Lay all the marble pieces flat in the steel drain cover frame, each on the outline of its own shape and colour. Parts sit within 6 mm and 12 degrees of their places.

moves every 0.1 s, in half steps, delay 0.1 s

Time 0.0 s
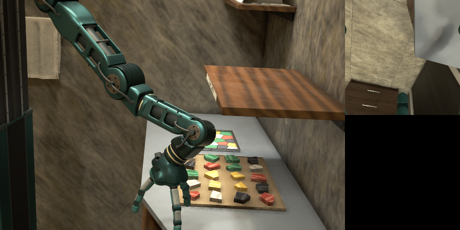C518 R504657520500600500598500480148t500416653i573542653m427542653e472578554

hold
R520490483491494489500
R553474460478486471500
R560466456473480462500
R544468467476480470500
R519474489479478480500
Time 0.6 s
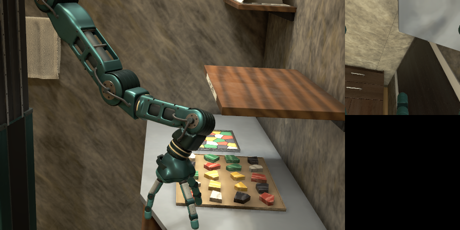C518 R515651513521597486597478493148t500416653i573542653m427542653e467586558

R502478503479476484500
R484480528479466487500
R469478553477456493500
R459478577478448499500
R459478589481446504500
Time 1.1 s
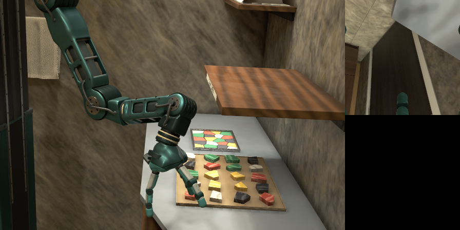C518 R511645521536591478591471530148t500416653i573542653m427542653e451601573

R465480595486446508500
R471484596490448511500
R473486597492450510500
R475488596493452509500
R475488596493452509500
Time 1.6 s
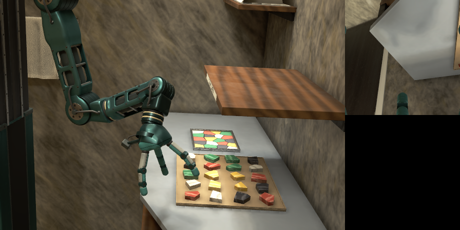C518 R502641549537592487567484573148t500416653i573542653m427542653e436609588

R475488596493452509500
R476488598495452507500
R478490597495452507500
R481490597494450510500
R483490598494446510500
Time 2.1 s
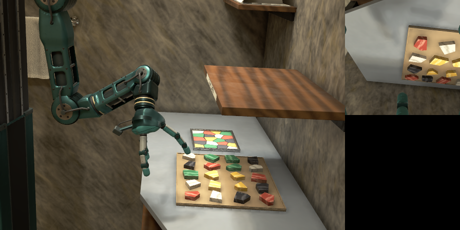C518 R497638571534594496534492594148t500416653i573542653m427542653e424611594

R494488596493446509500
R512490595492450510500
R529492585492458507500
R540494569493466504500
R540496548496476500500
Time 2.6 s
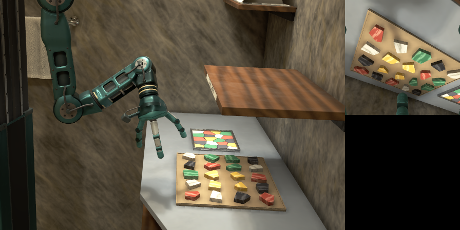C518 R502636595527596501492501600148t500416653i573542653m427542653e427611597

R530496531497484499500
R516496516
R506498506
R501500502
hold
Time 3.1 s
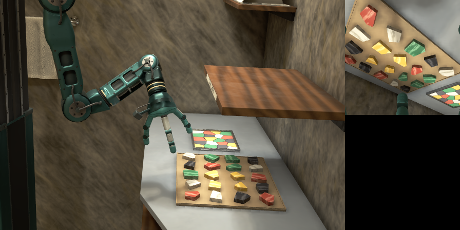C518 R505635599528596502488502599148t500416653i573542653m427542653e430610599

hold
R500502507500496500500
R498506520497490499500
R494512541493482500500
R491516556490474499500
R491518572488468500500
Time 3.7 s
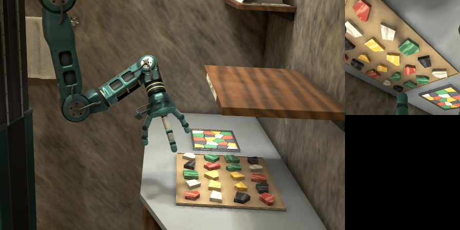C518 R504637606528596501476506597148t500416653i573542653m427542653e428611599

R489518583487464498500
R490512589486462499500
R493506587484462500500
R501496588484464500500
R508490588487466501500
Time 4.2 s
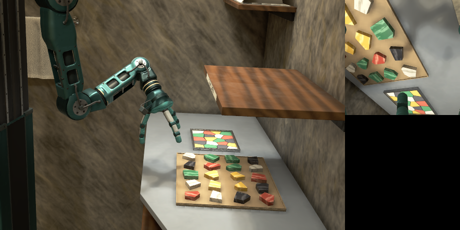C518 R502640628529596496447519582148t500416653i573542653m427542653e429610604

R510486589487466501500
R509486590485468502500
R507486591485470502500
R506486589485472502500
R506484589485472502500
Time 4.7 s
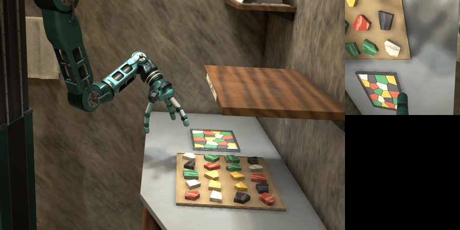C518 R505636653529595490425529559148t500416653i573542653m427542653e436606618

R504484590487472501500
R502482590487474501500
R502482590485476502500
R502482590486476504500
R500484591486474504500
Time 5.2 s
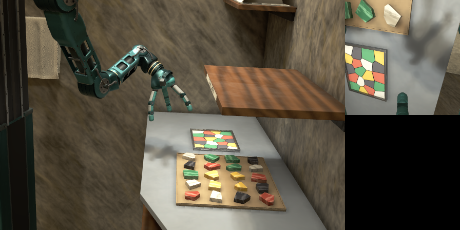C518 R505631676529594484413533536148t500416653i573542653m427542653e440598634

R502480590486476504500
R508474588486478504500
R526460580488482503500
R547446568488486503500
R568434548491492501500
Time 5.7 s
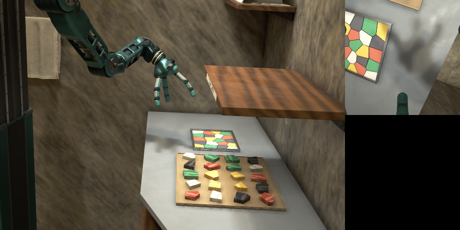C518 R510623695530593477408534518148t500416653i573542653m427542653e447581653

R582428529494498501500
R581432511497502499500
R573440501499502498500
R554456496499502498500
R537468497499502498500
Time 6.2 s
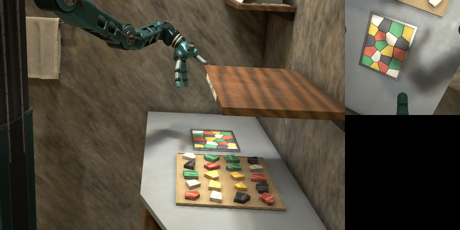C518 R529607698530592474408535517148t500416653i573542653m427542653e459560661

R521482497
hold
hold
R500500500
hold
hold
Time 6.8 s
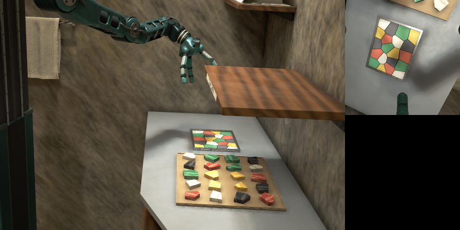C518 R532605698531591473408536517148t500416653i573542653m427542653e461556661

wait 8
R499502498500502500500
R497510488503508498500t500506500i495497500m505497500
R494522474507516496500t500512500i490494500m510494500
R488542452511526496500t500511500i490494500m510494500
R483556436515536494500t500509500i491495500m509495500
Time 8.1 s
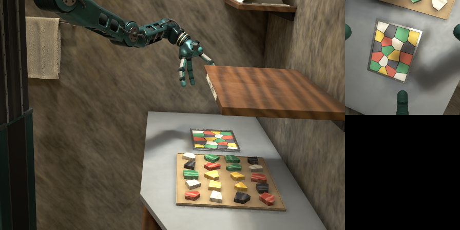C518 R530609693530592474411537528131t500426653i564537653m436537653e460564658

R478568423517544493500t500506500i491495500m509495500
R471574419518550492500t500505500i491495500m509495500
R466576418518552492500t500505500i491495500m509495500
R462576420518552492500t500507500i491495500m509495500
R460574424518552492500t500508500i490494500m510494500
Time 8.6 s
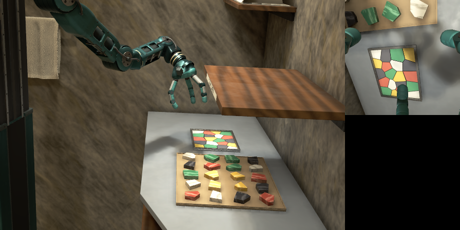C518 R523628673527594478435534568106t500435653i551530653m449530653e456583645

R459574429518552492500t500508500i490494500m510494500
R464570438520550491500t500508500i490494500m510494500
R471568447525548488500t500508500i490494495m510494495
R484562461531542486500t500508500i490494490m510494490
R493552472535540484500t500508500i490494486m510494486
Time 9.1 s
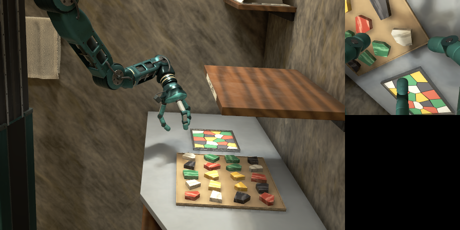C518 R514646658528595487474521594072t500448653i535520648m465520648e450595633

R498538485537538483500t500511495i491495488m509495488
R502528492538538485500t500512491i497498494m504498494
R507518496539538487500t500512488i497498497m503498497
R511510498537540488500t500512488
R513502502538540489500t500510496i494497496m506497496
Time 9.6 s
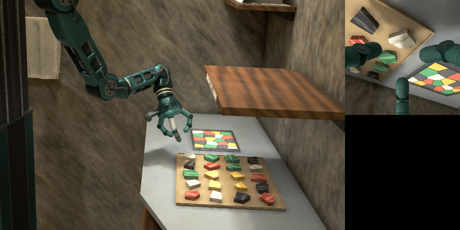C518 R515653657540591506509489599047t500466641i527516637m473515637e447600624

R516496504538540489500t500497502i499499499m501499499
R517492506537542492500t500498499
R516492507536544495500t500500496
R511492507536544498500t500504496i498499499m502499499
R509494507535542500500t500508497i489494495m511494495
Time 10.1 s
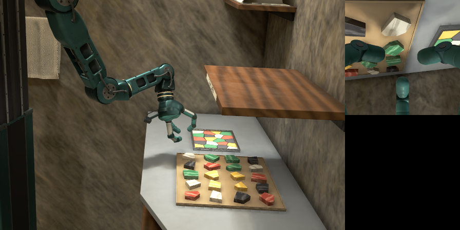C518 R520651659551584518542458580043t500469637i525515636m475514636e447602620

R506496506534544503500t500499500i499500500m501500500
R502498503532546507500t500499500i503502502m497502502
R499498503530546508500t500498500
R497500502529546511500
R493502500529546513500
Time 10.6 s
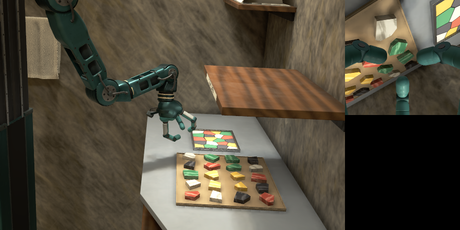C518 R520651660554582520570443542042t500470636i525515636m475514636e448602617

R490504499526548517500
R485506495523548519500
R482510492520546523500
R478512490517546525500
R477512488514546529500
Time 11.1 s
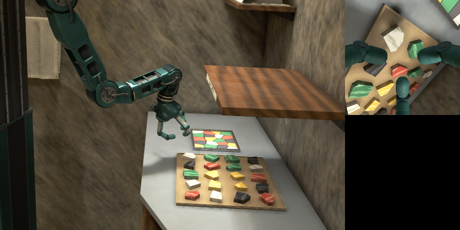C518 R516653658547587515588453498042t500470636i526515636m475515636e449603615

R475514485513546530500
R473518481508546530500
R469522474505546532500
R467524471501544534500
R466526466498542536500
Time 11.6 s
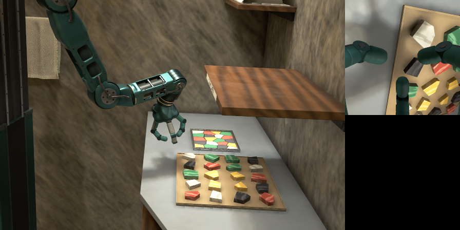C518 R508658653525597506588479458042t500470636i526515636m475515636e450603612

R471526466495542535500
R504520467498542529500
R540512470499542519500
R564508471502538511500
R570508473502532503500
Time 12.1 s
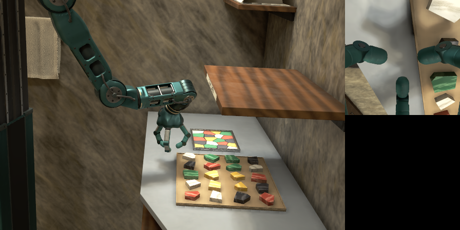C518 R510663644504600500570497429042t500470636i526515636m475515636e459599610

R570508473503526501500
R565510473502522499500
R551510477502518499500
R536510481500512500500
R518506492
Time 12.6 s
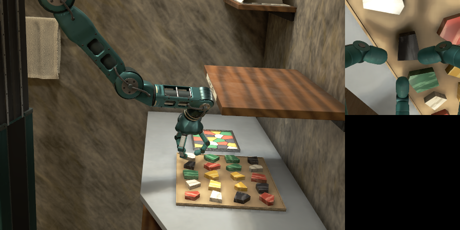C518 R526665638502600500555499417042t500470636i526515636m475515636e471591608

hold
R500498500
hold
hold
R497522499
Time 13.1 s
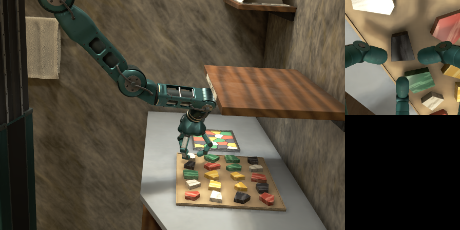C518 R526665638503600500555499417042t500470636i526515636m475515636e472590608

R497542499
R500544500
R500530500500498500500
R500518500
R499512498
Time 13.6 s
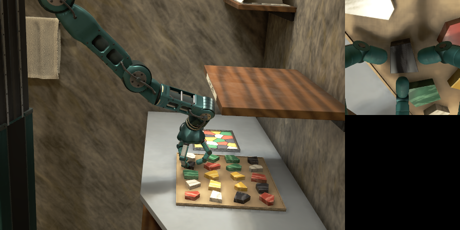C518 R525674638502600500556499417042t500470636i526515636m475515636e476586609

R500504500
hold
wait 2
Rt500507500i496498500m504498500
hold
Ri496498500m504498500
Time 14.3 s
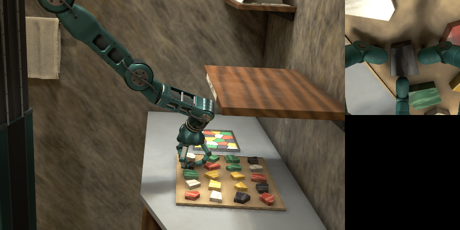C518 R525674638503600500556499417036t500475637i523513636m477513636e477586609

Rt500503500i496498500m504498500
Rt500497500i500500499m504498500
Rt500498499i499499499m501500499
Rt500501498i496498498m503498498
Rt500504498i494497497m504498497
hold
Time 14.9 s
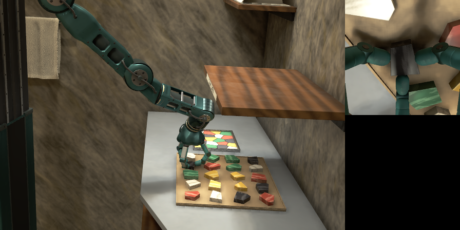C518 R525674638503600500556499417032t500475636i522513636m480512636e477586609

Ri495497498m504498498
R500494500i494497497
R500482500t500504498
R499472498m504498498
R496466498
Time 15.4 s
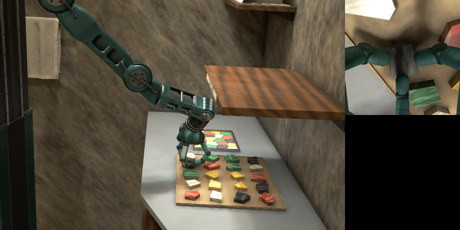C518 R525672638503600500556499417032t500475636i522512636m481511635e474588608

R487468494500502500500t500505498i494496497
R479474492500504500500t500505497i493496496m505497497
R469482486500506500500
R457488479501510502500
R454490465501518502500
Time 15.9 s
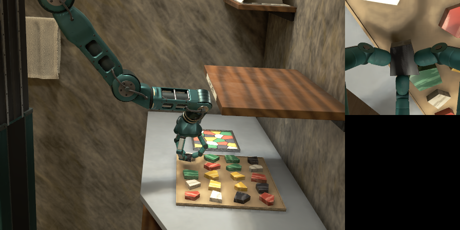C518 R520665635503600500553499415031t500475636i522512636m481511635e463597605

R461484449501532502500
R476476435501546502500
R491470426501556502500
R507468422499560503500
R524470423499558503500
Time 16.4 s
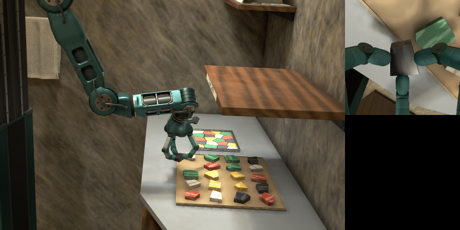C518 R514659618501600501514500401031t500475636i522512636m481511635e450605597

R541478436499546503500
R555486456498530501500
R557492474498516501500
R545494485500508500500
R525496492500504500500
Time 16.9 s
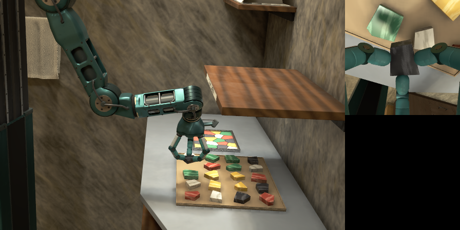C518 R525656608500600500489500401031t500475636i522512636m481511635e458601593

hold
R502500499499500498500
R498500501t500506497i493495496m504497499
hold
R500504500
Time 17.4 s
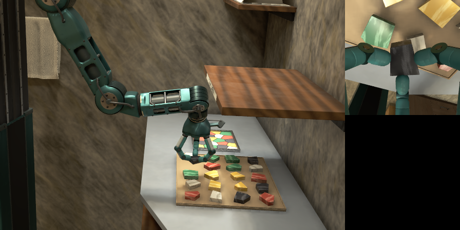C518 R527655607500600500488500401031t500475636i522512636m481511636e459601593

R500518500e500518500
R500534500e500536500
R500546500e500546500
R500544500e500544500
R500534500e500538500
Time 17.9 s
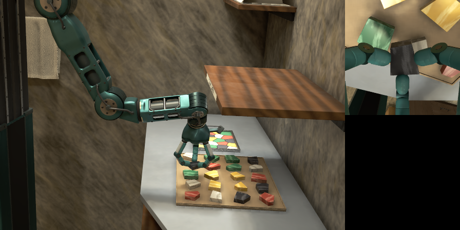C518 R527663607500600500488500401031t500475636i522512636m481511636e459609593

R500518500e500524500
hold
R500498500
hold
hold
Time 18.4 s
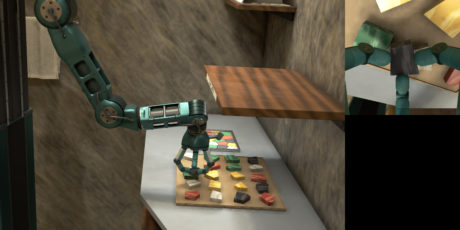C518 R527666607500600500488500401031t500475636i522512636m481511636e459612593

hold
B496500505
B489500515
B480499528
R495496503 B471499540
B463498550
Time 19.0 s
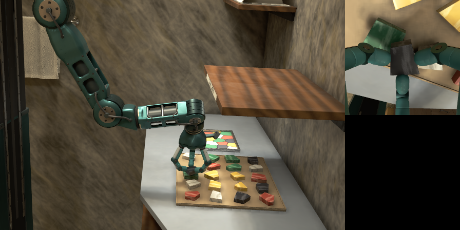C518 R521667615500600500493500400031t500475636i522512636m481511636e452612598

R495496503 B456498559
R497498502 B451497567
B446496573
B443496579
R497498499 B440495581
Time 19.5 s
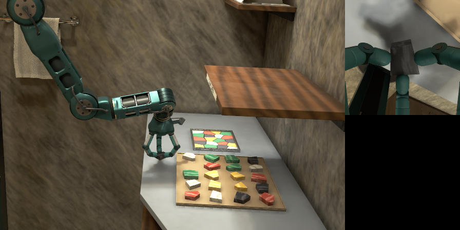C518 R489666646500600500516500401031t500475636i522512636m481511636e425612613

R497498499 B439495582
B439495581
Rt500506496i493495496m505497497 B442496577
Ri493494496 B446496574
Ri493494496 B450496569
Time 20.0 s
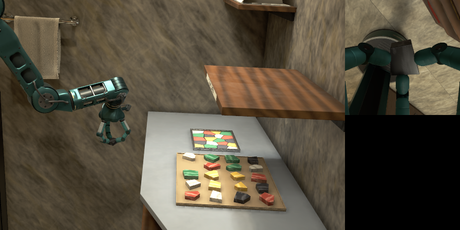C518 R441666671500600500544500410031t500475636i522512636m481511636e389612622

Ri493494496 B455497561
Ri493494496 B462498550
R503500498t500504497i495496497m502499499 B470498540
Ri495496497 B478499530
Ri495496497 B486499517
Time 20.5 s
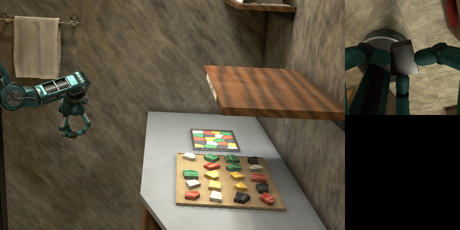C518 R406666680500600500561500420031t500475636i522512637m481511636e367612622

R507502500i495496497 B496499506
Ri495496497 B506499502
Ri495496497 B516499502
Ri495496497 B525499504
Ri495496497 B534500506
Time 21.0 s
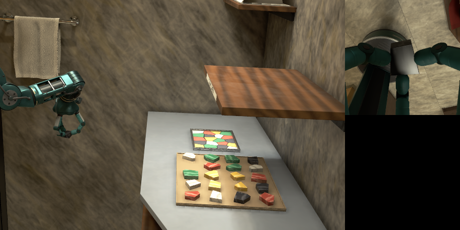C518 R407666682500600500561500421032t500475636i522512637m480511636e370612625

Ri495496497 B543500507
R501502502i495496497 B551500506
Ri495496497 B558500503
Ri495496497 B563500504
Ri495496497 B568500503
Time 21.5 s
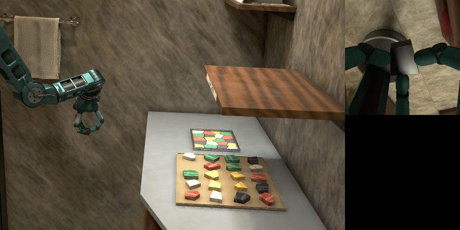C518 R427666696500600500562500421032t500475636i522512637m480511636e392612640

Ri495496497 B571500503
Ri495495497 B573501503
Ri495495497 B573501503
Ri495495497 B572501502
Ri495495497 B570501501
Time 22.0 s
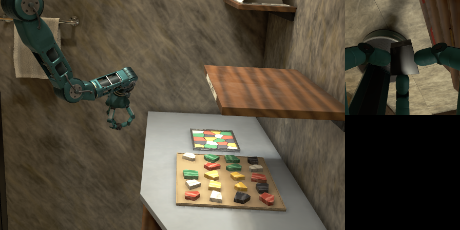C518 R457666717500600500562500422032t500475636i522512637m480511636e423612660

Ri495495497 B567501501
Ri495495496m503498498 B563501500
Ri495495496 B557500499
Rt500505497i494495496 B549500498
Ri494495496 B541500499
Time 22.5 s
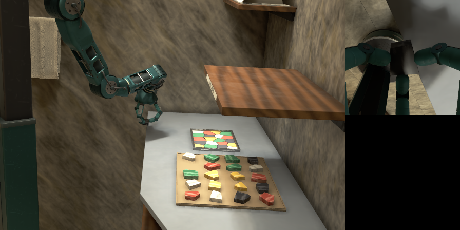C518 R486666737500600500562500422032t500475636i522512636m481511636e449612678

Ri494495496 B532500500
Ri494495496 B523500500
Ri494494496m504498498 B514500500
Ri494494496
Ri494494496
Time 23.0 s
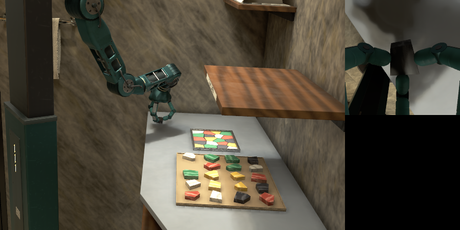C518 R495666743500600500562500422031t500475636i522512636m481511636e457612684

Rt500506497i494494496
Ri493494496
Ri493494496
Ri493494496
Ri493494495
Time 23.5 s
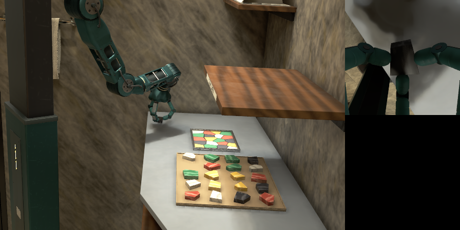C518 R495666742500600500562500422031t500475636i522512637m481511636e457612684

Ri493494495
Ri493494495
Ri493494495
Ri493494495
R510500501500506500500i493494495
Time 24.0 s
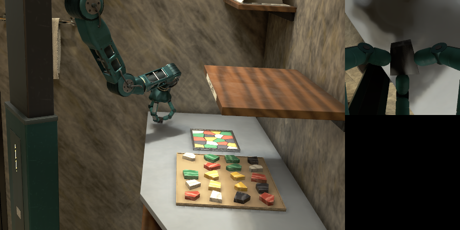C518 R495666742500600500562500422031t500475636i522512636m481511636e457612684

R521500500500516500500i493494495
R540498497500530500500i493494495
R557500494500542500500i493494495
R573500494500552500500i493494495
R583500491500556500500i493494495
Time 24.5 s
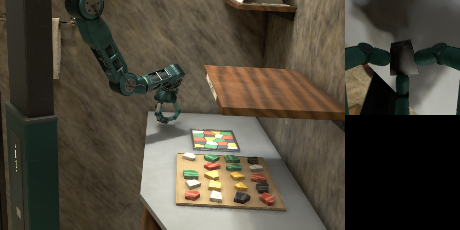C518 R504666742500600500542500409031t500475636i522512636m481511636e462610684

R589498485500560500500i493494495
R588498481501562497500i493494495
R589498478501562497500i493494495
R589500473499560498500i493494495
R590502468500560500500i493494495
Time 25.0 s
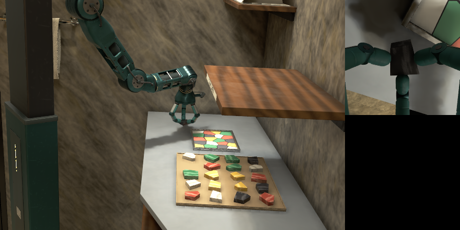C518 R527666737500600500489500401031t500475636i522512636m481511636e471605684

R588506465500560500500i493493495
R579508465501554497500i493493495
R567510468501546497500i493493495
R549512473499536498500i493493495
R534510482499524498500i493493495
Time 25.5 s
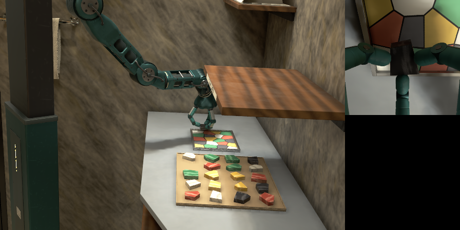C518 R547668729499600501445500417031t500475636i522512636m481511636e480598684

R516506491499512498500i493493495
R505502497i493493495
Ri493493495
Ri493493495
Ri493493495
R498502501i493493495
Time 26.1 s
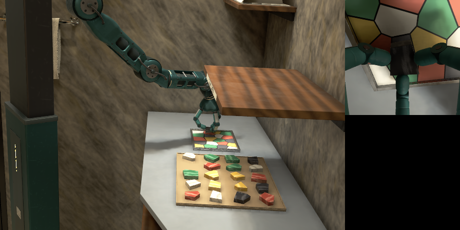C518 R550669727500600500438500421031t500475636i522512636m481511636e482596684

R498504501500498500500i493493495
R497510499i493493495
R499514498i493493495
R500518500i493493495
R500516500i493493495
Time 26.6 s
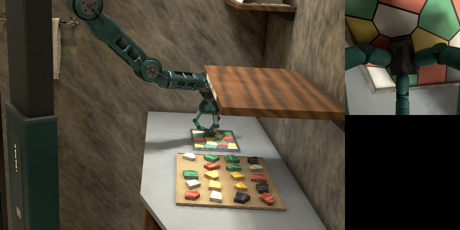C518 R549672727500600500439500421031t500475636i522512636m481511636e482595684

R500510500i493493495
Ri493493495
Ri493493495
R500500500i493493495
Ri493493495
Ri493493495
R500500500t500505497i494494496m503498499
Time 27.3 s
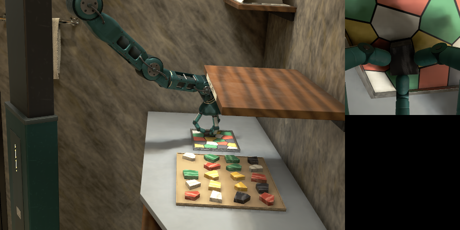C518 R550674727500600500439500421031t500475636i522512636m481511636e483595685

Rt500502499i497497499m501499500
Rt500499500i501500500m499500500
hold
Rt500498500i502501500m498501500
Rt500498500m496502500
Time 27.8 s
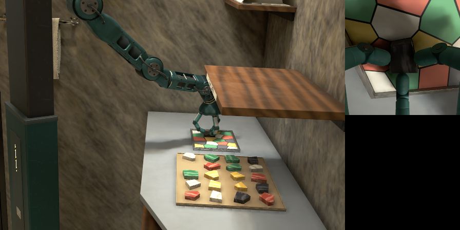C518 R550674727500600500439500421033t500474636i522513637m480512636e483595685

Ri502501500
hold
hold
hold
R500488500t500496500i503502500m496502500
R500476500t500495500i504502500m495503500
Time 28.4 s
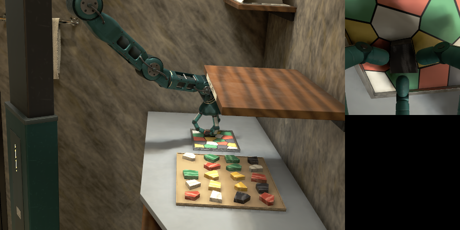C518 R550673727500600500439500421039t500472636i524514637m476514636e483595684

R500470493500498500500
R499470482500496500500m498501500
R497474460500490500500
R498482437500484500500
R497492411498478501500
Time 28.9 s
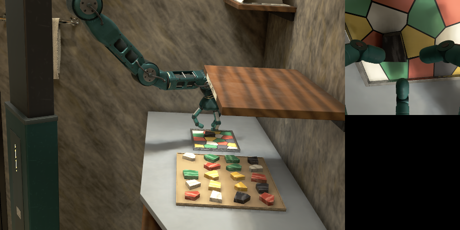C518 R549666720501600500444500417048t500468636i528516637m472516636e479601678

R497496395498474501500
R497500388500474500500
R497500388500474500500
R495500389499474503500
R495500389499476503500
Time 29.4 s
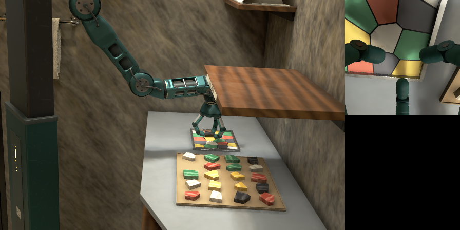C518 R548666692500600500465500406048t500468636i528516637m472516636e477606664

R497502388500476500500
R496502386500476500500
R495500389498476501500
R495498389498476501500
R495502389498476501500
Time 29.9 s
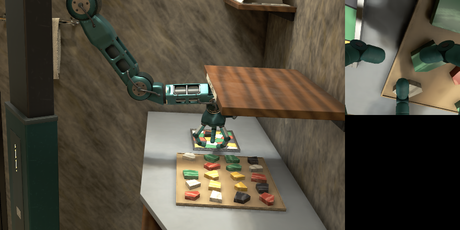C518 R547666663501600500486500401048t500468636i528516637m472516636e478605651

R495504389498476501500
R495506401498478501500
R495506417500480500500
R496508442500486500500
R498506462498490501500
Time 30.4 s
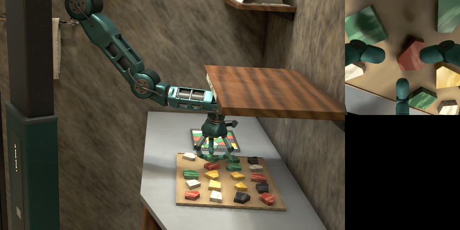C518 R545668639500600501505501400048t500468636i528516637m472516636e483599640

R499504482
hold
R500500500
hold
R500502500
R499508503
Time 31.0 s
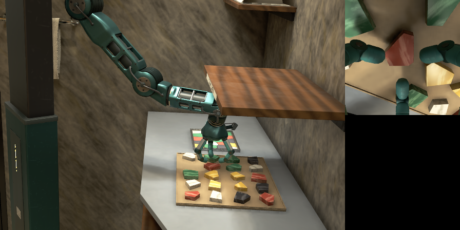C518 R545668637500600500506500400048t500468636i528516637m472516636e484598638

R499516503
R498522501
R500522500
R500518500
R500512500
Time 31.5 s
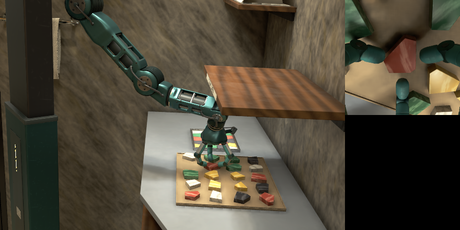C518 R545673637500600500506500400048t500468636i528516637m472516636e486597638

R500506500
R500502500
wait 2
Rt500505500i495497500m504498500
hold
Rm504498500
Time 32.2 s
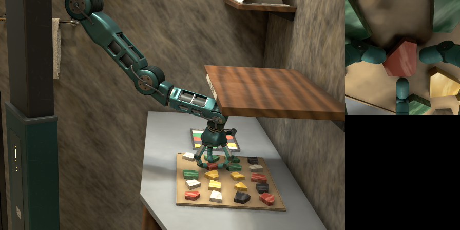C518 R545674637500600500506500400041t500471636i525514637m474515636e486596638

Rt500505500i495497499m504498500
Rm504498500
Rt500499500i500500499m501499500
Rt500501499i497498498m502499499
Rt500503498i494497497m505497497
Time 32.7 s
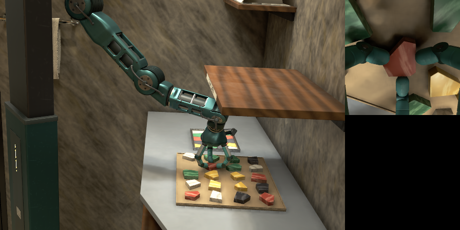C518 R545674637500600500506500400037t500473636i523513636m477513637e486596638

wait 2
Rm504498498
hold
R500494500
R500484500
R501474506502502499500
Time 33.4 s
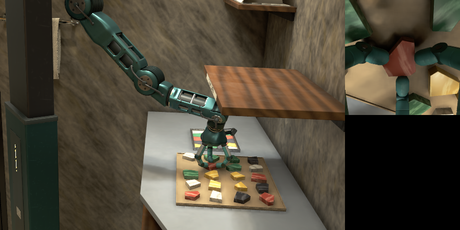C518 R545672637500600500506500400035t500473637i521512636m477513636e485597638

R501468513502504499500
R502468531500508500500
R504476554500512500500t500505498i495497497m506497497
R504488579502518499500t500504499i496497498m505497498
R506496596501522497500t500500502i501500503m499500503
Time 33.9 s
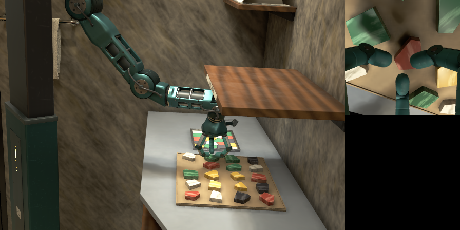C518 R546666648501600501497501400023t500478634i516509633m483510633e481602644

R504498606501526497500t500502502i499499503m501499503
R505498608502526499500t500503502i499499503m501499503
R504500581502518499500t500505501i496498501m503498501
R502500538502508499500t500505500i496498500m504498500
Rt500505500i496497500m504497500
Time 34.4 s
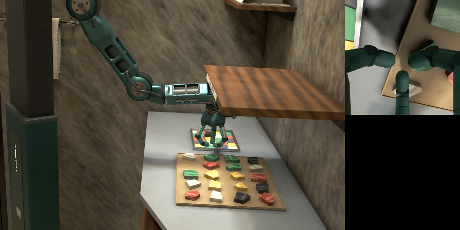C518 R547666669502600501480501402017t500482637i513508637m485509637e477606654

Rt500505500i495497500m504497500
R500500500500500500500t500504500m504497500
Rt500504500i495497500m504497500
Rt500505500i495497500m505497500
Rt500505500i495497500m505497500
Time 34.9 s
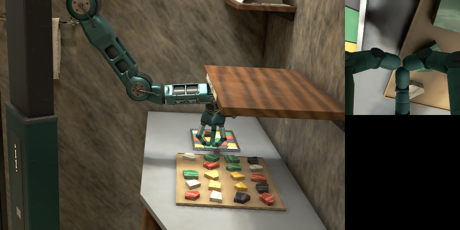C518 R547666670502600501480501402003t500489637i507504637m491505637e477607654

R499498494500496500500t500495500i507504500m495503500
R495496484500490500500t500487501i512507499m489506499
R495496468498484501500t500484501i517510499m485509499
R494496446498482501500t500482501i517510500m484509500
R495498424499484503500i512507500
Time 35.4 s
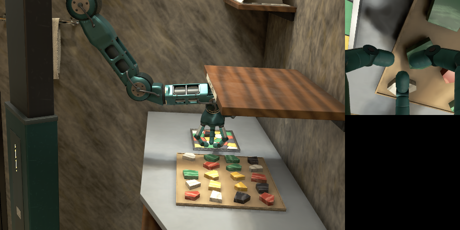C518 R546665661501600500491500400038t500472638i524514637m477513637e478606651

R494504411499486503500m493504500
R496506410499488503500
R496510419498490501500t500499499
R496512438498492501500
R494512457t500500499
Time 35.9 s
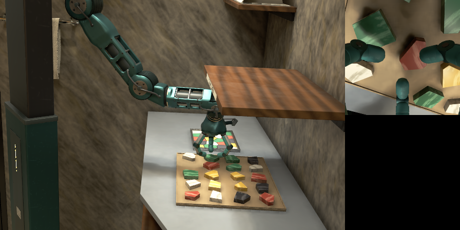C518 R545667643500600500499500400048t500467637i528516637m472516636e481601642

R494508474
R496504489500500500500
hold
hold
R503510501500496500500
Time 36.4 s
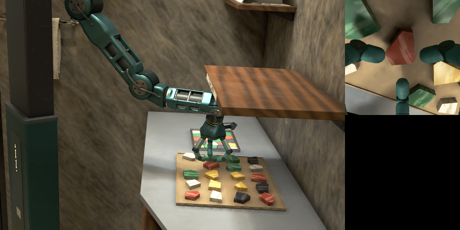C518 R544668639500600500500500400048t500467637i528516637m472516636e481601640

R505520501500490500500
R505524501500486500500
R503522501500488500500
R500518500500492500500
R500512500
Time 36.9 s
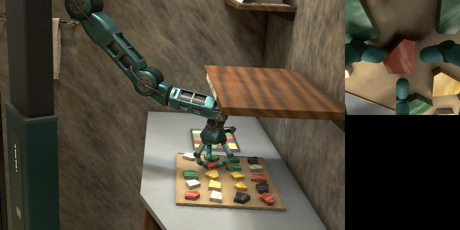C518 R545673639500600500509500400048t500467637i528516637m472516636e486597639

R498506501
hold
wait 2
Rt500505500i496498500m504498500
hold
Ri495497500m504498500
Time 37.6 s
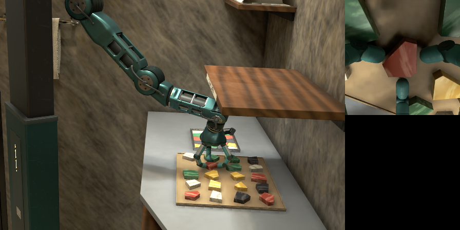C518 R545674639500600500509500400044t500470637i527515637m473515636e486597639

Rt500505500i495497500m504497500
Rt500505500i495497500m504498500
Rt500500499i499499499m501500499
Rt500501498i496498497m503498498
Rt500504496i494496495m506497496
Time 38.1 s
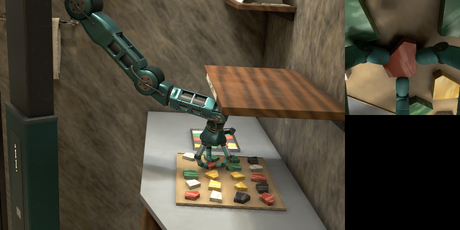C518 R545674639500600500509500400038t500473637i523513637m476514637e486597639

Rt500506497i493496496m507496496
hold
Rt500505498
hold
R500494500
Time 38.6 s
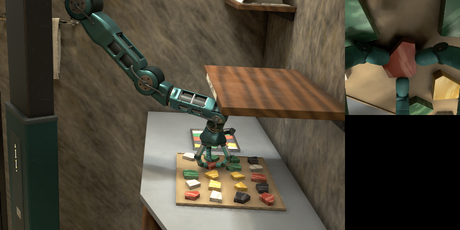C518 R545674639500600500509500400036t500473636i522513636m477513636e486597639

R500482500
R500472504500502500500
R501466513500504500500
R502468531500508500500
R504476554500514500500
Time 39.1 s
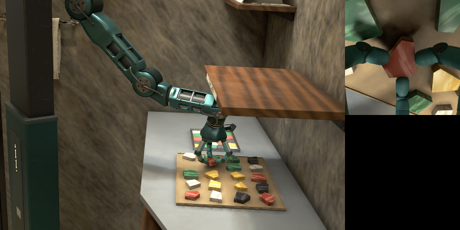C518 R545668641500600500507500400036t500473637i522513636m478513636e483600641

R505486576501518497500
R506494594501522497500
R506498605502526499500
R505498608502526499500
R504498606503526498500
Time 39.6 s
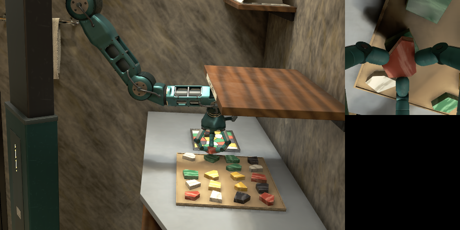C518 R546666663501600500489501401036t500473637i522513636m478513636e478606652

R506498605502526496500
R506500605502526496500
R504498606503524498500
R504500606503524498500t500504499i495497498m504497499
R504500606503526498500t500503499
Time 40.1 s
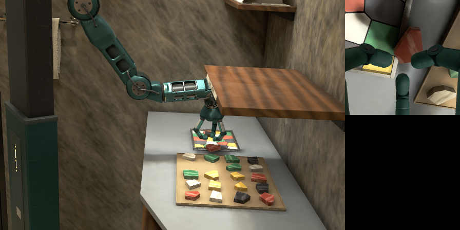C518 R548665690503600502467503406024t500478634i517510633m483510633e475607664

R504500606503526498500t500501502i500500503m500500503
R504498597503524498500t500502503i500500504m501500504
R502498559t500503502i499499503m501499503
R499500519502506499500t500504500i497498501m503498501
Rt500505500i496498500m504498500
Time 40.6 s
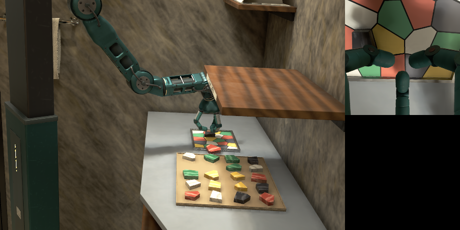C518 R549665712504600503450505413019t500482636i515508636m485509636e475605673

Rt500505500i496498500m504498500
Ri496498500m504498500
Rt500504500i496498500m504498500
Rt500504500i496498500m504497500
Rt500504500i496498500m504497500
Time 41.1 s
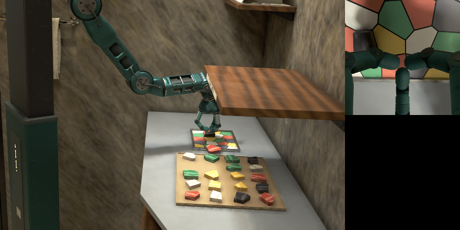C518 R549665711505600503450505414006t500488636i509505636m490506637e475605673

Rt500505500i496498500m504497500
R500498500t500494500i506503500m495503500
R500494500t500487501i511506499m489506499
R501488497t500484500i516509499m485509499
R500486488503498501500t500482501i517510500m483510500
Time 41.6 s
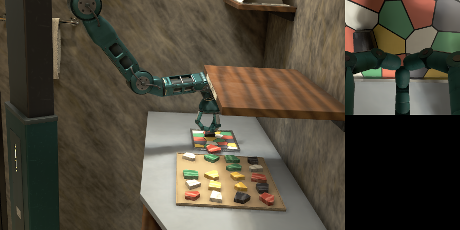C518 R549664711505600503450505414021t500480637i516509636m484509636e475605673

R501486474507496500500m488507500
R500490453513494502500
R503490433517492502500
R504492419522488501500t500500499
R503498410524488502500
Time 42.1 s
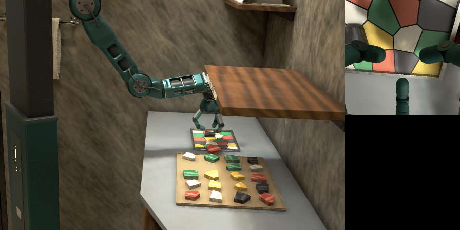C518 R549661701504599513454514412048t500468638i528516636m472516636e474608664

R504506407524488502500
R503514417522490501500
R502524441516492500500
R501530462510494501500
R501530478505496501500
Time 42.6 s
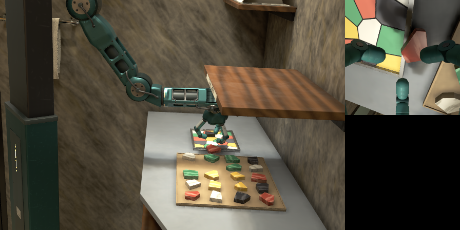C518 R550666681501595532463530412048t500468637i528516636m472516636e478606652

R500524488
hold
R501502497
hold
hold
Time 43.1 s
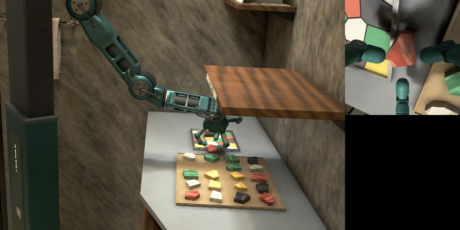C518 R550669679500594533463531412048t500468637i528516636m472516636e479604651

R499502505502500499500
R501506509502502499500
R500510507502502499500
R500514500502502499500
R498518501
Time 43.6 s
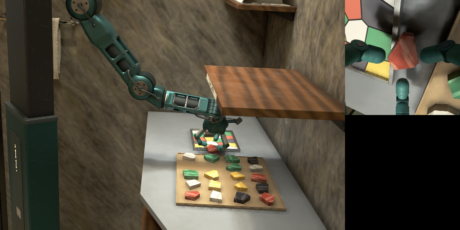C518 R550671680501594535462533413048t500468637i528516636m472516636e479605651

R500520504
R500516507
R500512504
hold
hold
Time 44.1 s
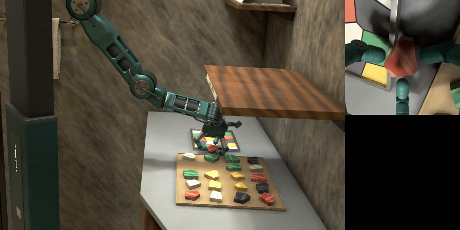C518 R550674681502594535462533413047t500468637i528516636m472516636e480604651

Ri500500501
hold
R498504501
hold
hold
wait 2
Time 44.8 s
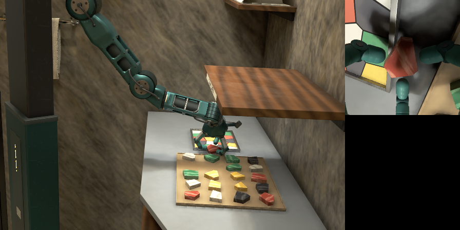C518 R550674681502594534462532413047t500468637i527516636m472516636e480604651

Ri501500501
R498492501
R497474502
R498454501
R497444499
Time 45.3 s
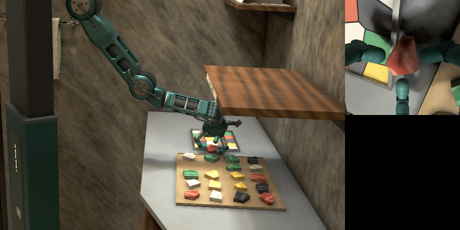C518 R550670682502594535462533413048t500468637i528516637m472516636e478605652

R499446498i500500499
R500460500
R501482497
R499504491
R500520488503500501500
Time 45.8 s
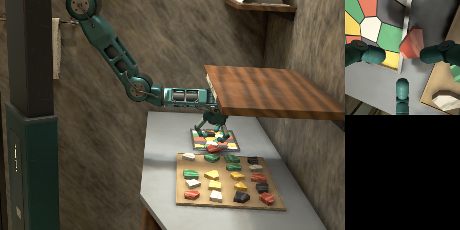C518 R550661681501594535462533413047t500468637i528516636m472516636e477606651

R499528491
R500530496
R499530498
R500524500
hold
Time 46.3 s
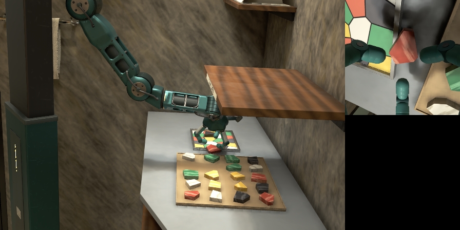C518 R549668679501593536462534414047t500468637i528516636m472516636e478605650

hold
hold
hold
R500502504
R501506509
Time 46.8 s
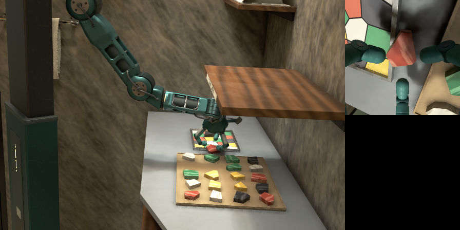C518 R550669680501593536462534414047t500468637i528516636m472516636e478605650

R500510507499500498500
R499514503
R499518503
R500520504
R501516506
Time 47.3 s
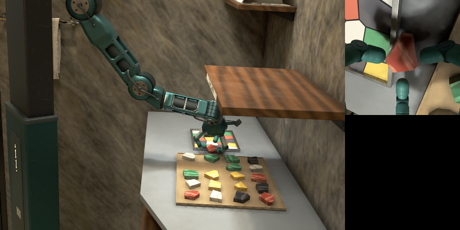C518 R550673681502594535462533414047t500468637i528516636m472516636e479604651

R500512504
hold
Ri500500501
hold
hold
hold
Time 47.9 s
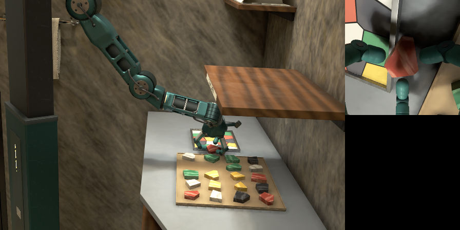C518 R550674682503594535463533413047t500468637i527516636m472516636e480604651

hold
Ri501501501
hold
hold
R498484501
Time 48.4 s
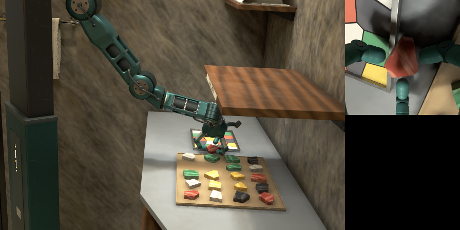C518 R550674682503594535463533413047t500468637i527516636m472516636e480604651

R498464501i501501501
R500446500
R497444499
R497454499i500500499
R499470498
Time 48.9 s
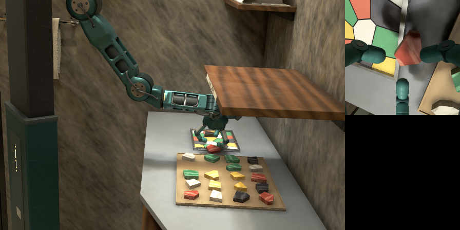C518 R550663682502594535462533414048t500468637i528516637m472516636e476607652

R500492493
R500510488
R499524491
R500530496
R499532498
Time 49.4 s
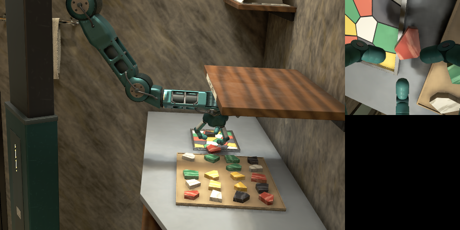C518 R549664680502594535462533414048t500468637i528516636m472516636e477606651

R499528498
R500518500
hold
R500500500
hold
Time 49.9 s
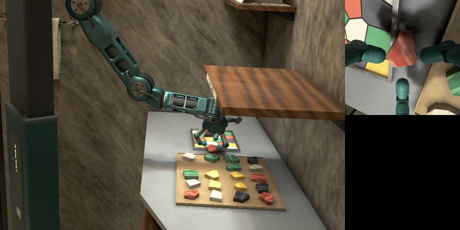C518 R550669680502593535462534414048t500468637i528516636m472516636e478605651

hold
R500502504
R501506509
R501510506
R501514502499498498500
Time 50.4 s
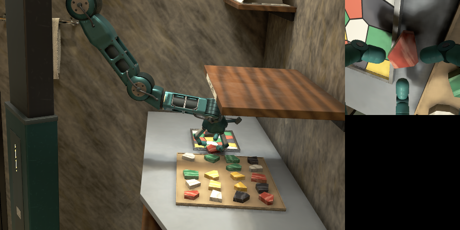C518 R550670681502594535462533414048t500468637i528516636m472516636e478605651

R501518502
R500520504
R500516504
R500510504
R499506503
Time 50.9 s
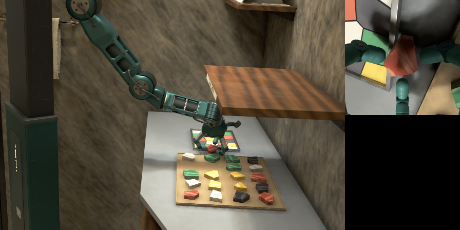C518 R550674681503594535463533413047t500468637i528516636m472516636e480604651

Ri500500501
hold
hold
hold
hold
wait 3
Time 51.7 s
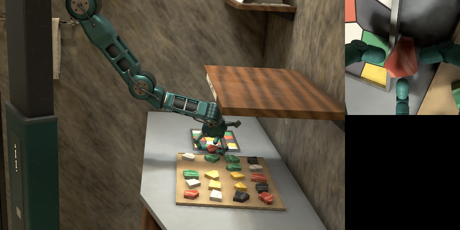C518 R550674681503594534464533413047t500468637i527516636m472516636e479604651

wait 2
Rt500503500i497498501m504498501
Rt500504499i496498500m504498500
Rt500503500m504498500
Rt500505500i496497500m505497500
Ri496498500
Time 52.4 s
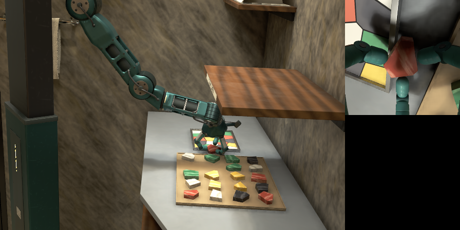C518 R550674681503594534464533413039t500472636i524514636m476514636e479604651

Rt500504500i496498500m504497500
Rt500499499i499499499m501499499
R498504501t500501498i496498497m504498497
Rt500504497i493496496m507496496
Rm507496496
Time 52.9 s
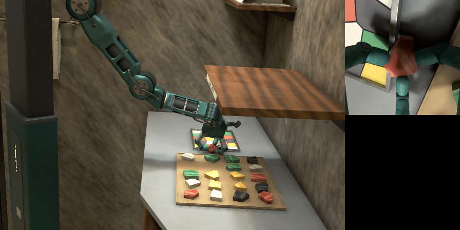C518 R550674681503594535464533413035t500473636i522513636m478513636e480604651

hold
hold
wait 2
R498496501
R498482501
R500466500501502502500
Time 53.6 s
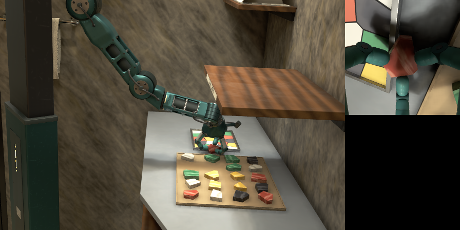C518 R550673682502594535463533413035t500473636i522513636m478513636e479605651

R502456496
R505456493497506502500
R509468488493510504500
R519482477491520508500
R536494455484534512500
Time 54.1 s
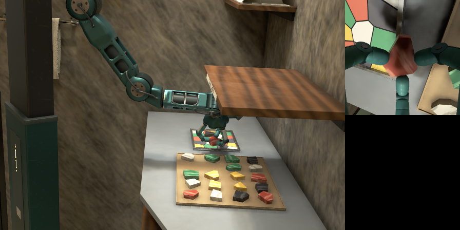C518 R551664680502595532458530414035t500473636i522513636m478512636e478606651

R547502438476548514500
R551506426470554513500
R546508424471554510500
R540506430474548506500
R531506442479538503500i495495496m505496496
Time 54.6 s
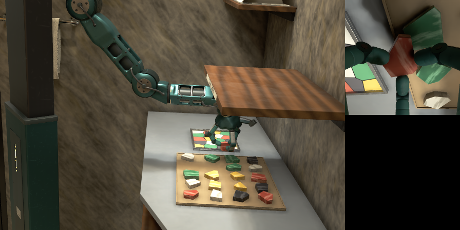C518 R562665662500599511423507436035t500473636i522513636m478512636e484601651

R521504457485528502500i495495496m505496496
R512502472489518502500i495495496m505496497
R506500487i495495497m505496497
Ri495495497m505496497
Ri495495497m505496497
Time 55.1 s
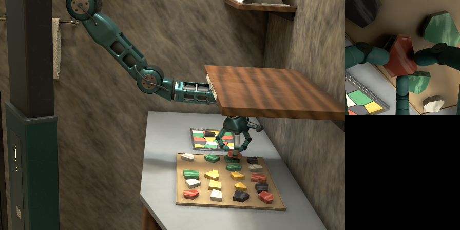C518 R567666654500600501413500451035t500473637i522512636m479512636e486598651

R498500501i495495497m505496498
Ri495495497m505495498 B497500500
Rt500506497i495495497m504495498 B487500500
Ri495495497m504495497 B472500500
Ri495495497m504495497 B457500500
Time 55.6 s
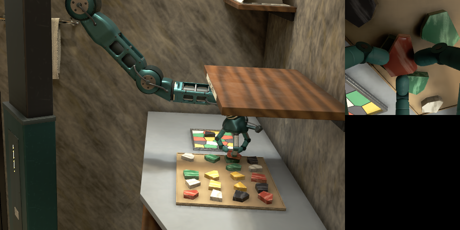C518 R563667652499600500413499451035t500473637i522512636m479512637e482598648

Ri495495497m504495497 B446500500
Ri496495497m504495497 B442500500
Ri496495497m504495497 B446500501
Ri496494497m504495497 B455500501
Ri496494497m504495497 B470500500
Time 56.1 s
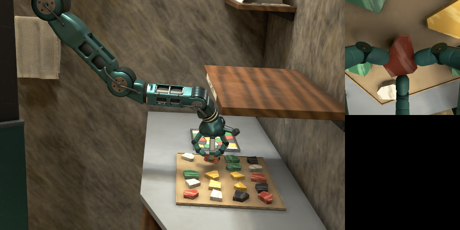C518 R538666635500600501413501451035t500473637i522512636m479512637e460598633

Ri496494497m504495497 B487500501
Ri496494497m504495497 B498500507
Ri496494497m504495497 B501500519
R503502505i496494497m504495497 B501500535
Ri496494497m504495497 B500500549
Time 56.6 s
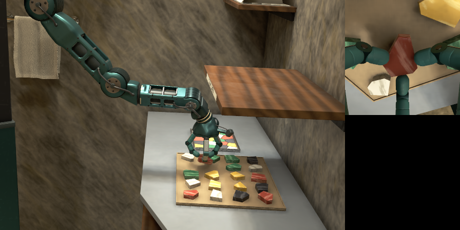C518 R537667642499600501416500447035t500473637i522512636m479512637e457598635

Ri496494496m504495497 B500500560
R497498502i496494496m503495497 B500500568
Ri496494496m503495497 B500500575
Ri496494497m503495497 B500500578
R501500502i496494497m503495498 B500500579
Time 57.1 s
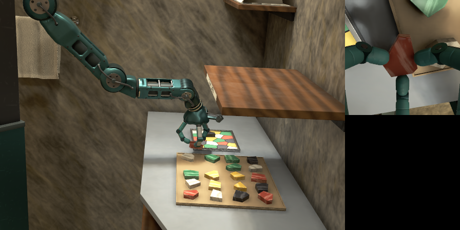C518 R528666680499600501431500428035t500473637i522512636m479512636e452598653

Ri496494497m503495498 B500500576
Ri496494497m503495498 B500500571
Ri496494497m503495497 B500500562
Rt500506496i496494497m503495497 B500500551
R502500499i496494497m503495497 B500500539
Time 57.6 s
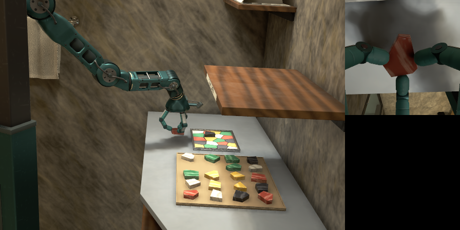C518 R510666713500600500450500413035t500473637i522512636m479512636e443598669

R502500496i497494497m503495498 B500500525
Rt500506497i497494497m503495498
R502498496i497494497m503495498 B507500498
Ri497494497m503495498 B519500490
Ri497494497m503495498 B534500484
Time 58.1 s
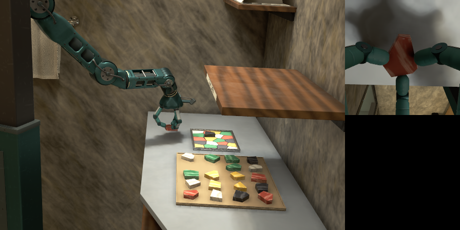C518 R508665719500600501453501412035t500473636i522512636m479512636e443598674

Ri497494497m503495498 B546499478
Ri497494497m503495498 B556499473
R503504505i497494497m503495498 B563498471
Ri497494497m502495497 B566498471
Ri497494497m502495497 B566498471
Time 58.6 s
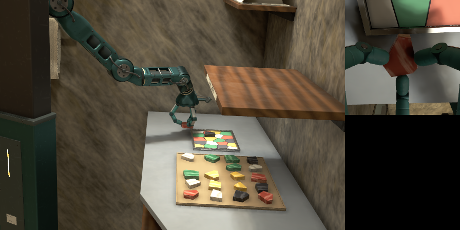C518 R529666734499600500445500416035t500473636i522512636m479512636e460598694

Ri497494497m502494497 B561499474
Ri497494497m502495498 B554499476
Ri497494497m502495498 B544499479
Ri497494497m502495498 B532499484
Ri497494497m502495498 B517500493
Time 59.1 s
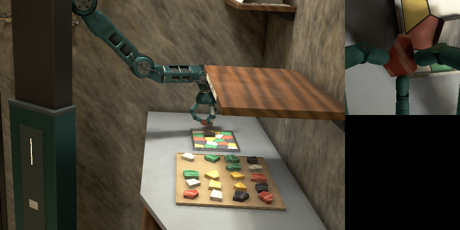C518 R549667745499600500439500421035t500473636i522512636m479512636e476598710

Ri497494497m502495498
Ri497494497m502495498
Ri497494497m502495498
Ri497494497m502495498
Ri497494497m502495498
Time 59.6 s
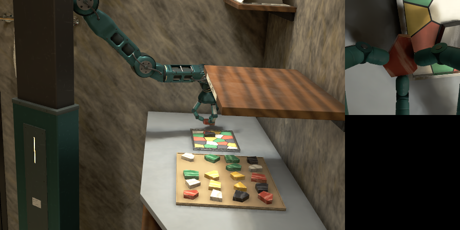C518 R549666745500600501439500421035t500473636i522512636m479512636e476598711

Ri497494497m502495498
Ri497494497m502495498
R497498499i497494497m502495498
Ri497494497m502495498
Ri497494497m502495498
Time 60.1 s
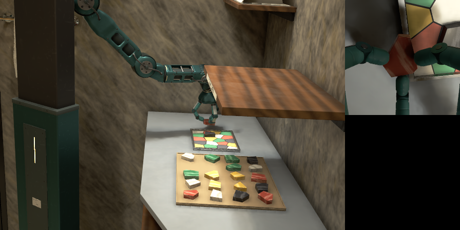C518 R549666745500600501439500421035t500473636i522512636m479512636e476598711

R502502499500502500500i497494497m502495498
R504508484500516500500i497494497m502495498
R505514465500532500500i497494497m502495498
R505514458499536498500i497494497m502495498
R504510463499532498500i496494497m502495498
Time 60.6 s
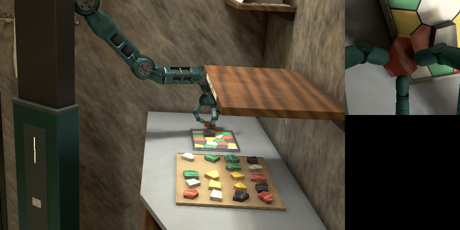C518 R550668739500600500424500435035t500473636i522512636m479512636e474601709

R504504479499520498500i496494497m502495498
Ri496494497m502495498
Ri496494497m502495498
R500500500i496494497m502495498
Ri496494497m502495498
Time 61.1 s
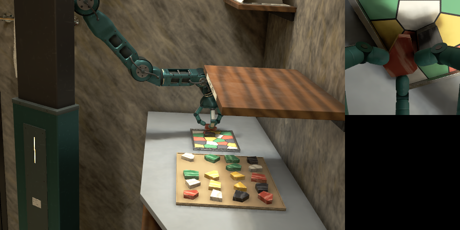C518 R551669737500600500420500440035t500473636i522512636m479512636e473602709

R496500498496502498500i496494497m502495498
R492500498494506494500i496494497m502495498
R493502500492506491500i496494497m502495498
R496506500492506491500i496494497m502495498
R498512501t500506496i496494497m502495498
R497518499499502498500i496494497m502495498
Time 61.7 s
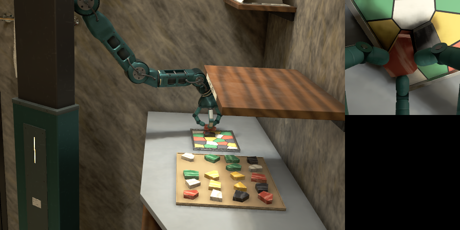C518 R550670737506600494418502443035t500473636i522512636m479512636e469605710

R499512498i496494497m502495498
R500506496t500506497i496494497m502495498
R500504496i496494497m502495498
R498508497i496494497m502495498
Ri496494497m502495499
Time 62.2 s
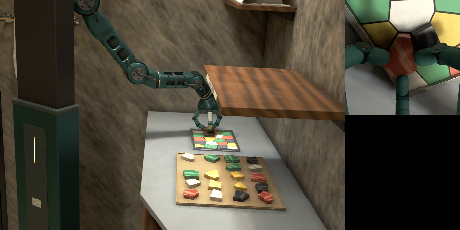C518 R549673736506600494418502443035t500473636i522512636m479512636e469605709

Ri496494497m502495499
Ri496494497m502495498
Ri496494497m502495498
Rt500505498i497496498m502496499
Rt500502499i499498499m501499499
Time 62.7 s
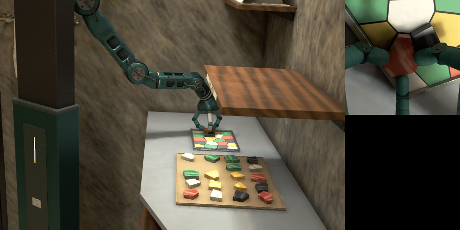C518 R549673736506600494418502443035t500473636i522512636m479512637e469605709

Rt500499500i501500500m499500500
Rt500498500i501501500m499501500
Rt500497500i502501500m498501500
Rt500499500i503501500m497502500
hold
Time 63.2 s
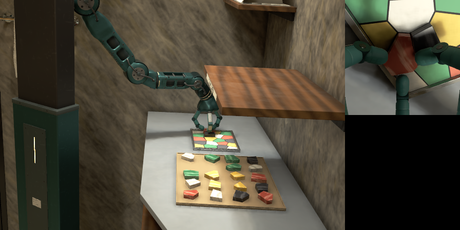C518 R549673736506600494418502443039t500470636i523513636m477513637e469605709

hold
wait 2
R500488500t500496501i505503502m496503501
R500476500t500495503i506503504m494503504
R497468506500496500500
R489468513501490502500
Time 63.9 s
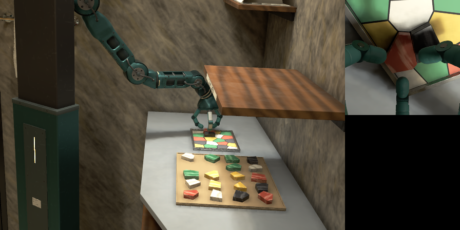C518 R549670736507600495418502443049t500467638i529517639m471517639e468605709

R481474527499478503500
R470482541499466503500
R455492557499452505500
R442498567500440507500
R437498570500434507500
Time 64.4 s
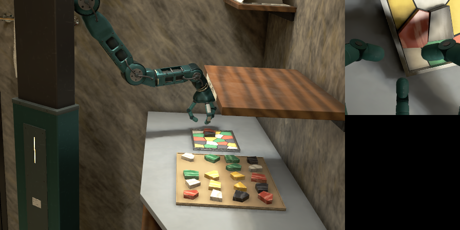C518 R540665748505600496442499418052t500466639i530517640m470517640e466607712

R434500565501434506500
R431500561502436508500
R430500555502436508500
R437498546503442505500
R447500536502452503500
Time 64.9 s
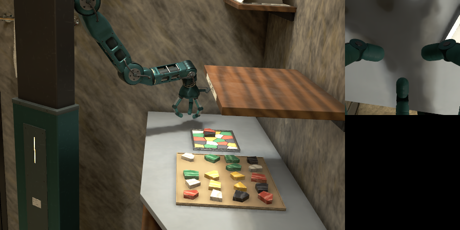C518 R524665762502600498491498400052t500466639i530517640m470517640e463607716

R461500525502466503500
R475500517502478503500
R488500507501488502500
hold
hold
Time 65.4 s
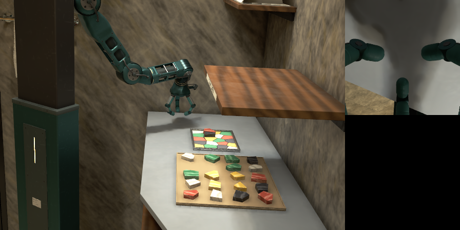C518 R517665767500600500514500401052t500466639i530517640m470517640e462607717

hold
B493500492
B482500479
B468501463
B457502450
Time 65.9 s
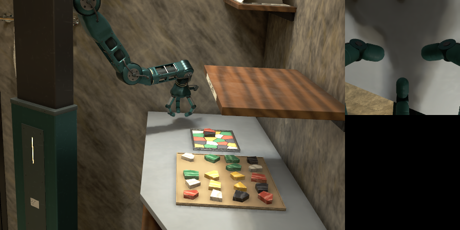C518 R518666760500600499510499401052t500466639i530517640m470517640e460607709

R498494489 B446503439
B439504432
R498498497 B435504427
B435504425
B437504426
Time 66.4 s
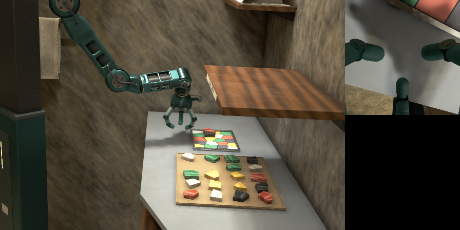C518 R515665708500600500487500401052t500466639i530517640m470517640e447607672

B441504431
B449503440
B459502453
R501502506 B471501467
B483501482
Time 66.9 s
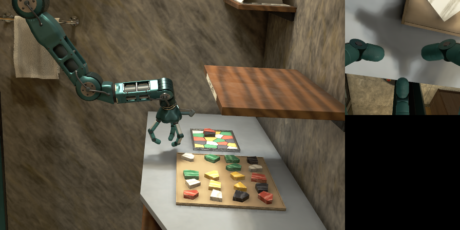C518 R502665663500600500466500406052t500466639i530517640m470517640e430607645

R505504509 B497501490
B510500485
B521500470
R506504499 B530499452
B539498439
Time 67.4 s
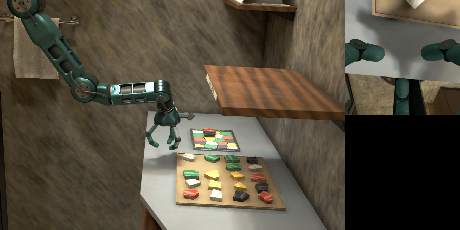C518 R506665657500600500460500409052t500466639i530517640m470517640e435607643

B546497428
B550497424
R502502499 B552496421
B552496422
B549496426
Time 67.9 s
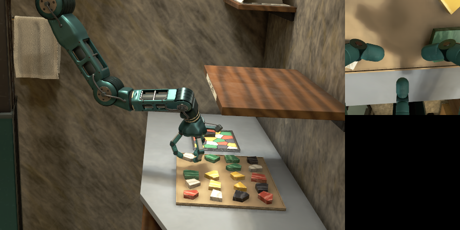C518 R530665628500600500438500422052t500466639i530517640m470517640e458607632

B544497435
B537497445
B528498459
B517499475
R498496504 B507499491
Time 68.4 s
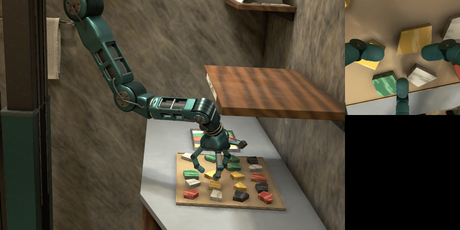C518 R544666600499600500423500436052t500466639i530517640m470517640e472607622

hold
hold
R498498501
hold
hold
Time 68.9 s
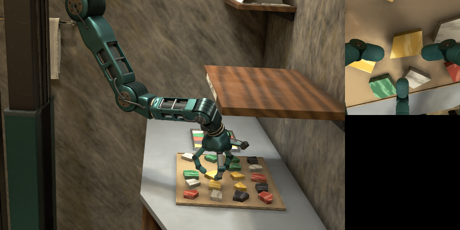C518 R544665601500600500423500436052t500466639i530517640m470517640e473607622

hold
hold
B500500500
R498502497
R499508491
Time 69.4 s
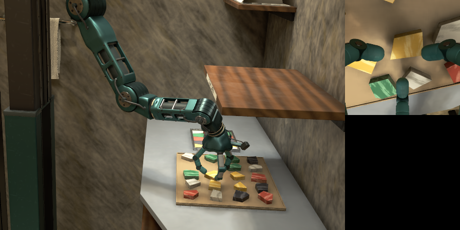C518 R544665601500600500423500436052t500466639i530517640m470517640e473607622

R500518488
R499526491
R499532494
R499530498
R500522500
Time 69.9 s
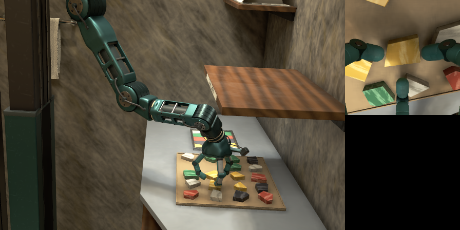C518 R544671599500600500423500436052t500466639i530517640m470517640e473607620

R500514500
hold
hold
hold
Rt500506497i496498497m504498496
hold
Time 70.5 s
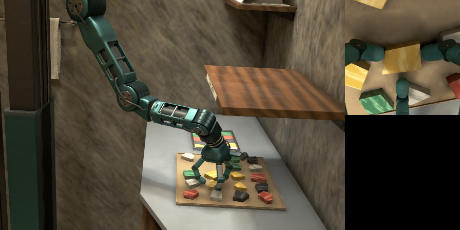C518 R544673599500600500423500436052t500466639i530517640m470517640e473606620

Ri496498497
Rt500497501i501501501m503498499
Rm505497500
hold
Rm505497500
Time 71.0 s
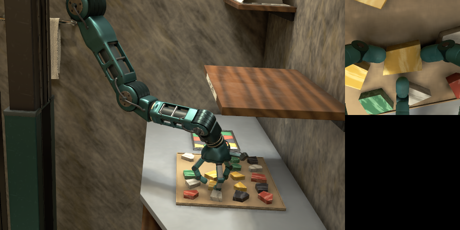C518 R543673599500600500423500436046t500467638i529517639m476514637e473606620

Rm505497500
Rm505497500
Rm505497500
Rm505497500
Rt500501499m501499499
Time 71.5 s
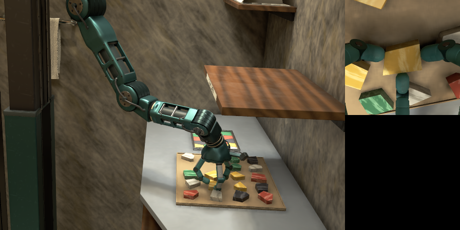C518 R543673599500600500423500436041t500467639i529517639m483510637e473606620

Rt500503498i497498499m502499498
Rt500505498i495497498m503498497
Rt500504498i494497498
Rt500505497i494497497m505497497
hold
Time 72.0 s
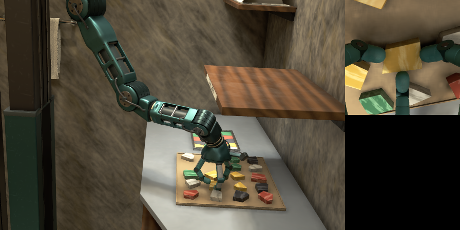C518 R543673599500600500423500436039t500468637i528516639m484509636e473606620

Rt500506497i493496496m506496496
R500494500
R500484500
R499474505
R499470514
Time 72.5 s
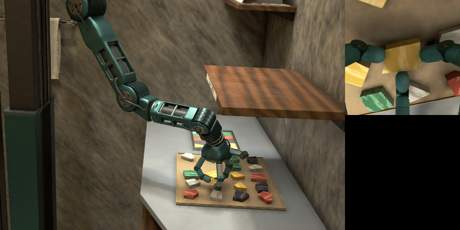C518 R544671599500600500423500436039t500468637i528516638m484509636e473607621

R498472532
R496478553
R496488576500498500500
R495496594500496500500
R492498602
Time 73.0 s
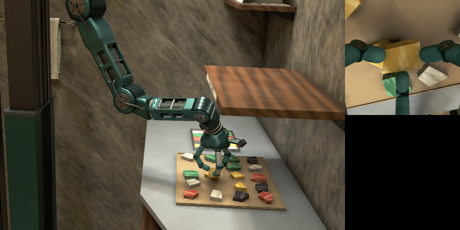C518 R543666614500600500424500435038t500468637i528516638m484509636e469612629

R494498604502496499500
R494500604502494499500
R492500602500492500500
R491500603500492500500
R492500605502492499500
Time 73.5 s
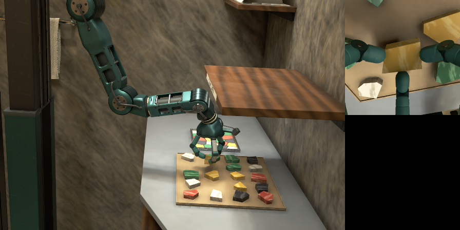C518 R541666641500600499427500431038t500468637i528516638m484509636e463616640

R491500603503492501500
R491500603501492502500
R491498603500492500500
R491500603502492499500
R491502603502490499500
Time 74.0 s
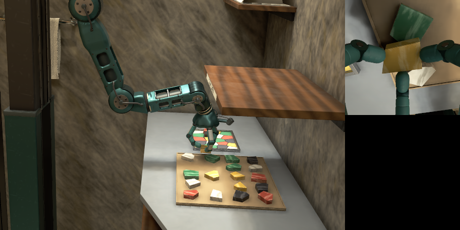C518 R539666667500600500432500426038t500468637i528516638m484509636e461616648

R491504603500490500500
R492506597500492500500
R492508586502494499500
R495510566502496499500
R496510544502496499500
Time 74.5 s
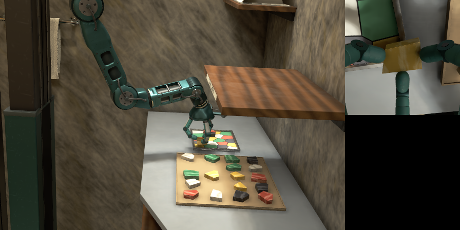C518 R537668690500600500437500422038t500468637i528516638m484509636e463615656

R496508525
R497504511
hold
hold
R498502501
R497504502
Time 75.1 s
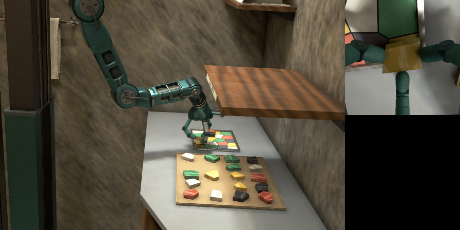C518 R536669694501600500438501421038t500468637i528516638m484509636e463615657

R497512502
R499518498i493497497m506495495
R499520498
R500516500
R500510500
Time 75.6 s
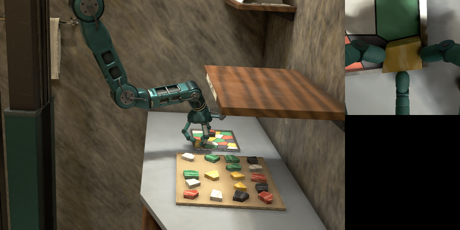C518 R536673694500600500438501421038t500468637i529517638m485509635e463615657

R500502500500500500500
hold
Ri492496497m505496497
R502498499
R502488499
R500478500
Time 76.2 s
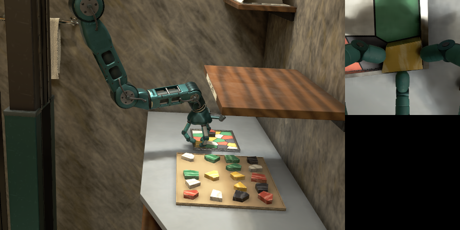C518 R536673694500600500438501421038t500468637i529517639m485509635e463615657

R500476500
R498480501
R500488500
hold
hold
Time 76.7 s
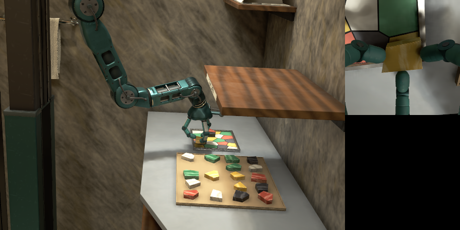C518 R536669694500600500438501421038t500468637i529517639m485509635e463615657

hold
R498504501499498494500
R497508502500496488500
R497514502499496491500
R498516501500498496500
R500518500
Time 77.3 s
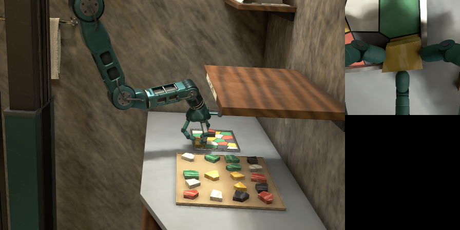C518 R536671694506600500440504420038t500468637i529517639m485509635e460616657

R500518500
hold
Ri491496496m504497497
hold
hold
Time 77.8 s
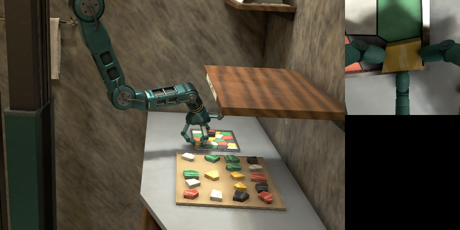C518 R536674694506600500440504420038t500468637i529517639m485509635e460616657

Rt500504498i493497497m503498498
Rt500501499i498499499m501499499
Rt500499501i500500501m499500500
Ri501501502m499501500
Rt500498504i502501504m498501500
Rt500498504i503502505m497502500
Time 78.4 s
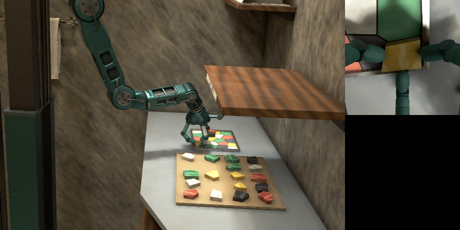C518 R536674694506600500440504420040t500467638i530517641m484509635e460616657

Rt500497505i504502506m492505501
Rt500497503i502501502m488507503
Rt500499499m488507505
Rt500501497i503502501
hold
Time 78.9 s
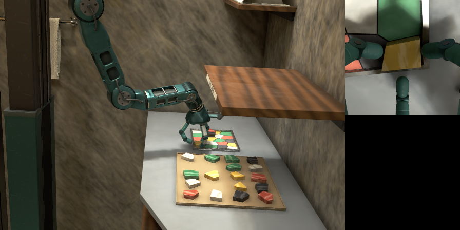C518 R536673694506600500440504420053t500464641i531518643m471517640e460616657

Ri504502502
Rm499501501
Rt500499501i505503502
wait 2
R499492498t500503496i497498494m503499496
R501480497
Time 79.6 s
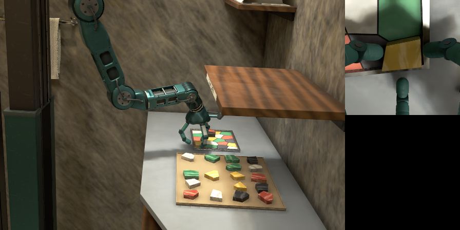C518 R536673694506600500440504420056t500464641i533519644m469518641e460616657

R504468491500496500500i495497493m502499496
R504466479500492500500t500500501i499499501m501499500
R507472457500486500500t500502501i496498501m504498499
R511482436499480503500t500500499i499500498m500500499
R517490414498472504500t500500502i498499498m502499499
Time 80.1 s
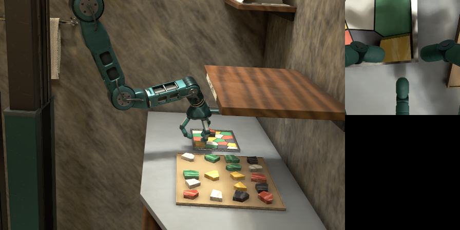C518 R537666688506600500446504416046t500468638i528516640m474515637e461616654

R520498400498466504500t500499500i501501498m498501500
R519502394497464502500t500500499i501501499
R516500393498462501500
R513500392498462504500
R513500392498462504500
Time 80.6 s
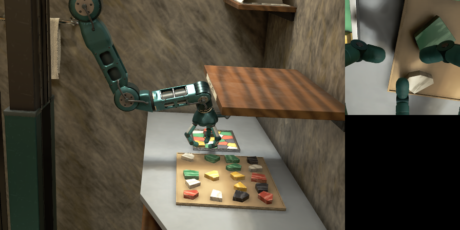C518 R541666662504600500474501403047t500468637i528516636m472516637e469613644

R513500392497460502500
R512502393498458501500
R512502393499458503500
R510504394498460504500
R509506404497464502500
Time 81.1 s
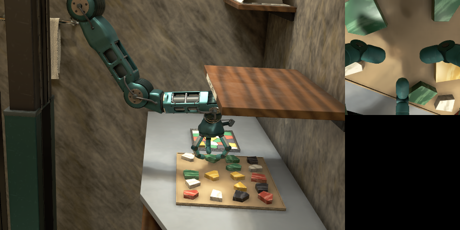C518 R544666632502600500513500401048t500468636i528516636m472516637e482604631

R506508420498468501500
R504508444498476501500
R503508466498486501500
R502506483498494501500
hold
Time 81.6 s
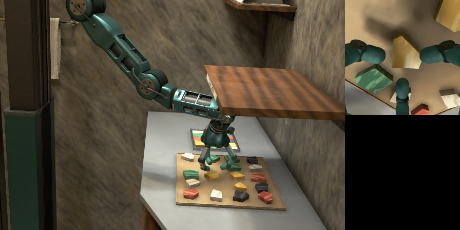C518 R545668619501600500531500405048t500468636i528516636m472516637e489595624

hold
hold
R498508501
R497518499500498500500
R499524498
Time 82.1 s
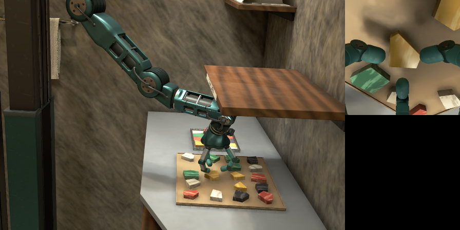C518 R544671618501600500532499405048t500468636i528516636m472516637e490594624

R501522497
R500516500
R498512501
hold
R500502500
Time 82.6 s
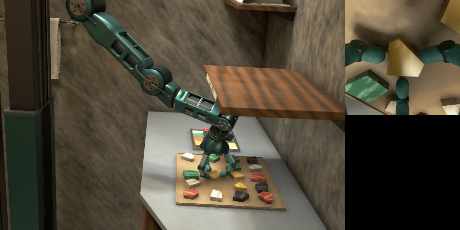C518 R544674618501600500532499405048t500468636i528516636m472516637e492592623

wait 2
Rt500502500i498499500m503499500
Rt500504500i496498500m504497500
Rt500504500
Rt500504500i496498500m505497500
Rt500505500i496498500m504497500
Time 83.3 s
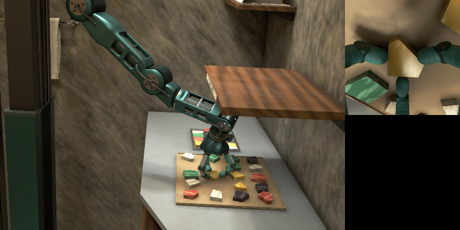C518 R544674618501600500532499405039t500472636i525514636m476514637e492592623

Rt500499500i499500500m501500500
Rt500501499i497498498m503499498
Rt500504497i494497496m505497496
Rt500505497i493496496m507496495
Rm507496496
hold
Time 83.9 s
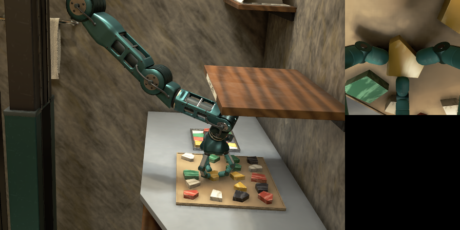C518 R544674618501600500532499405037t500472636i524514636m478513636e492592623

hold
R500498500
R500488500
R501476502
R500468507
R500466516500502500500t500503499i495497497m503498498
R502472536500506500500i494496497m504498498
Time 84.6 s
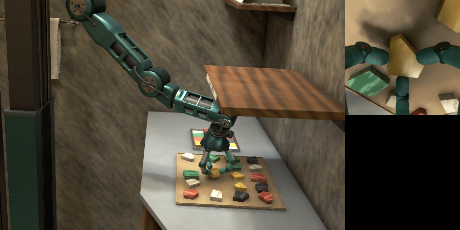C518 R544669619501600500532499405037t500473636i524514636m478513636e489596625

R504482558500512500500t500504498i493496496m505497497
R505492583501516502500i492495496m506497497
R506496601502518499500
R506498610502518499500
R505500611500518500500
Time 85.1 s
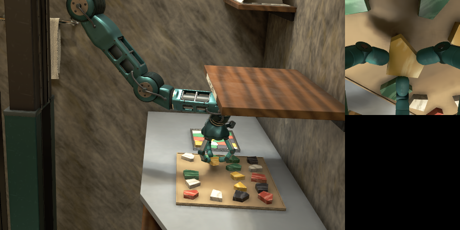C518 R546666638501600500520500402037t500473636i524514636m478513636e484603635

R505500611500518500500
R505500611502518499500
R506500610502516499500
R506498610502516499500
R505500608502516499500
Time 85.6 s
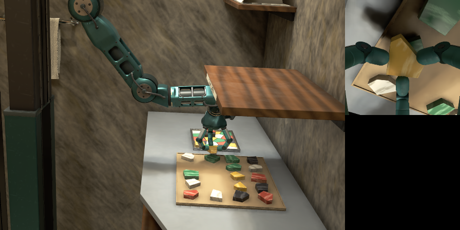C518 R547666666501600500505500400037t500473636i524514636m478513636e482605648

R505500608502518499500
R506498610502518499500
R506498610502518499500
R506502610502518499500
R505506608501518497500
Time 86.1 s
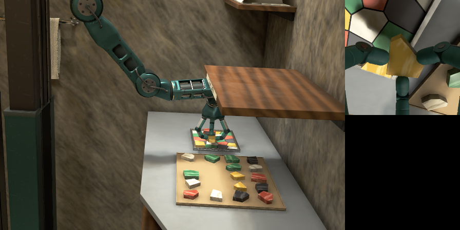C518 R549666695501600500489500401037t500473636i524514636m478513636e484602661

R506510596501516497500
R504512581502514499500
R504510558502512499500
R503510537502508499500i492495495m506498498
R503506517
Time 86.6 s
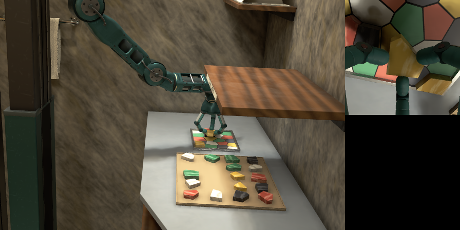C518 R550669716501600500476500403037t500473636i524514636m478513636e487595672

hold
hold
hold
R499498498504498500500
R498498497507496500500
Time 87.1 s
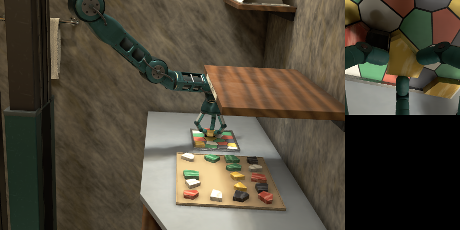C518 R551669717502600501475501403037t500473636i524514636m478513636e488595672

R497502495509494499500
R498506497509494499500m506498497
R499514498m506498497
R500516500m506498497
R499512503m506498497
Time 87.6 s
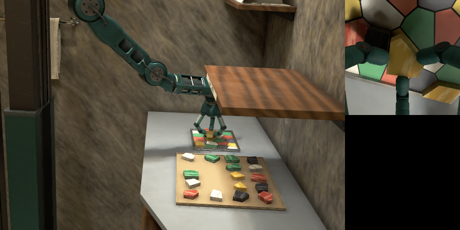C518 R550671717501600507479507403037t500473636i524514636m478513636e488595670

R499506505500498500500m506498497
R500504504m506498497
R501506502m506498497
Rm506498497
R500502500m506498497
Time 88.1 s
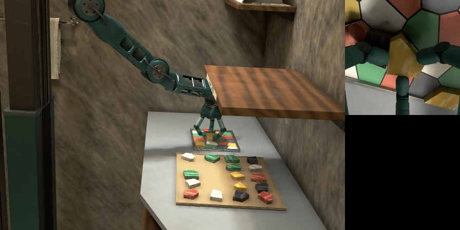C518 R550673717501600507480507402037t500473636i524514636m478513636e489593671

Rm506498497
Rm506498497
Rt500503498i494496496m505499498
Rt500501499i498499499m502500499
Rt500499500i501500500m499500500
Rt500498500i501501500m499501500
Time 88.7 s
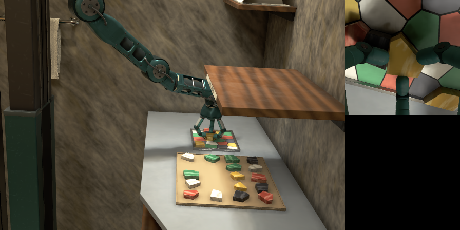C518 R550673717501600507480507402037t500473636i524514636m478513636e489593671

Rt500497500i502501500m498501500
Rm497502500
Rt500499500
hold
hold
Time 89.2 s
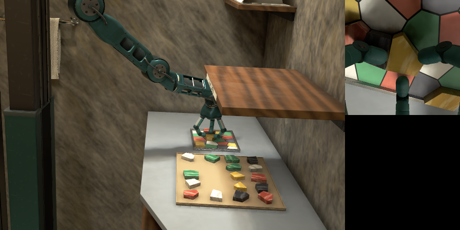C518 R550673717501600507480507402043t500470636i526515636m475515636e489593671

hold
R500488500t500498500i502501500m497502500
R500476500
R498468497500502500500
R495468491500504500500
R491476480498510501500
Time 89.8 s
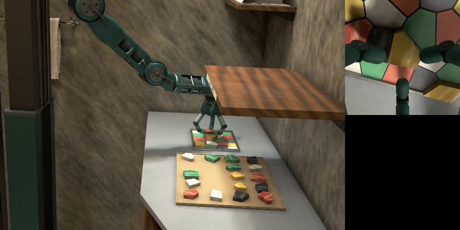C518 R550667717502600507479507403047t500468636i528516636m472516637e486597670

R488484468498516501500
R477492441498528504500
R467498420498538504500
R458502401498546504500
R457500395497550502500
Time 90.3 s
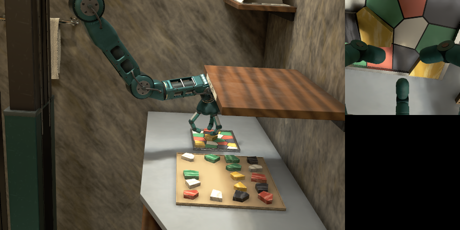C518 R542666698501600505449505414048t500468636i528516636m472516637e472610660

R456500394495552503500
R458502393495552503500
R458504393495552503500
R460506396497552502500
R461508407497546502500
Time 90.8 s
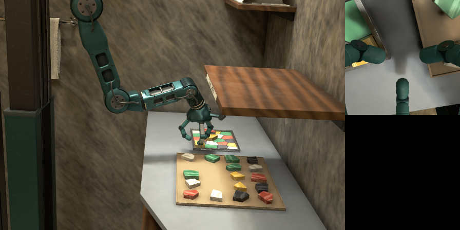C518 R532666673501600502418502442048t500468636i528516636m472516637e453619649

R468508421497538502500
R476508442496528500500
R485508462496520500500
R494506482
hold
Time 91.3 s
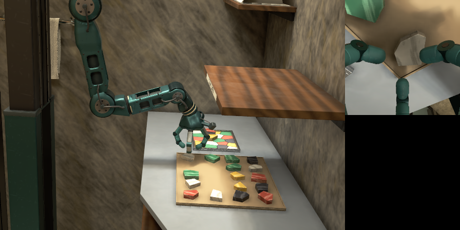C518 R526668660500600500407500463048t500468636i528516636m472516637e445621647

R500500500500500500500
hold
hold
R498502497500504500500
R496506493500506500500
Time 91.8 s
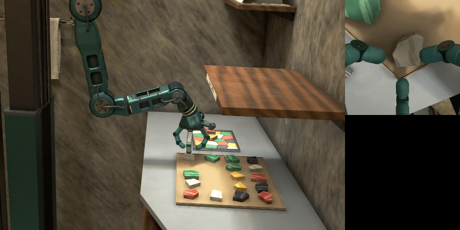C518 R526668659500600500407500464048t500468636i528516636m472516637e444621647

R493510492500508500500
R493514492500508500500
R497518495500506500500
R499520498
R500518500
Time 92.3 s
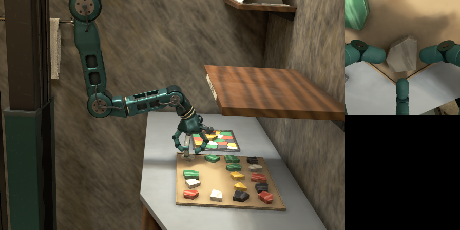C518 R525672658500600500405500469048t500468636i528516636m472516637e443621646

R500514500
hold
hold
hold
Rt500504501i496498500m504497500
hold
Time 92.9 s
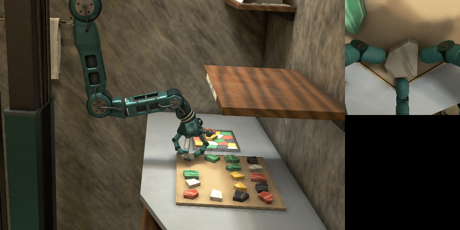C518 R525674658500600500405500469046t500469636i527516636m472516637e442622646

Ri496498500
Rt500505500i496498500m504497500
Ri499500500m504497500
Rt500501499i497499499m502499499
Rt500503497i494497496m505497496
hold
Rm505497497
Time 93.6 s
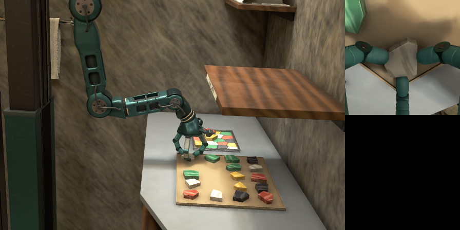C518 R525674658500600500405500469039t500472636i524514636m476514636e442622646

Ri495497497
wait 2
R500494500
R500482500
R503472505
R507468512500496500500
R513470527500492500500
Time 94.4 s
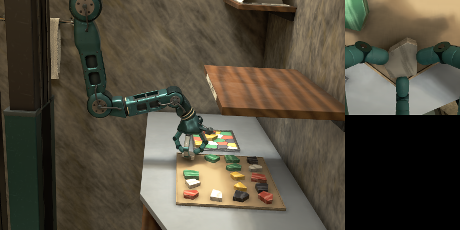C518 R525670658500600500405500469039t500472636i524514636m476514636e443621647

R524476544500486500500t500504498i494496497
R535486563501480502500t500505498i493496496m506497497
R545494580501476502500i493495496m507496497
R551498591500474500500
R553500594500474500500t500505497
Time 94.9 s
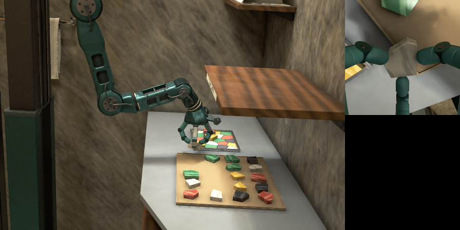C518 R533666673499600500411499454038t500472637i524514636m477513636e456618652

R553502594500476500500m506497497
R553504594502476499500
R551506586502478499500
R544510574502482499500
R533512557502488499500
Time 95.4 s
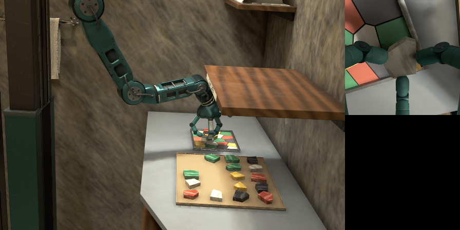C518 R547667697499600500423499436038t500471637i524514636m477513636e473609662

R523512540501492497500
R513506522
R505502509502498499500t500507497i494495497
Ri494495497
Ri494495497m505496497
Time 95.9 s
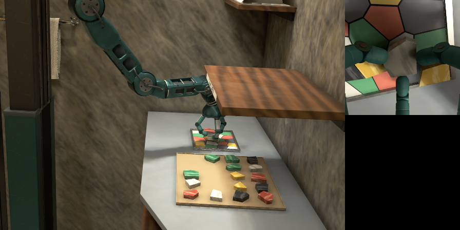C518 R551669704500600500427500432038t500471637i524514636m477513636e478605666

Ri494495496m505496497
R500500500500504500500i494495496m505496497
R499502498500508500500i495495496m505496497
R497506499499508498500i495495496m505496497
R497514499i495494496m505496497
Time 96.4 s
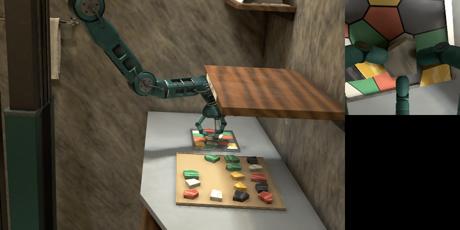C518 R551670704500600500424500435038t500471637i524514636m477513636e477605666

R498516501i495494497m505496497
R499510503i495494497m505496497
R502506503i495494497m505496497
R501510502t500507496i495494496m504496497
R500510500i495494496m504496497
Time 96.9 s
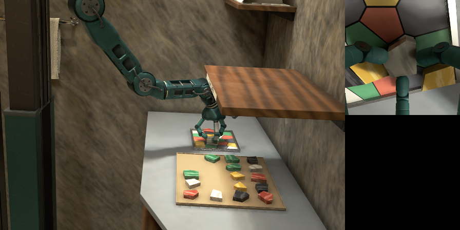C518 R551673704500600500424500435038t500471637i524514636m477513636e478605666

Ri495494496m504496497
R500500500i495494497m504496497
Ri495494497m504496497
Ri495494496m504496497
Rt500503498i497497498m502498499
Rt500499500i499500500m500500501
Ri501501500m499501500
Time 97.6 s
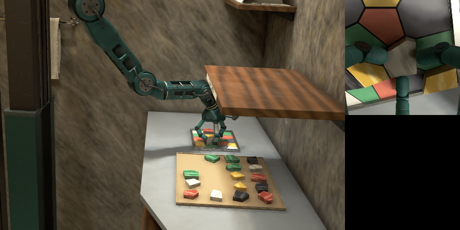C518 R551674704500600500424500435038t500471637i524514636m477513636e478605666

Rt500498500i502501500m498501500
Rt500497500i503502500m497502500
Ri503502500m496502500
hold
hold
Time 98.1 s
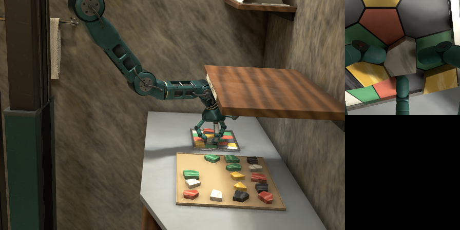C518 R551674704501600500424500435045t500468637i526515636m474515637e478605666

hold
hold
R500488500t500497503i504502505m496502505
R499478498
R498470492
R492470479501498502500
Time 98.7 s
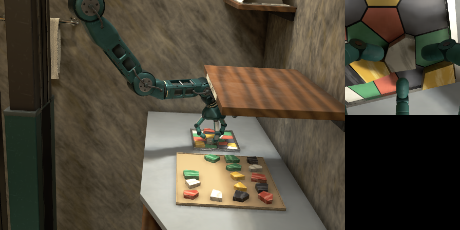C518 R551670704501600500424500435054t500465640i531518641m469518641e477606666

R486474457501494502500
R479482436500490500500
R473492414498488501500
R467498401498486501500t500499501
R468500394501486502500
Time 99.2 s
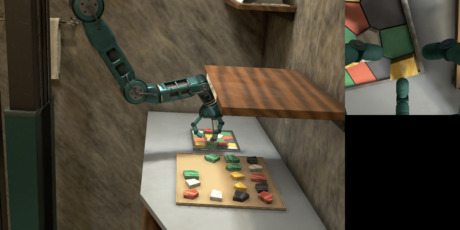C518 R545666686500600500429500429055t500465640i531518641m469518641e469612656

R468500394501488502500
R471500394498492501500
R471502394498492501500
R471502394498492501500
R469500393498494501500
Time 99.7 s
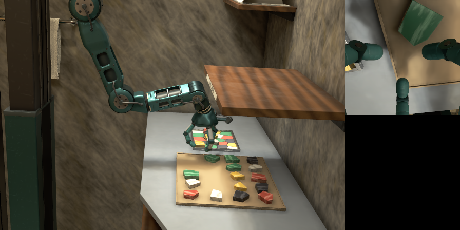C518 R537666659500600500436500423055t500464641i531518641m469518641e460617645

R472500393498496501500
R472500393500496500500
R472502393500496500500
R472502396498496501500
R475504406499496503500
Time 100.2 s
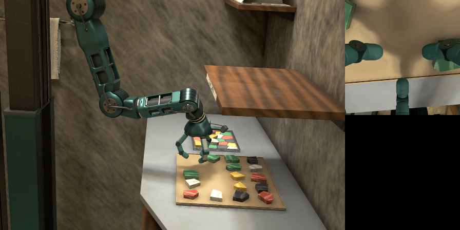C518 R529666632501600500439501421055t500464641i531518641m469518641e456618637

R478504420499496503500
R484504442
R492502463498498501500
R496502481
hold
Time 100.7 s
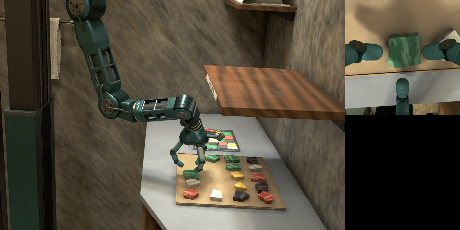C518 R526667618500600500441500419055t500464641i531518641m469518641e457617632

hold
hold
R501508502
R501516502
R499526503
R500530500
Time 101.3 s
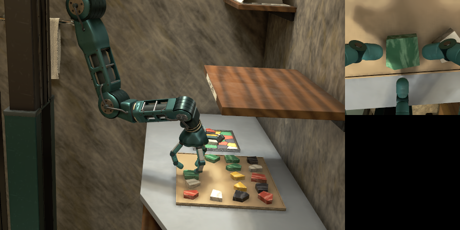C518 R526670618499600500441500419055t500464641i531518641m469518641e456617633

R500524500
R500514500
R500506500
hold
hold
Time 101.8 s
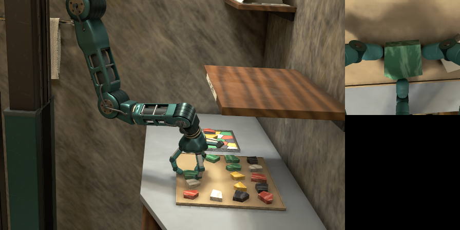C518 R526674618499600500441500419054t500465640i531518641m469518641e456617633

Rt500502497i498499496m502499496
R500500500t500505495i496498495m504497495
Rt500505496i496498496
Rt500503499i496498498m504498498
Rt500498503i498499500m501499500
Rt500500502i496497498m504498499
Rt500502501
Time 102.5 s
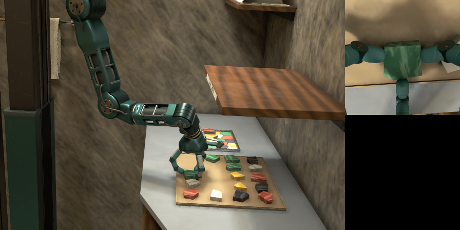C518 R526673618500600500441500419049t500467639i528516637m472516637e456617633

Rt500504498i495497497m504498498
Rt500505497i494496497m505497497
Ri493496497
R500498500t500506497m506496497
R500488500i492495496m507496497
R501478502t500506497i492495496
R503470510
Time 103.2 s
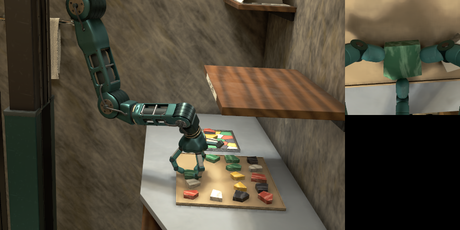C518 R526672618499600500441500419047t500467639i528516637m473516637e456617633

R508468521499498498500
R514472543
R518482566
R526490587
R530496598
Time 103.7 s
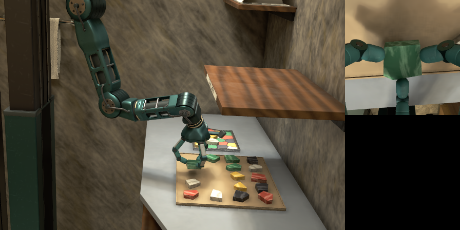C518 R529666628500600499442499419047t500467638i528516637m473516637e457618637

R532500606502498499500
R532500606
R532498606
R531498605t500507496i492494496m505496497
R534500605i492494496
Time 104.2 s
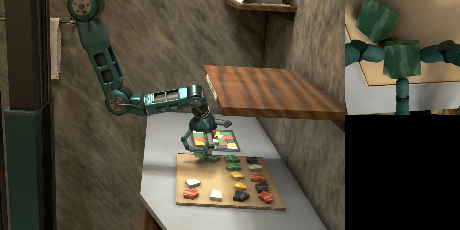C518 R537666656500600500442500418047t500467638i528516637m474515637e462616645

R534500605502502499500i492494496
R536502604500504500500i492494496m505496498
R535506603500506500500i492494496
R531508593502506499500i492493496m505496498
R527510577502504499500i492493496
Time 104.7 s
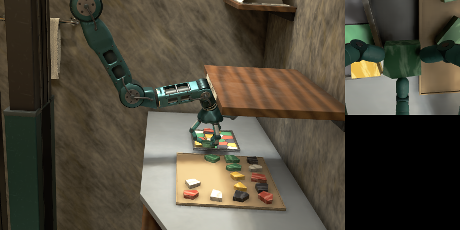C518 R546667682499600499440499420047t500467638i528516637m474515637e472611655

R520510553502504499500i492493496
R511510535i493493496
R505506516i493493496
R503500505i493493496
Ri493493496m505496498
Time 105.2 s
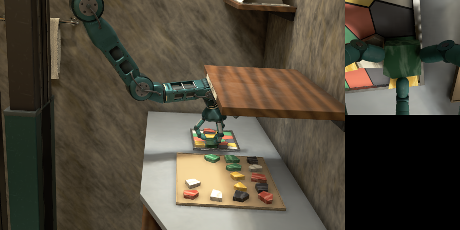C518 R550669693500600500438500422047t500467638i528516637m474515637e476608660

Ri493493496m505496498
Ri493493496m504496498
R497502499500496500500i493493496m504496497
R495504499500492500500i493493496m504496497
R495510499i493493496m504497497
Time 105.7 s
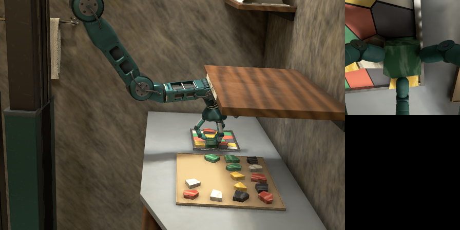C518 R550669693500600500439500420047t500467638i528516637m474515637e476608659

R497516499i493493496m504497498
R498512504i493493496m504497498
R497504506i493492496m504497498
Ri493492496m504497498
R498502501i493492496m504497498
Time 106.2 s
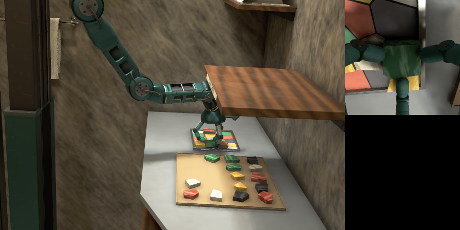C518 R549672694500600500441500419047t500467638i528516637m474515637e476608660

Ri493492496m504497498
Ri493492496m504497498
Ri493492496m504497498
Ri493492496m504497498
Rt500505497i495494497m503498499
Rt500502499i498498499m501499500
Rt500499501i500500501m499500500
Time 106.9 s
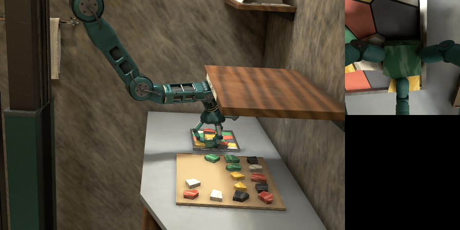C518 R549672694500600500441500419047t500467638i528516637m474515637e476608660

Rt500498502i501501502
Rt500498503i502501504m498501500
Rt500499502i502501503m495503504
Rm496502504
hold
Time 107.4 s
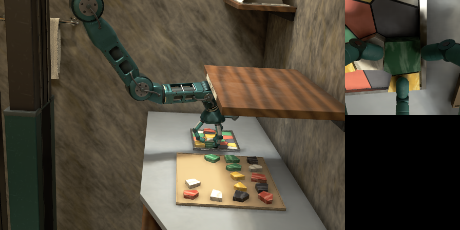C518 R549672694500600500441500419052t500465641i530517641m471517639e476608660

Rt500500499
Rt500499500
hold
hold
R500492500t500503497i499499498m501499498
R499482498t500503499i497498499m503498499
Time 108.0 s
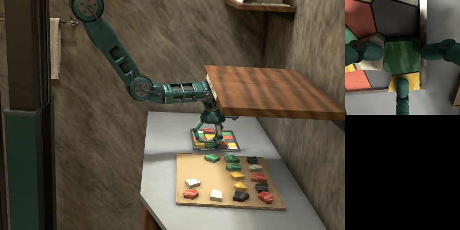C518 R549671694500600500441500419053t500465640i530517641m470517641e476608660

R498476492499498498500t500505498i494497498m506496498
R494474478500496500500t500505498i493496497m508496497
R490480455500494500500t500500498i502501499m498501499
R486486429500492500500t500499500i499500496m500500496
R482494406500490500500t500497501i504502499m496502499
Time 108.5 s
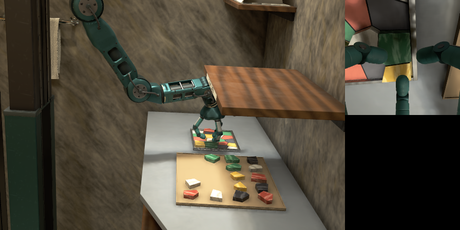C518 R547666687500600500443500418043t500470637i526515638m475515638e472611655

R478498392500488500500t500498500i502501499
R477500386500488500500
R478500388498490501500t500500499
R478500388499490503500t500500499
R478500388499492503500
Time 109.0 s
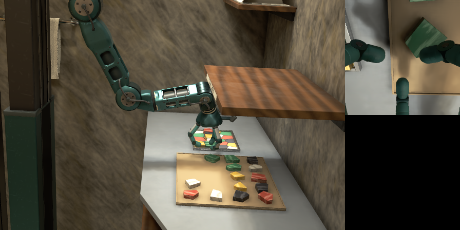C518 R541666657501600500453500412048t500468637i528516637m472516637e467614644

R479500385498492501500
R477500386498492501500
R478500388500490500500
R478500388500490500500
R478500388498490501500
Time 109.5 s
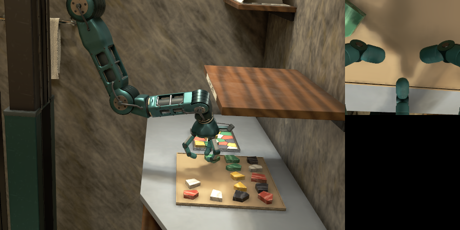C518 R536666630501600501459501409048t500468636i528516637m472516637e466614633

R478500388498490501500
R478500388498488501500
R475500387498488501500
R475502387498486501500
R476504389498486501500
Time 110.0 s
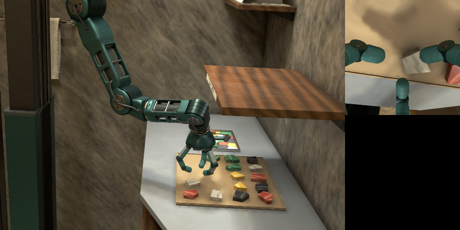C518 R530666601501600500468500405048t500468636i528516637m472516637e469609619

R478506399498486501500
R479506417500488500500
R485508439500490500500
R491506461498494501500
R496504481498496501500
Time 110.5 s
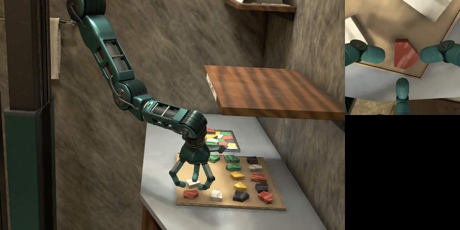C518 R525668580501600501479501402048t500468636i528516637m472516637e473600606

hold
hold
hold
R498502508
R496506514
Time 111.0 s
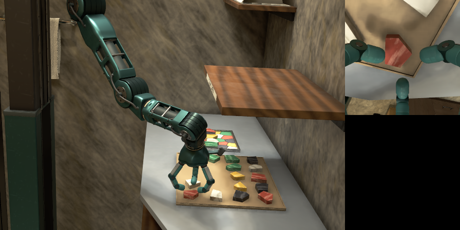C518 R524668578500600500480500402048t500468636i528516637m472516637e473600606

R495510515
R495514512
R497520506
R499522503
R500518500
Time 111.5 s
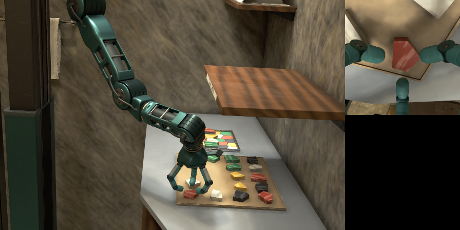C518 R523672581500600500480500402048t500468636i528516637m472516637e472601607

R500512500
hold
hold
hold
Rt500505500i496498500m504497500
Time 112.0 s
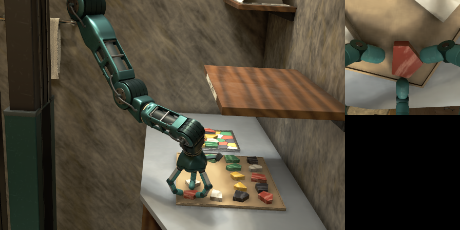C518 R523674581500600500480500402048t500468636i528516637m472516637e472601607

hold
Rt500504500i495497500m505497500
Rt500505500i495497500m505497500
Rt500505500i500500499m500500499
Ri500500499m500500499
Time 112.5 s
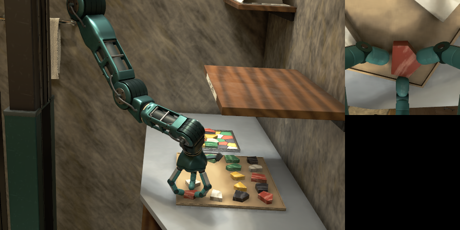C518 R523674581500600500480500402037t500475636i524514637m476514637e472601607

Rt500503500m500500499
Rt500503500
Rt500499500
Rt500499499i497498499m503498499
Rt500501497i494497497m506497497
Rt500502498i495497498m505497498
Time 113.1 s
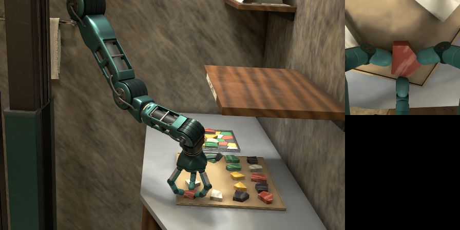C518 R523674581500600500480500402036t500477636i524514636m476514636e472601607

hold
Ri495497497m505497497
Rt500503499i494496497m506496497
hold
R502494499i493496497
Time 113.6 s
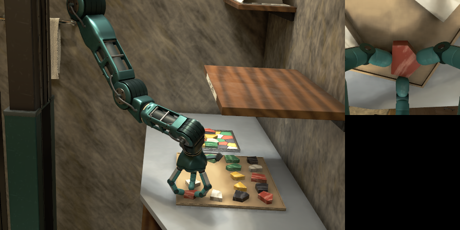C518 R523674581500600500480500402036t500477636i524514636m476514636e472601607

R502482499t500503498m507496496
R503472505
R505468513i493496496
R517470529500502500500
R532478546500506500500t500502499i493496496m506497497
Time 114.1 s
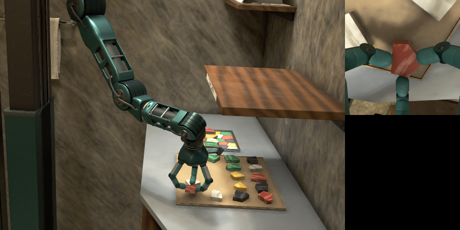C518 R525667584500600500479500402035t500477635i524514637m477513636e471603610

R544488567500510500500i494497497m505498498
R554494580500510500500
R560498590500512500500
R561500592500512500500t500501500
R561500592502512499500
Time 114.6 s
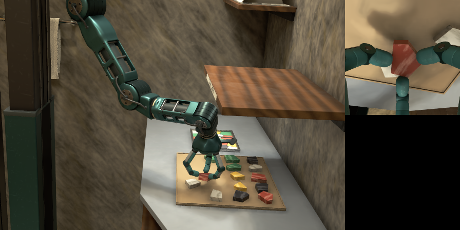C518 R539666604500600499470499405035t500477636i524514637m477513636e476605620

R562498589502512499500t500502499i494496496m505497497
R562500589500512500500i493496496m506497497
R560500590499512498500t500503498i492495495m507496496
R557500585501512497500
R551498575502510499500
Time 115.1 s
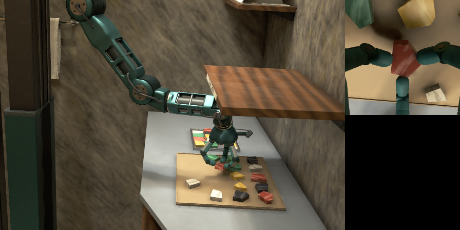C518 R554666627500600500460499408035t500477636i524514636m477513636e484601629

R541498557502508499500
R528498539499506498500
R515500521m507497496
R505500509t500501500i494497497m505498498
R501500502502500499500m505498498
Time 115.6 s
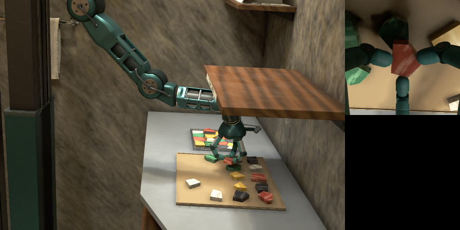C518 R561666636500600499456499410035t500477636i524514636m477513636e489598633

Rm505498498
Rt500501499m505498498
R500498500m505498498
Rm505498498
Rm505498498e498512501
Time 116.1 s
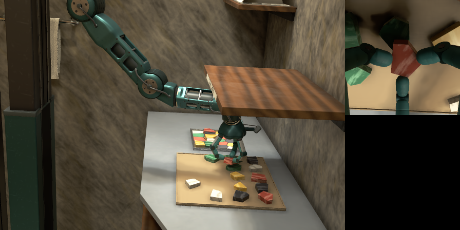C518 R561666636500600500456500410035t500477636i524514636m477513636e489598633

Rm505498497e498520501
Rm505498497e498526501
Rm505498497e498526501
R499498498m505498497e498530501
Rm505498497e500532500
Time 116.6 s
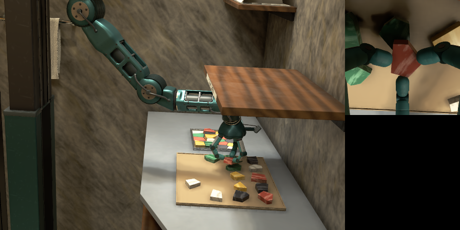C518 R561666636500600500456500410035t500477636i524514636m477513636e488604633

R500498500m505498497e500536500
Rm505498498e503538501
Rm505498498e503540501
R500498500m505498498e504540500
Rm505498497e504540500
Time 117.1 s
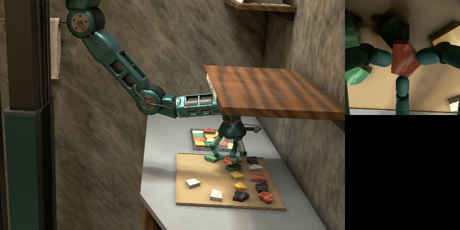C518 R561666636500600500456500410035t500477636i524514636m477513636e488614633

Rm505498497e506538499
Rm505498497e508536498
Rm505499498e509534499
Rm505499498e509534499
Rm505499498e511534498
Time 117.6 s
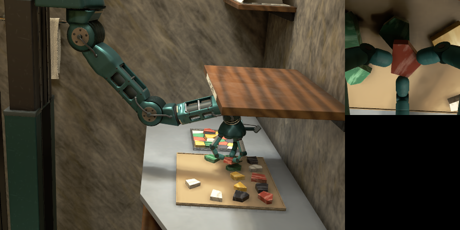C518 R561666636500600500456500410035t500477636i524514636m477513636e490624633

Rm505499498e511534498
R500500500m505499498e511532498
Rm505499498e512530497
Ri494496496m505499498e512528497
Rm505499498e511526498
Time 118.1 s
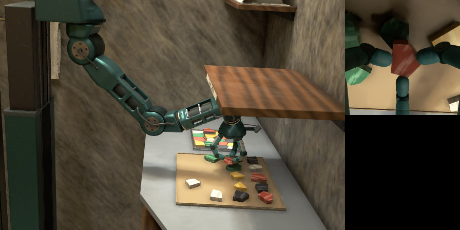C518 R561666636500600500456500410035t500477636i524514636m477513636e493632633

R500500500m505499498e509520499
Rm505499498e506514499
R500502500m505499498e504512500
Rm505499498e504510500
Rm505499498
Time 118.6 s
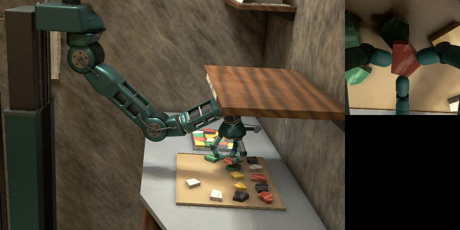C518 R561666636500600500456500410035t500477636i524514636m477513636e494636632

Rm505499498
Rm505499498
Rm505499498
Rm505499498
Rm505499498
R499500503m505499498
R500500516500498500500m505499498
R501500534500492500500m505499498
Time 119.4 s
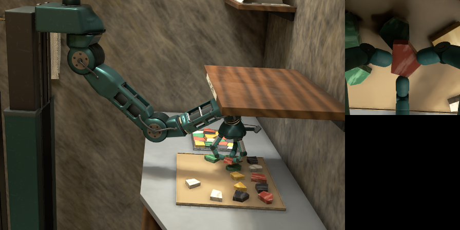C518 R561666636500600500456500410035t500477636i524514636m477513636e494637633

R502500559500486500500m505499498
R503500580500482500500m505499498
R502500598500480500500m505499498
R502500606500478500500m505499498
R502500610500476500500m505499498
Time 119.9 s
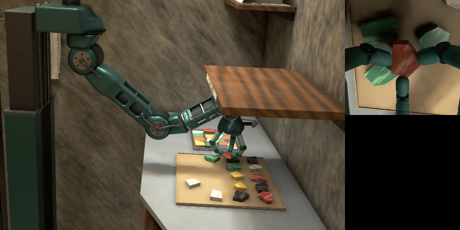C518 R561666655500600500469500405035t500477636i524514636m477513636e496636643

R502500610500474500500m505499498
R503500612500476500500m505499498
R503500612502476499500m505499498
R502502610503476501500i493496496m505499498
R504506609502478499500m505499498
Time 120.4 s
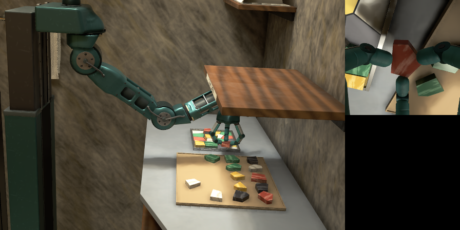C518 R562666684500600500491500400035t500477636i524514636m477513636e500630658

R504510597500482500500t500502499m506499497
R504512581500484500500i492495495m507498497
R504510558502488499500t500503499m507498497
R502510538502492499500m507498497
R501506518t500502499i493496496m506499497
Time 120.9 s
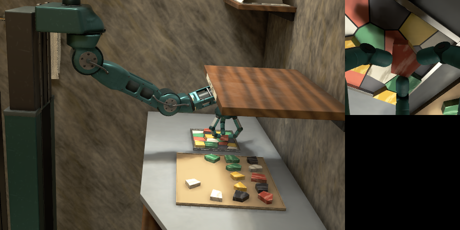C518 R563669705500600500505500400035t500477636i524514636m477513636e502622668

Rt500501499i494496496m505499498
Rm505499498
R499500498m505499498
Rm505499498
R497498499m505499498
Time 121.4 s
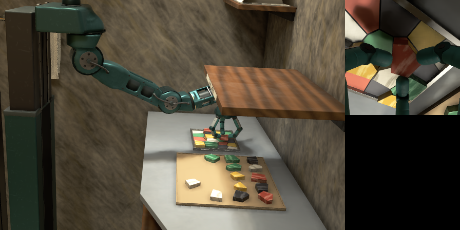C518 R563669706500600500506500400035t500477636i524514636m477513636e502622668

R496498498m505499498
R496502498m505499498
R497506499m505499498
R498512501m505499498
R498516501m505499498
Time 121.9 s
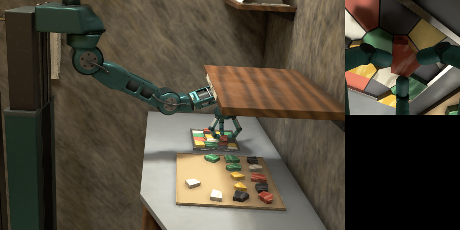C518 R563670706500600500506500400035t500477636i524514636m477513636e501623668

R497512499m505499498
R496506498m505499498
R496504498m505499498
R497506499m505499498
Rm505499498
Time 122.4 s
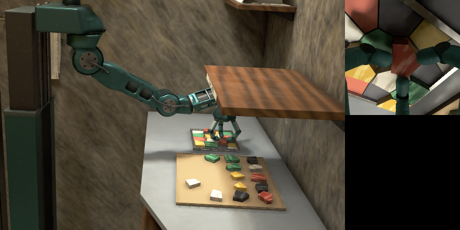C518 R562673706500600500506500400035t500477636i524514636m477513636e501624668

Rm505499498
Rm505499498
Rm505499498
Ri494496497m505499497
Ri495497498m504499498
Rt500501500i498499500m501500500
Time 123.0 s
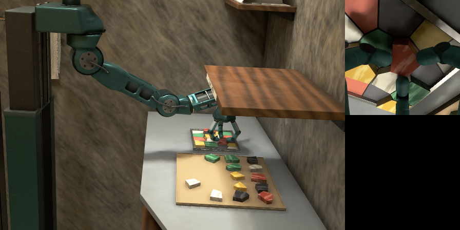C518 R562673706500600500506500400035t500477636i524514635m476514636e501624668

Rt500499500i501500500m499500500
Rt500498500i501501500m499501500
Rt500497500i502501500m498501500
Rt500495500i503502500m497501500
Rt500495500i502501500
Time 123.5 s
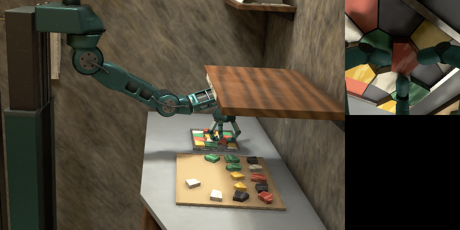C518 R562673706500600500506500400040t500474636i526515636m475515637e501624668

hold
hold
Ri500500501
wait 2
R499490498t500499500m499500500
R501478497
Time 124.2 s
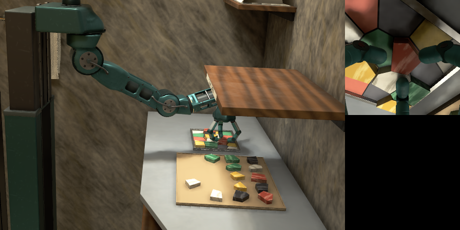C518 R562672706500600500506500400045t500470636i527515637m473515637e501624668

R501472490500506500500
R504472479500512500500
R506478455500524500500
R511484431500536500500
R514492409500548500500
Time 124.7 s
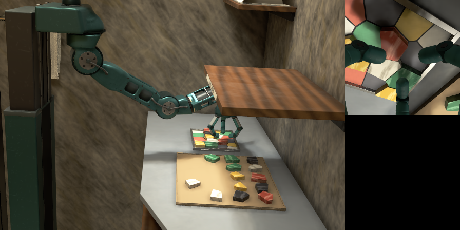C518 R563666695500600500486500401046t500469636i527515637m473516637e500628663

R514496397500554500500
R514500390498556501500
R514500390498554501500
R512500391500554500500
R510502390500552500500
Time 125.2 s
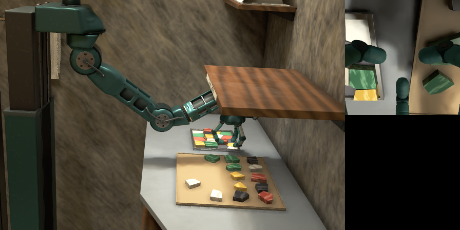C518 R566666670500600500445500417046t500469636i527515637m473516637e497635650

R508502391500552500500
R506504392498550501500
R505506402497544499500
R503508417497538499500
R500508440500528500500
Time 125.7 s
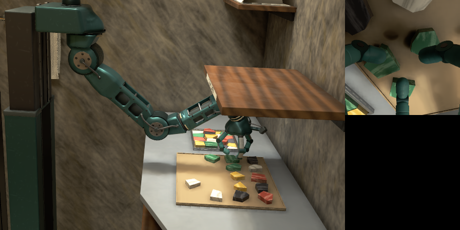C518 R568667644500600500416500446046t500469636i527515637m473516637e494638640

R501506462500518500500
R501504481
hold
hold
hold
hold
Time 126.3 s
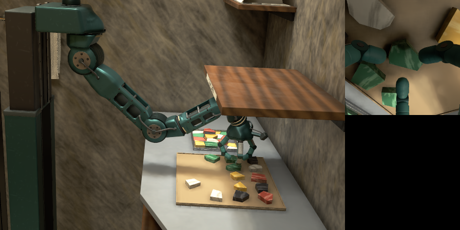C518 R568668639500600500412500453046t500469636i527515637m473516637e493639637

R497510502500502500500
R495518503
R497524502500502500500
R500522500500502500500
R500518500
R500512500
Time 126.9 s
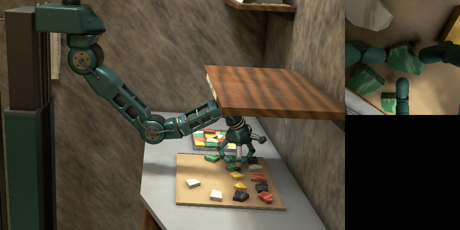C518 R567673639500600500411500455046t500469636i527515637m473516637e491641638

R500508500
hold
hold
hold
Rt500503501i495497500m505497500
hold
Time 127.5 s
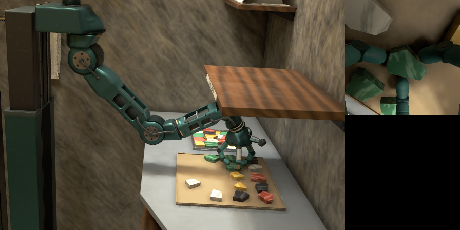C518 R567674639500600500411500455044t500469636i526515637m473515637e491641638

Rt500505500
Rt500505500i495497500m505497500
Ri499500500m500500499
Rt500500499i498499498m502499498
Rt500501497i495497496m505497496
Rt500503497i492495495m508495496
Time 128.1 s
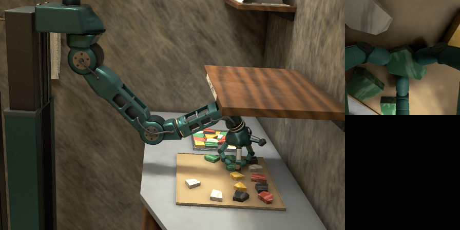C518 R567674639500600500411500455036t500474637i522513637m477513636e491641638

hold
hold
hold
hold
R500494500
R500482500
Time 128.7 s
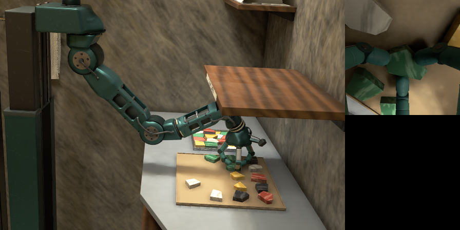C518 R567674639500600500411500455035t500474636i522513636m477513636e491641638

R499470505
R499466514
R499468533500496500500
R497476555500492500500
R495486579500488500500
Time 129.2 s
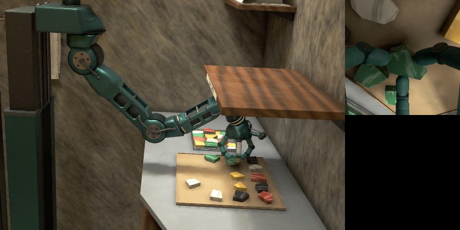C518 R567667643500600500412500453035t500474636i522513636m478513637e493639641

R494494596500488500500
R493498606500486500500
R492500609500486500500
R492500609500486500500
R491500607500486500500
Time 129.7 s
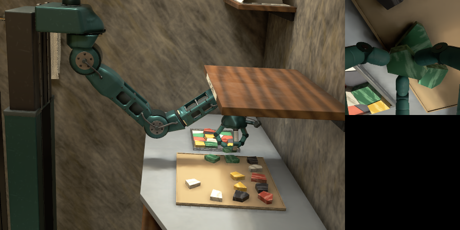C518 R566666669500600500418500443035t500474636i522513636m478513637e493639654

R491498607500486500500
R494498608502486499500
R494500608502486499500
R492506609502488499500m508496495
R492508602500488500500
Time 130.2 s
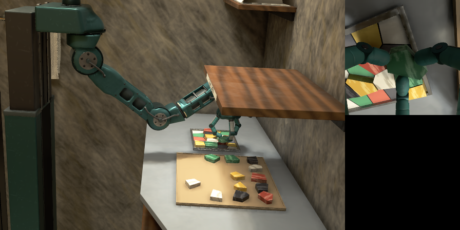C518 R564666697500600500425500434035t500474636i522513636m478513637e493635668

R493510587500490500500
R496510568502492499500
R497512546
R497508527502498499500t500503499
R500504512500498500500m508496495
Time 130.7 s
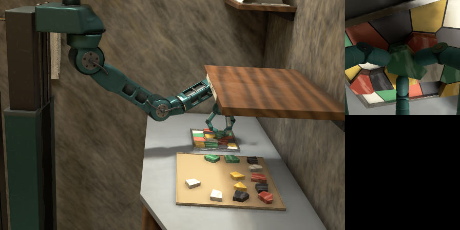C518 R563669715500600500430500429035t500474636i522513636m478513637e493631676

Rm508496495
hold
R499498498
hold
hold
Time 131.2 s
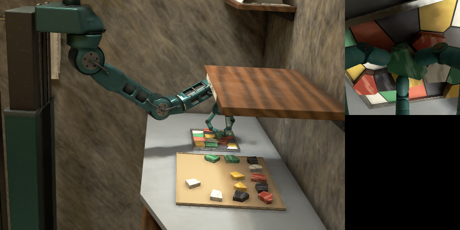C518 R562669716500600500430500428035t500474636i522513637m478513636e493631676

R500502500
R500506500m508496496
R500512500i491496495m508496496
R500516500i491496495m508496496
R495512496i491496495m508496495
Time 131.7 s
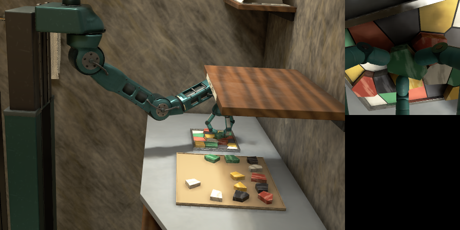C518 R563671716500600500430500428035t500474636i522513637m478513636e493631676

R491506493i491496495m508496495
R494502494i491496495m508496495
R498502497i491496495m508497495
Ri491496495m508497495
R500502500i491496495m508497495
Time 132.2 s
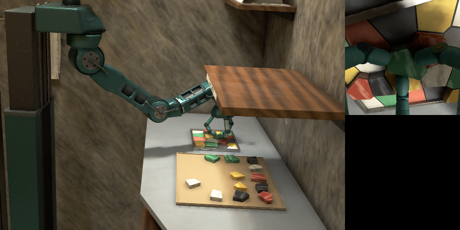C518 R561673715500600500430500428035t500474636i522513637m478513636e492633675

Ri491496495m508497496
Ri491496495m508497496
Rt500502499i493497496m506497497
Rt500501500i498499499m502499499
Rt500499500i501500500m499500500
Rt500498500i501501500m499501500
Rt500497500i502501500m498501500
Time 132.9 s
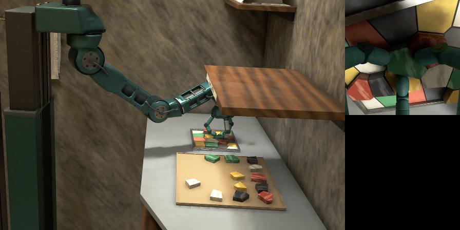C518 R561673715500600500430500428036t500473636i523513637m477513636e492633675

Rt500498500i502501500m498501500
Ri502501500
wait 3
R500490500t500497500i503502500m496502500
R499480498
R504470491
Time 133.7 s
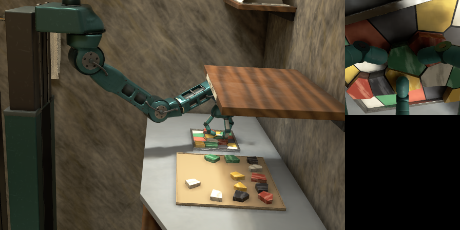C518 R561671715500600500431500428045t500469636i527515637m473515636e492633675

R507472477500502500500
R516476456500506500500
R523484436500508500500
R531492415500510500500
R535498401500512500500
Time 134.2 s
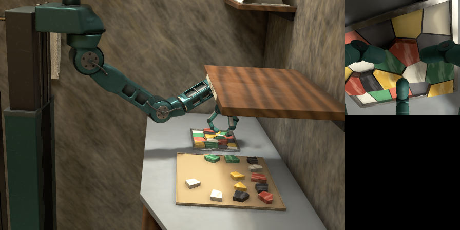C518 R566666702500600500427500432048t500468636i528516637m472516636e495632669

R535500394500514500500
R535500394500514500500
R535500394500512500500
R538500394500512500500
R537500393498512501500
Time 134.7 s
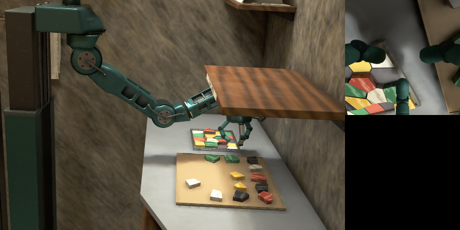C518 R575666675500600500419500441048t500468636i528516637m472516636e499631655

R535500394498512501500
R535502394499512498500
R534504396499512498500
R531506407500510500500
R526506422500508500500
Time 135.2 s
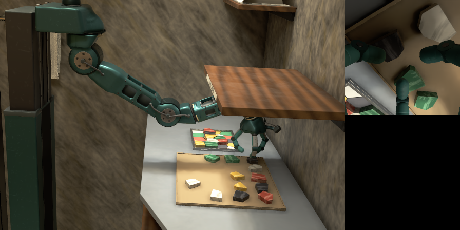C518 R584667648500600500414500449048t500468636i528516637m472516636e504624642

R519508442
R513506462499502498500
R505504481
hold
hold
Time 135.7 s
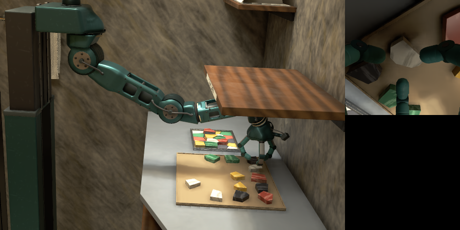C518 R586668639500600500413500451048t500468636i528516637m472516636e506620637

hold
R497508502500498500500
R495518503500496500500
R495524503500494500500
R498522501500494500500
R500518500500496500500
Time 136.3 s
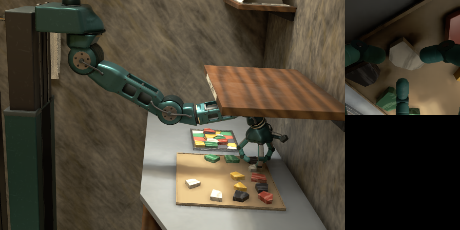C518 R586671640500600500414500449048t500468636i528516637m472516636e505622637

R500512500500498500500
R500506500
hold
hold
R500500500
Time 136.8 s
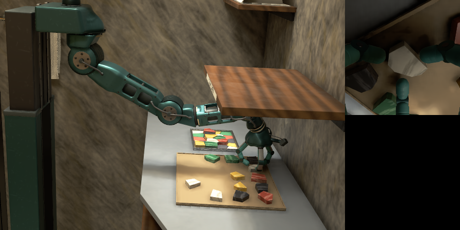C518 R586674640500600500415500447048t500468636i528516637m472516636e505622637

Rt500502500i498499500m503498500
Rt500504500i496498500m505497500
hold
Rt500504500i495497500m504498500
Rt500505501i495497500m504498500
Ri495497500m504498500
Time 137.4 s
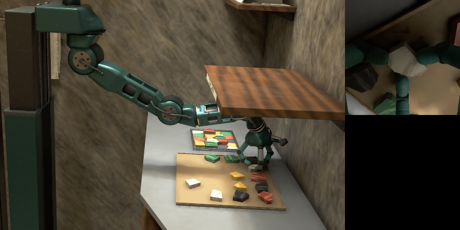C518 R586674640500600500415500447036t500473636i523513637m477513636e505622637

Rt500499500i500500499m504498500
Rt500499499i498499499m501500500
Rt500502498i495497497m503498498
Rt500504497i492496496m506497496
Rt500505497i491495495m507496495
hold
Rt500505498
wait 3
R500498500
R500490500
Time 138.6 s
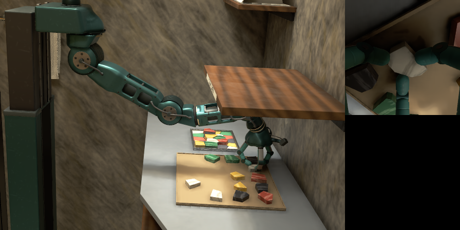C518 R586673640500600500415500447035t500474636i523513637m479512637e505622637

R499478503
R499468510500496500500
R495466524500494500500
R490472546500488500500
R484482567500482500500
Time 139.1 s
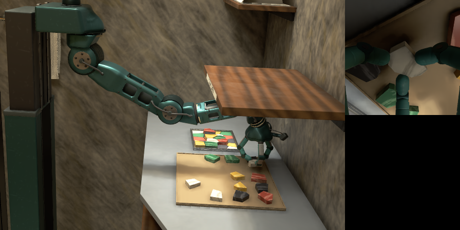C518 R585667643500600500417500445035t500474636i523513637m479512636e505622640

R479492591500474500500
R476496605500470500500
R473498611501468502500
R473500611501468502500
R471500609500468500500
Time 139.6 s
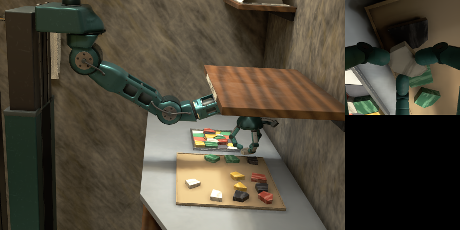C518 R579666668500600500432500426035t500474636i523513637m479512636e504625652

R470500608500468500500
R469498609500468500500
R469498609501466502500
R467500610501466502500
R469500609502468499500
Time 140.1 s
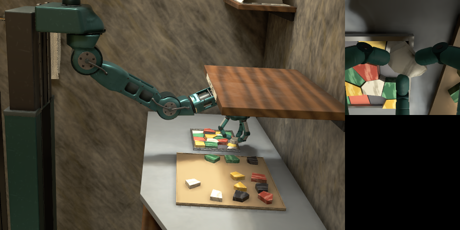C518 R572666696500600499457499410035t500474636i523513637m479512636e502623665

R467502610502468499500
R467504605500468500500
R470510594500470500500
R475512580502476499500
R481512558503482501500
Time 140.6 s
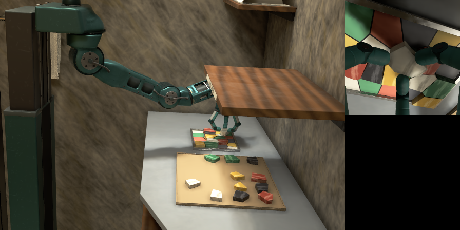C518 R563668724500600499485500401035t500474636i523513637m479512636e501616679

R487510538501488502500
R497504518
hold
R500500500502500499500
R499500498
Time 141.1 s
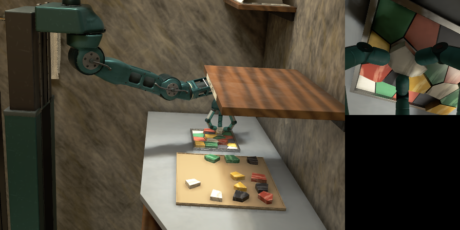C518 R562669729500600500490500400035t500474636i523513637m479512636e501613682

hold
hold
R500502500500498500500
R500506500500494500500
R500512500
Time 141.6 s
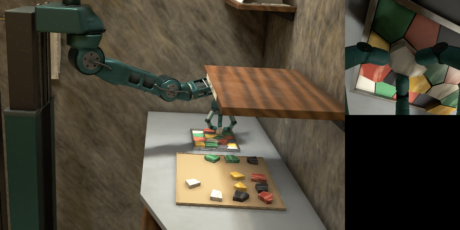C518 R562670729500600500491500400035t500474636i523513637m479512636e501613681

R500514500t500505497m507497497
R496512498
R494506497
R494504497
R497504499
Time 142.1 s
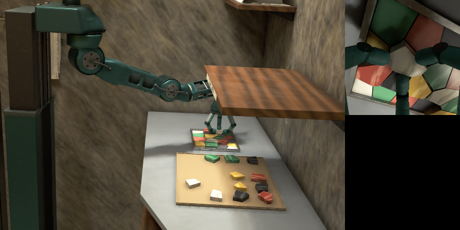C518 R561672729500600500493500400034t500474636i523513637m479512637e501615681

hold
hold
hold
Rt500503498i495498498m504498498
Rt500500501i499500500m501500500
Rt500499500i501500500m499501500
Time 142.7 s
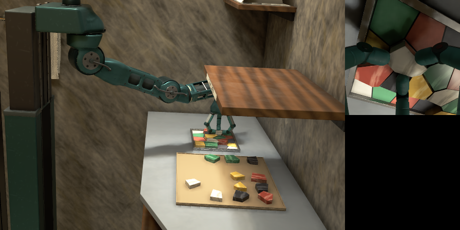C518 R561673729500600500493500400035t500474636i523513637m479512637e501615681

Rt500498500i502501500m498501500
Rt500497500i503502500m497502500
Rm496502500
hold
hold
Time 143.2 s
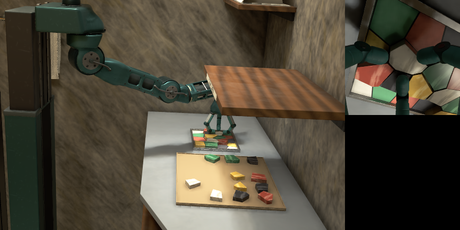C518 R561673729500600500493500400041t500471637i525515637m476514637e501615681

hold
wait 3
R500490500t500497500i502501500m498501500
R499480498
R499472491i502501499m498501499
R500472477500502500500
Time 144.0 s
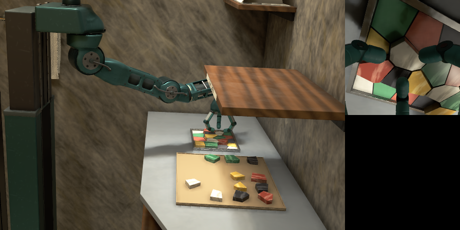C518 R561669728500600500493500400046t500468637i527516637m473516637e500616681

R500476453499504498500
R501484430
R502492408498506501500
R504496396498508501500
R503500387500510500500
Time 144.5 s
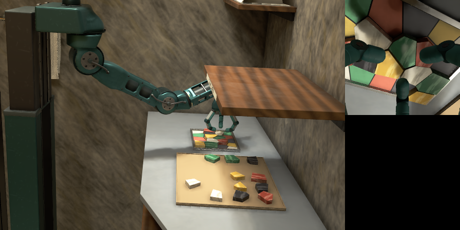C518 R561666707501600500488500401047t500468637i528516636m472516636e499626670

R503500387499510498500
R503500387497510499500
R504500389497510499500
R506500388500512500500
R506500388500512500500
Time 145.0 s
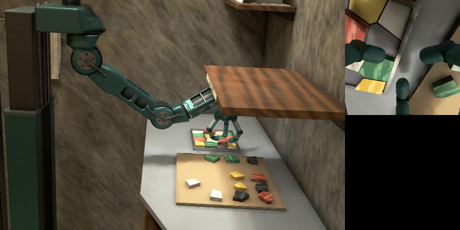C518 R562666681502600499479500402047t500468637i528516636m472516636e497634655

R505498386498512501500
R503498387497512499500
R504500389499512498500
R504500389499512498500
R506500388499512498500
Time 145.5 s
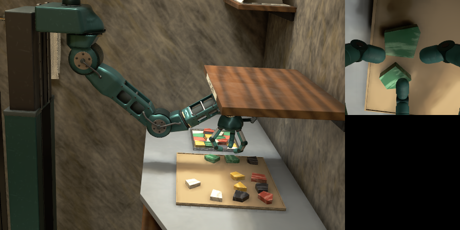C518 R563665651503600499469500405047t500468637i528516636m472516636e496636640

R506500388497512499500
R504500389497512499500
R504498389499512498500
R504498389499512498500
R505498386499512498500
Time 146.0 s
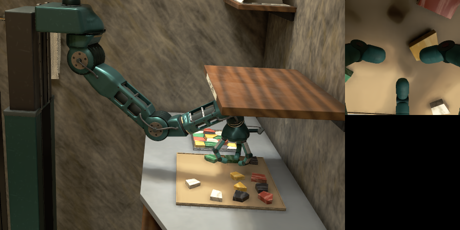C518 R564665622504600498459500409047t500468637i528516636m472516636e496633625

R503500387499510498500
R503500387499510498500
R502502390499508498500
R503504391499508498500
R501508402499506498500
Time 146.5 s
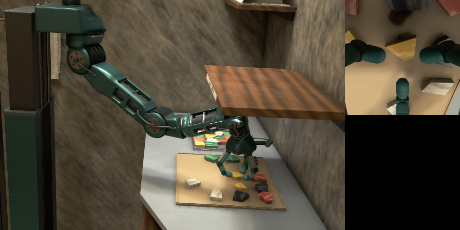C518 R565666594505600497451500413047t500468637i528516636m472516636e496623610

R500510417499506498500
R500510440
R502508460
R501504481498502501500
R501502495
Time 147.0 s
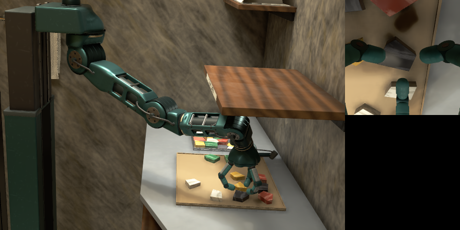C518 R564668579505600497448500414047t500468637i528516636m472516636e497613602

hold
hold
hold
hold
R498502508
R496504514502500503500
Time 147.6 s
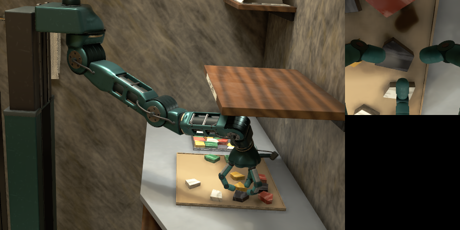C518 R564668580505600497448499414047t500468637i528516636m472516636e497613602

R495510515503498505500
R497514511505498504500
R497520506
R499520503
R500518500
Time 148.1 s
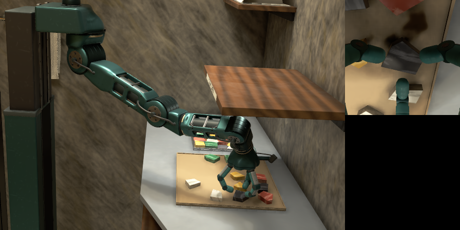C518 R564672582502600499449500414047t500468637i528516636m472516636e498613603

R500512500
R500506500
hold
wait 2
Rt500504499i496498500m504498500
hold
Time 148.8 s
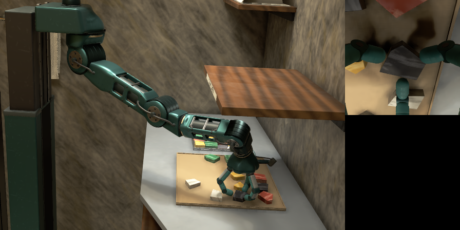C518 R564674582502600499449500414046t500469637i527516636m473516636e498613603

Rt500504500i496498500m504498500
Rt500505500i496498500m504498500
R500500500t500501500i499500500m501500500
Rt500502499i496498498m503498498
Rt500504497i493496496m506497496
Rt500503498i495497497m505497497
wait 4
R500494500
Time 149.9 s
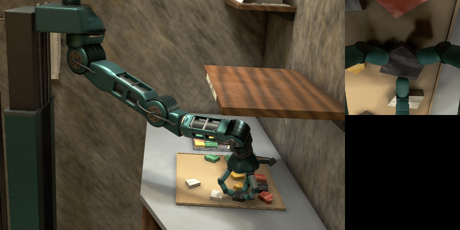C518 R564674582502600499449500414040t500472636i525514637m476514636e498613603

R500482500
R506470503
R518464510500496500500
R530466531498492501500
R536476558498486501500t500503499i493497497m506497497
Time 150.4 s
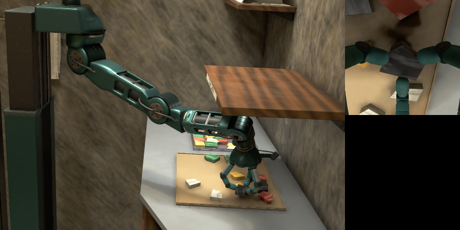C518 R567667584502600499451500413040t500473636i525514637m476514636e500608604

R538486584500482500500t500504498i492496496m507496496
R536494602500478500500m508496496
R533498608500478500500m508496496
R528498604500478500500m508496496
R522498601500480500500m508496496
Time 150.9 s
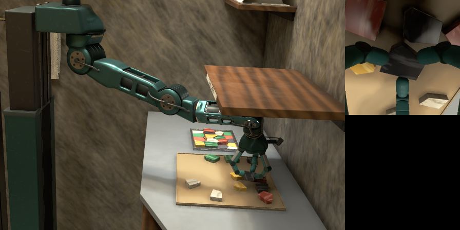C518 R576666609502600499468499405040t500473636i525514637m476514636e507605616

R519498603500480500500m508496496
R514500608500478500500
R514498610500476500500
R507500612500476500500
R504500609500476500500
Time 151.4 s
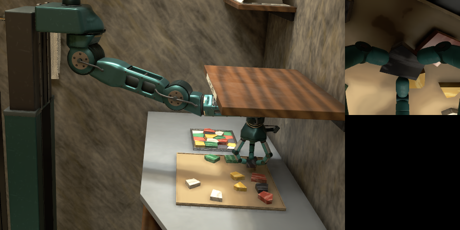C518 R580665636502600498487499401040t500473636i525514637m476514636e511605631

R495500605500472500500
R490498601502470499500
R483500601501464502500
R474500601501456502500
R465498602500446500500
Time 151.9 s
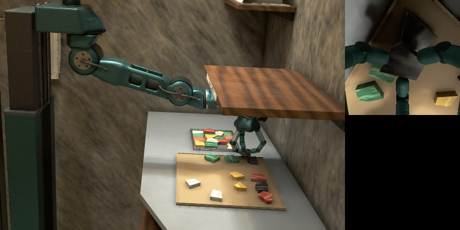C518 R577665663502600499518499402040t500473636i525514637m476514636e513605646

R455502601500440500500
R456498600499436498500
R460498598500434496500
R472494598500436488500i492496495m508497496
R489492599502438480500
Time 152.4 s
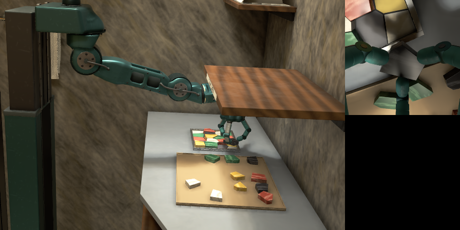C518 R567665689507600500567496426040t500473636i525514637m476514636e511606662

R499492598502440476500i492496495m508497496
R503490591500438472500i492497496m508497496
R501492581500438472500i492497496m508497496
R500492572497438472500i492497496m508497496
R500494563494438474500i492497496m508497496
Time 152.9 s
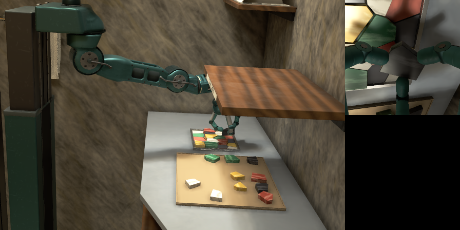C518 R568663712528596510593476472040t500473636i525514636m476514636e507602676

R497494558492436475500i491497496m508497496
R495494551491436477500i491497496m508497496
R493498543488436479500i491497496m508497496
R492496537484436481500i491497496m508497496
R490496531482436485500i491497496m508497496
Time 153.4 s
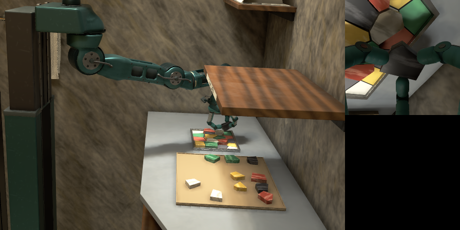C518 R567662725538590521584457534040t500473636i525514636m476514636e503601686

R486498524481436488500i491497496m508497496
R487500517480436489500i491497496m508497496
R483504510477436493500i491497496m508497496
R484500505475438496500i491497496m508497496
R479502496472438500500i491497496m508497496
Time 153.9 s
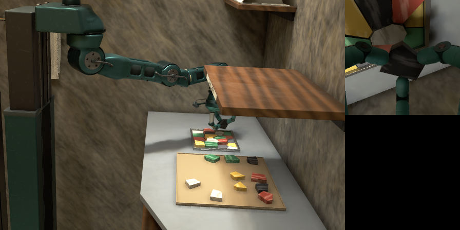C518 R563662728531593522548465580040t500473636i525514636m476514636e500600692

R476502491470438504500i491497496m508497496
R474506483470440508500i491497496m508497496
R472506479470440513500i491497496m508497496
R476508475470440513500i491497496m508497496
R485504474476438507500i491497496m508497496
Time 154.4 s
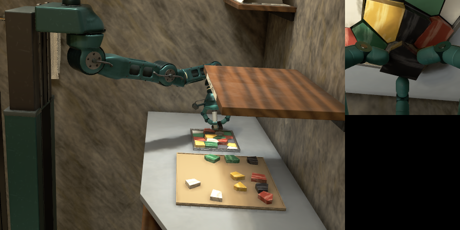C518 R557664724515598511504488599040t500473636i525514636m476514636e496603695

R486504469480436502500i491497496m509497496
R474504460481434504500t500504499i491497496m509497496
R461504453483434510500i491497496m509497496
R450504450486436515500i491497496m509497496
R453504456489436513500i491497496m509497496
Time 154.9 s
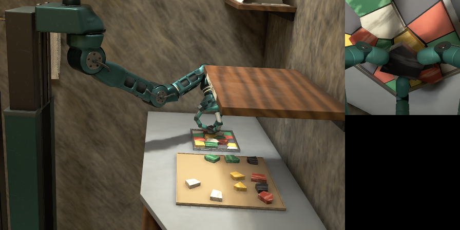C518 R549665714504600502450501586040t500473637i525514636m476514636e488627689

R465502465493432509500i491497496m509497496
R477502476499430505500i491497496m509497496
R481504483499430503500i491497496m509498496
R482508485500436500500i491497496m509498496
R481510488500444500500i491497496m509498496
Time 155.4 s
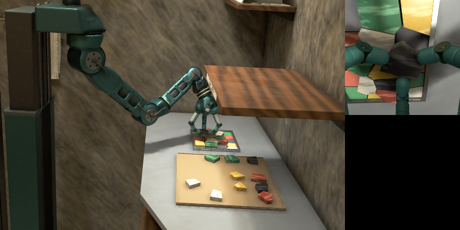C518 R542666707500600500410500543040t500473637i525514637m476514636e480641681

R484510493500456500500i491497496m509498496
R489510497500470500500i491497496m509498496
R494508497500482500500i491497496m509498496
Ri491497496m509498496
Ri491497496m509498496
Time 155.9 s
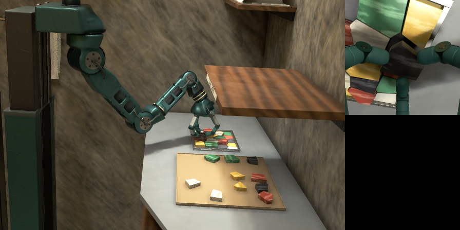C518 R539669706500600500402500519040t500473637i525514637m476514636e476646677

R500500500i491497496m509498496
Ri491497496m509498496
Ri491497496m509498496
R500502500500498500500t500503498i491497496m509498496
R500508500i491497496m509498496
R500514500i491497496m509498496
R502514499i491497496m509498496
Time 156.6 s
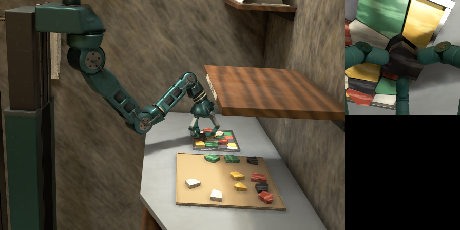C518 R539670706500600500402500519040t500473636i525514636m476514636e476647677

R504508495i491497496m509498496
R505506493i491497496m509498496
R504506495i491497496m509498496
R501506497i491497496m509498496
Ri491497496m509498496
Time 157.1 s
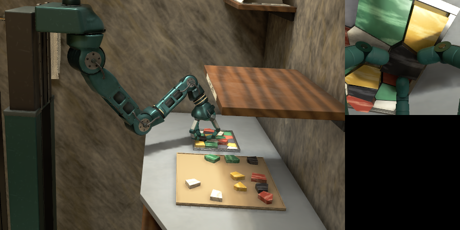C518 R540672705500600500402500519040t500473636i525514636m476514636e475647676

Ri491497496m509498496
Ri491497496m509498496
Ri491497496m509498496
R501500502t500502499i495499498m505499498
Rt500500499i499500500m501500500
Rt500499500i501500500m499501500
Rt500498500i502501500m498501500
Rt500497501
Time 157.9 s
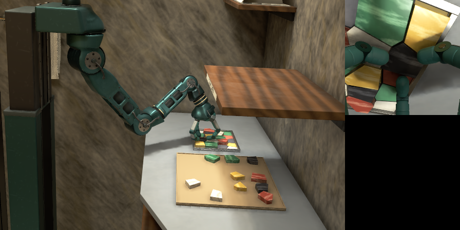C518 R540673705500600500402500519041t500472636i525515637m475514637e475647676

R499500498t500497500
hold
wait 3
R500490500t500503500i497498500m502499500
R500478500t500501500i497498499m503498499
R502472492500502500500i498499500m502499500
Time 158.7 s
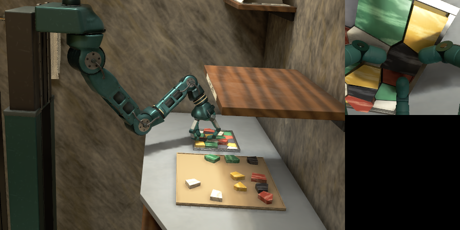C518 R540671705500600500402500518041t500471636i525514637m475514637e476647676

R506472478501506502500t500501500
R514478457501514502500t500504499i497498498m503498498
R521484437500520500500t500501500i499499500m501499500
R525492416500528500500t500501500i500500501m499500500
R528498402500532500500i501501501
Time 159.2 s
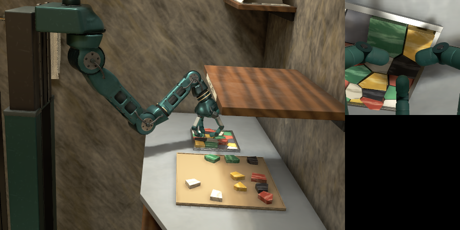C518 R545666690500600500406500535038t500472636i523514637m477513636e480646672

R530500397500536500500
R529500395498536501500
R526500394498536501500
R526500394499536498500
R526500394499536498500
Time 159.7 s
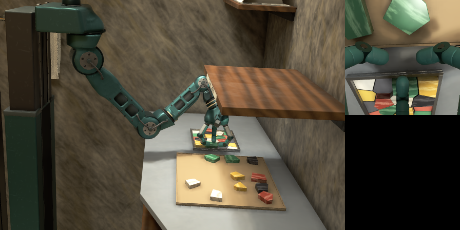C518 R551666666500600500420500560039t500473636i524514637m476514636e485645661

R525498397500536500500
R524500395498534501500
R524500395498534501500
R524500395499536498500
R524498395499536498500
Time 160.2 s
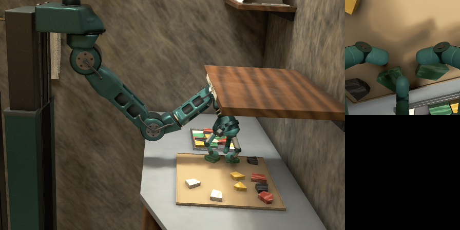C518 R557666639500600500443499582039t500473636i524514637m476514636e491642649

R524500395500536500500
R523500396500534500500
R523502394500534500500
R523502396497532499500
R523504408497530499500
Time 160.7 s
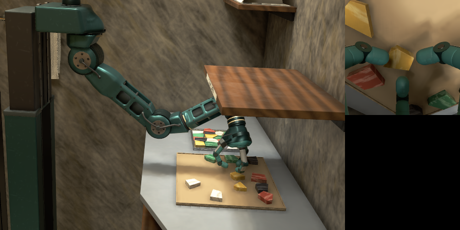C518 R564666609499600500473499596039t500473636i524514637m476514636e498633636

R518508424499524498500
R513508444499518498500
R508506463500512500500
R506502483
hold
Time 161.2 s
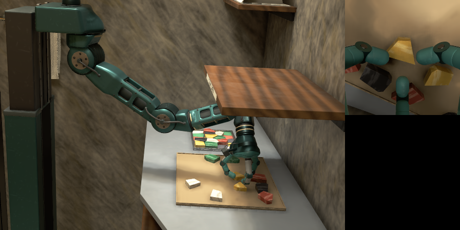C518 R566668598499600501485499599039t500473636i524514637m476514636e502626629

hold
hold
hold
R496510500
R492520498499498498500
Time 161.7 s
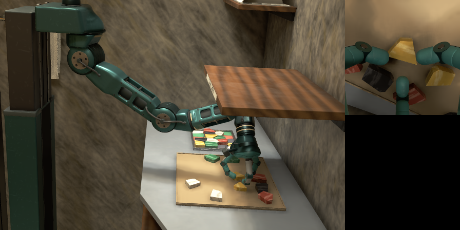C518 R566668598500600501485499599039t500473636i524514637m476514636e501627629

R493524500
R497522499500498500500
R500518500
R500514500
hold
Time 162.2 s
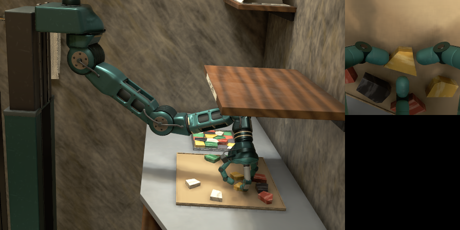C518 R565673598500600500483500599039t500473636i524514637m476514636e499629629

hold
hold
Rt500505500i496497500m504498500
R500500500
Ri496497500m504498500
Rt500503500i496497500m504498500
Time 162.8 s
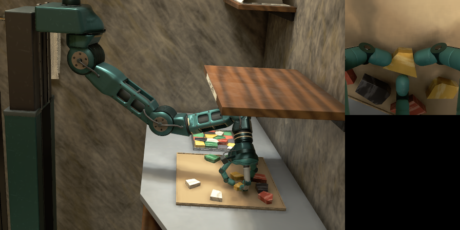C518 R565674598500600500483500599030t500477636i520512637m479512636e499629630

Ri496497500m504498500
Rt500499500i499500500m500500501
Rt500500499i497498498m503499498
Rt500502498i494497496m505497496
hold
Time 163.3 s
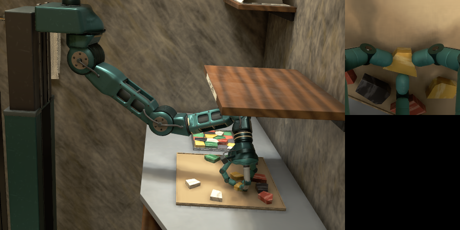C518 R565674598500600500483500599028t500477636i519511637m480511636e499629630

hold
Rm504498498
hold
hold
hold
R500494500m504497498
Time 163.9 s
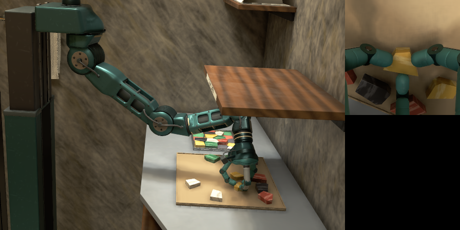C518 R565674598500600500483500599027t500478636i518511636m481511636e499629630

R500484500
R500472504500498500500t500504498i494497497m505497498
R499466514500494500500
R500470535500490500500
R500478560500484500500t500505498m505497497
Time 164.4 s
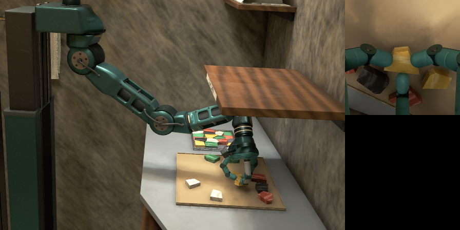C518 R565667603500600500479500598026t500478636i517510636m482511636e500629631

R500486583500478500500
R500494602500472500500i494496496
R499500612500470500500t500505497i494496496m506496497
R501500616502470499500i494496496
R501500616502470499500i494496496
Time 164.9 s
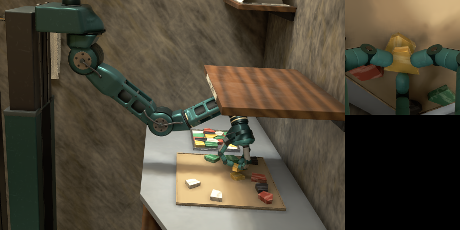C518 R565666627501600500458500591026t500478636i517510636m482511637e497635644

R501498616500468500500
R498500615500468500500
R498500615502468499500
R498500615502468499500
R498498615502470499500
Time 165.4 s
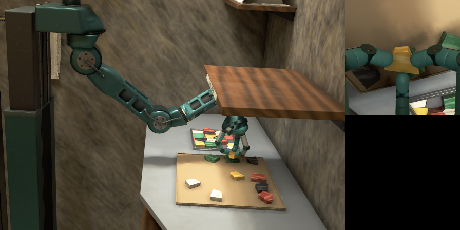C518 R565666656501600501434500575026t500478636i517510636m482511637e494637658

R496498616502470499500
R495498614502470499500
R495500614500470500500
R495500614499470498500
R493500615501470497500
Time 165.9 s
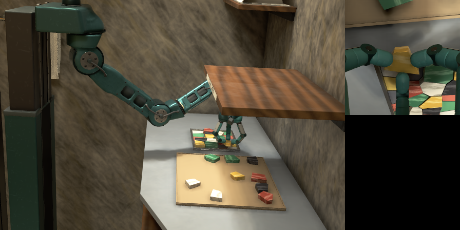C518 R564666689502600501415501552026t500478636i517510636m482511637e493634672

R491498614502472499500i494495497m506496496
R491500614502472499500i494495497m506496496
R491498614502472499500i494495497m506495496
R491502614502474499500i495495496m506495496
R488504614501474497500i495495496m506495496
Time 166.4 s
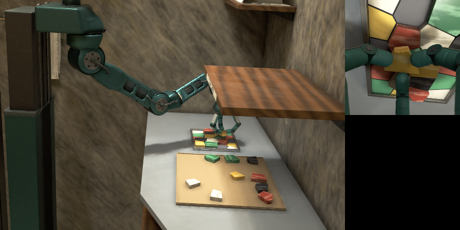C518 R562666716502600502405501532026t500478636i517510637m482511637e491626686

R488508607501476497500i495495496m505495496
R488510595502480499500i495495496m505495496
R491510572502484499500t500506496i495495496m505495496
R494512550502488499500i495495496m505495496
R497510527i495495496m505495496
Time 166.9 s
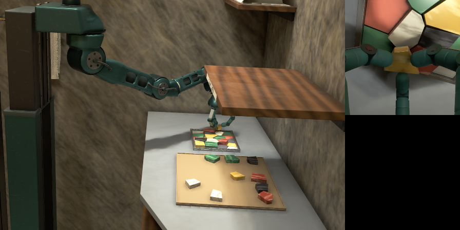C518 R560668738502600502401502515026t500478636i518510637m482510636e491614696

R500504512t500505497i494494495m505495496
Ri494494495m505495496
Ri494494495m505495496
Ri494494495m505496497
R501498497503506501500i494494495m505496497
R500496496507518500500i493494495m505496497
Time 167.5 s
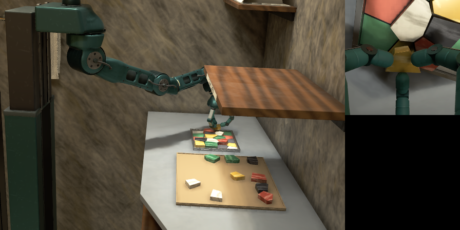C518 R560669739503600503401502515025t500478636i518510637m482510636e491613697

R501498495510530501500i493494495m505496497
R500502496511534503500i493494495m505496497
R501508497508528502500i493494495m505496497
R499518498i493494495m505496497
R499518498i493494495m505496497
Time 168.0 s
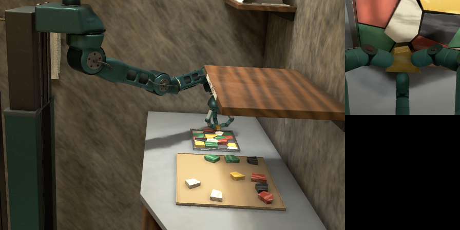C518 R560670739503599510407499538025t500478636i518510637m482510636e491612697

R497510499500500500500i493494495m505496497
R497504499i493494495m505496497
Ri493494495m505496497
R500502500i493494495m505496497
Ri493494495m505496497
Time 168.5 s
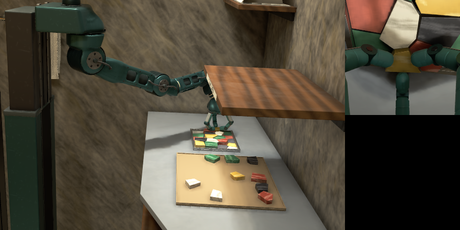C518 R559672738503599510407499538025t500478636i518510637m482510636e491613697

Ri493494495m505496497
Ri493494495m505496497
Ri493493495m505496497
Rt500502499i496497498m502498499
Rt500501500i499500500m501500500
Rt500499500i501501500m499501500
Rt500498500i502501500m498501500
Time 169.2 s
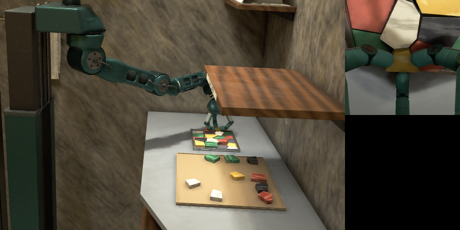C518 R559672738503599510407499538026t500478636i518510637m482510637e491613697

Rt500497500i503502500m497502500
Ri503502499
Ri502501499
hold
Rt500500501
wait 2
R500492500t500495500i504503500m495503500
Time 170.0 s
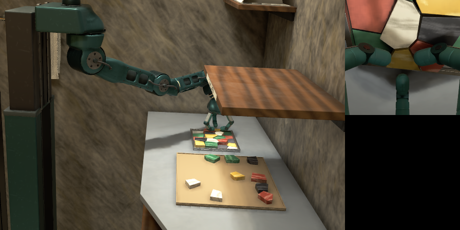C518 R559672738503599510407499538032t500476637i521512636m479512637e491613697

R500486500t500492500i507504500m493504500
R500480500
R501480497500498500500
R502486496496492498500
R505492493492488498500
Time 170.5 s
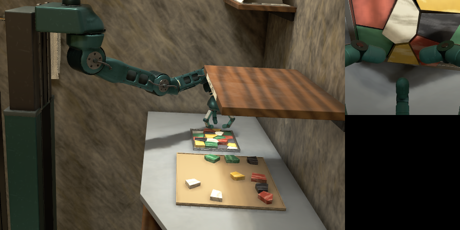C518 R560668738503600509407500536048t500468637i528516637m472516637e491613697

R507496491489482497500
R508498490486478496500
R507502491486480496500
R504500495492486498500
hold
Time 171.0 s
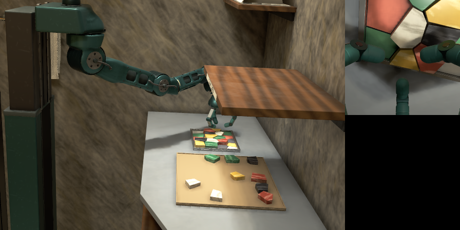C518 R561668736505600500402505522048t500467637i528516637m472516637e491613697

hold
hold
R499514498
R499526498
R500526500
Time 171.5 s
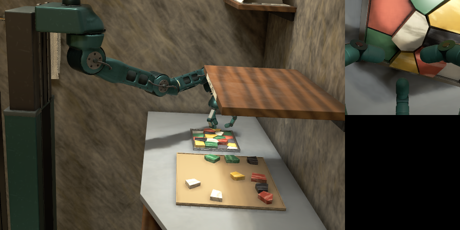C518 R561671735505600499402505520048t500467637i528516637m472516637e491614697

R502514499
R502506496
R499502491
R498500489
R498500489
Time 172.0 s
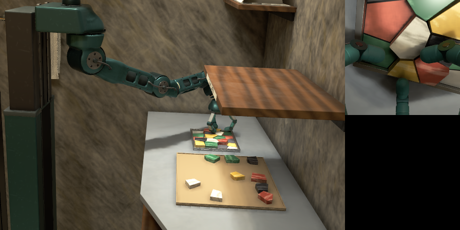C518 R561672734505600500402505520048t500467637i528516637m472516637e490616696

R500500493
R501498497
R499498503
R499494505
R500482504
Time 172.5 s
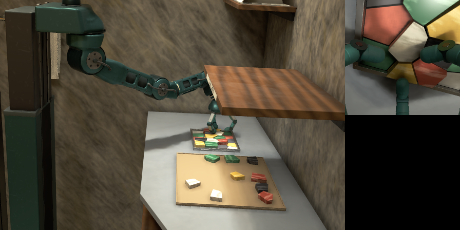C518 R561672734505600500402505520048t500467637i528516637m472516637e490616695

R501470502
R501476502
R500490500
hold
hold
R510496501500510500500t500497504i502501504m497502504
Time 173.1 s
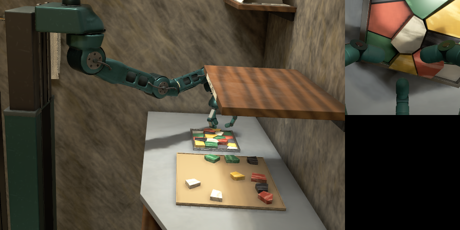C518 R561668734505600500402505520048t500467637i528516637m472516637e491615696

R514490501500522500500
R509486488500538500500t500498503m498501503
R498490473502550499500
R489492462502562499500
R484496456503568501500
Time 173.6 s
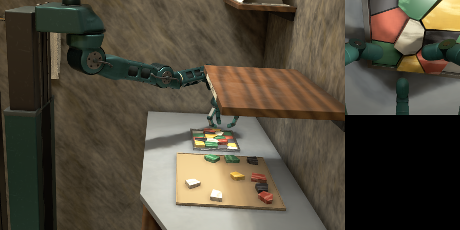C518 R563666731505600499412505548054t500465641i530518640m469518640e494605698

R479498457503570501500
R475500457503570501500
R474500460503570501500
R475500461503572501500
R482498469506570499500
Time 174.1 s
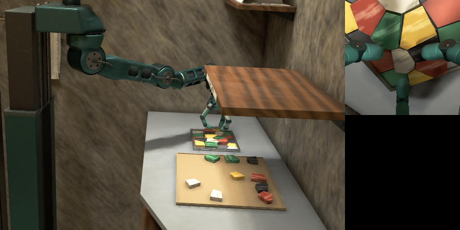C518 R557666720504600499457502590054t500465641i530518640m469518640e495604696

R494496478510568494500
R514494492518564487500
R534490503525562479500
R543490510529560478500
R541492511531560482500
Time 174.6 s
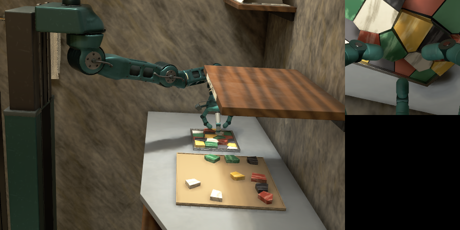C518 R560664718518598509514488598054t500465641i530518640m469518640e499602692

R536492509531562486500
R529494506531564489500
R524494502529566494500
R520498498530566499500
R516498495528566504500
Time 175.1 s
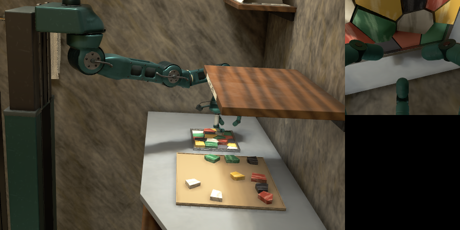C518 R569662720535592519561462570054t500465641i530518640m469518640e502601687

R511500491526566508500
R508498486523566512500
R502500480521566516500
R500502472517566518500
R497504467517566520500
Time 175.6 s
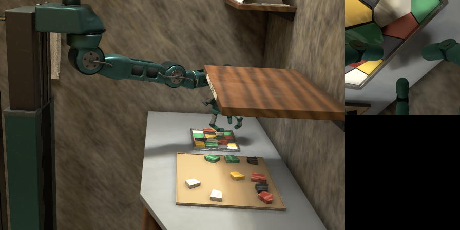C518 R571662717538591516591460515054t500465641i530518640m469518640e506601681

R496504461514566524500
R493506453511566526500
R493504444507564528500
R489508434504564530500
R490506424502564531500
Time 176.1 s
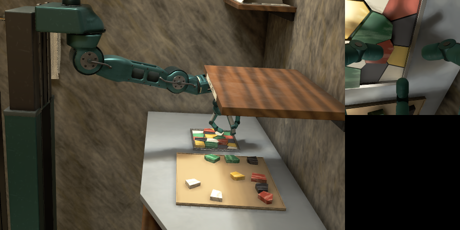C518 R569664705523597506589482458054t500465641i530518640m469518640e509603671

R492510415499564531500
R505508409499564526500
R517506411499568519500
R534502413501570509500
R544502414502570503500
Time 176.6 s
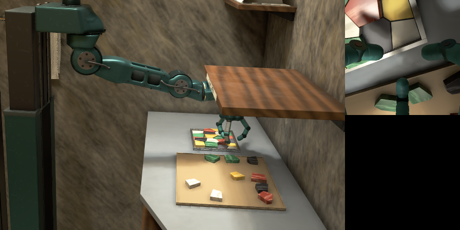C518 R569665683502600500552499414054t500465641i530517640m469518640e512605656

R549500409502570499500
R548500404502570499500
R544502398500570500500
R541498392500568500500
R535500389499566498500
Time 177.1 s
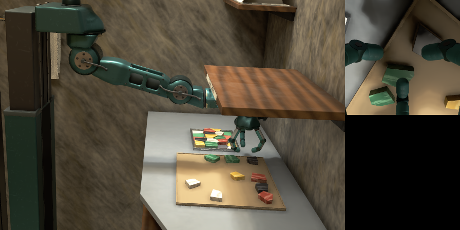C518 R582666655501600500485500401054t500465641i530517640m469518640e513605641

R529500391501562497500
R523502389502562499500
R517502390500560500500
R509502400500552500500
R499504415499544498500
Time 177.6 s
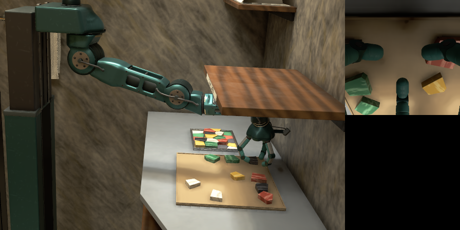C518 R587666627501600500437501422054t500465641i530517640m469518640e510606628

R492506440499532498500
R489506462500520500500
R494502482498510501500
hold
hold
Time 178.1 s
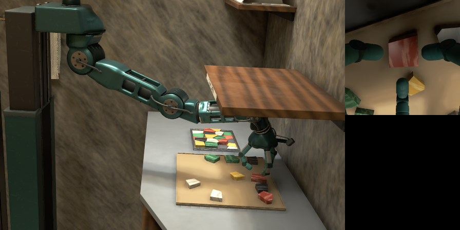C518 R585667618501600500424501435054t500465641i530517640m469518640e507612624

R497510502500498500500
R494520501500496500500
R496530500500494500500
R500530500
R500522500500498500500
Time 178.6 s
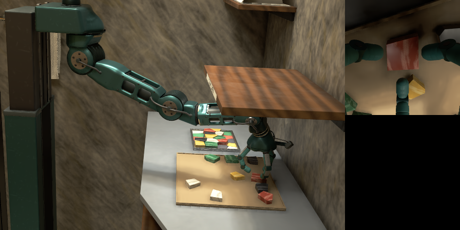C518 R584671618501600500426500432054t500465641i530517640m469518640e507613624

R500514500
hold
hold
hold
Rt500505496i496498496m504498496
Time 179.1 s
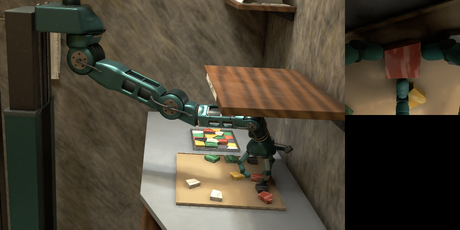C518 R584674618501600500427501432053t500465640i530517640m469518640e507613624

hold
Rm504498497
Rt500498502i501501501m503498499
Rt500497502m505497499
hold
Rt500501499i499499499m501499499
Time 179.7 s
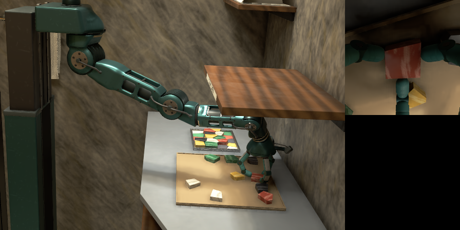C518 R584674618501600500427501432048t500466639i530517639m475514637e507613624

Rt500504498i495497498m502499498
Rt500507496i492495495m505497497
Rt500507496i492495495m506496497
Ri493496496
hold
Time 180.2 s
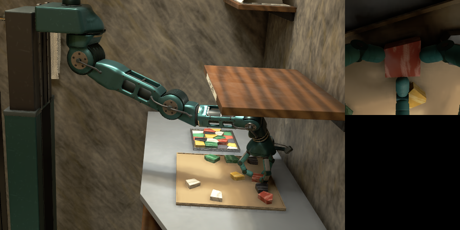C518 R584674618501600500427500432044t500468638i528516637m478513635e507613624

hold
hold
R500494500
R500482500
R499470503
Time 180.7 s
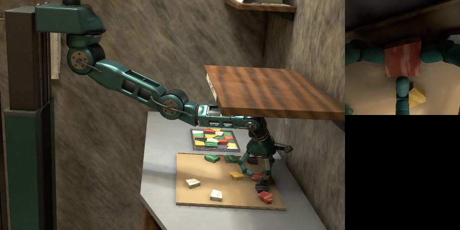C518 R584673618501600500427500432043t500467637i528516637m478513635e507613624

R496464509
R492468521
R483476538500498500500
R473486560
R462494582
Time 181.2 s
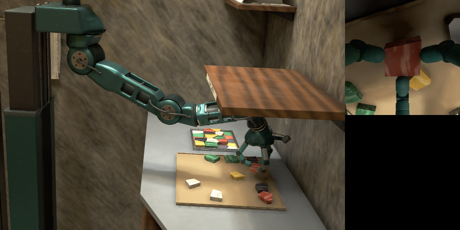C518 R581666625502600500427501432043t500468637i528516637m478513635e504621628

R454500596501498502500
R452500600501496502500
R454500599501496502500
R455500601500494500500
R455500601500494500500
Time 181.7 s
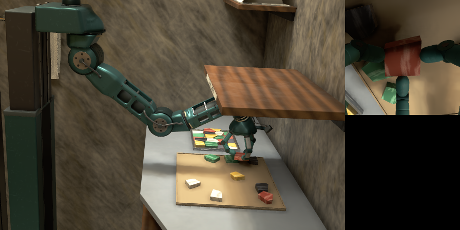C518 R570666651501600500429501429043t500468637i528516637m478513635e496636642

R452498600501492502500
R452498600501492502500
R454500599500492500500
R454500599500492500500
R451500598501490502500
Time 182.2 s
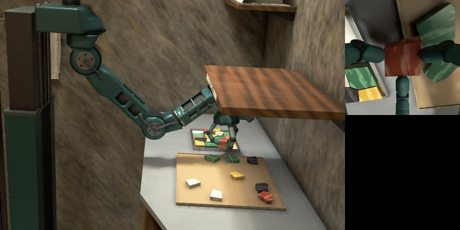C518 R556666679501600500435501424043t500468637i528516637m478513635e489642655

R451498598501490502500
R451500598501490502500
R451502598500490500500
R451504598500488500500
R454506592501488502500
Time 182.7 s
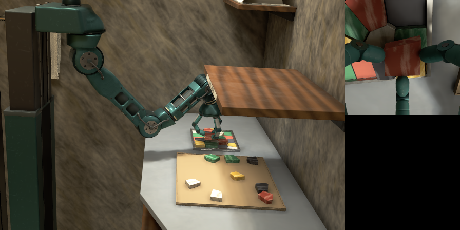C518 R545666702501600500442500419043t500468637i528516637m478513635e483645667

R461510581501490502500
R469512562500494500500t500505498i493495496m505497497
R479512543500496500500i493495496
R487508526i493495496
Ri493495497
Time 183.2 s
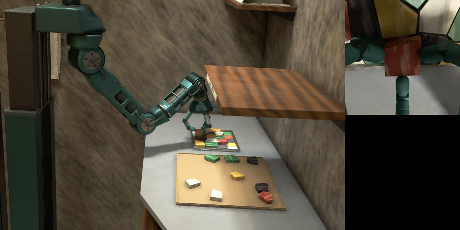C518 R538669717500600500446500416043t500467638i528516637m478512635e479645674

Ri494495497
Ri494495497
Rt500506498i494495497
R497498499i494495497
R495498499500498500500i494494497
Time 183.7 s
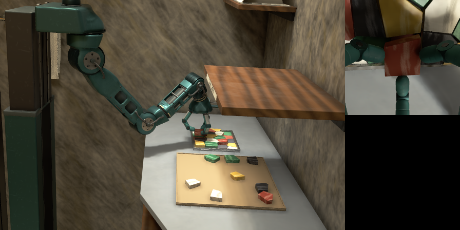C518 R538669717500600500446500416043t500467638i528516637m479512635e479645674

R495500499i494494497
R495504499i494494497
R497508499i494494497
R499514498i494494497
R502516499i494494497m504497498
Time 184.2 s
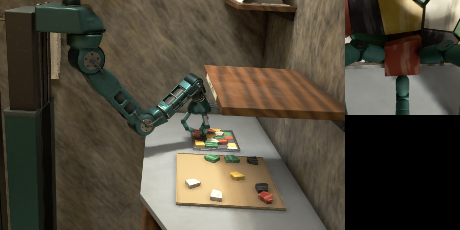C518 R537671717500600500447500415043t500467638i528516637m479512635e478646673

R504510495i494494497m504497498
R506502494i494494497m503497498
Ri494494496
Ri494494496
Ri494494496
Ri494494496
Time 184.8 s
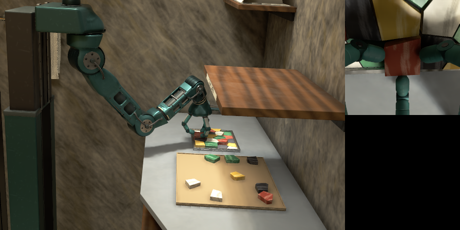C518 R538672716500600500447500415043t500467638i528516637m479512635e478647673

R500500500t500503499i497497499m502499499
Rt500501500i499500500m501500500
Rt500499500i501501501m499501500
Rt500498502i502501503m498501500
Rt500497504i503502504m497502500
Rt500499502m492505505
Ri501500500
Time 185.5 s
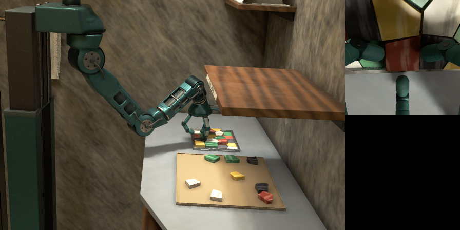C518 R538672716500600500447500415048t500465641i530517641m477513635e478647673

Rm494503505
Rt500500499
hold
hold
Rt500499501
Rm499500500
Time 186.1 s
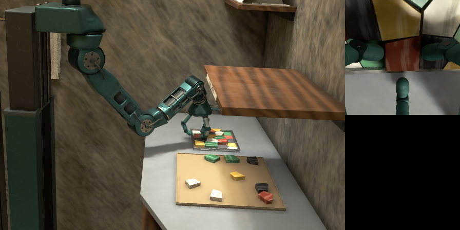C518 R538672716500600500447500415054t500465641i530518640m470518641e478647673

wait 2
R500490500t500502499i499499500m501499500
R501480497t500504497i495497498m504497498
R504474491t500502499i498499500m501499500
R509474481500502500500t500503499i496498499m504498499
R520478463500506500500t500504499i495497498m505497498
R531486442500510500500t500505498i494497497m506496497
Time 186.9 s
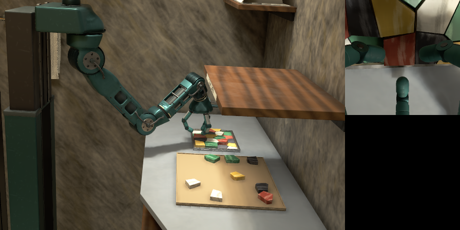C518 R539667713500600500446500416046t500468639i527516639m473516640e481645672

R541494423500514500500t500503498m505497497
R545498411500516500500t500495500i505503500m495503500
R547500405500516500500
R547500405500514500500
R547500405500514500500i503502501
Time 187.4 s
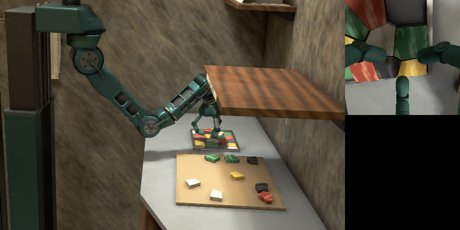C518 R549666692500600500436500423047t500467638i527516638m473516638e486644661

R547500405500516500500
R547502405500516500500
R545504406499514498500
R539504417499512498500
R534504431499510498500
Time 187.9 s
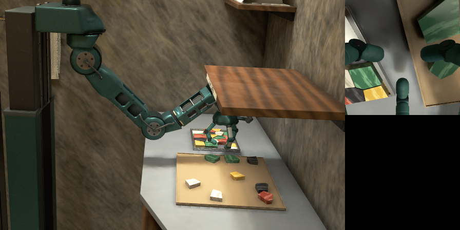C518 R562666666500600501426501433051t500466638i529517638m471517638e491641650

R524506451
R517506467500504500500
R509502483
R501502495
hold
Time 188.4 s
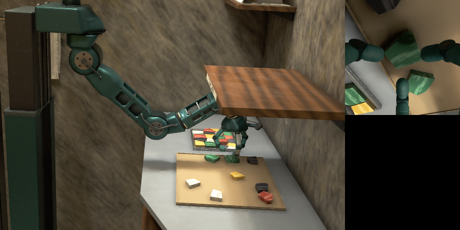C518 R566667658500600501424501435051t500466638i529517638m471517638e493639646

hold
R499508498
R498518497498498501500
R498526497
R500526500500498500500
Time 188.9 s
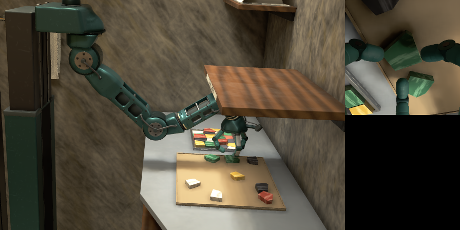C518 R565670658500600500424500435051t500466638i529517638m471517638e492640646

R500522500
R500514500
hold
hold
R500500500
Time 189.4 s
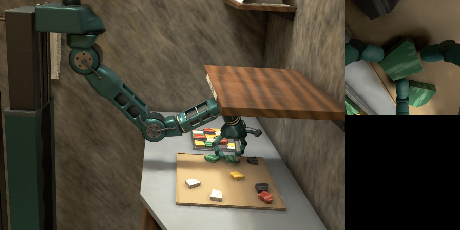C518 R566674658500600500424500434051t500466638i529517638m471517638e491641646

hold
Rt500504498i498499498m502499498
Rt500506498i496498498m504498498
Rm504498499
Ri497498500m504498500
Rt500496501i495497500m500500499
Rt500497501i499499499m502499499
Rt500501500i497498498m504497498
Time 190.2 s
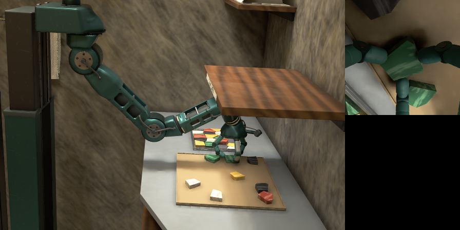C518 R566674658500600500424500434044t500468637i524514637m474515636e491641646

Ri497498497m505497498
Rt500503498i496498498m505497498
Rt500504497i496498498m506497497
Ri495497498m507496497
Rt500505498
R500498500t500505497i494497497m508495496
R500488500
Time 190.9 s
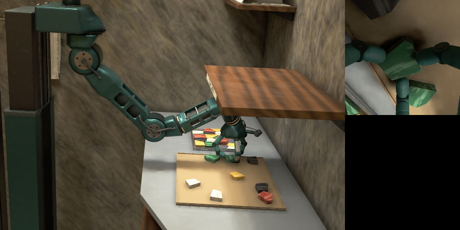C518 R565674658500600500424500434042t500468637i523513636m475515636e491641646

R501476502
R498468508499496498500
R493466520499490498500
R488472542500480500500
R484480563501468502500
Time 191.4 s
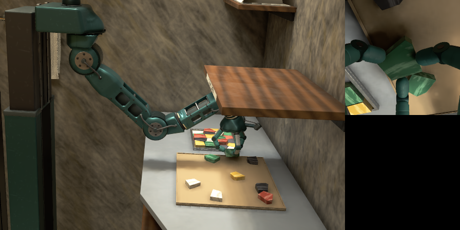C518 R564667662500600500429500429042t500468637i523513636m475515636e493640648

R475490584500458500500
R471496596500452500500
R465500602500448500500
R464500600501448502500
R463500598501446502500
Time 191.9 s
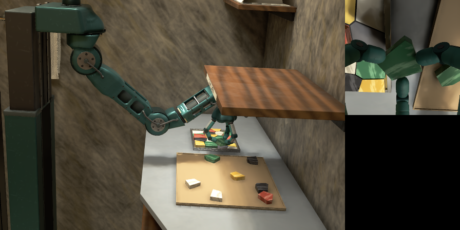C518 R557666686500600500465500406042t500468637i523513636m475515636e493638658

R462498597500446500500
R457498597500444500500
R455500598502442499500
R456502595503440501500
R457506593501440502500
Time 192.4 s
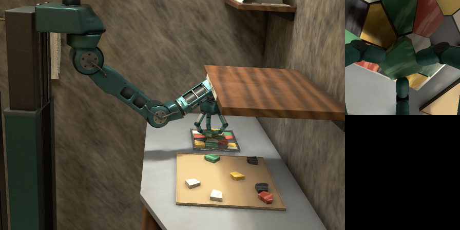C518 R546666711501600500515500401042t500468637i523513636m475515636e492635671

R461508583501446502500
R465510571500454500500
R475510552500466500500
R484510532500476500500
R493506516
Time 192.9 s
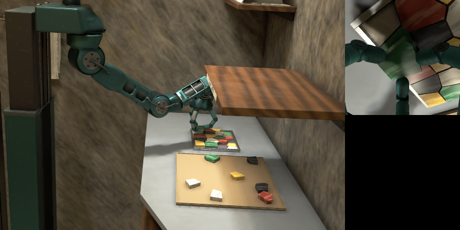C518 R538669728500600500551500414042t500468637i523513636m475515636e492629681

hold
hold
hold
R502502499500498500500
R502506499500496500500
R502512499
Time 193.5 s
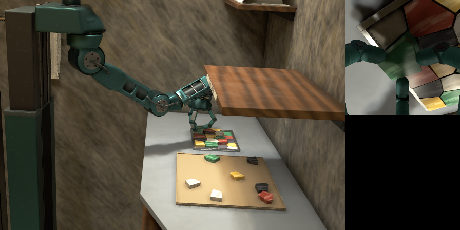C518 R538669728500600500552500415042t500468637i523513636m475515636e492628681

R502516499
R504512495
R508506493
Rt500505498i495497498m508494495
hold
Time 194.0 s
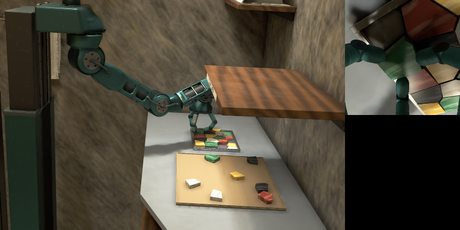C518 R539672727500600500553500415042t500468637i523513636m475515636e493628680

hold
R500500500t500504498i496498498m506496496
Rt500502499i499499499m502499499
Rt500500501i501500500m499500501
Rt500499502i502501500m498501501
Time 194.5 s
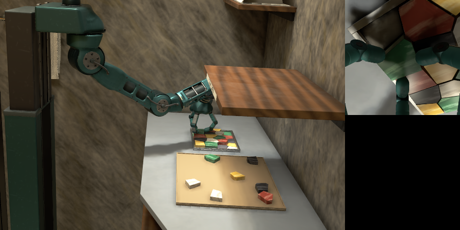C518 R540672727500600500553500415042t500468637i523513636m475514636e493628680

Rm497501500
Rt500497503i506503503m496502503
Rt500499500
hold
hold
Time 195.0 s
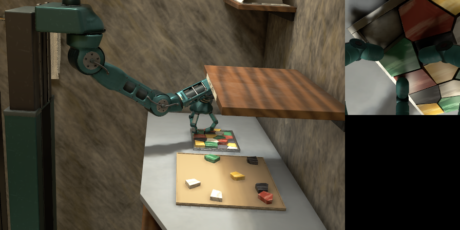C518 R540672727500600500553500415051t500466640i528516638m471517639e493628680

hold
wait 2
R500490500t500502498i499500500
R499480498t500504497i496498498m504498498
R501474490500504500500t500506497i493496497m507496497
R500474477500508500500t500505498i493496497m508496497
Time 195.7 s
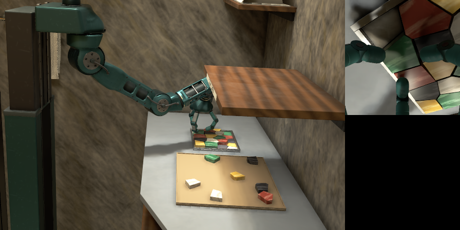C518 R540669727500600500552500415044t500470636i526515637m474515638e493628680

R504478456502516499500t500498501i500500499m499501499
R508484435503526498500t500497502i503502500m497502499
R512490410505538497500t500497501m496502500
R515496391505544497500
R516500384505546497500
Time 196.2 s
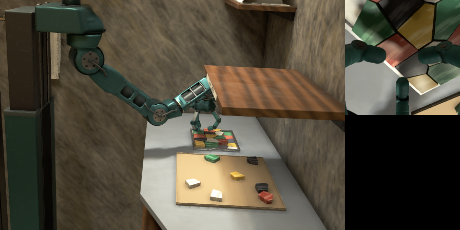C518 R542665705503600503524502403045t500469637i527515636m473515636e490638668

R515500387504544500500
R511500389503542501500
R511500389500540500500
R510500387498540501500
R510500387498540501500
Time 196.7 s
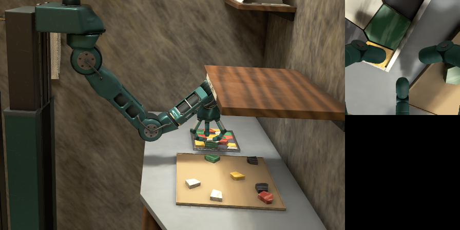C518 R545665679505600504491505401045t500469637i527515636m473515637e486645652

R508500387499538503500
R506500388499538503500
R504502389498536504500
R500502389497536502500
R497500388498536504500
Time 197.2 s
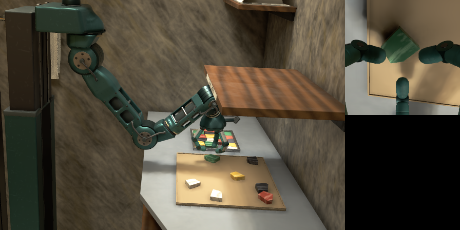C518 R546665650504600502458503409046t500469637i527515636m473515637e484648639

R497500388498536504500
R497502388498534504500
R497502388498534504500
R499500387498536504500
R501500388498536501500
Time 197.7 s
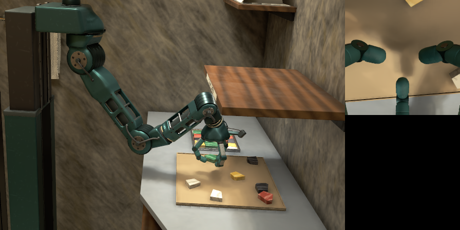C518 R545666618500600500430500429046t500469637i527515636m473515637e482646626

R500500389498536501500
R499500387498536501500
R499502387500534500500
R498504390499532498500
R495506401499530498500
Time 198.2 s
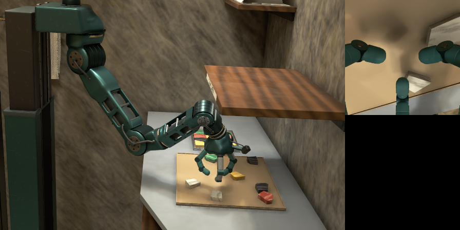C518 R545666592500600501413500451046t500469637i527515636m473515637e481642613

R495506417497524499500
R497508439498518501500
R498506462498512501500
R499504482
hold
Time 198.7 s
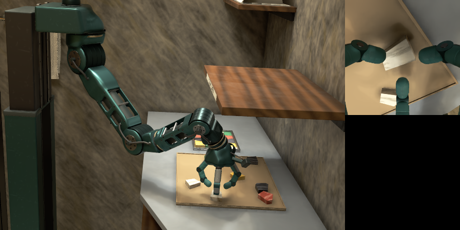C518 R544668578500600500406500465046t500469637i527515636m473515637e480639607

R500500500
hold
R501502502
R500508504
R502516508500498500500
R501520506499496498500
R502522503
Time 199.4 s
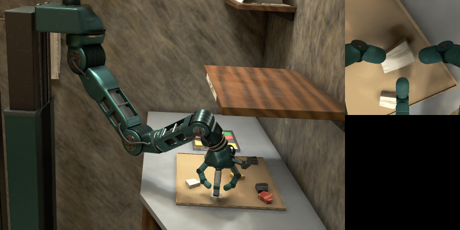C518 R544670579500600500407500464046t500469637i527515636m473515637e480641608

R500518500
R500512500
R500506500
hold
hold
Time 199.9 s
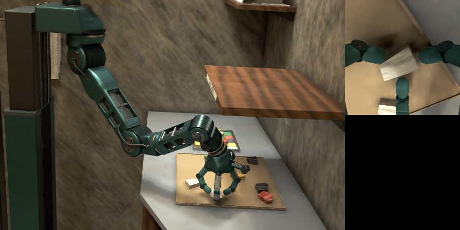C518 R544673579500600499407500463046t500469637i527515636m473515637e479642609

hold
Rt500504500i496498500m504497500
hold
Ri496498500m504497500
Rt500505500i496498500m504497500
Ri496498500m504497500
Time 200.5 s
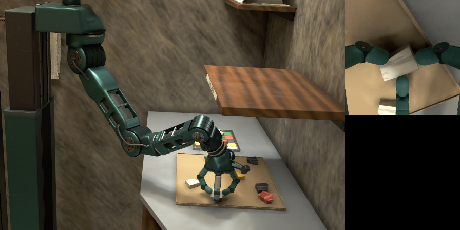C518 R544673579500600499407500463036t500473637i523513636m477513637e479642609

Rt500501500i496498500m502499500
Rt500499499i496498500m500500499
Ri498499500
Rt500502499i498499499m504498498
Rt500505498i496498497m507496497
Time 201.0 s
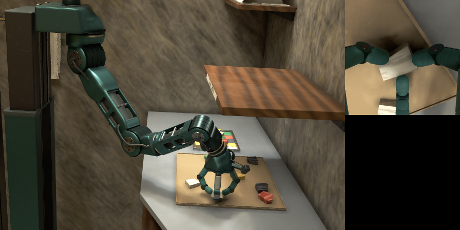C518 R544673579500600499407500463033t500473637i519511636m478513637e479642609

Rt500503499i498499498m505497498
Rt500504498i497498498
Rm506496497
Rt500505498i496498498
R500494500
R500486500
R504476502500498500500
R511472510502492499500
R526474524500484500500m507496496
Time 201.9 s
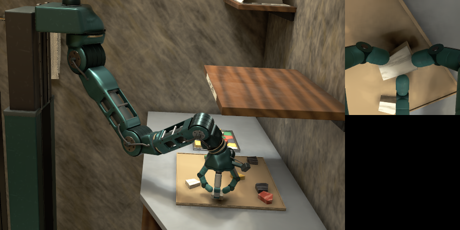C518 R545670579500600499408500462033t500473637i519511636m478513637e480640608

R544480539500474500500t500506497i496497497m508496496
R559488558501464502500i495497497m509495495
R570494575500456500500
R569498590500450500500
R562500598500448500500
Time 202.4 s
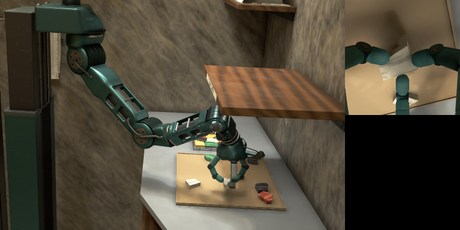C518 R558667593500600500423500437033t500473637i519511636m478513637e492631613

R554498600502446499500
R547498604502446499500
R538498608500446500500
R528500611500446500500
R519500612502444499500
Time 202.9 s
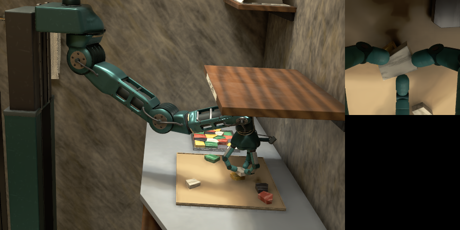C518 R571667619500600500461500408033t500473637i519511636m478513637e503621624

R511500614502444499500
R504498614500442500500
R495498614500442500500
R491498614502440499500
R486498615502438499500
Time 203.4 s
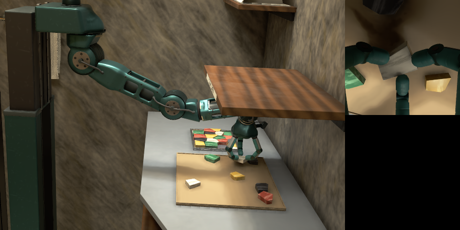C518 R572667649500600500511500401033t500473637i519511636m478513637e509614639

R488498614500438496500
R492496613499440491500
R497496613501440486500t500507496
R497492613500438484500
R496492611500436479500
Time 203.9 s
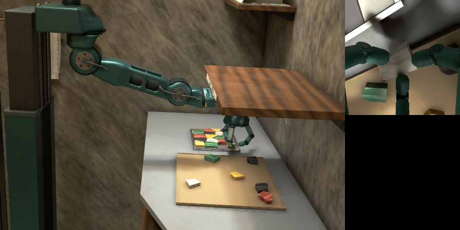C518 R571666678508600501562496421033t500473637i519511636m478513637e512606657

R498492610499434475500
R500494602498434473500
R499492593497434472500
R499492582495434473500
R496496572492434475500
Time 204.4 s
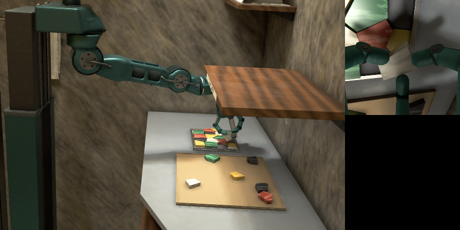C518 R571664705527596509592477468033t500473637i519511636m478513637e509602674

R495492563489434477500
R491496556487434478500
R491496547486432480500
R487498540483432482500
R486496536480432486500i497498499m509495494
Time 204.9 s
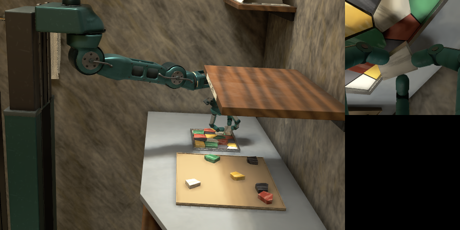C518 R569663719537591519587459528032t500473637i518510636m478513637e504601684

R480500530480434489500
R477500525477434493500
R470506520475434496500
R469500518474432499500
R464504514473434505500
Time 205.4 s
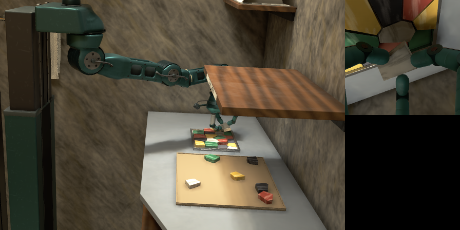C518 R564664727531593522551465578032t500473637i518510636m478513637e499602692

R459504510472434507500
R456506507471436510500
R448510507470438515500
R442508508470438520500
R443508517474436520500
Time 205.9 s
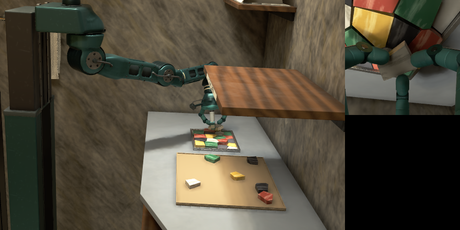C518 R552665729512599510500490600032t500473637i518510636m478513637e494601699

R446512530481436516500
R455510538487438510500
R466510541493444504500
R474510534498456501500
R476510519500470500500
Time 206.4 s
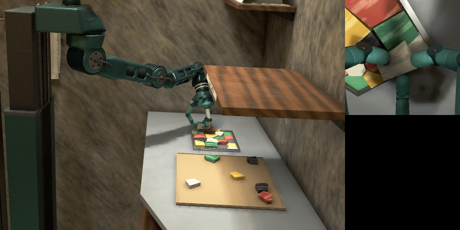C518 R539668738500600499447501585032t500473637i518510636m478513637e485610704

R482506506500482500500
R491502501
hold
hold
hold
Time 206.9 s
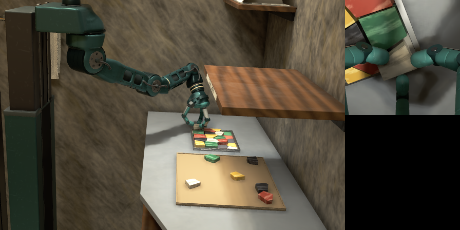C518 R537669738500600499440501580032t500473637i518510636m478513637e482616704

R497498502502502499500
R494496501502504499500
R494500501500506500500t500508495i498498499m509494494
R496506500501508502500
R498514501
R502516499500502500500
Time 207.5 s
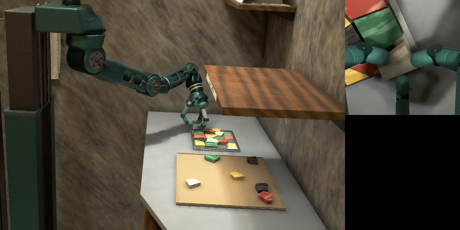C518 R536670739500600500444500583032t500473637i518510636m478513637e482616704

R502512496m509493494
R503504494m509493494
R501504495m509493494
R501504497m509493494
R500504500m509493494
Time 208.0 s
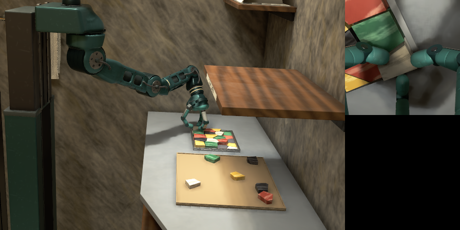C518 R536672738500600500444500583032t500473637i518510636m478513637e482617703

Rm509493494
R500500500m509493494
Rm509493494
Rt500506496i498499499m507495495
Rt500502499i499500500m502498499
Rt500499500i501500500m499500500
Rt500498500i501501500m499501500
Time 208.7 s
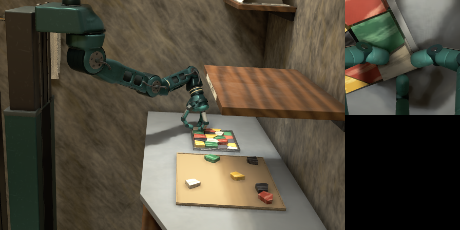C518 R536673738500600500444500583032t500473637i518510636m478513637e482616703

Rt500497500i502501500m498501500
Rt500496500i507504500m496502500
Rt500499500i507504500m497502500
hold
Rm500500499
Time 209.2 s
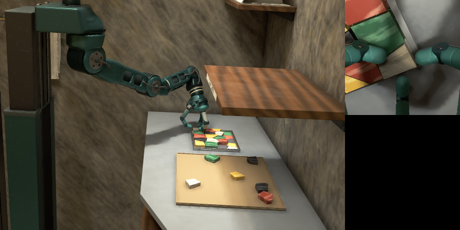C518 R536673738500600500444500583043t500470637i525514636m474515637e482616703

hold
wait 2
R500490500t500498500i502501500m498501500
R501480497i503502500m497502500
R504472491
R507472480500498500500
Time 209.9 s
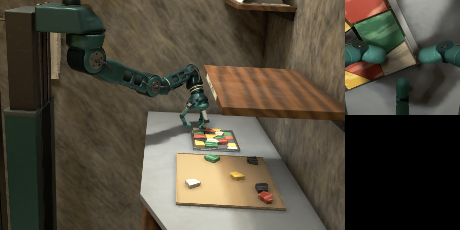C518 R537669737500600500444500583047t500468637i528516637m472516636e483617703

R515476459500494500500
R523484436500492500500
R531492415500492500500
R537498402500490500500
R538502394498490501500
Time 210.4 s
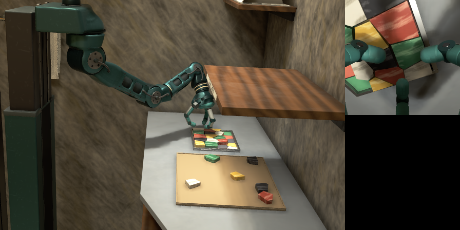C518 R543666720500600500439500579048t500468637i528516637m472516636e484628693

R536502395498490501500
R536500395500492500500
R536500395500492500500
R536500395500492500500
R536500395500492500500
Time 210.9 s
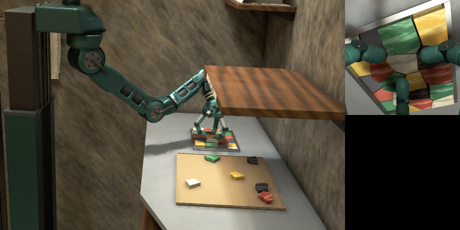C518 R552666693500600500433499574048t500468637i528516637m472516636e488636677

R536500395499494498500
R534500396499494498500
R534500396
R536500395500496500500
R536498395500494500500
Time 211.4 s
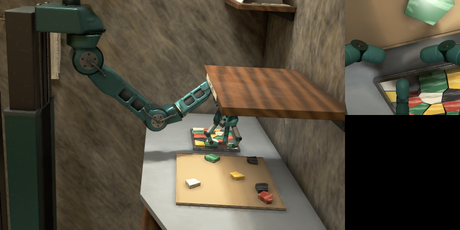C518 R562666663500600501429500570048t500468637i528516637m472516636e492638663

R535498394498494501500
R533500395499494498500
R534500396499494498500
R534500396500492500500
R536498395500492500500
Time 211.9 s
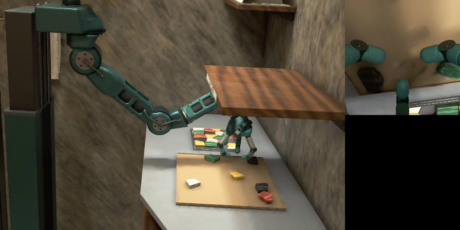C518 R570666639500600500425500566048t500468637i528516637m472516636e497635648

R536500395499492498500
R536500395499492498500
R536502395499490498500
R535504398499490498500
R532506409499490498500
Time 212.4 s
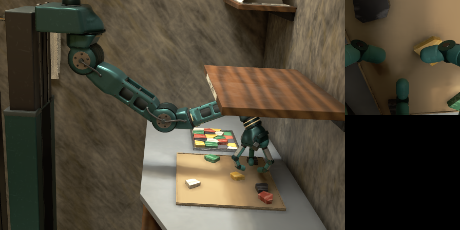C518 R579666612500600500420500560048t500468637i528516637m472516636e502626633

R527506424500492500500
R521506446500494500500
R514506464499496498500
R506504483
hold
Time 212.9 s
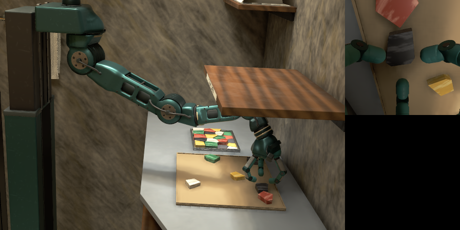C518 R584668599500600500417500556048t500468637i528516637m472516636e506617626

hold
hold
R501510502
R503520501
R501524502
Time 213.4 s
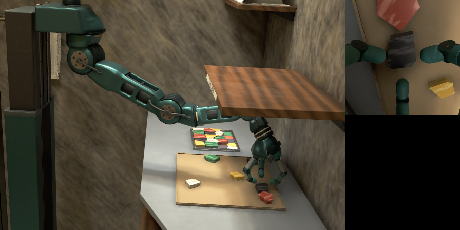C518 R584670599500600500417500556048t500468637i528516637m472516636e506617626

R501522502
R500518500
R500512500
R500506500
hold
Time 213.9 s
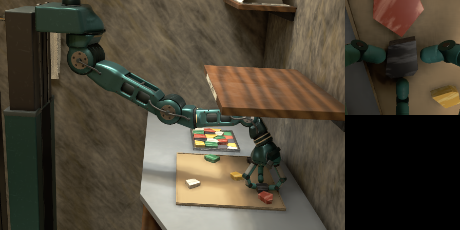C518 R584674599500600500417500556048t500468637i528516637m472516636e505618626

R500500500500498500500
hold
hold
Rt500502500i497498500m503498500
Rt500504500i495497500m505497500
hold
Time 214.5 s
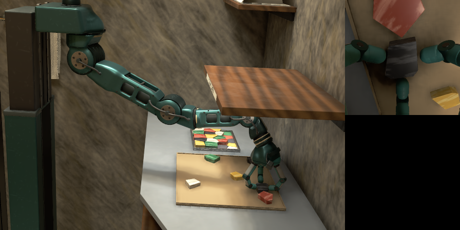C518 R584674599500600500416500555044t500470637i526515637m474515636e505618626

Rt500505500i496497500m504498500
Rt500501500i499500500m501500500
Rt500503498i497498498m503498498
Rt500505497i494497496m506497497
Rt500506497i492495496m507496496
Rt500506497
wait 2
Rt500505497i493496496m506497497
R500498500t500504498i495497497m504497498
R500488500
R501476502
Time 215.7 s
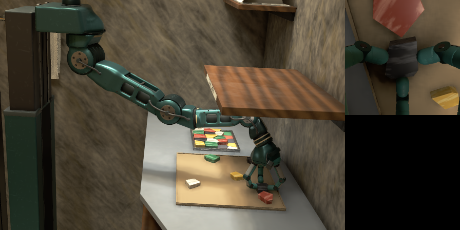C518 R584673599500600500416500555040t500472637i524514637m476514636e505618626

R498468508
R495466519500502500500
R489472541500504500500t500505497i494496496m505497497
R485480565500504500500i493496496m506497497
R479492587500504500500t500506497i492495496m507496497
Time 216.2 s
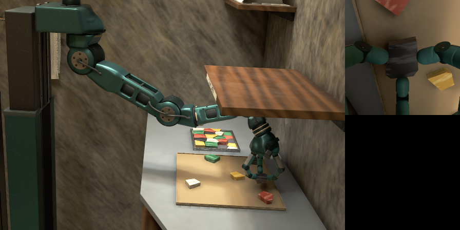C518 R582666607500600500418500557040t500472637i524514637m476514636e504622630

R476498598500506500500
R475500603501506502500
R475500603501506502500
R476498605
R476500605501504502500
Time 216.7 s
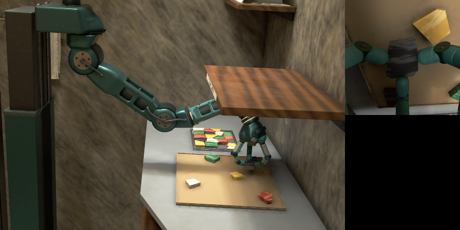C518 R576666633501600500420501560040t500472637i524514637m476514636e500631644

R476500605
R477500604500504500500
R477500604
R475500603501502502500
R475498603501502502500
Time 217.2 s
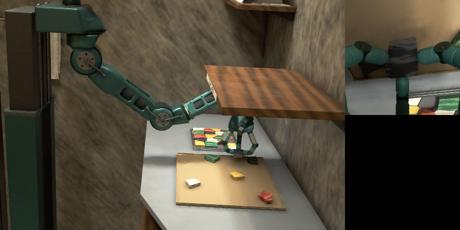C518 R570666660500600500422500563040t500472637i524514637m476514636e496634659

R476500605500504500500
R477502604
R476506602501502502500
R479510591501504502500
R483512577
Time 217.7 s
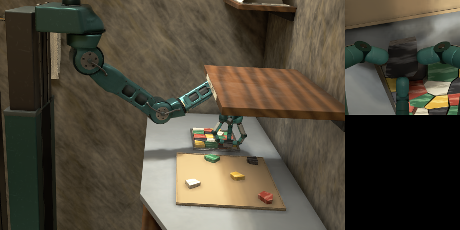C518 R564667686500600500424500565040t500472637i524514637m476514636e494632673

R488512555
R491510536
R496506516
hold
R500500500
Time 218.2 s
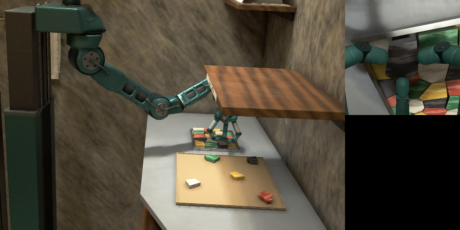C518 R562669695500600500424500565040t500472637i524514637m476514636e493631677

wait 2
R500502500
R500506500
R500512500
R498516501
R497514502
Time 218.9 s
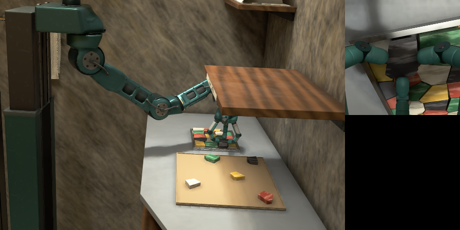C518 R562671695500600500424500565040t500472637i524514637m476514636e492631677

R494506506
R496502505
hold
R499502498
hold
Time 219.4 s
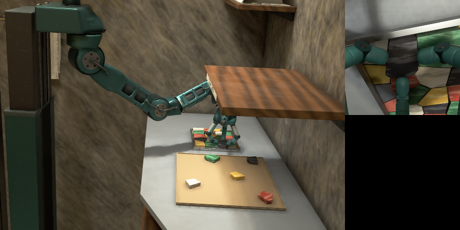C518 R561673695500600500424500565040t500472637i524514637m476514636e491632677

hold
hold
Rt500503499i496497498m503498499
Rt500500501i499500500m501500500
Rt500499500i501501500m499500500
Rt500498500i502501500m498501500
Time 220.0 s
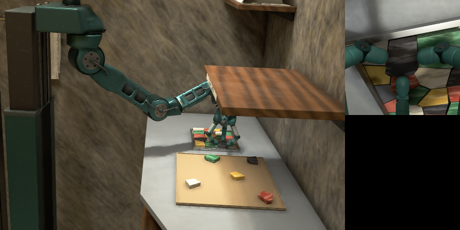C518 R561673695500600500424500565040t500471638i524514637m476514637e491632677

Rt500497499i503502500m497502500
hold
hold
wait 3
R500490500m499500500
R502478499
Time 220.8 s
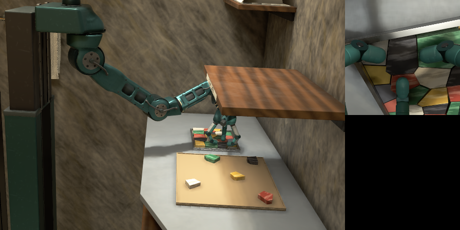C518 R561673695500600500424500565046t500468637i527516637m473515637e492632677

R506470494
R511472484500496500500
R521478465500490500500
R535484445500484500500
R549492425500476500500
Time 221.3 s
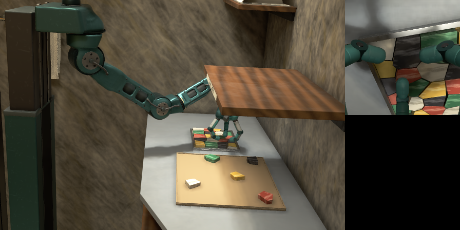C518 R564666690500600500421500562047t500468637i527516637m473516637e495630674

R559498410500472500500
R562502404502470499500
R562504404502470499500
R553506413499472498500
R545506427499476498500
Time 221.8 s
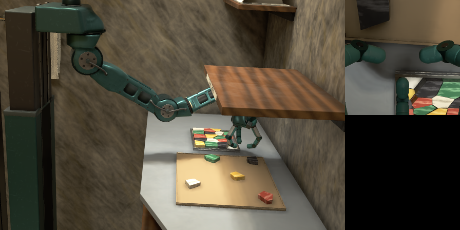C518 R581666665499600500408499538047t500468637i527516637m473516637e502626659

R532508449501482497500
R522506466501488497500
R511504484
hold
R500500500500500500500
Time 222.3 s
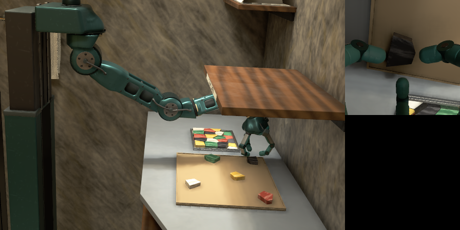C518 R586668657500600500404500529047t500468637i527516637m473516637e504623654

hold
R500502500
R500510500
R500518500
R500524500
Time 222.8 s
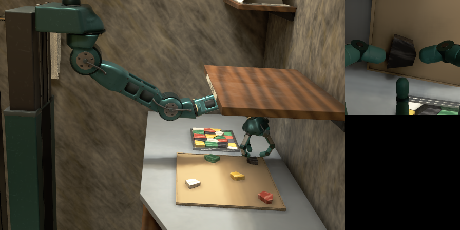C518 R586670657500600500404500529047t500468637i527516637m473516637e504624654

R500522500
R500518500
R500512500
hold
hold
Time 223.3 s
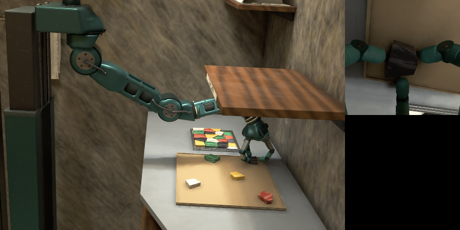C518 R586674657500600500404500529047t500468637i527516637m473516637e504624654

hold
Rt500504500i495497500m505497500
hold
hold
Rt500505500i495497500m505497500
R500502500t500505500i495497500m502499500
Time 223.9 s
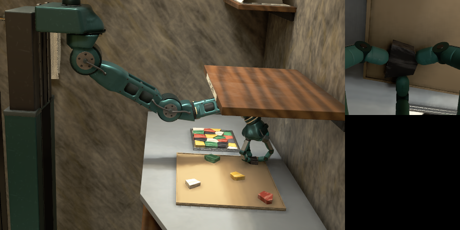C518 R586674657500600500404500529036t500473637i523513637m477513637e504624654

Ri499500500m500500499
Rt500501498i497498497m503498497
Rt500503497i494496495m506496496
Rt500504496i491495494m508495496
hold
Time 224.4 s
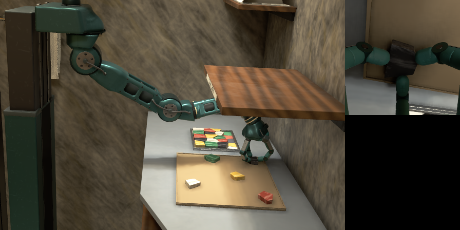C518 R586674657500600500404500529036t500473636i522513637m478513636e504624654

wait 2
Ri492495496
hold
R500494500
R500484500
R500472504
R498464513
R493468527
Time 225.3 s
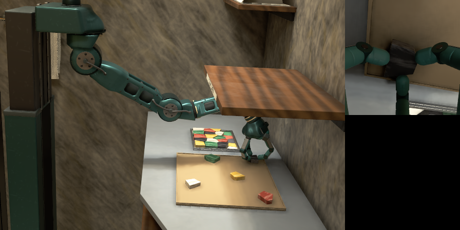C518 R586670658500600500404500529035t500473636i522513637m478513636e504624655

R490476546
R485486565498498501500
R481494583
R479498591500498500500
R479500594500498500500
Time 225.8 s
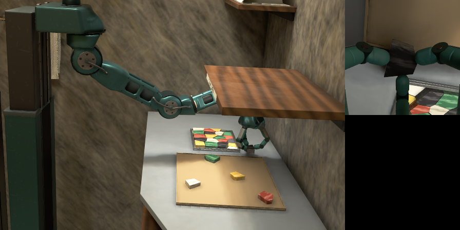C518 R582666675500600500404500528035t500473636i522513637m478513636e502624664

R477498595500496500500
R477498595
R477500595501498502500
R479504594501498502500
R480508588
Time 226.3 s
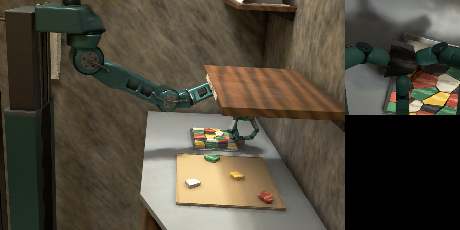C518 R576666700499600500403499526035t500473636i522513637m478513636e500619677

R483510577502498499500t500505498i491495495m507496497
R484512560
R489512541
R494508525
hold
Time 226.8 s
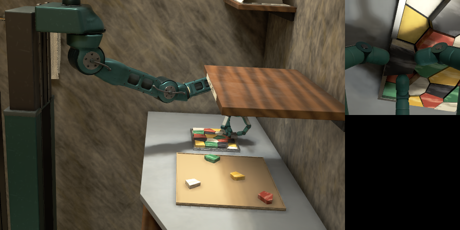C518 R573669713500600500403500525035t500473637i522513637m478512637e499615685

hold
hold
hold
R496496505500498500500
R493492511499496498500
R491496512499496498500
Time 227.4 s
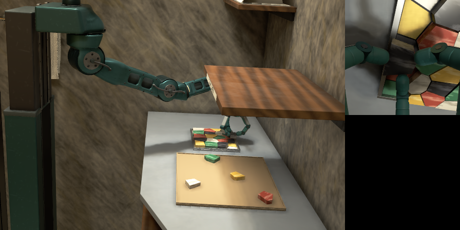C518 R572668715500600500403500524035t500473637i522513637m479512637e498615685

R494504506498496501500
R498514501
R502518499
R499514494
R498506489
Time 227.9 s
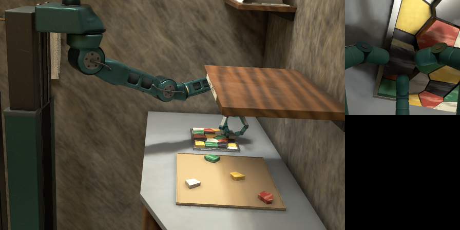C518 R571671716500600500402500522035t500473637i522513637m479512637e497616686

R499504491i493494495
R500508496i493494495
Ri493494495
Ri493494495m506496496
Ri493494495m506496496
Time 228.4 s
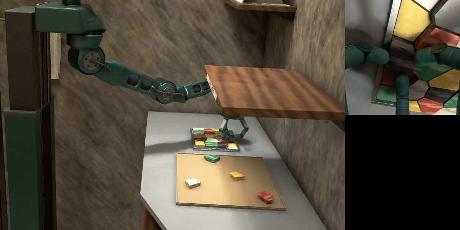C518 R571673714500600500402500522035t500473637i522513637m479512637e497617685

Rt500506496i493494495m506496496
R500500500t500505497i495496496m505497497
Rt500502499i498498499m502499499
Rt500499500i501500500m499500500
Rt500498500i501501500m499501500
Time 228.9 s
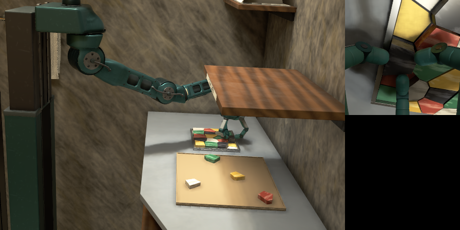C518 R571673714500600500402500522035t500472637i522513637m478512637e497617685

Rt500497500i502501500m498501500
Ri504502500m496502500
Rt500499500
Ri502501500
Rt500501500
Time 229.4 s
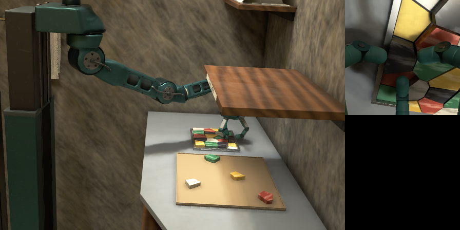C518 R571673714500600500402500522042t500470637i525515637m474515637e497617685

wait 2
R500490500t500497500i503502500m497502500
R499480498
R501472490
R501472478500502500500
R506476455499504498500
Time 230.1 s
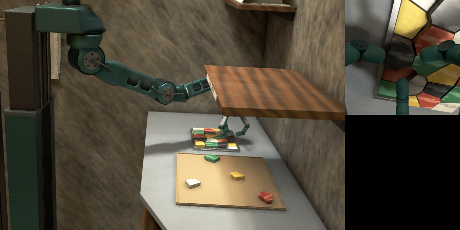C518 R571668712500600500403500522049t500468637i528516637m472516637e497618684

R509484432499508498500
R512492410499510498500
R512496398501510497500
R512500391499510498500
R512500391499512498500
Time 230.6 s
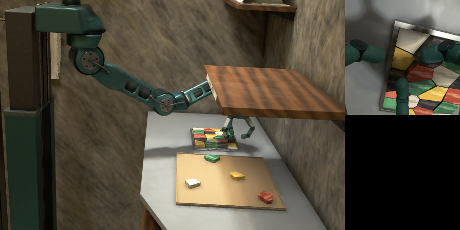C518 R574666687502600499405502531049t500468637i528516637m471516637e497627672

R512500391499512498500
R512500391499512498500
R512500391499514498500
R512498391498514497500
R512500391498514497500
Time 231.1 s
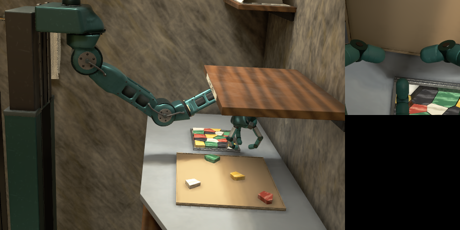C518 R577665662504600498409504541049t500468637i528516637m471516637e498632658

R512498391501512497500
R512500391501514497500
R511500389498514497500
R510498390498514497500
R511498392499512498500
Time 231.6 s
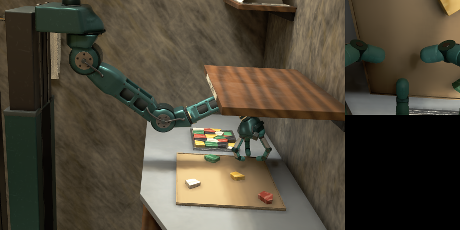C518 R580665631507600498415507552049t500468637i528516637m471516637e499632645

R511498392501512497500
R512500391500512496500
R511500389500512496500
R511498392498512497500
R511502392499512498500
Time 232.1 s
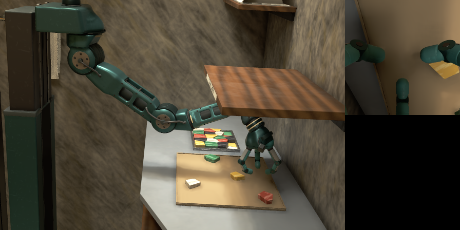C518 R583665605509600497421509560049t500468637i528516637m471516637e502627631

R512504393501512497500
R511508403500510496500
R508510419498508497500
R505512441
R504510463499504498500
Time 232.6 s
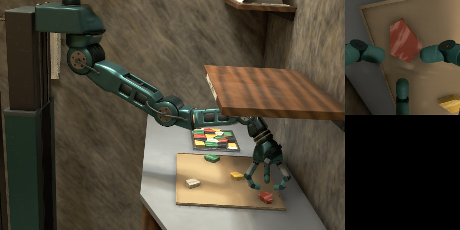C518 R585667582510599496426510566049t500468637i528516637m471516637e504615619

R502508483
R501502495
hold
hold
R499502505501498502500
R496506509
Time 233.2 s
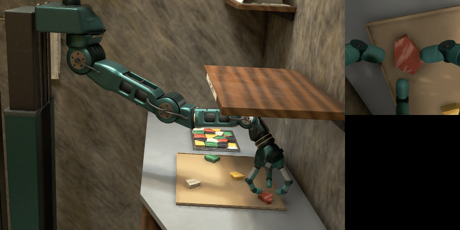C518 R585668580510599496426510567049t500468637i528516637m471516637e505614617

R497508511502498503500
R497512511500498504500
R500516507
R499522503501498502500
R500518500
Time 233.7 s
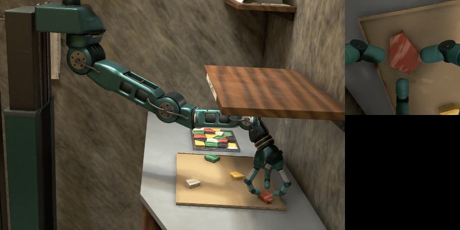C518 R585671582508600497425508566049t500468637i528516637m471516637e505613618

R501512497
hold
hold
hold
Rt500505500i495497500m505497500
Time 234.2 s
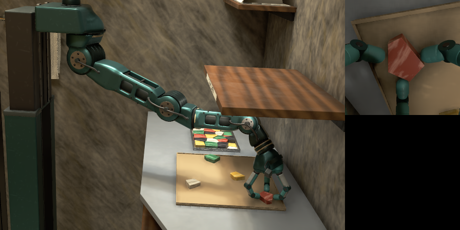C518 R585674582507600497425507565049t500468637i528516637m471516637e505612618

hold
hold
Rt500505500i500500499m498501500
Rt500503499i497498498m503498498
Rt500505497i494496496m507496496
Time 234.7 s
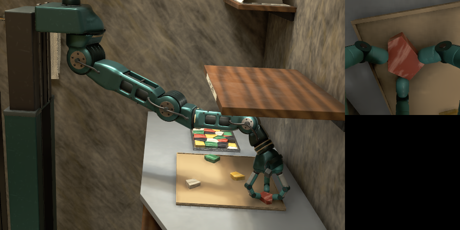C518 R585674582508600497425507565042t500473638i526515637m473515637e505612618

Rt500505496i491495496m510494495
hold
hold
hold
Ri491495496m509496496
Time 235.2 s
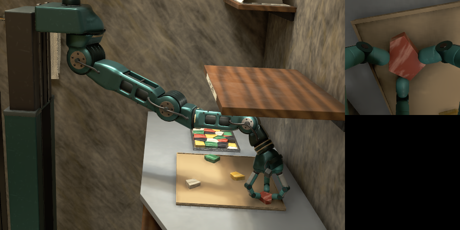C518 R585674582507600497425507565041t500473636i526515637m475515637e505612618

hold
R500494500
R500482500
R498470501
R497464502500502500500
R489466504
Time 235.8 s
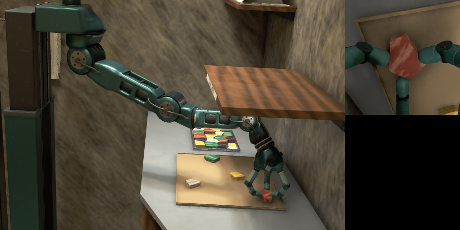C518 R584669582507600497425507566041t500474636i526515637m475515637e505614618

R478474506500504500500t500504498i491496495m509496495
R459486510501506502500i490496495m509496495
R436494517502510503500i490496495m509497495
R415500522503512505500i490496496m509497496
R404502526503514505500i490496496m509497496
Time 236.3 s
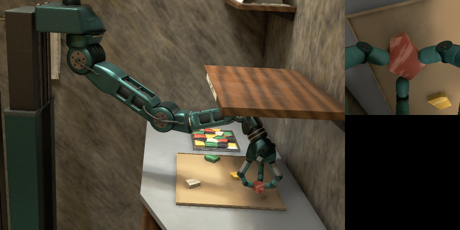C518 R574665585506600498429506570041t500474636i526515637m475515637e497629621

R401502525503516505500i490496495m509497495
R402502527502516508500i490496495m509497495
R407502524502514508500i490496495m509497495
R418502523501512506500i490496495m509497496
R436502517503510505500i490496495m509497496
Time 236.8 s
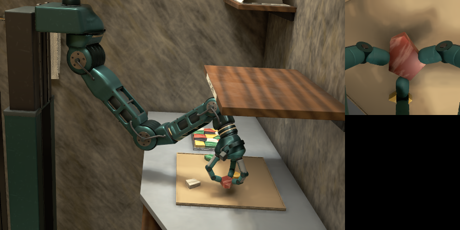C518 R550666592502600499438502579041t500474636i526515637m475515637e484645626

R457500514502508503500i490496495m509497496
R475500505i490496495m510497495
R490500503i490496495m510497495
Ri490496495m510498495
R500498500501500502500i490496495m510498495
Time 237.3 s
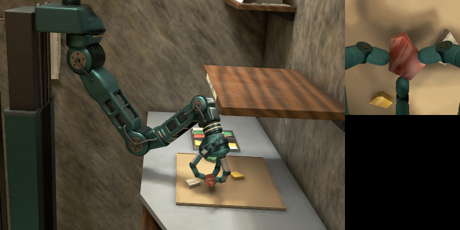C518 R541666594501600500442501581041t500474636i526515637m475515637e481648627

R500500500i490496495m510498495
Ri490496495m510498495
Ri490496495m510498496 B496500500
Ri490496495m510498496 B484500500
Ri490496495m510498496 B468500500
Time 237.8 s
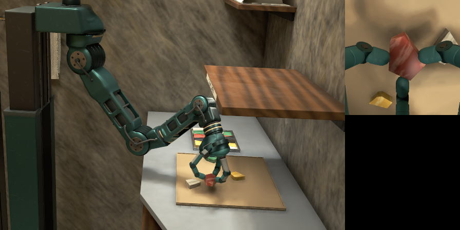C518 R541666594500600500442500581041t500474636i526515637m475515637e479647627

R493494500t500503499i490496495m510498496 B454500500
Ri490496495m510498496 B445500500
Ri490496495m510498496 B442500500
Ri490496495m510498495 B447500500
Ri490496495m510498495 B458500500
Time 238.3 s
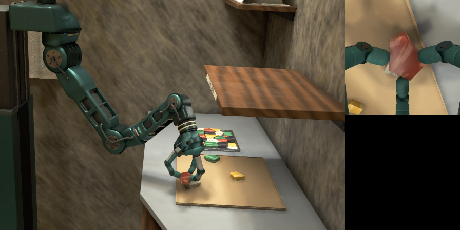C518 R515665595500600500442500581041t500474637i526515637m475515637e453647628

Ri490496495m510498495 B473500500
Ri490496495m510498496 B489500501
Ri490496495m510498496 B499500504
Ri490496495m510498496 B502500510
Ri489496495m510498495 B501500517
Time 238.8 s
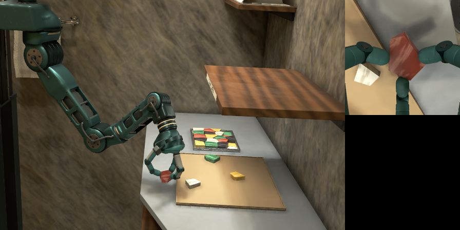C518 R507666597500600500441500581041t500474637i526515637m475515637e446647628

Ri489496495m510498495 B500500524
R497496502i489497495m510498496 B500500530
Ri489497495m510498496 B500500536
Ri489497495m510498496 B500500542
R501502502i489497495m510498496 B500500547
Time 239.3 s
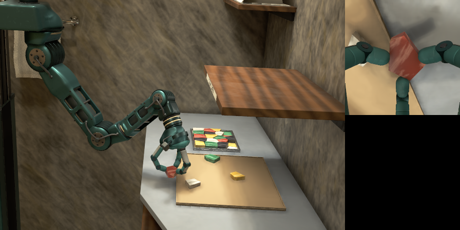C518 R511666610500600500433500575041t500474637i526515637m475515637e448647637

R499500503i489497495m510498496 B500500553
Ri489497495m510498496 B500500558
Ri489497495m510498496 B500500563
Ri489497495m510498496 B500500567
Ri489497494m510498495 B500500572
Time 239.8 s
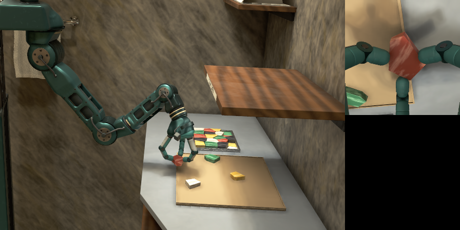C518 R516666638500600500420500560041t500474637i526515637m475515637e448647652

Ri489497494m510498495 B500500576
Ri489497495m510498496 B500500579
Ri489497495m510498495 B500500581
Ri489497495m510498495 B500500584
Ri489497495m510498495 B500500587
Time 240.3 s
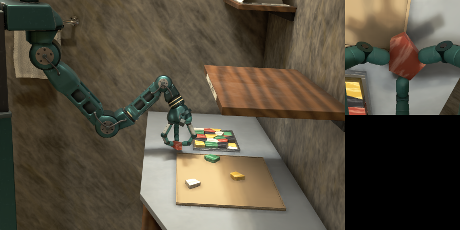C518 R513666677500600500406500535041t500474637i526515637m475515637e444647673

R499498503i489497495m510498495 B500500589
Ri489497495m510498495 B500500590
Ri489497495m510498495 B500500590
R499500498i489497495m510498495 B500500590
Ri489497495m510498495 B500500591
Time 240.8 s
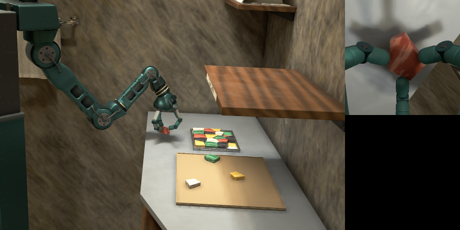C518 R496666719500600500400500504041t500474637i526515637m475515637e432647693

Ri489497495m510498495 B500500590
Ri489497495m510498495 B500500589
Ri489497495m510498495 B500500587
Ri489498495m510498495 B500500585
Ri489498495m510498495 B500500582
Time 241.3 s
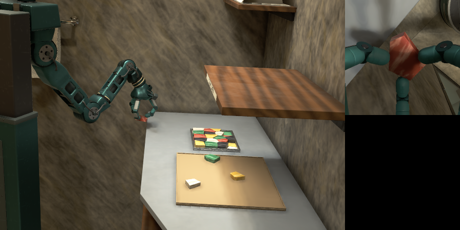C518 R468666753500600500404500473041t500474637i526515637m475515637e415647709

Ri489498495m510498495 B500500579
Ri489498495m510498495 B500500576
Ri489498495m510498495 B500500572
Ri489498495m510498495 B500500568
Ri489498495m510498495 B500500563
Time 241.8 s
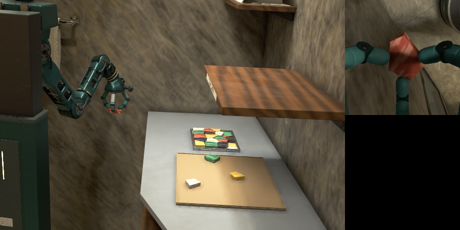C518 R435666774500600500415500448041t500474637i526515637m475515637e397647717

R502500499i489498495m510498495 B500500558
Ri489498495m510498495 B500500552
Ri489498495m510498495 B500500547
Ri489498495m510498495 B500500542
R502498499i489498495m510498495 B500500536
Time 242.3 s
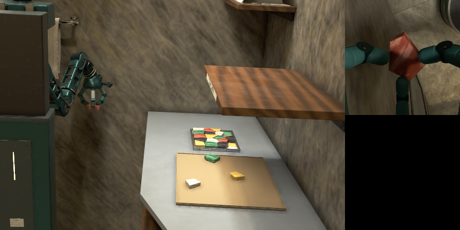C518 R410666784500600500426500432041t500474637i526515637m475515637e384648720

Ri489498495m510498495 B500500529
Ri489498495m510498495 B500500523
Ri489498495m510498495 B500500517
R503500501i489498495m510498495 B500500511
Ri489498495m510498495
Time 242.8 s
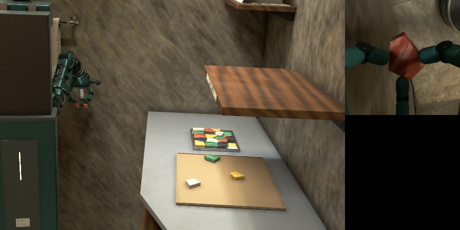C518 R398666786500600500433500426041t500474637i526515637m475515637e379647721

Ri489498495m510498495 B501500497
Ri489498495m510498495 B503500489
Ri489498495m510498495 B505500481
Ri489498495m510498495 B507500475
Ri489498495m510498495 B509500469
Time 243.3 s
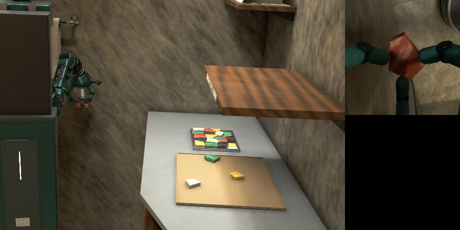C518 R402666787500600500431500428041t500474637i526515637m475515637e381647722

Ri489498495m510498495 B511500462
R502500499i489498495m510498495 B513500455
Ri489498495m510498495 B515499449
Ri489498495m510498495 B517499444
Ri489498495m510498495 B518499439
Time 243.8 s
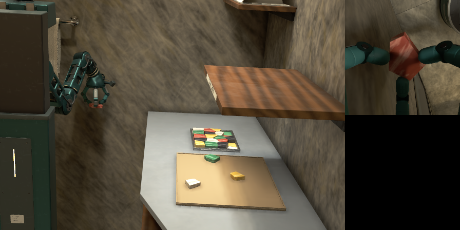C518 R422666787500600500421500439041t500474637i526515637m475515637e393648727

Ri489498495m510498495 B519499435
R502498499i489498495m510498495 B521499430
R502498499i489498495m510498495 B522498425
R503500501500502500500i489498495m510498495 B523498421
Ri489498495m510498495 B524498418
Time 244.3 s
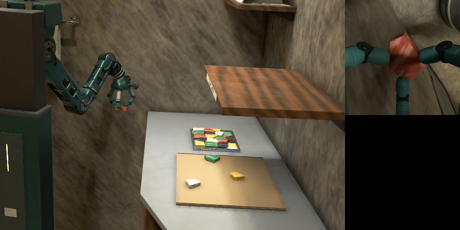C518 R458666781500600500407500464041t500474637i526515637m475515637e412647730

Ri489498495m510498495 B525498417
Ri489498495m510498495 B526498414
Ri489498495m510498495 B526498412
Ri489498495m510498495 B527498411
Ri489498495m510498495 B527498410
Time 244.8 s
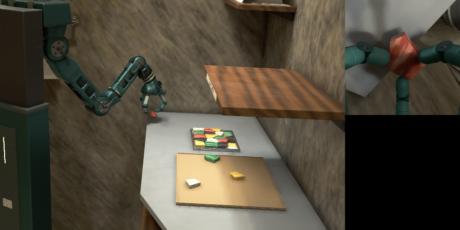C518 R491666765500600500400500491041t500474637i526515637m475515637e435647728

Ri489498495m510498495 B526498411
Ri489498495m510498495 B526498411
R499498498i489498495m510498495 B526498412
Ri489498495m510498495 B526498414
Ri489498495m510498495 B525498416
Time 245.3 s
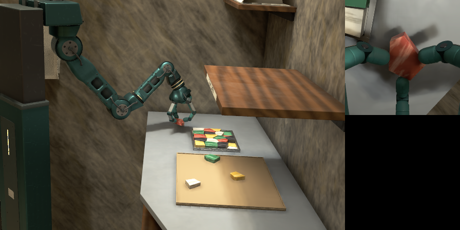C518 R522666736500600500403500523041t500474637i526515637m475515637e458647719

Ri489498495m510498495 B524498419
Ri489498495m510498495 B523498422
Ri489498495m510498495 B522498426
Ri489498495m510498495 B521498430
Ri489498495m510498495 B519498435
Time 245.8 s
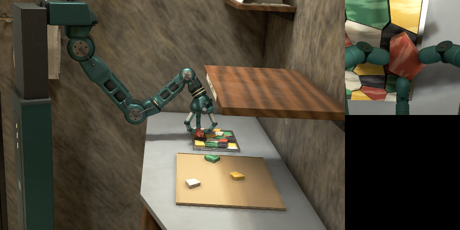C518 R540666703500600500413500549041t500474637i526515637m475515637e474647705

Ri489498495m510498495 B518498440
R498498501i489498495m510498495 B516498446
Ri489498495m510498495 B515498452
Ri489498495m510498495 B512499459
R499500503i489498495m510498495 B511499465
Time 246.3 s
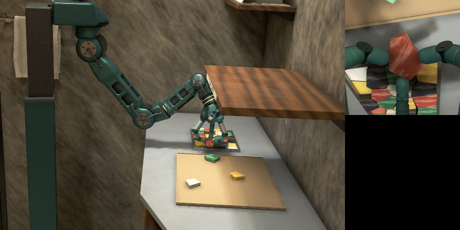C518 R548666677500600500425500566041t500474637i526515637m475515637e482647694

Ri489498495m510498495 B509499470
Ri489498495m510498495 B507499475
Ri489498495m510498495 B504499483
R501498502500498500500i489498495m510498495 B503499490
Ri489498496m510498495
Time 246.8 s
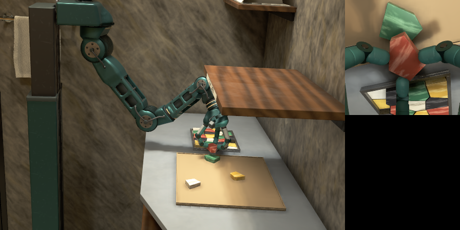C518 R549666666500600500431500572041t500474637i526515637m475515637e485647689

Ri489498496m510498495
Ri489498495m510498495
Ri489498495m510498495
Ri489498495m510498495
Ri489498495m510498495
Ri489498495m510498495
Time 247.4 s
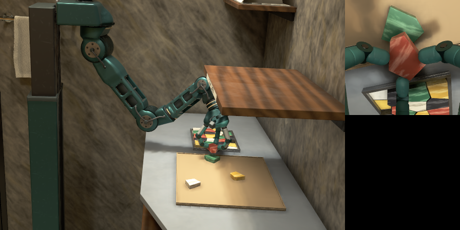C518 R549666665500600500430500572041t500474637i526515637m475515637e485647689

Ri489498495m510498495
Ri489498495m510498495
Ri489498495m510498495
Ri489498495m510498495 B500500500
R504500511500504500500i489498495m510498495
R511498526500508500500i489498496m510498496
R521498548500516500500i489498496m510498496
R530498566500522500500i489498495m510498495
R537500583499528498500i489498495m510498495
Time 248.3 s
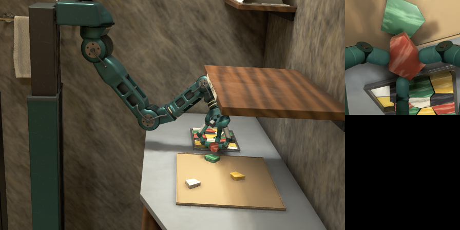C518 R552666672500600500436500577041t500474637i526515637m475515637e488645694

R540498592501532497500i489498495m510498495
R539498598501536497500t500503498i489498496m510498495
R537498599502538499500i489498496m510498495
R535498600502538499500i489498495m510498495
R535498600502540499500i489498495m510498495
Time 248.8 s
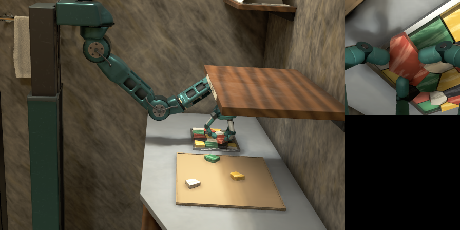C518 R562666696501600501462500593041t500474637i526515637m475515637e497636708

R534502601502540499500i489498495m510498495
R533504599502540499500i489498495m510498495
R527508586502536499500i489498495m510498495
R521510571502530499500i489498495m510498495
R514512547502522499500i489498495m510498495
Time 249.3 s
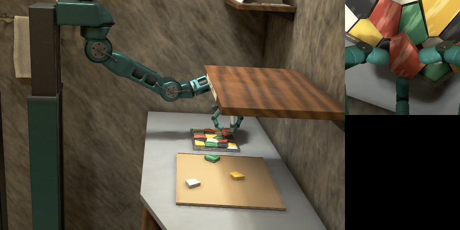C518 R570667720502600501495499600041t500473637i526515637m475515637e506618721

R508510530502512499500i489498496m510498496
R503508512502506499500i489498496m510498496
Ri489498495m510498495
Ri489498495m510498495
Ri489498495m510498495
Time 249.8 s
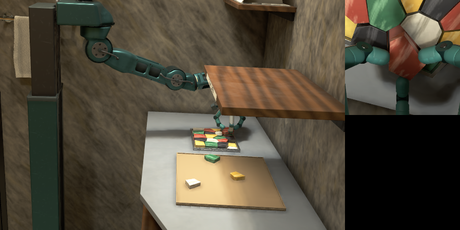C518 R572669726503600501504499600041t500473637i526515637m475515637e508613723

Ri489498495m510498495
R502502499499496503500i489498495m510498495
R503504498497492506500i489498495m510498495
R503508498i489498495m510498495
R502514499i489498495m510498495
R498514497i489498496m510498496
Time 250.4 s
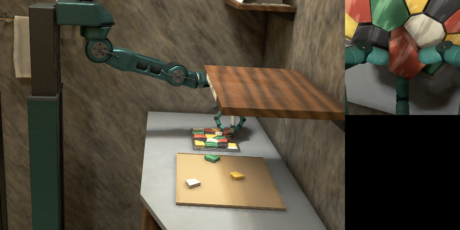C518 R572671726500600500500500600041t500473637i526515637m475515637e510608724

R493506492i489498495m510498495
R493504492i489498495m510498495
R495508496i489498495m510498495
Ri489498495m510498495
Ri489498495m510498495
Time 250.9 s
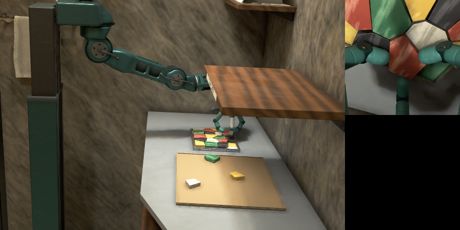C518 R571673724500600500500500600041t500473637i526515637m475515637e508612723

Ri489498495m510498495
Ri489498495m510498495
Ri491498496m508498496
Rt500501500i496499499m504499499
Rt500499500i501500500m499500500
hold
Rt500498500i502501500m498501500
Rt500495501i504502503m496502501
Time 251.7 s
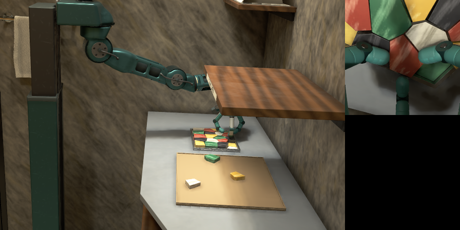C518 R571673724500600500500500600042t500473637i527515637m474515637e508612723

Rt500495501i502501501
hold
hold
Rt500499500
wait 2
R500490500m501500500
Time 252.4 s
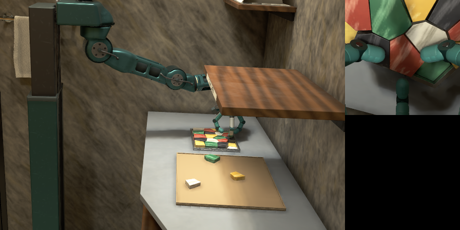C518 R571673724500600500500500600050t500467638i529517638m471517638e508612723

R499480498t500503499i497498499m504498499
R499472491500498500500t500502499i498499499m502499499
R500472479500496500500t500501500m502499499
R500476456500492500500t500503498i495497497m505497497
R496484430500490500500t500498501i499499499m501499499
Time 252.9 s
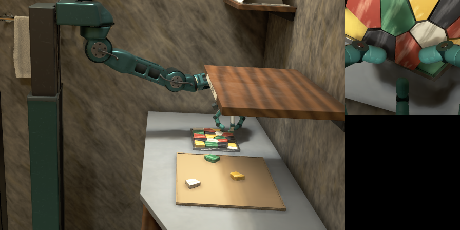C518 R571666720500600500497500600044t500469637i526515637m474515637e507616720

R495494405500486500500t500501500i497498498m503498498
R496498391498484501500t500499500i502501501m498501501
R497500384498482501500
R495500385500484500500
R492502384500484500500
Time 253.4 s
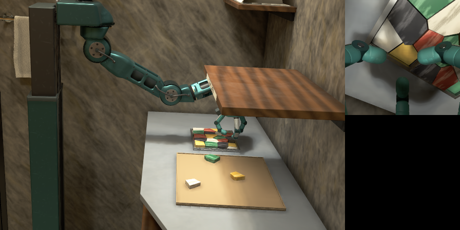C518 R570666690500600500482500598044t500469636i526515636m474515636e504627706

R494500383500484500500
R494500383500484500500
R495500385499484498500
R493500386499484498500
R493498386498486501500
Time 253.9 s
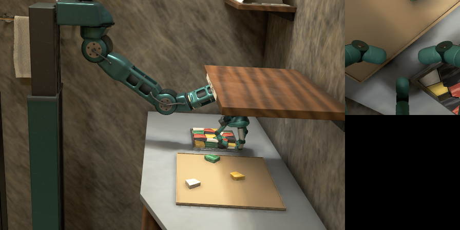C518 R568666663500600500469500595044t500469636i526515636m474515636e501630689

R492500384498486501500
R495500385499484498500
R494502383499484498500
R494504387499484498500
R494506399500486500500
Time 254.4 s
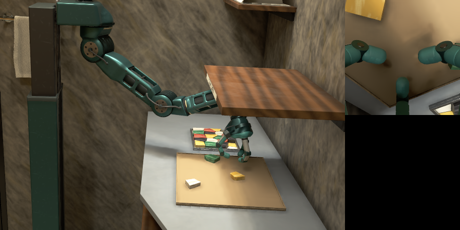C518 R566666631500600500455500589044t500469636i526515636m474515636e500626673

R494508415500486500500
R498506437499490498500
R499506459499494498500
R499504482
hold
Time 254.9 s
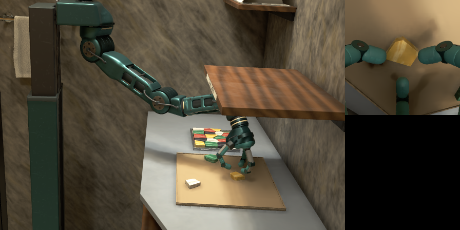C518 R566668619500600500450500586044t500469636i526515636m474515636e499621664

hold
hold
hold
R500508500
R500516500
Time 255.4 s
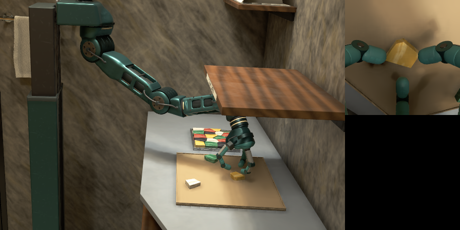C518 R566668619500600500450500586044t500469636i526515636m474515636e499621664

R500522500
R500522500
R500520500
R500512500
R500506500
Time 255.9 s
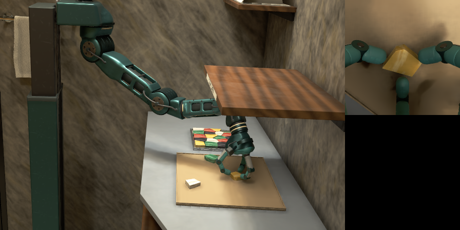C518 R566673619500600500450500586044t500469636i526515636m474515636e499622665

hold
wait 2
Rt500503500i496498500m504498500
hold
Rt500504500i496498500m504498500
Rt500505500i496498500m504498500
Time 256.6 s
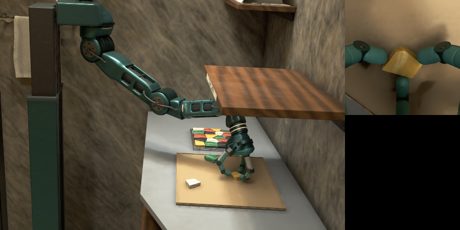C518 R566673619500600500450500586037t500472636i523513636m477513636e499622665

Ri496498500m504498500
Rt500503500i499500500m501500500
Rt500503500
Rt500503500i500500499m500500499
Rt500499500i498499499m502499499
Rt500501498i495497497m505497497
Rt500502498i492495496m508495496
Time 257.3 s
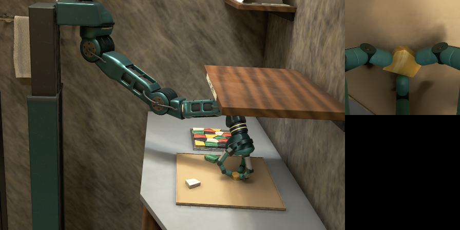C518 R566673619500600500450500586033t500477635i522513637m478513637e499622665

Rt500504497i491495495m509495495
Rt500503498
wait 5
R500494500
R500484500
R500472504
R501466513500502500500
R503470533500508500500
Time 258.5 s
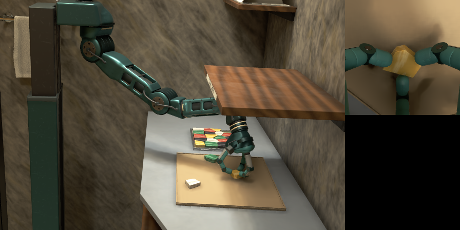C518 R566670619500600500450500586033t500477635i522513637m478513637e499622665

R505478553500514500500
R506488573500518500500
R509494590500520500500
R510498601500522500500
R510498603501524502500
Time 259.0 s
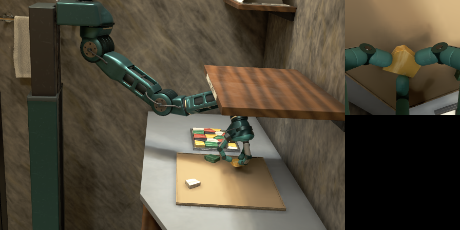C518 R568666639501600500464501593033t500477635i522513637m478513637e501626676

R509500602501524502500
R509500602501524502500
R509500602500524500500
R509498602500524500500
R507500603501522502500
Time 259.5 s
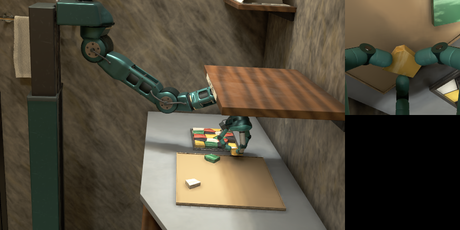C518 R570666662501600500483501599033t500477635i522513637m478513637e504626691

R506500601501522502500
R506502601500522500500
R508504600500524500500
R507508595501522502500
R506508585501520502500
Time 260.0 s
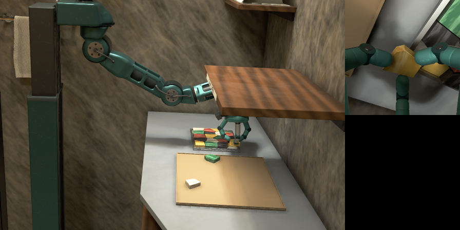C518 R572666689500600499504501600033t500477635i522513637m478513637e508620705

R503512565500516500500
R503512545502510499500
R501510525502506499500
R502502511
hold
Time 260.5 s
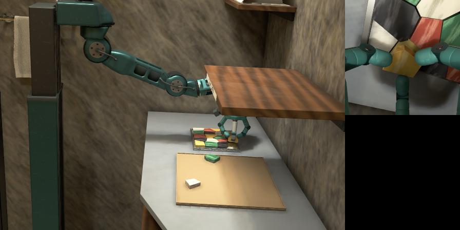C518 R573669702500600500515500599033t500477635i522513637m478513637e510615710

hold
hold
R500502500500502500500
R500506500500504500500
R500512500
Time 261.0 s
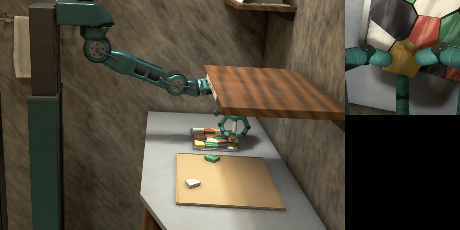C518 R573670702500600500516500599033t500477635i522513637m478513637e510614710

R497516499
R494512501
R493506504
R495504503
R498504501
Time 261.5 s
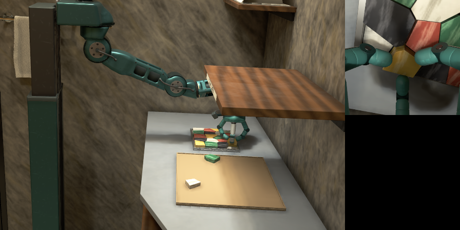C518 R572672702500600500516500599033t500477635i522513637m478513637e509617711

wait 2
R500500500
hold
Rt500502499i493496496m507496496
Rt500501500i498499499m502499499
Rt500499500i501500500m499500500
Rt500498500i501501500m499501500
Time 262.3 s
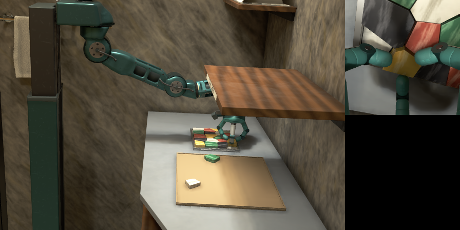C518 R572673702500600500516500599033t500477635i522513637m478513637e509617711

Rt500497500i502501500m498501500
Rt500497500i502501500m498501500
Rt500497501
hold
hold
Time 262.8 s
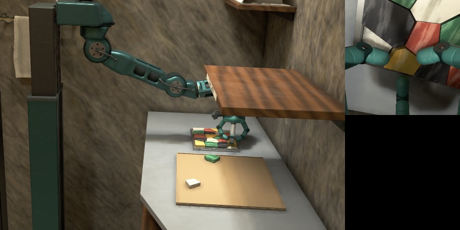C518 R572673702500600500516500599039t500472636i524514637m476514637e509617711

hold
R500490500t500495500i504502500m496502500
R499480498
R499472494500498500500
R496472481500496500500
R491476461499490498500
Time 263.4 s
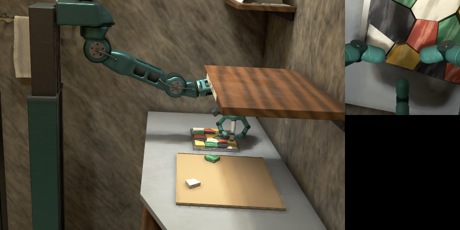C518 R571668701500600500515500599048t500468636i528516637m472516637e509617710

R482484438499484498500
R467492420500482500500
R455498408501482502500
R451502401499480503500
R456500398499478503500
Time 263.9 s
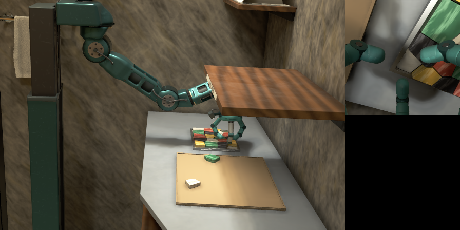C518 R562666678500600500497500600048t500468636i528516637m472516637e501632699

R456500398501480502500
R457500400500482500500
R456502401498482501500
R456500401498482501500
R455500399500482500500
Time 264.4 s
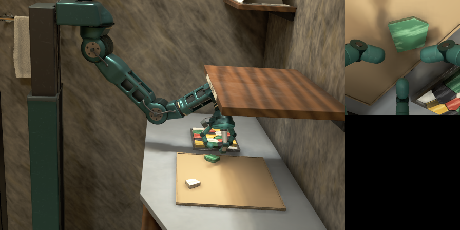C518 R551666655499600500482500598048t500468636i528516637m472516637e492640685

R455500399500484500500
R454500402500486500500
R454500402499486498500
R454500402499484498500
R454500402498484501500
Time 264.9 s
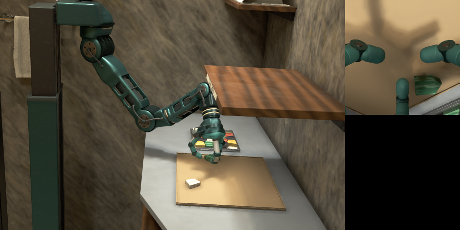C518 R540666629500600500468500595048t500468636i528516637m472516637e484643672

R453502400498486501500
R454504402500486500500
R458506413500486500500
R465506428499488498500
R474506448499492498500
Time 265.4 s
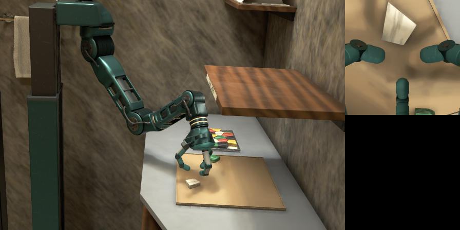C518 R528667606500600500457500590048t500468636i528516637m472516637e478642660

R482506466500494500500
R493504483
hold
hold
hold
hold
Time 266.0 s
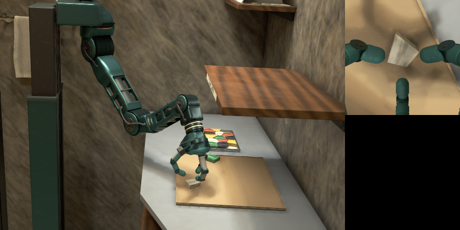C518 R526668601500600500454500589048t500468636i528516637m472516637e476641657

R500508500
R500518500
R500524500
R500522500
R500518500
R500512500
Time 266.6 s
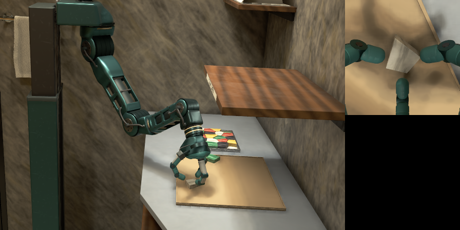C518 R526672601500600500454500589048t500468636i528516637m472516637e475643658

R500506500
hold
hold
Rt500503500i498499499m502499499
Rt500505500i496498499m504498499
hold
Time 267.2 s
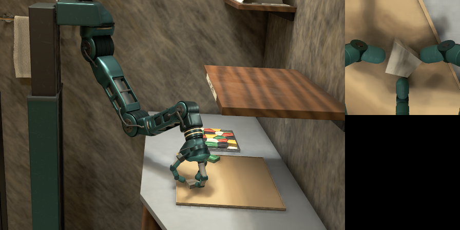C518 R526674601500600500454500589045t500470636i527516636m473516636e475643658

Rt500503500i496498500m504498500
Rt500505500i496498500m504498500
Rt500505500i496498500m504498500
Ri501500500m499500500
Rt500499499i498499499m502499499
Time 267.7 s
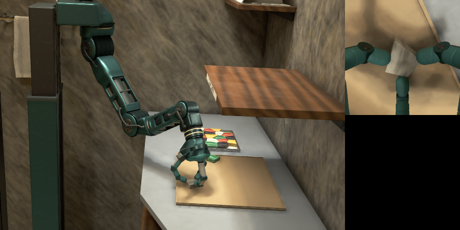C518 R526673601500600500454500589037t500475637i524514637m476514637e475643658

Rt500501498i495497497m505497497
Rt500502497i493496496m508496496
Rt500503498
Ri492496496
hold
Rm508495496
R500498500
R500488500
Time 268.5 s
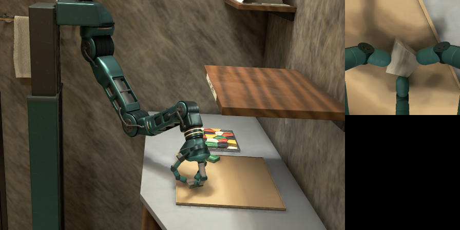C518 R526673601500600500454500589037t500475635i524514637m476514637e475643658

R501478502
R505468509499502498500
R511466519499504498500
R522472541500508500500
R533482560501512502500
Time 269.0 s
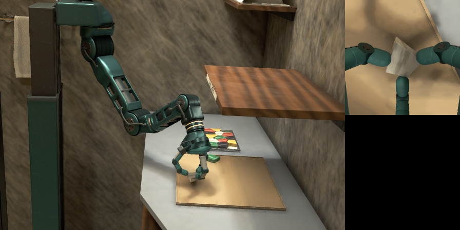C518 R529666607500600500458500591037t500475635i524514637m476514637e477641659

R545492580500514500500
R549498592500516500500
R550500598500518500500
R552498600500518500500
R552498600500518500500
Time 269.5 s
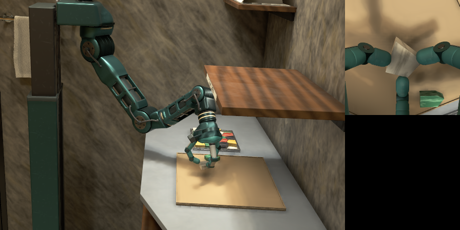C518 R542666631501600500472501596037t500475635i524514637m476514637e485642672

R552500600501518502500
R552500600501520502500
R550500598500520500500
R550500598500520500500
R549500599500520500500
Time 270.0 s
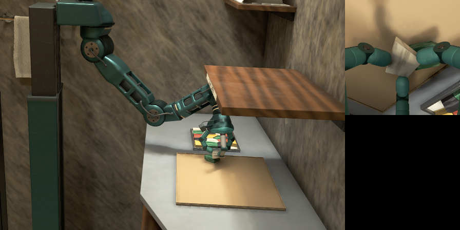C518 R554666653500600499488501599037t500475635i524514637m476514637e494638685

R548498602502522499500
R547500600502522499500
R547502600500524500500
R546506598500524500500
R541508590502522499500
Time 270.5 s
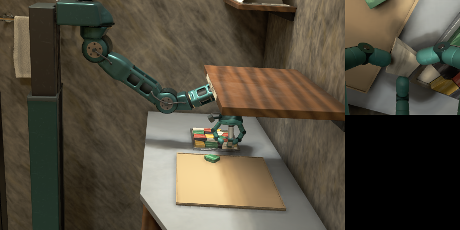C518 R566666679500600499508501600037t500475635i524514637m476514637e504627698

R535512575502518499500
R522512554502514499500
R513510534500510500500
R507506517
hold
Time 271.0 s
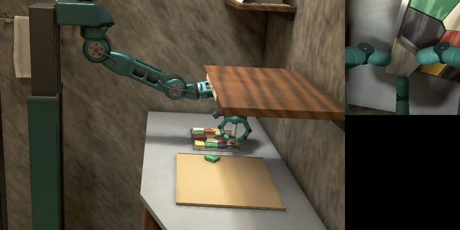C518 R572669692500600499520501598037t500475635i524514637m476514637e510616705

hold
hold
R500502500
R500506500
R500512500
R500516500
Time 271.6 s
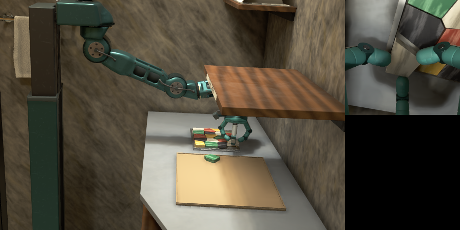C518 R572670692500600500519500598037t500475635i524514637m476514637e510616705

R497514502
R496506505
R496502505
R498502501m509495495
hold
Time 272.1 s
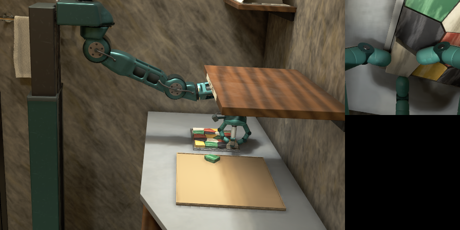C518 R571673693500600500519500598037t500475635i524514637m476514637e509618705

hold
R500500500
hold
Rt500502500i494497497m507497497
Rt500501500i498499499m502499499
Rt500499500i501500500m499500500
Rt500498499i501501500m499501500
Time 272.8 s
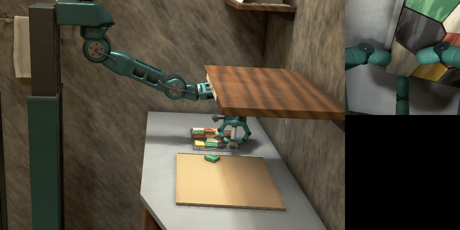C518 R572673693500600500519500598037t500475636i524514637m476514637e509618705

Rt500497500i502501500m498501500
Rt500496500i502501500m497501500
Rt500496501
hold
Rt500498501
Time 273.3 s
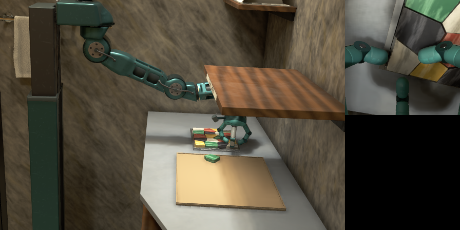C518 R572673693500600500519500598044t500470636i526515637m473516637e509617705

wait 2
R500490500t500497501i503502501m498501501
R499480498500498500500
R498472497500496500500t500498501
R495472491500494500500t500499501
R491476480500488500500i500500501
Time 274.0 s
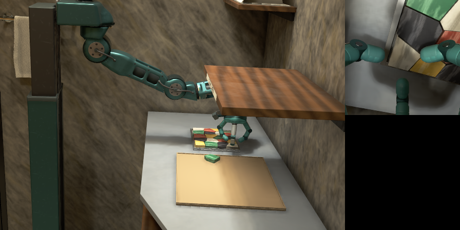C518 R571669692500600500518500598050t500467637i529517637m471517638e509618705

R482484466500478500500
R470494446500464500500
R460498431500452500500
R452500422500446500500
R449500421500446500500
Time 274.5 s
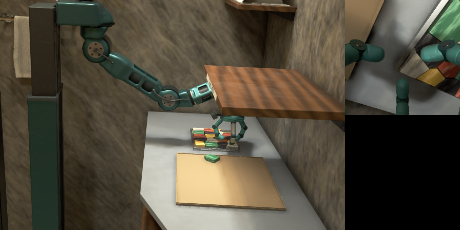C518 R564666680500600500489500599050t500467638i529517638m471517638e499634697

R446502423500446500500
R446504427500446500500
R451504436498452501500
R457506446498460501500
R466506462500472500500
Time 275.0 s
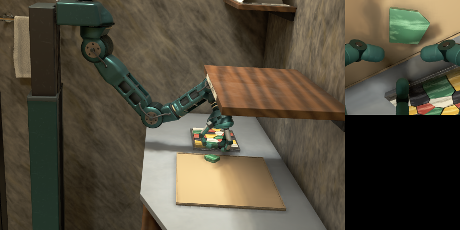C518 R551666662500600500446500584050t500467638i529517638m471517638e487646687

R477506476500482500500
R488502488
hold
hold
hold
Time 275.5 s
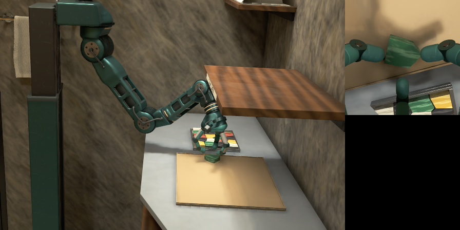C518 R547667657500600500437500578050t500467638i529517638m471517638e484648685

R502510499
R502520499
R500526500
R500526500
R500520500
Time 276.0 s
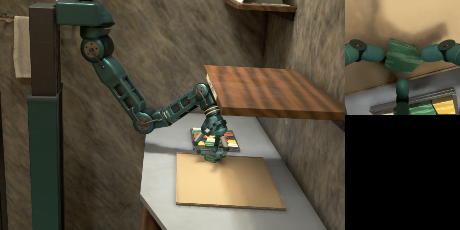C518 R547672657500600500437500578050t500467638i529517638m471517638e482649686

R500512500
R500506500
hold
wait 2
Rt500505498i496498498m504498499
hold
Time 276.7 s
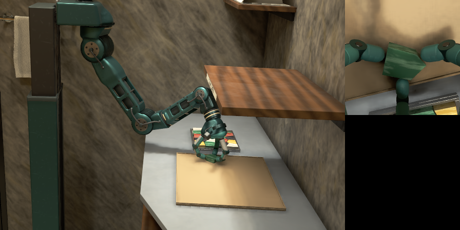C518 R547674657500600500437500578050t500467638i529517638m471517638e481650686

hold
Rt500497501m498501500
Rt500498501i496498498m504498498
Rt500501500i495497497m506497497
hold
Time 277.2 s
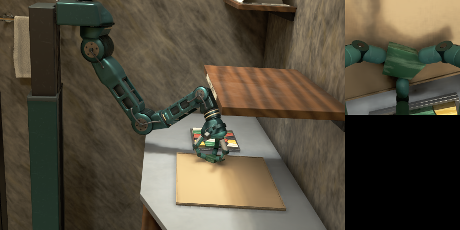C518 R547674657500600500437500578044t500468638i525515636m474515637e481650686

Rt500503498i495497498m506497497
Rm507496497
Rt500503498i493496497
R500494500m508495496
R500482500
R503472505500498500500t500504499i492496496
R505466513500496500500
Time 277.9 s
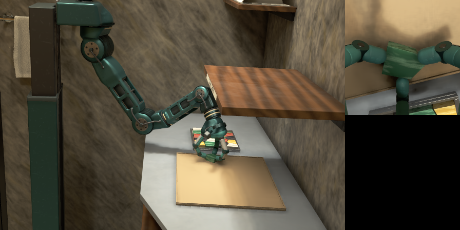C518 R547671657500600500437500578043t500469637i525515636m474515637e482649686

R511470531500492500500
R516476551501488502500
R523486570501482502500
R527494586500478500500
R531500596500476500500
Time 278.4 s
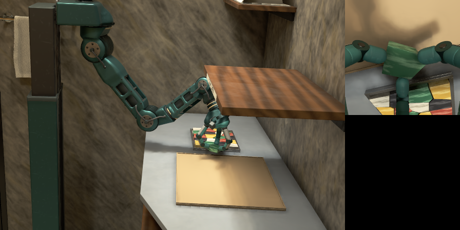C518 R551666669500600500429500571043t500470637i525515636m474515637e486647691

R530500598500476500500
R530498598502476499500
R530498598502476499500
R529498597502476499500
R527500598500476500500
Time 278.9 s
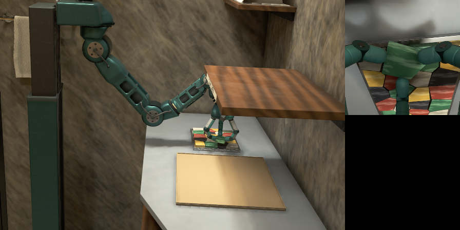C518 R559666694500600500416500554043t500470637i525515636m474515637e490644703

R528500599500478500500
R528500599500478500500
R527502598502480499500
R525504599502480499500
R524506593502482499500
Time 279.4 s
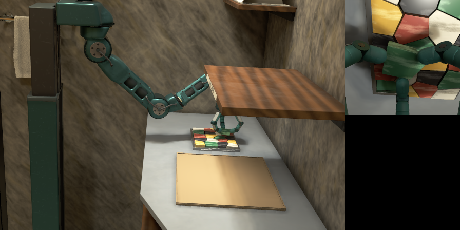C518 R566666719499600500407500536043t500470637i525515636m474515637e494639714

R520510581500484500500
R515512561500488500500t500503498i491496496m509496496
R511512542502490499500i491496496m509497496
R505508525i491496496m509497496
Ri491496496m509497496
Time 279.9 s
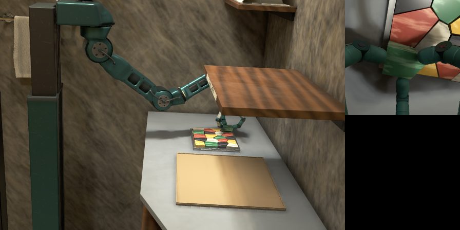C518 R571669736499600500403499525043t500470637i525515636m474515637e495634721

R501500502i491496496m509497496
Rm509497496
R500500500m509497496
R498500501m509497496
R498504501499498498500m509497496
R499508503m509497496
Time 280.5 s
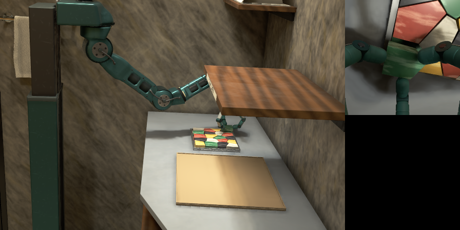C518 R571669737500600500403499525043t500470637i525515636m474515637e495635721

R499514503m509497496
R497516499i491496495m509497496
R493510495i491496495m509497496
R494504494i491496495m509497496
Rt500503499i491496496m509497496
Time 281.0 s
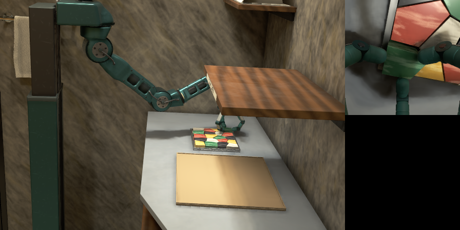C518 R570672737500600500403500524043t500469637i525515636m474515637e494637721

R499502498i491496496m509497496
Ri491496496m509497496
Ri491496495m509497496
Ri491496495m509497496
Ri491496495m509497496
Rt500501499i495498498m505499498
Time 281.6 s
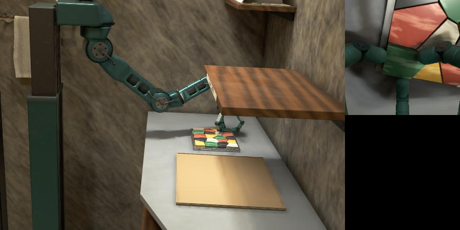C518 R570673737500600500403500524043t500470637i525515636m474515637e493637721

Rt500500499i500500501m501500500
Rt500499500i501500500m499500500
Rt500498500i502501500m498501500
Rt500497501i503502500m497502501
hold
hold
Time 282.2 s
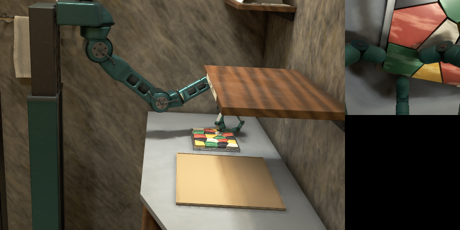C518 R570673737500600500403500524049t500467638i528516637m472516638e493637721

hold
R500488500t500499502i503501504m497502503
R500476500t500495508i506504511m493504511
R499464498t500488514i508504513m491505513
R498462497498502501500t500484512i514508511m489507510
R498462492496504500500t500486507i512507506m489506506
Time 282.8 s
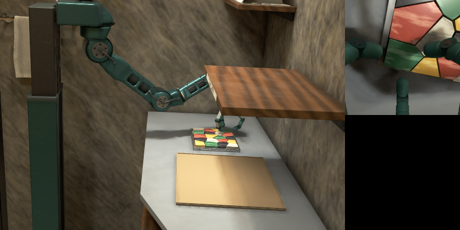C518 R570667736500600500403500524067t500458648i536521648m463521649e495635721

R495460487493508500500
R488446472489514497500m495503501
R482430457485520497500
R477416444479526496500t500499500
R475410441476528495500
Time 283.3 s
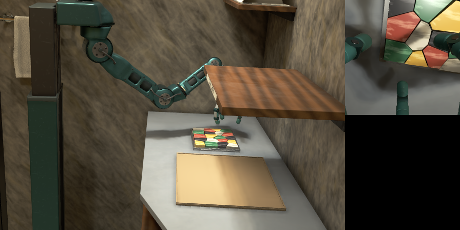C518 R567654729501600491406505535090t500447653i546527652m454527653e497632723

R476416447478526494500
R478430455481522495500
R484448468486516496500
R490466478490512499500
R496484489495506499500
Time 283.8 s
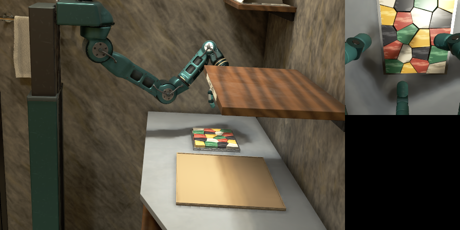C518 R561636717503597475415516551090t500447653i546527652m454527653e500627724

hold
R500500500
hold
hold
hold
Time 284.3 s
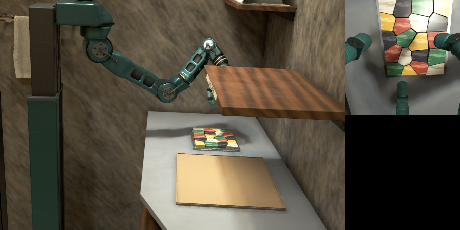C518 R561634716503596473416517552090t500447653i546527652m454527653e500627725

hold
hold
hold
hold
hold
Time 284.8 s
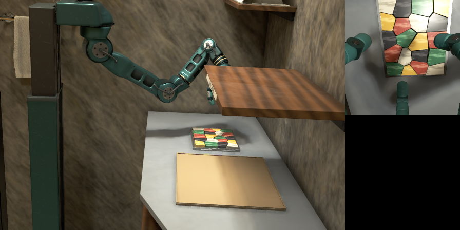C518 R561634716503596473416517552090t500447653i546527652m454527653e500627725

done
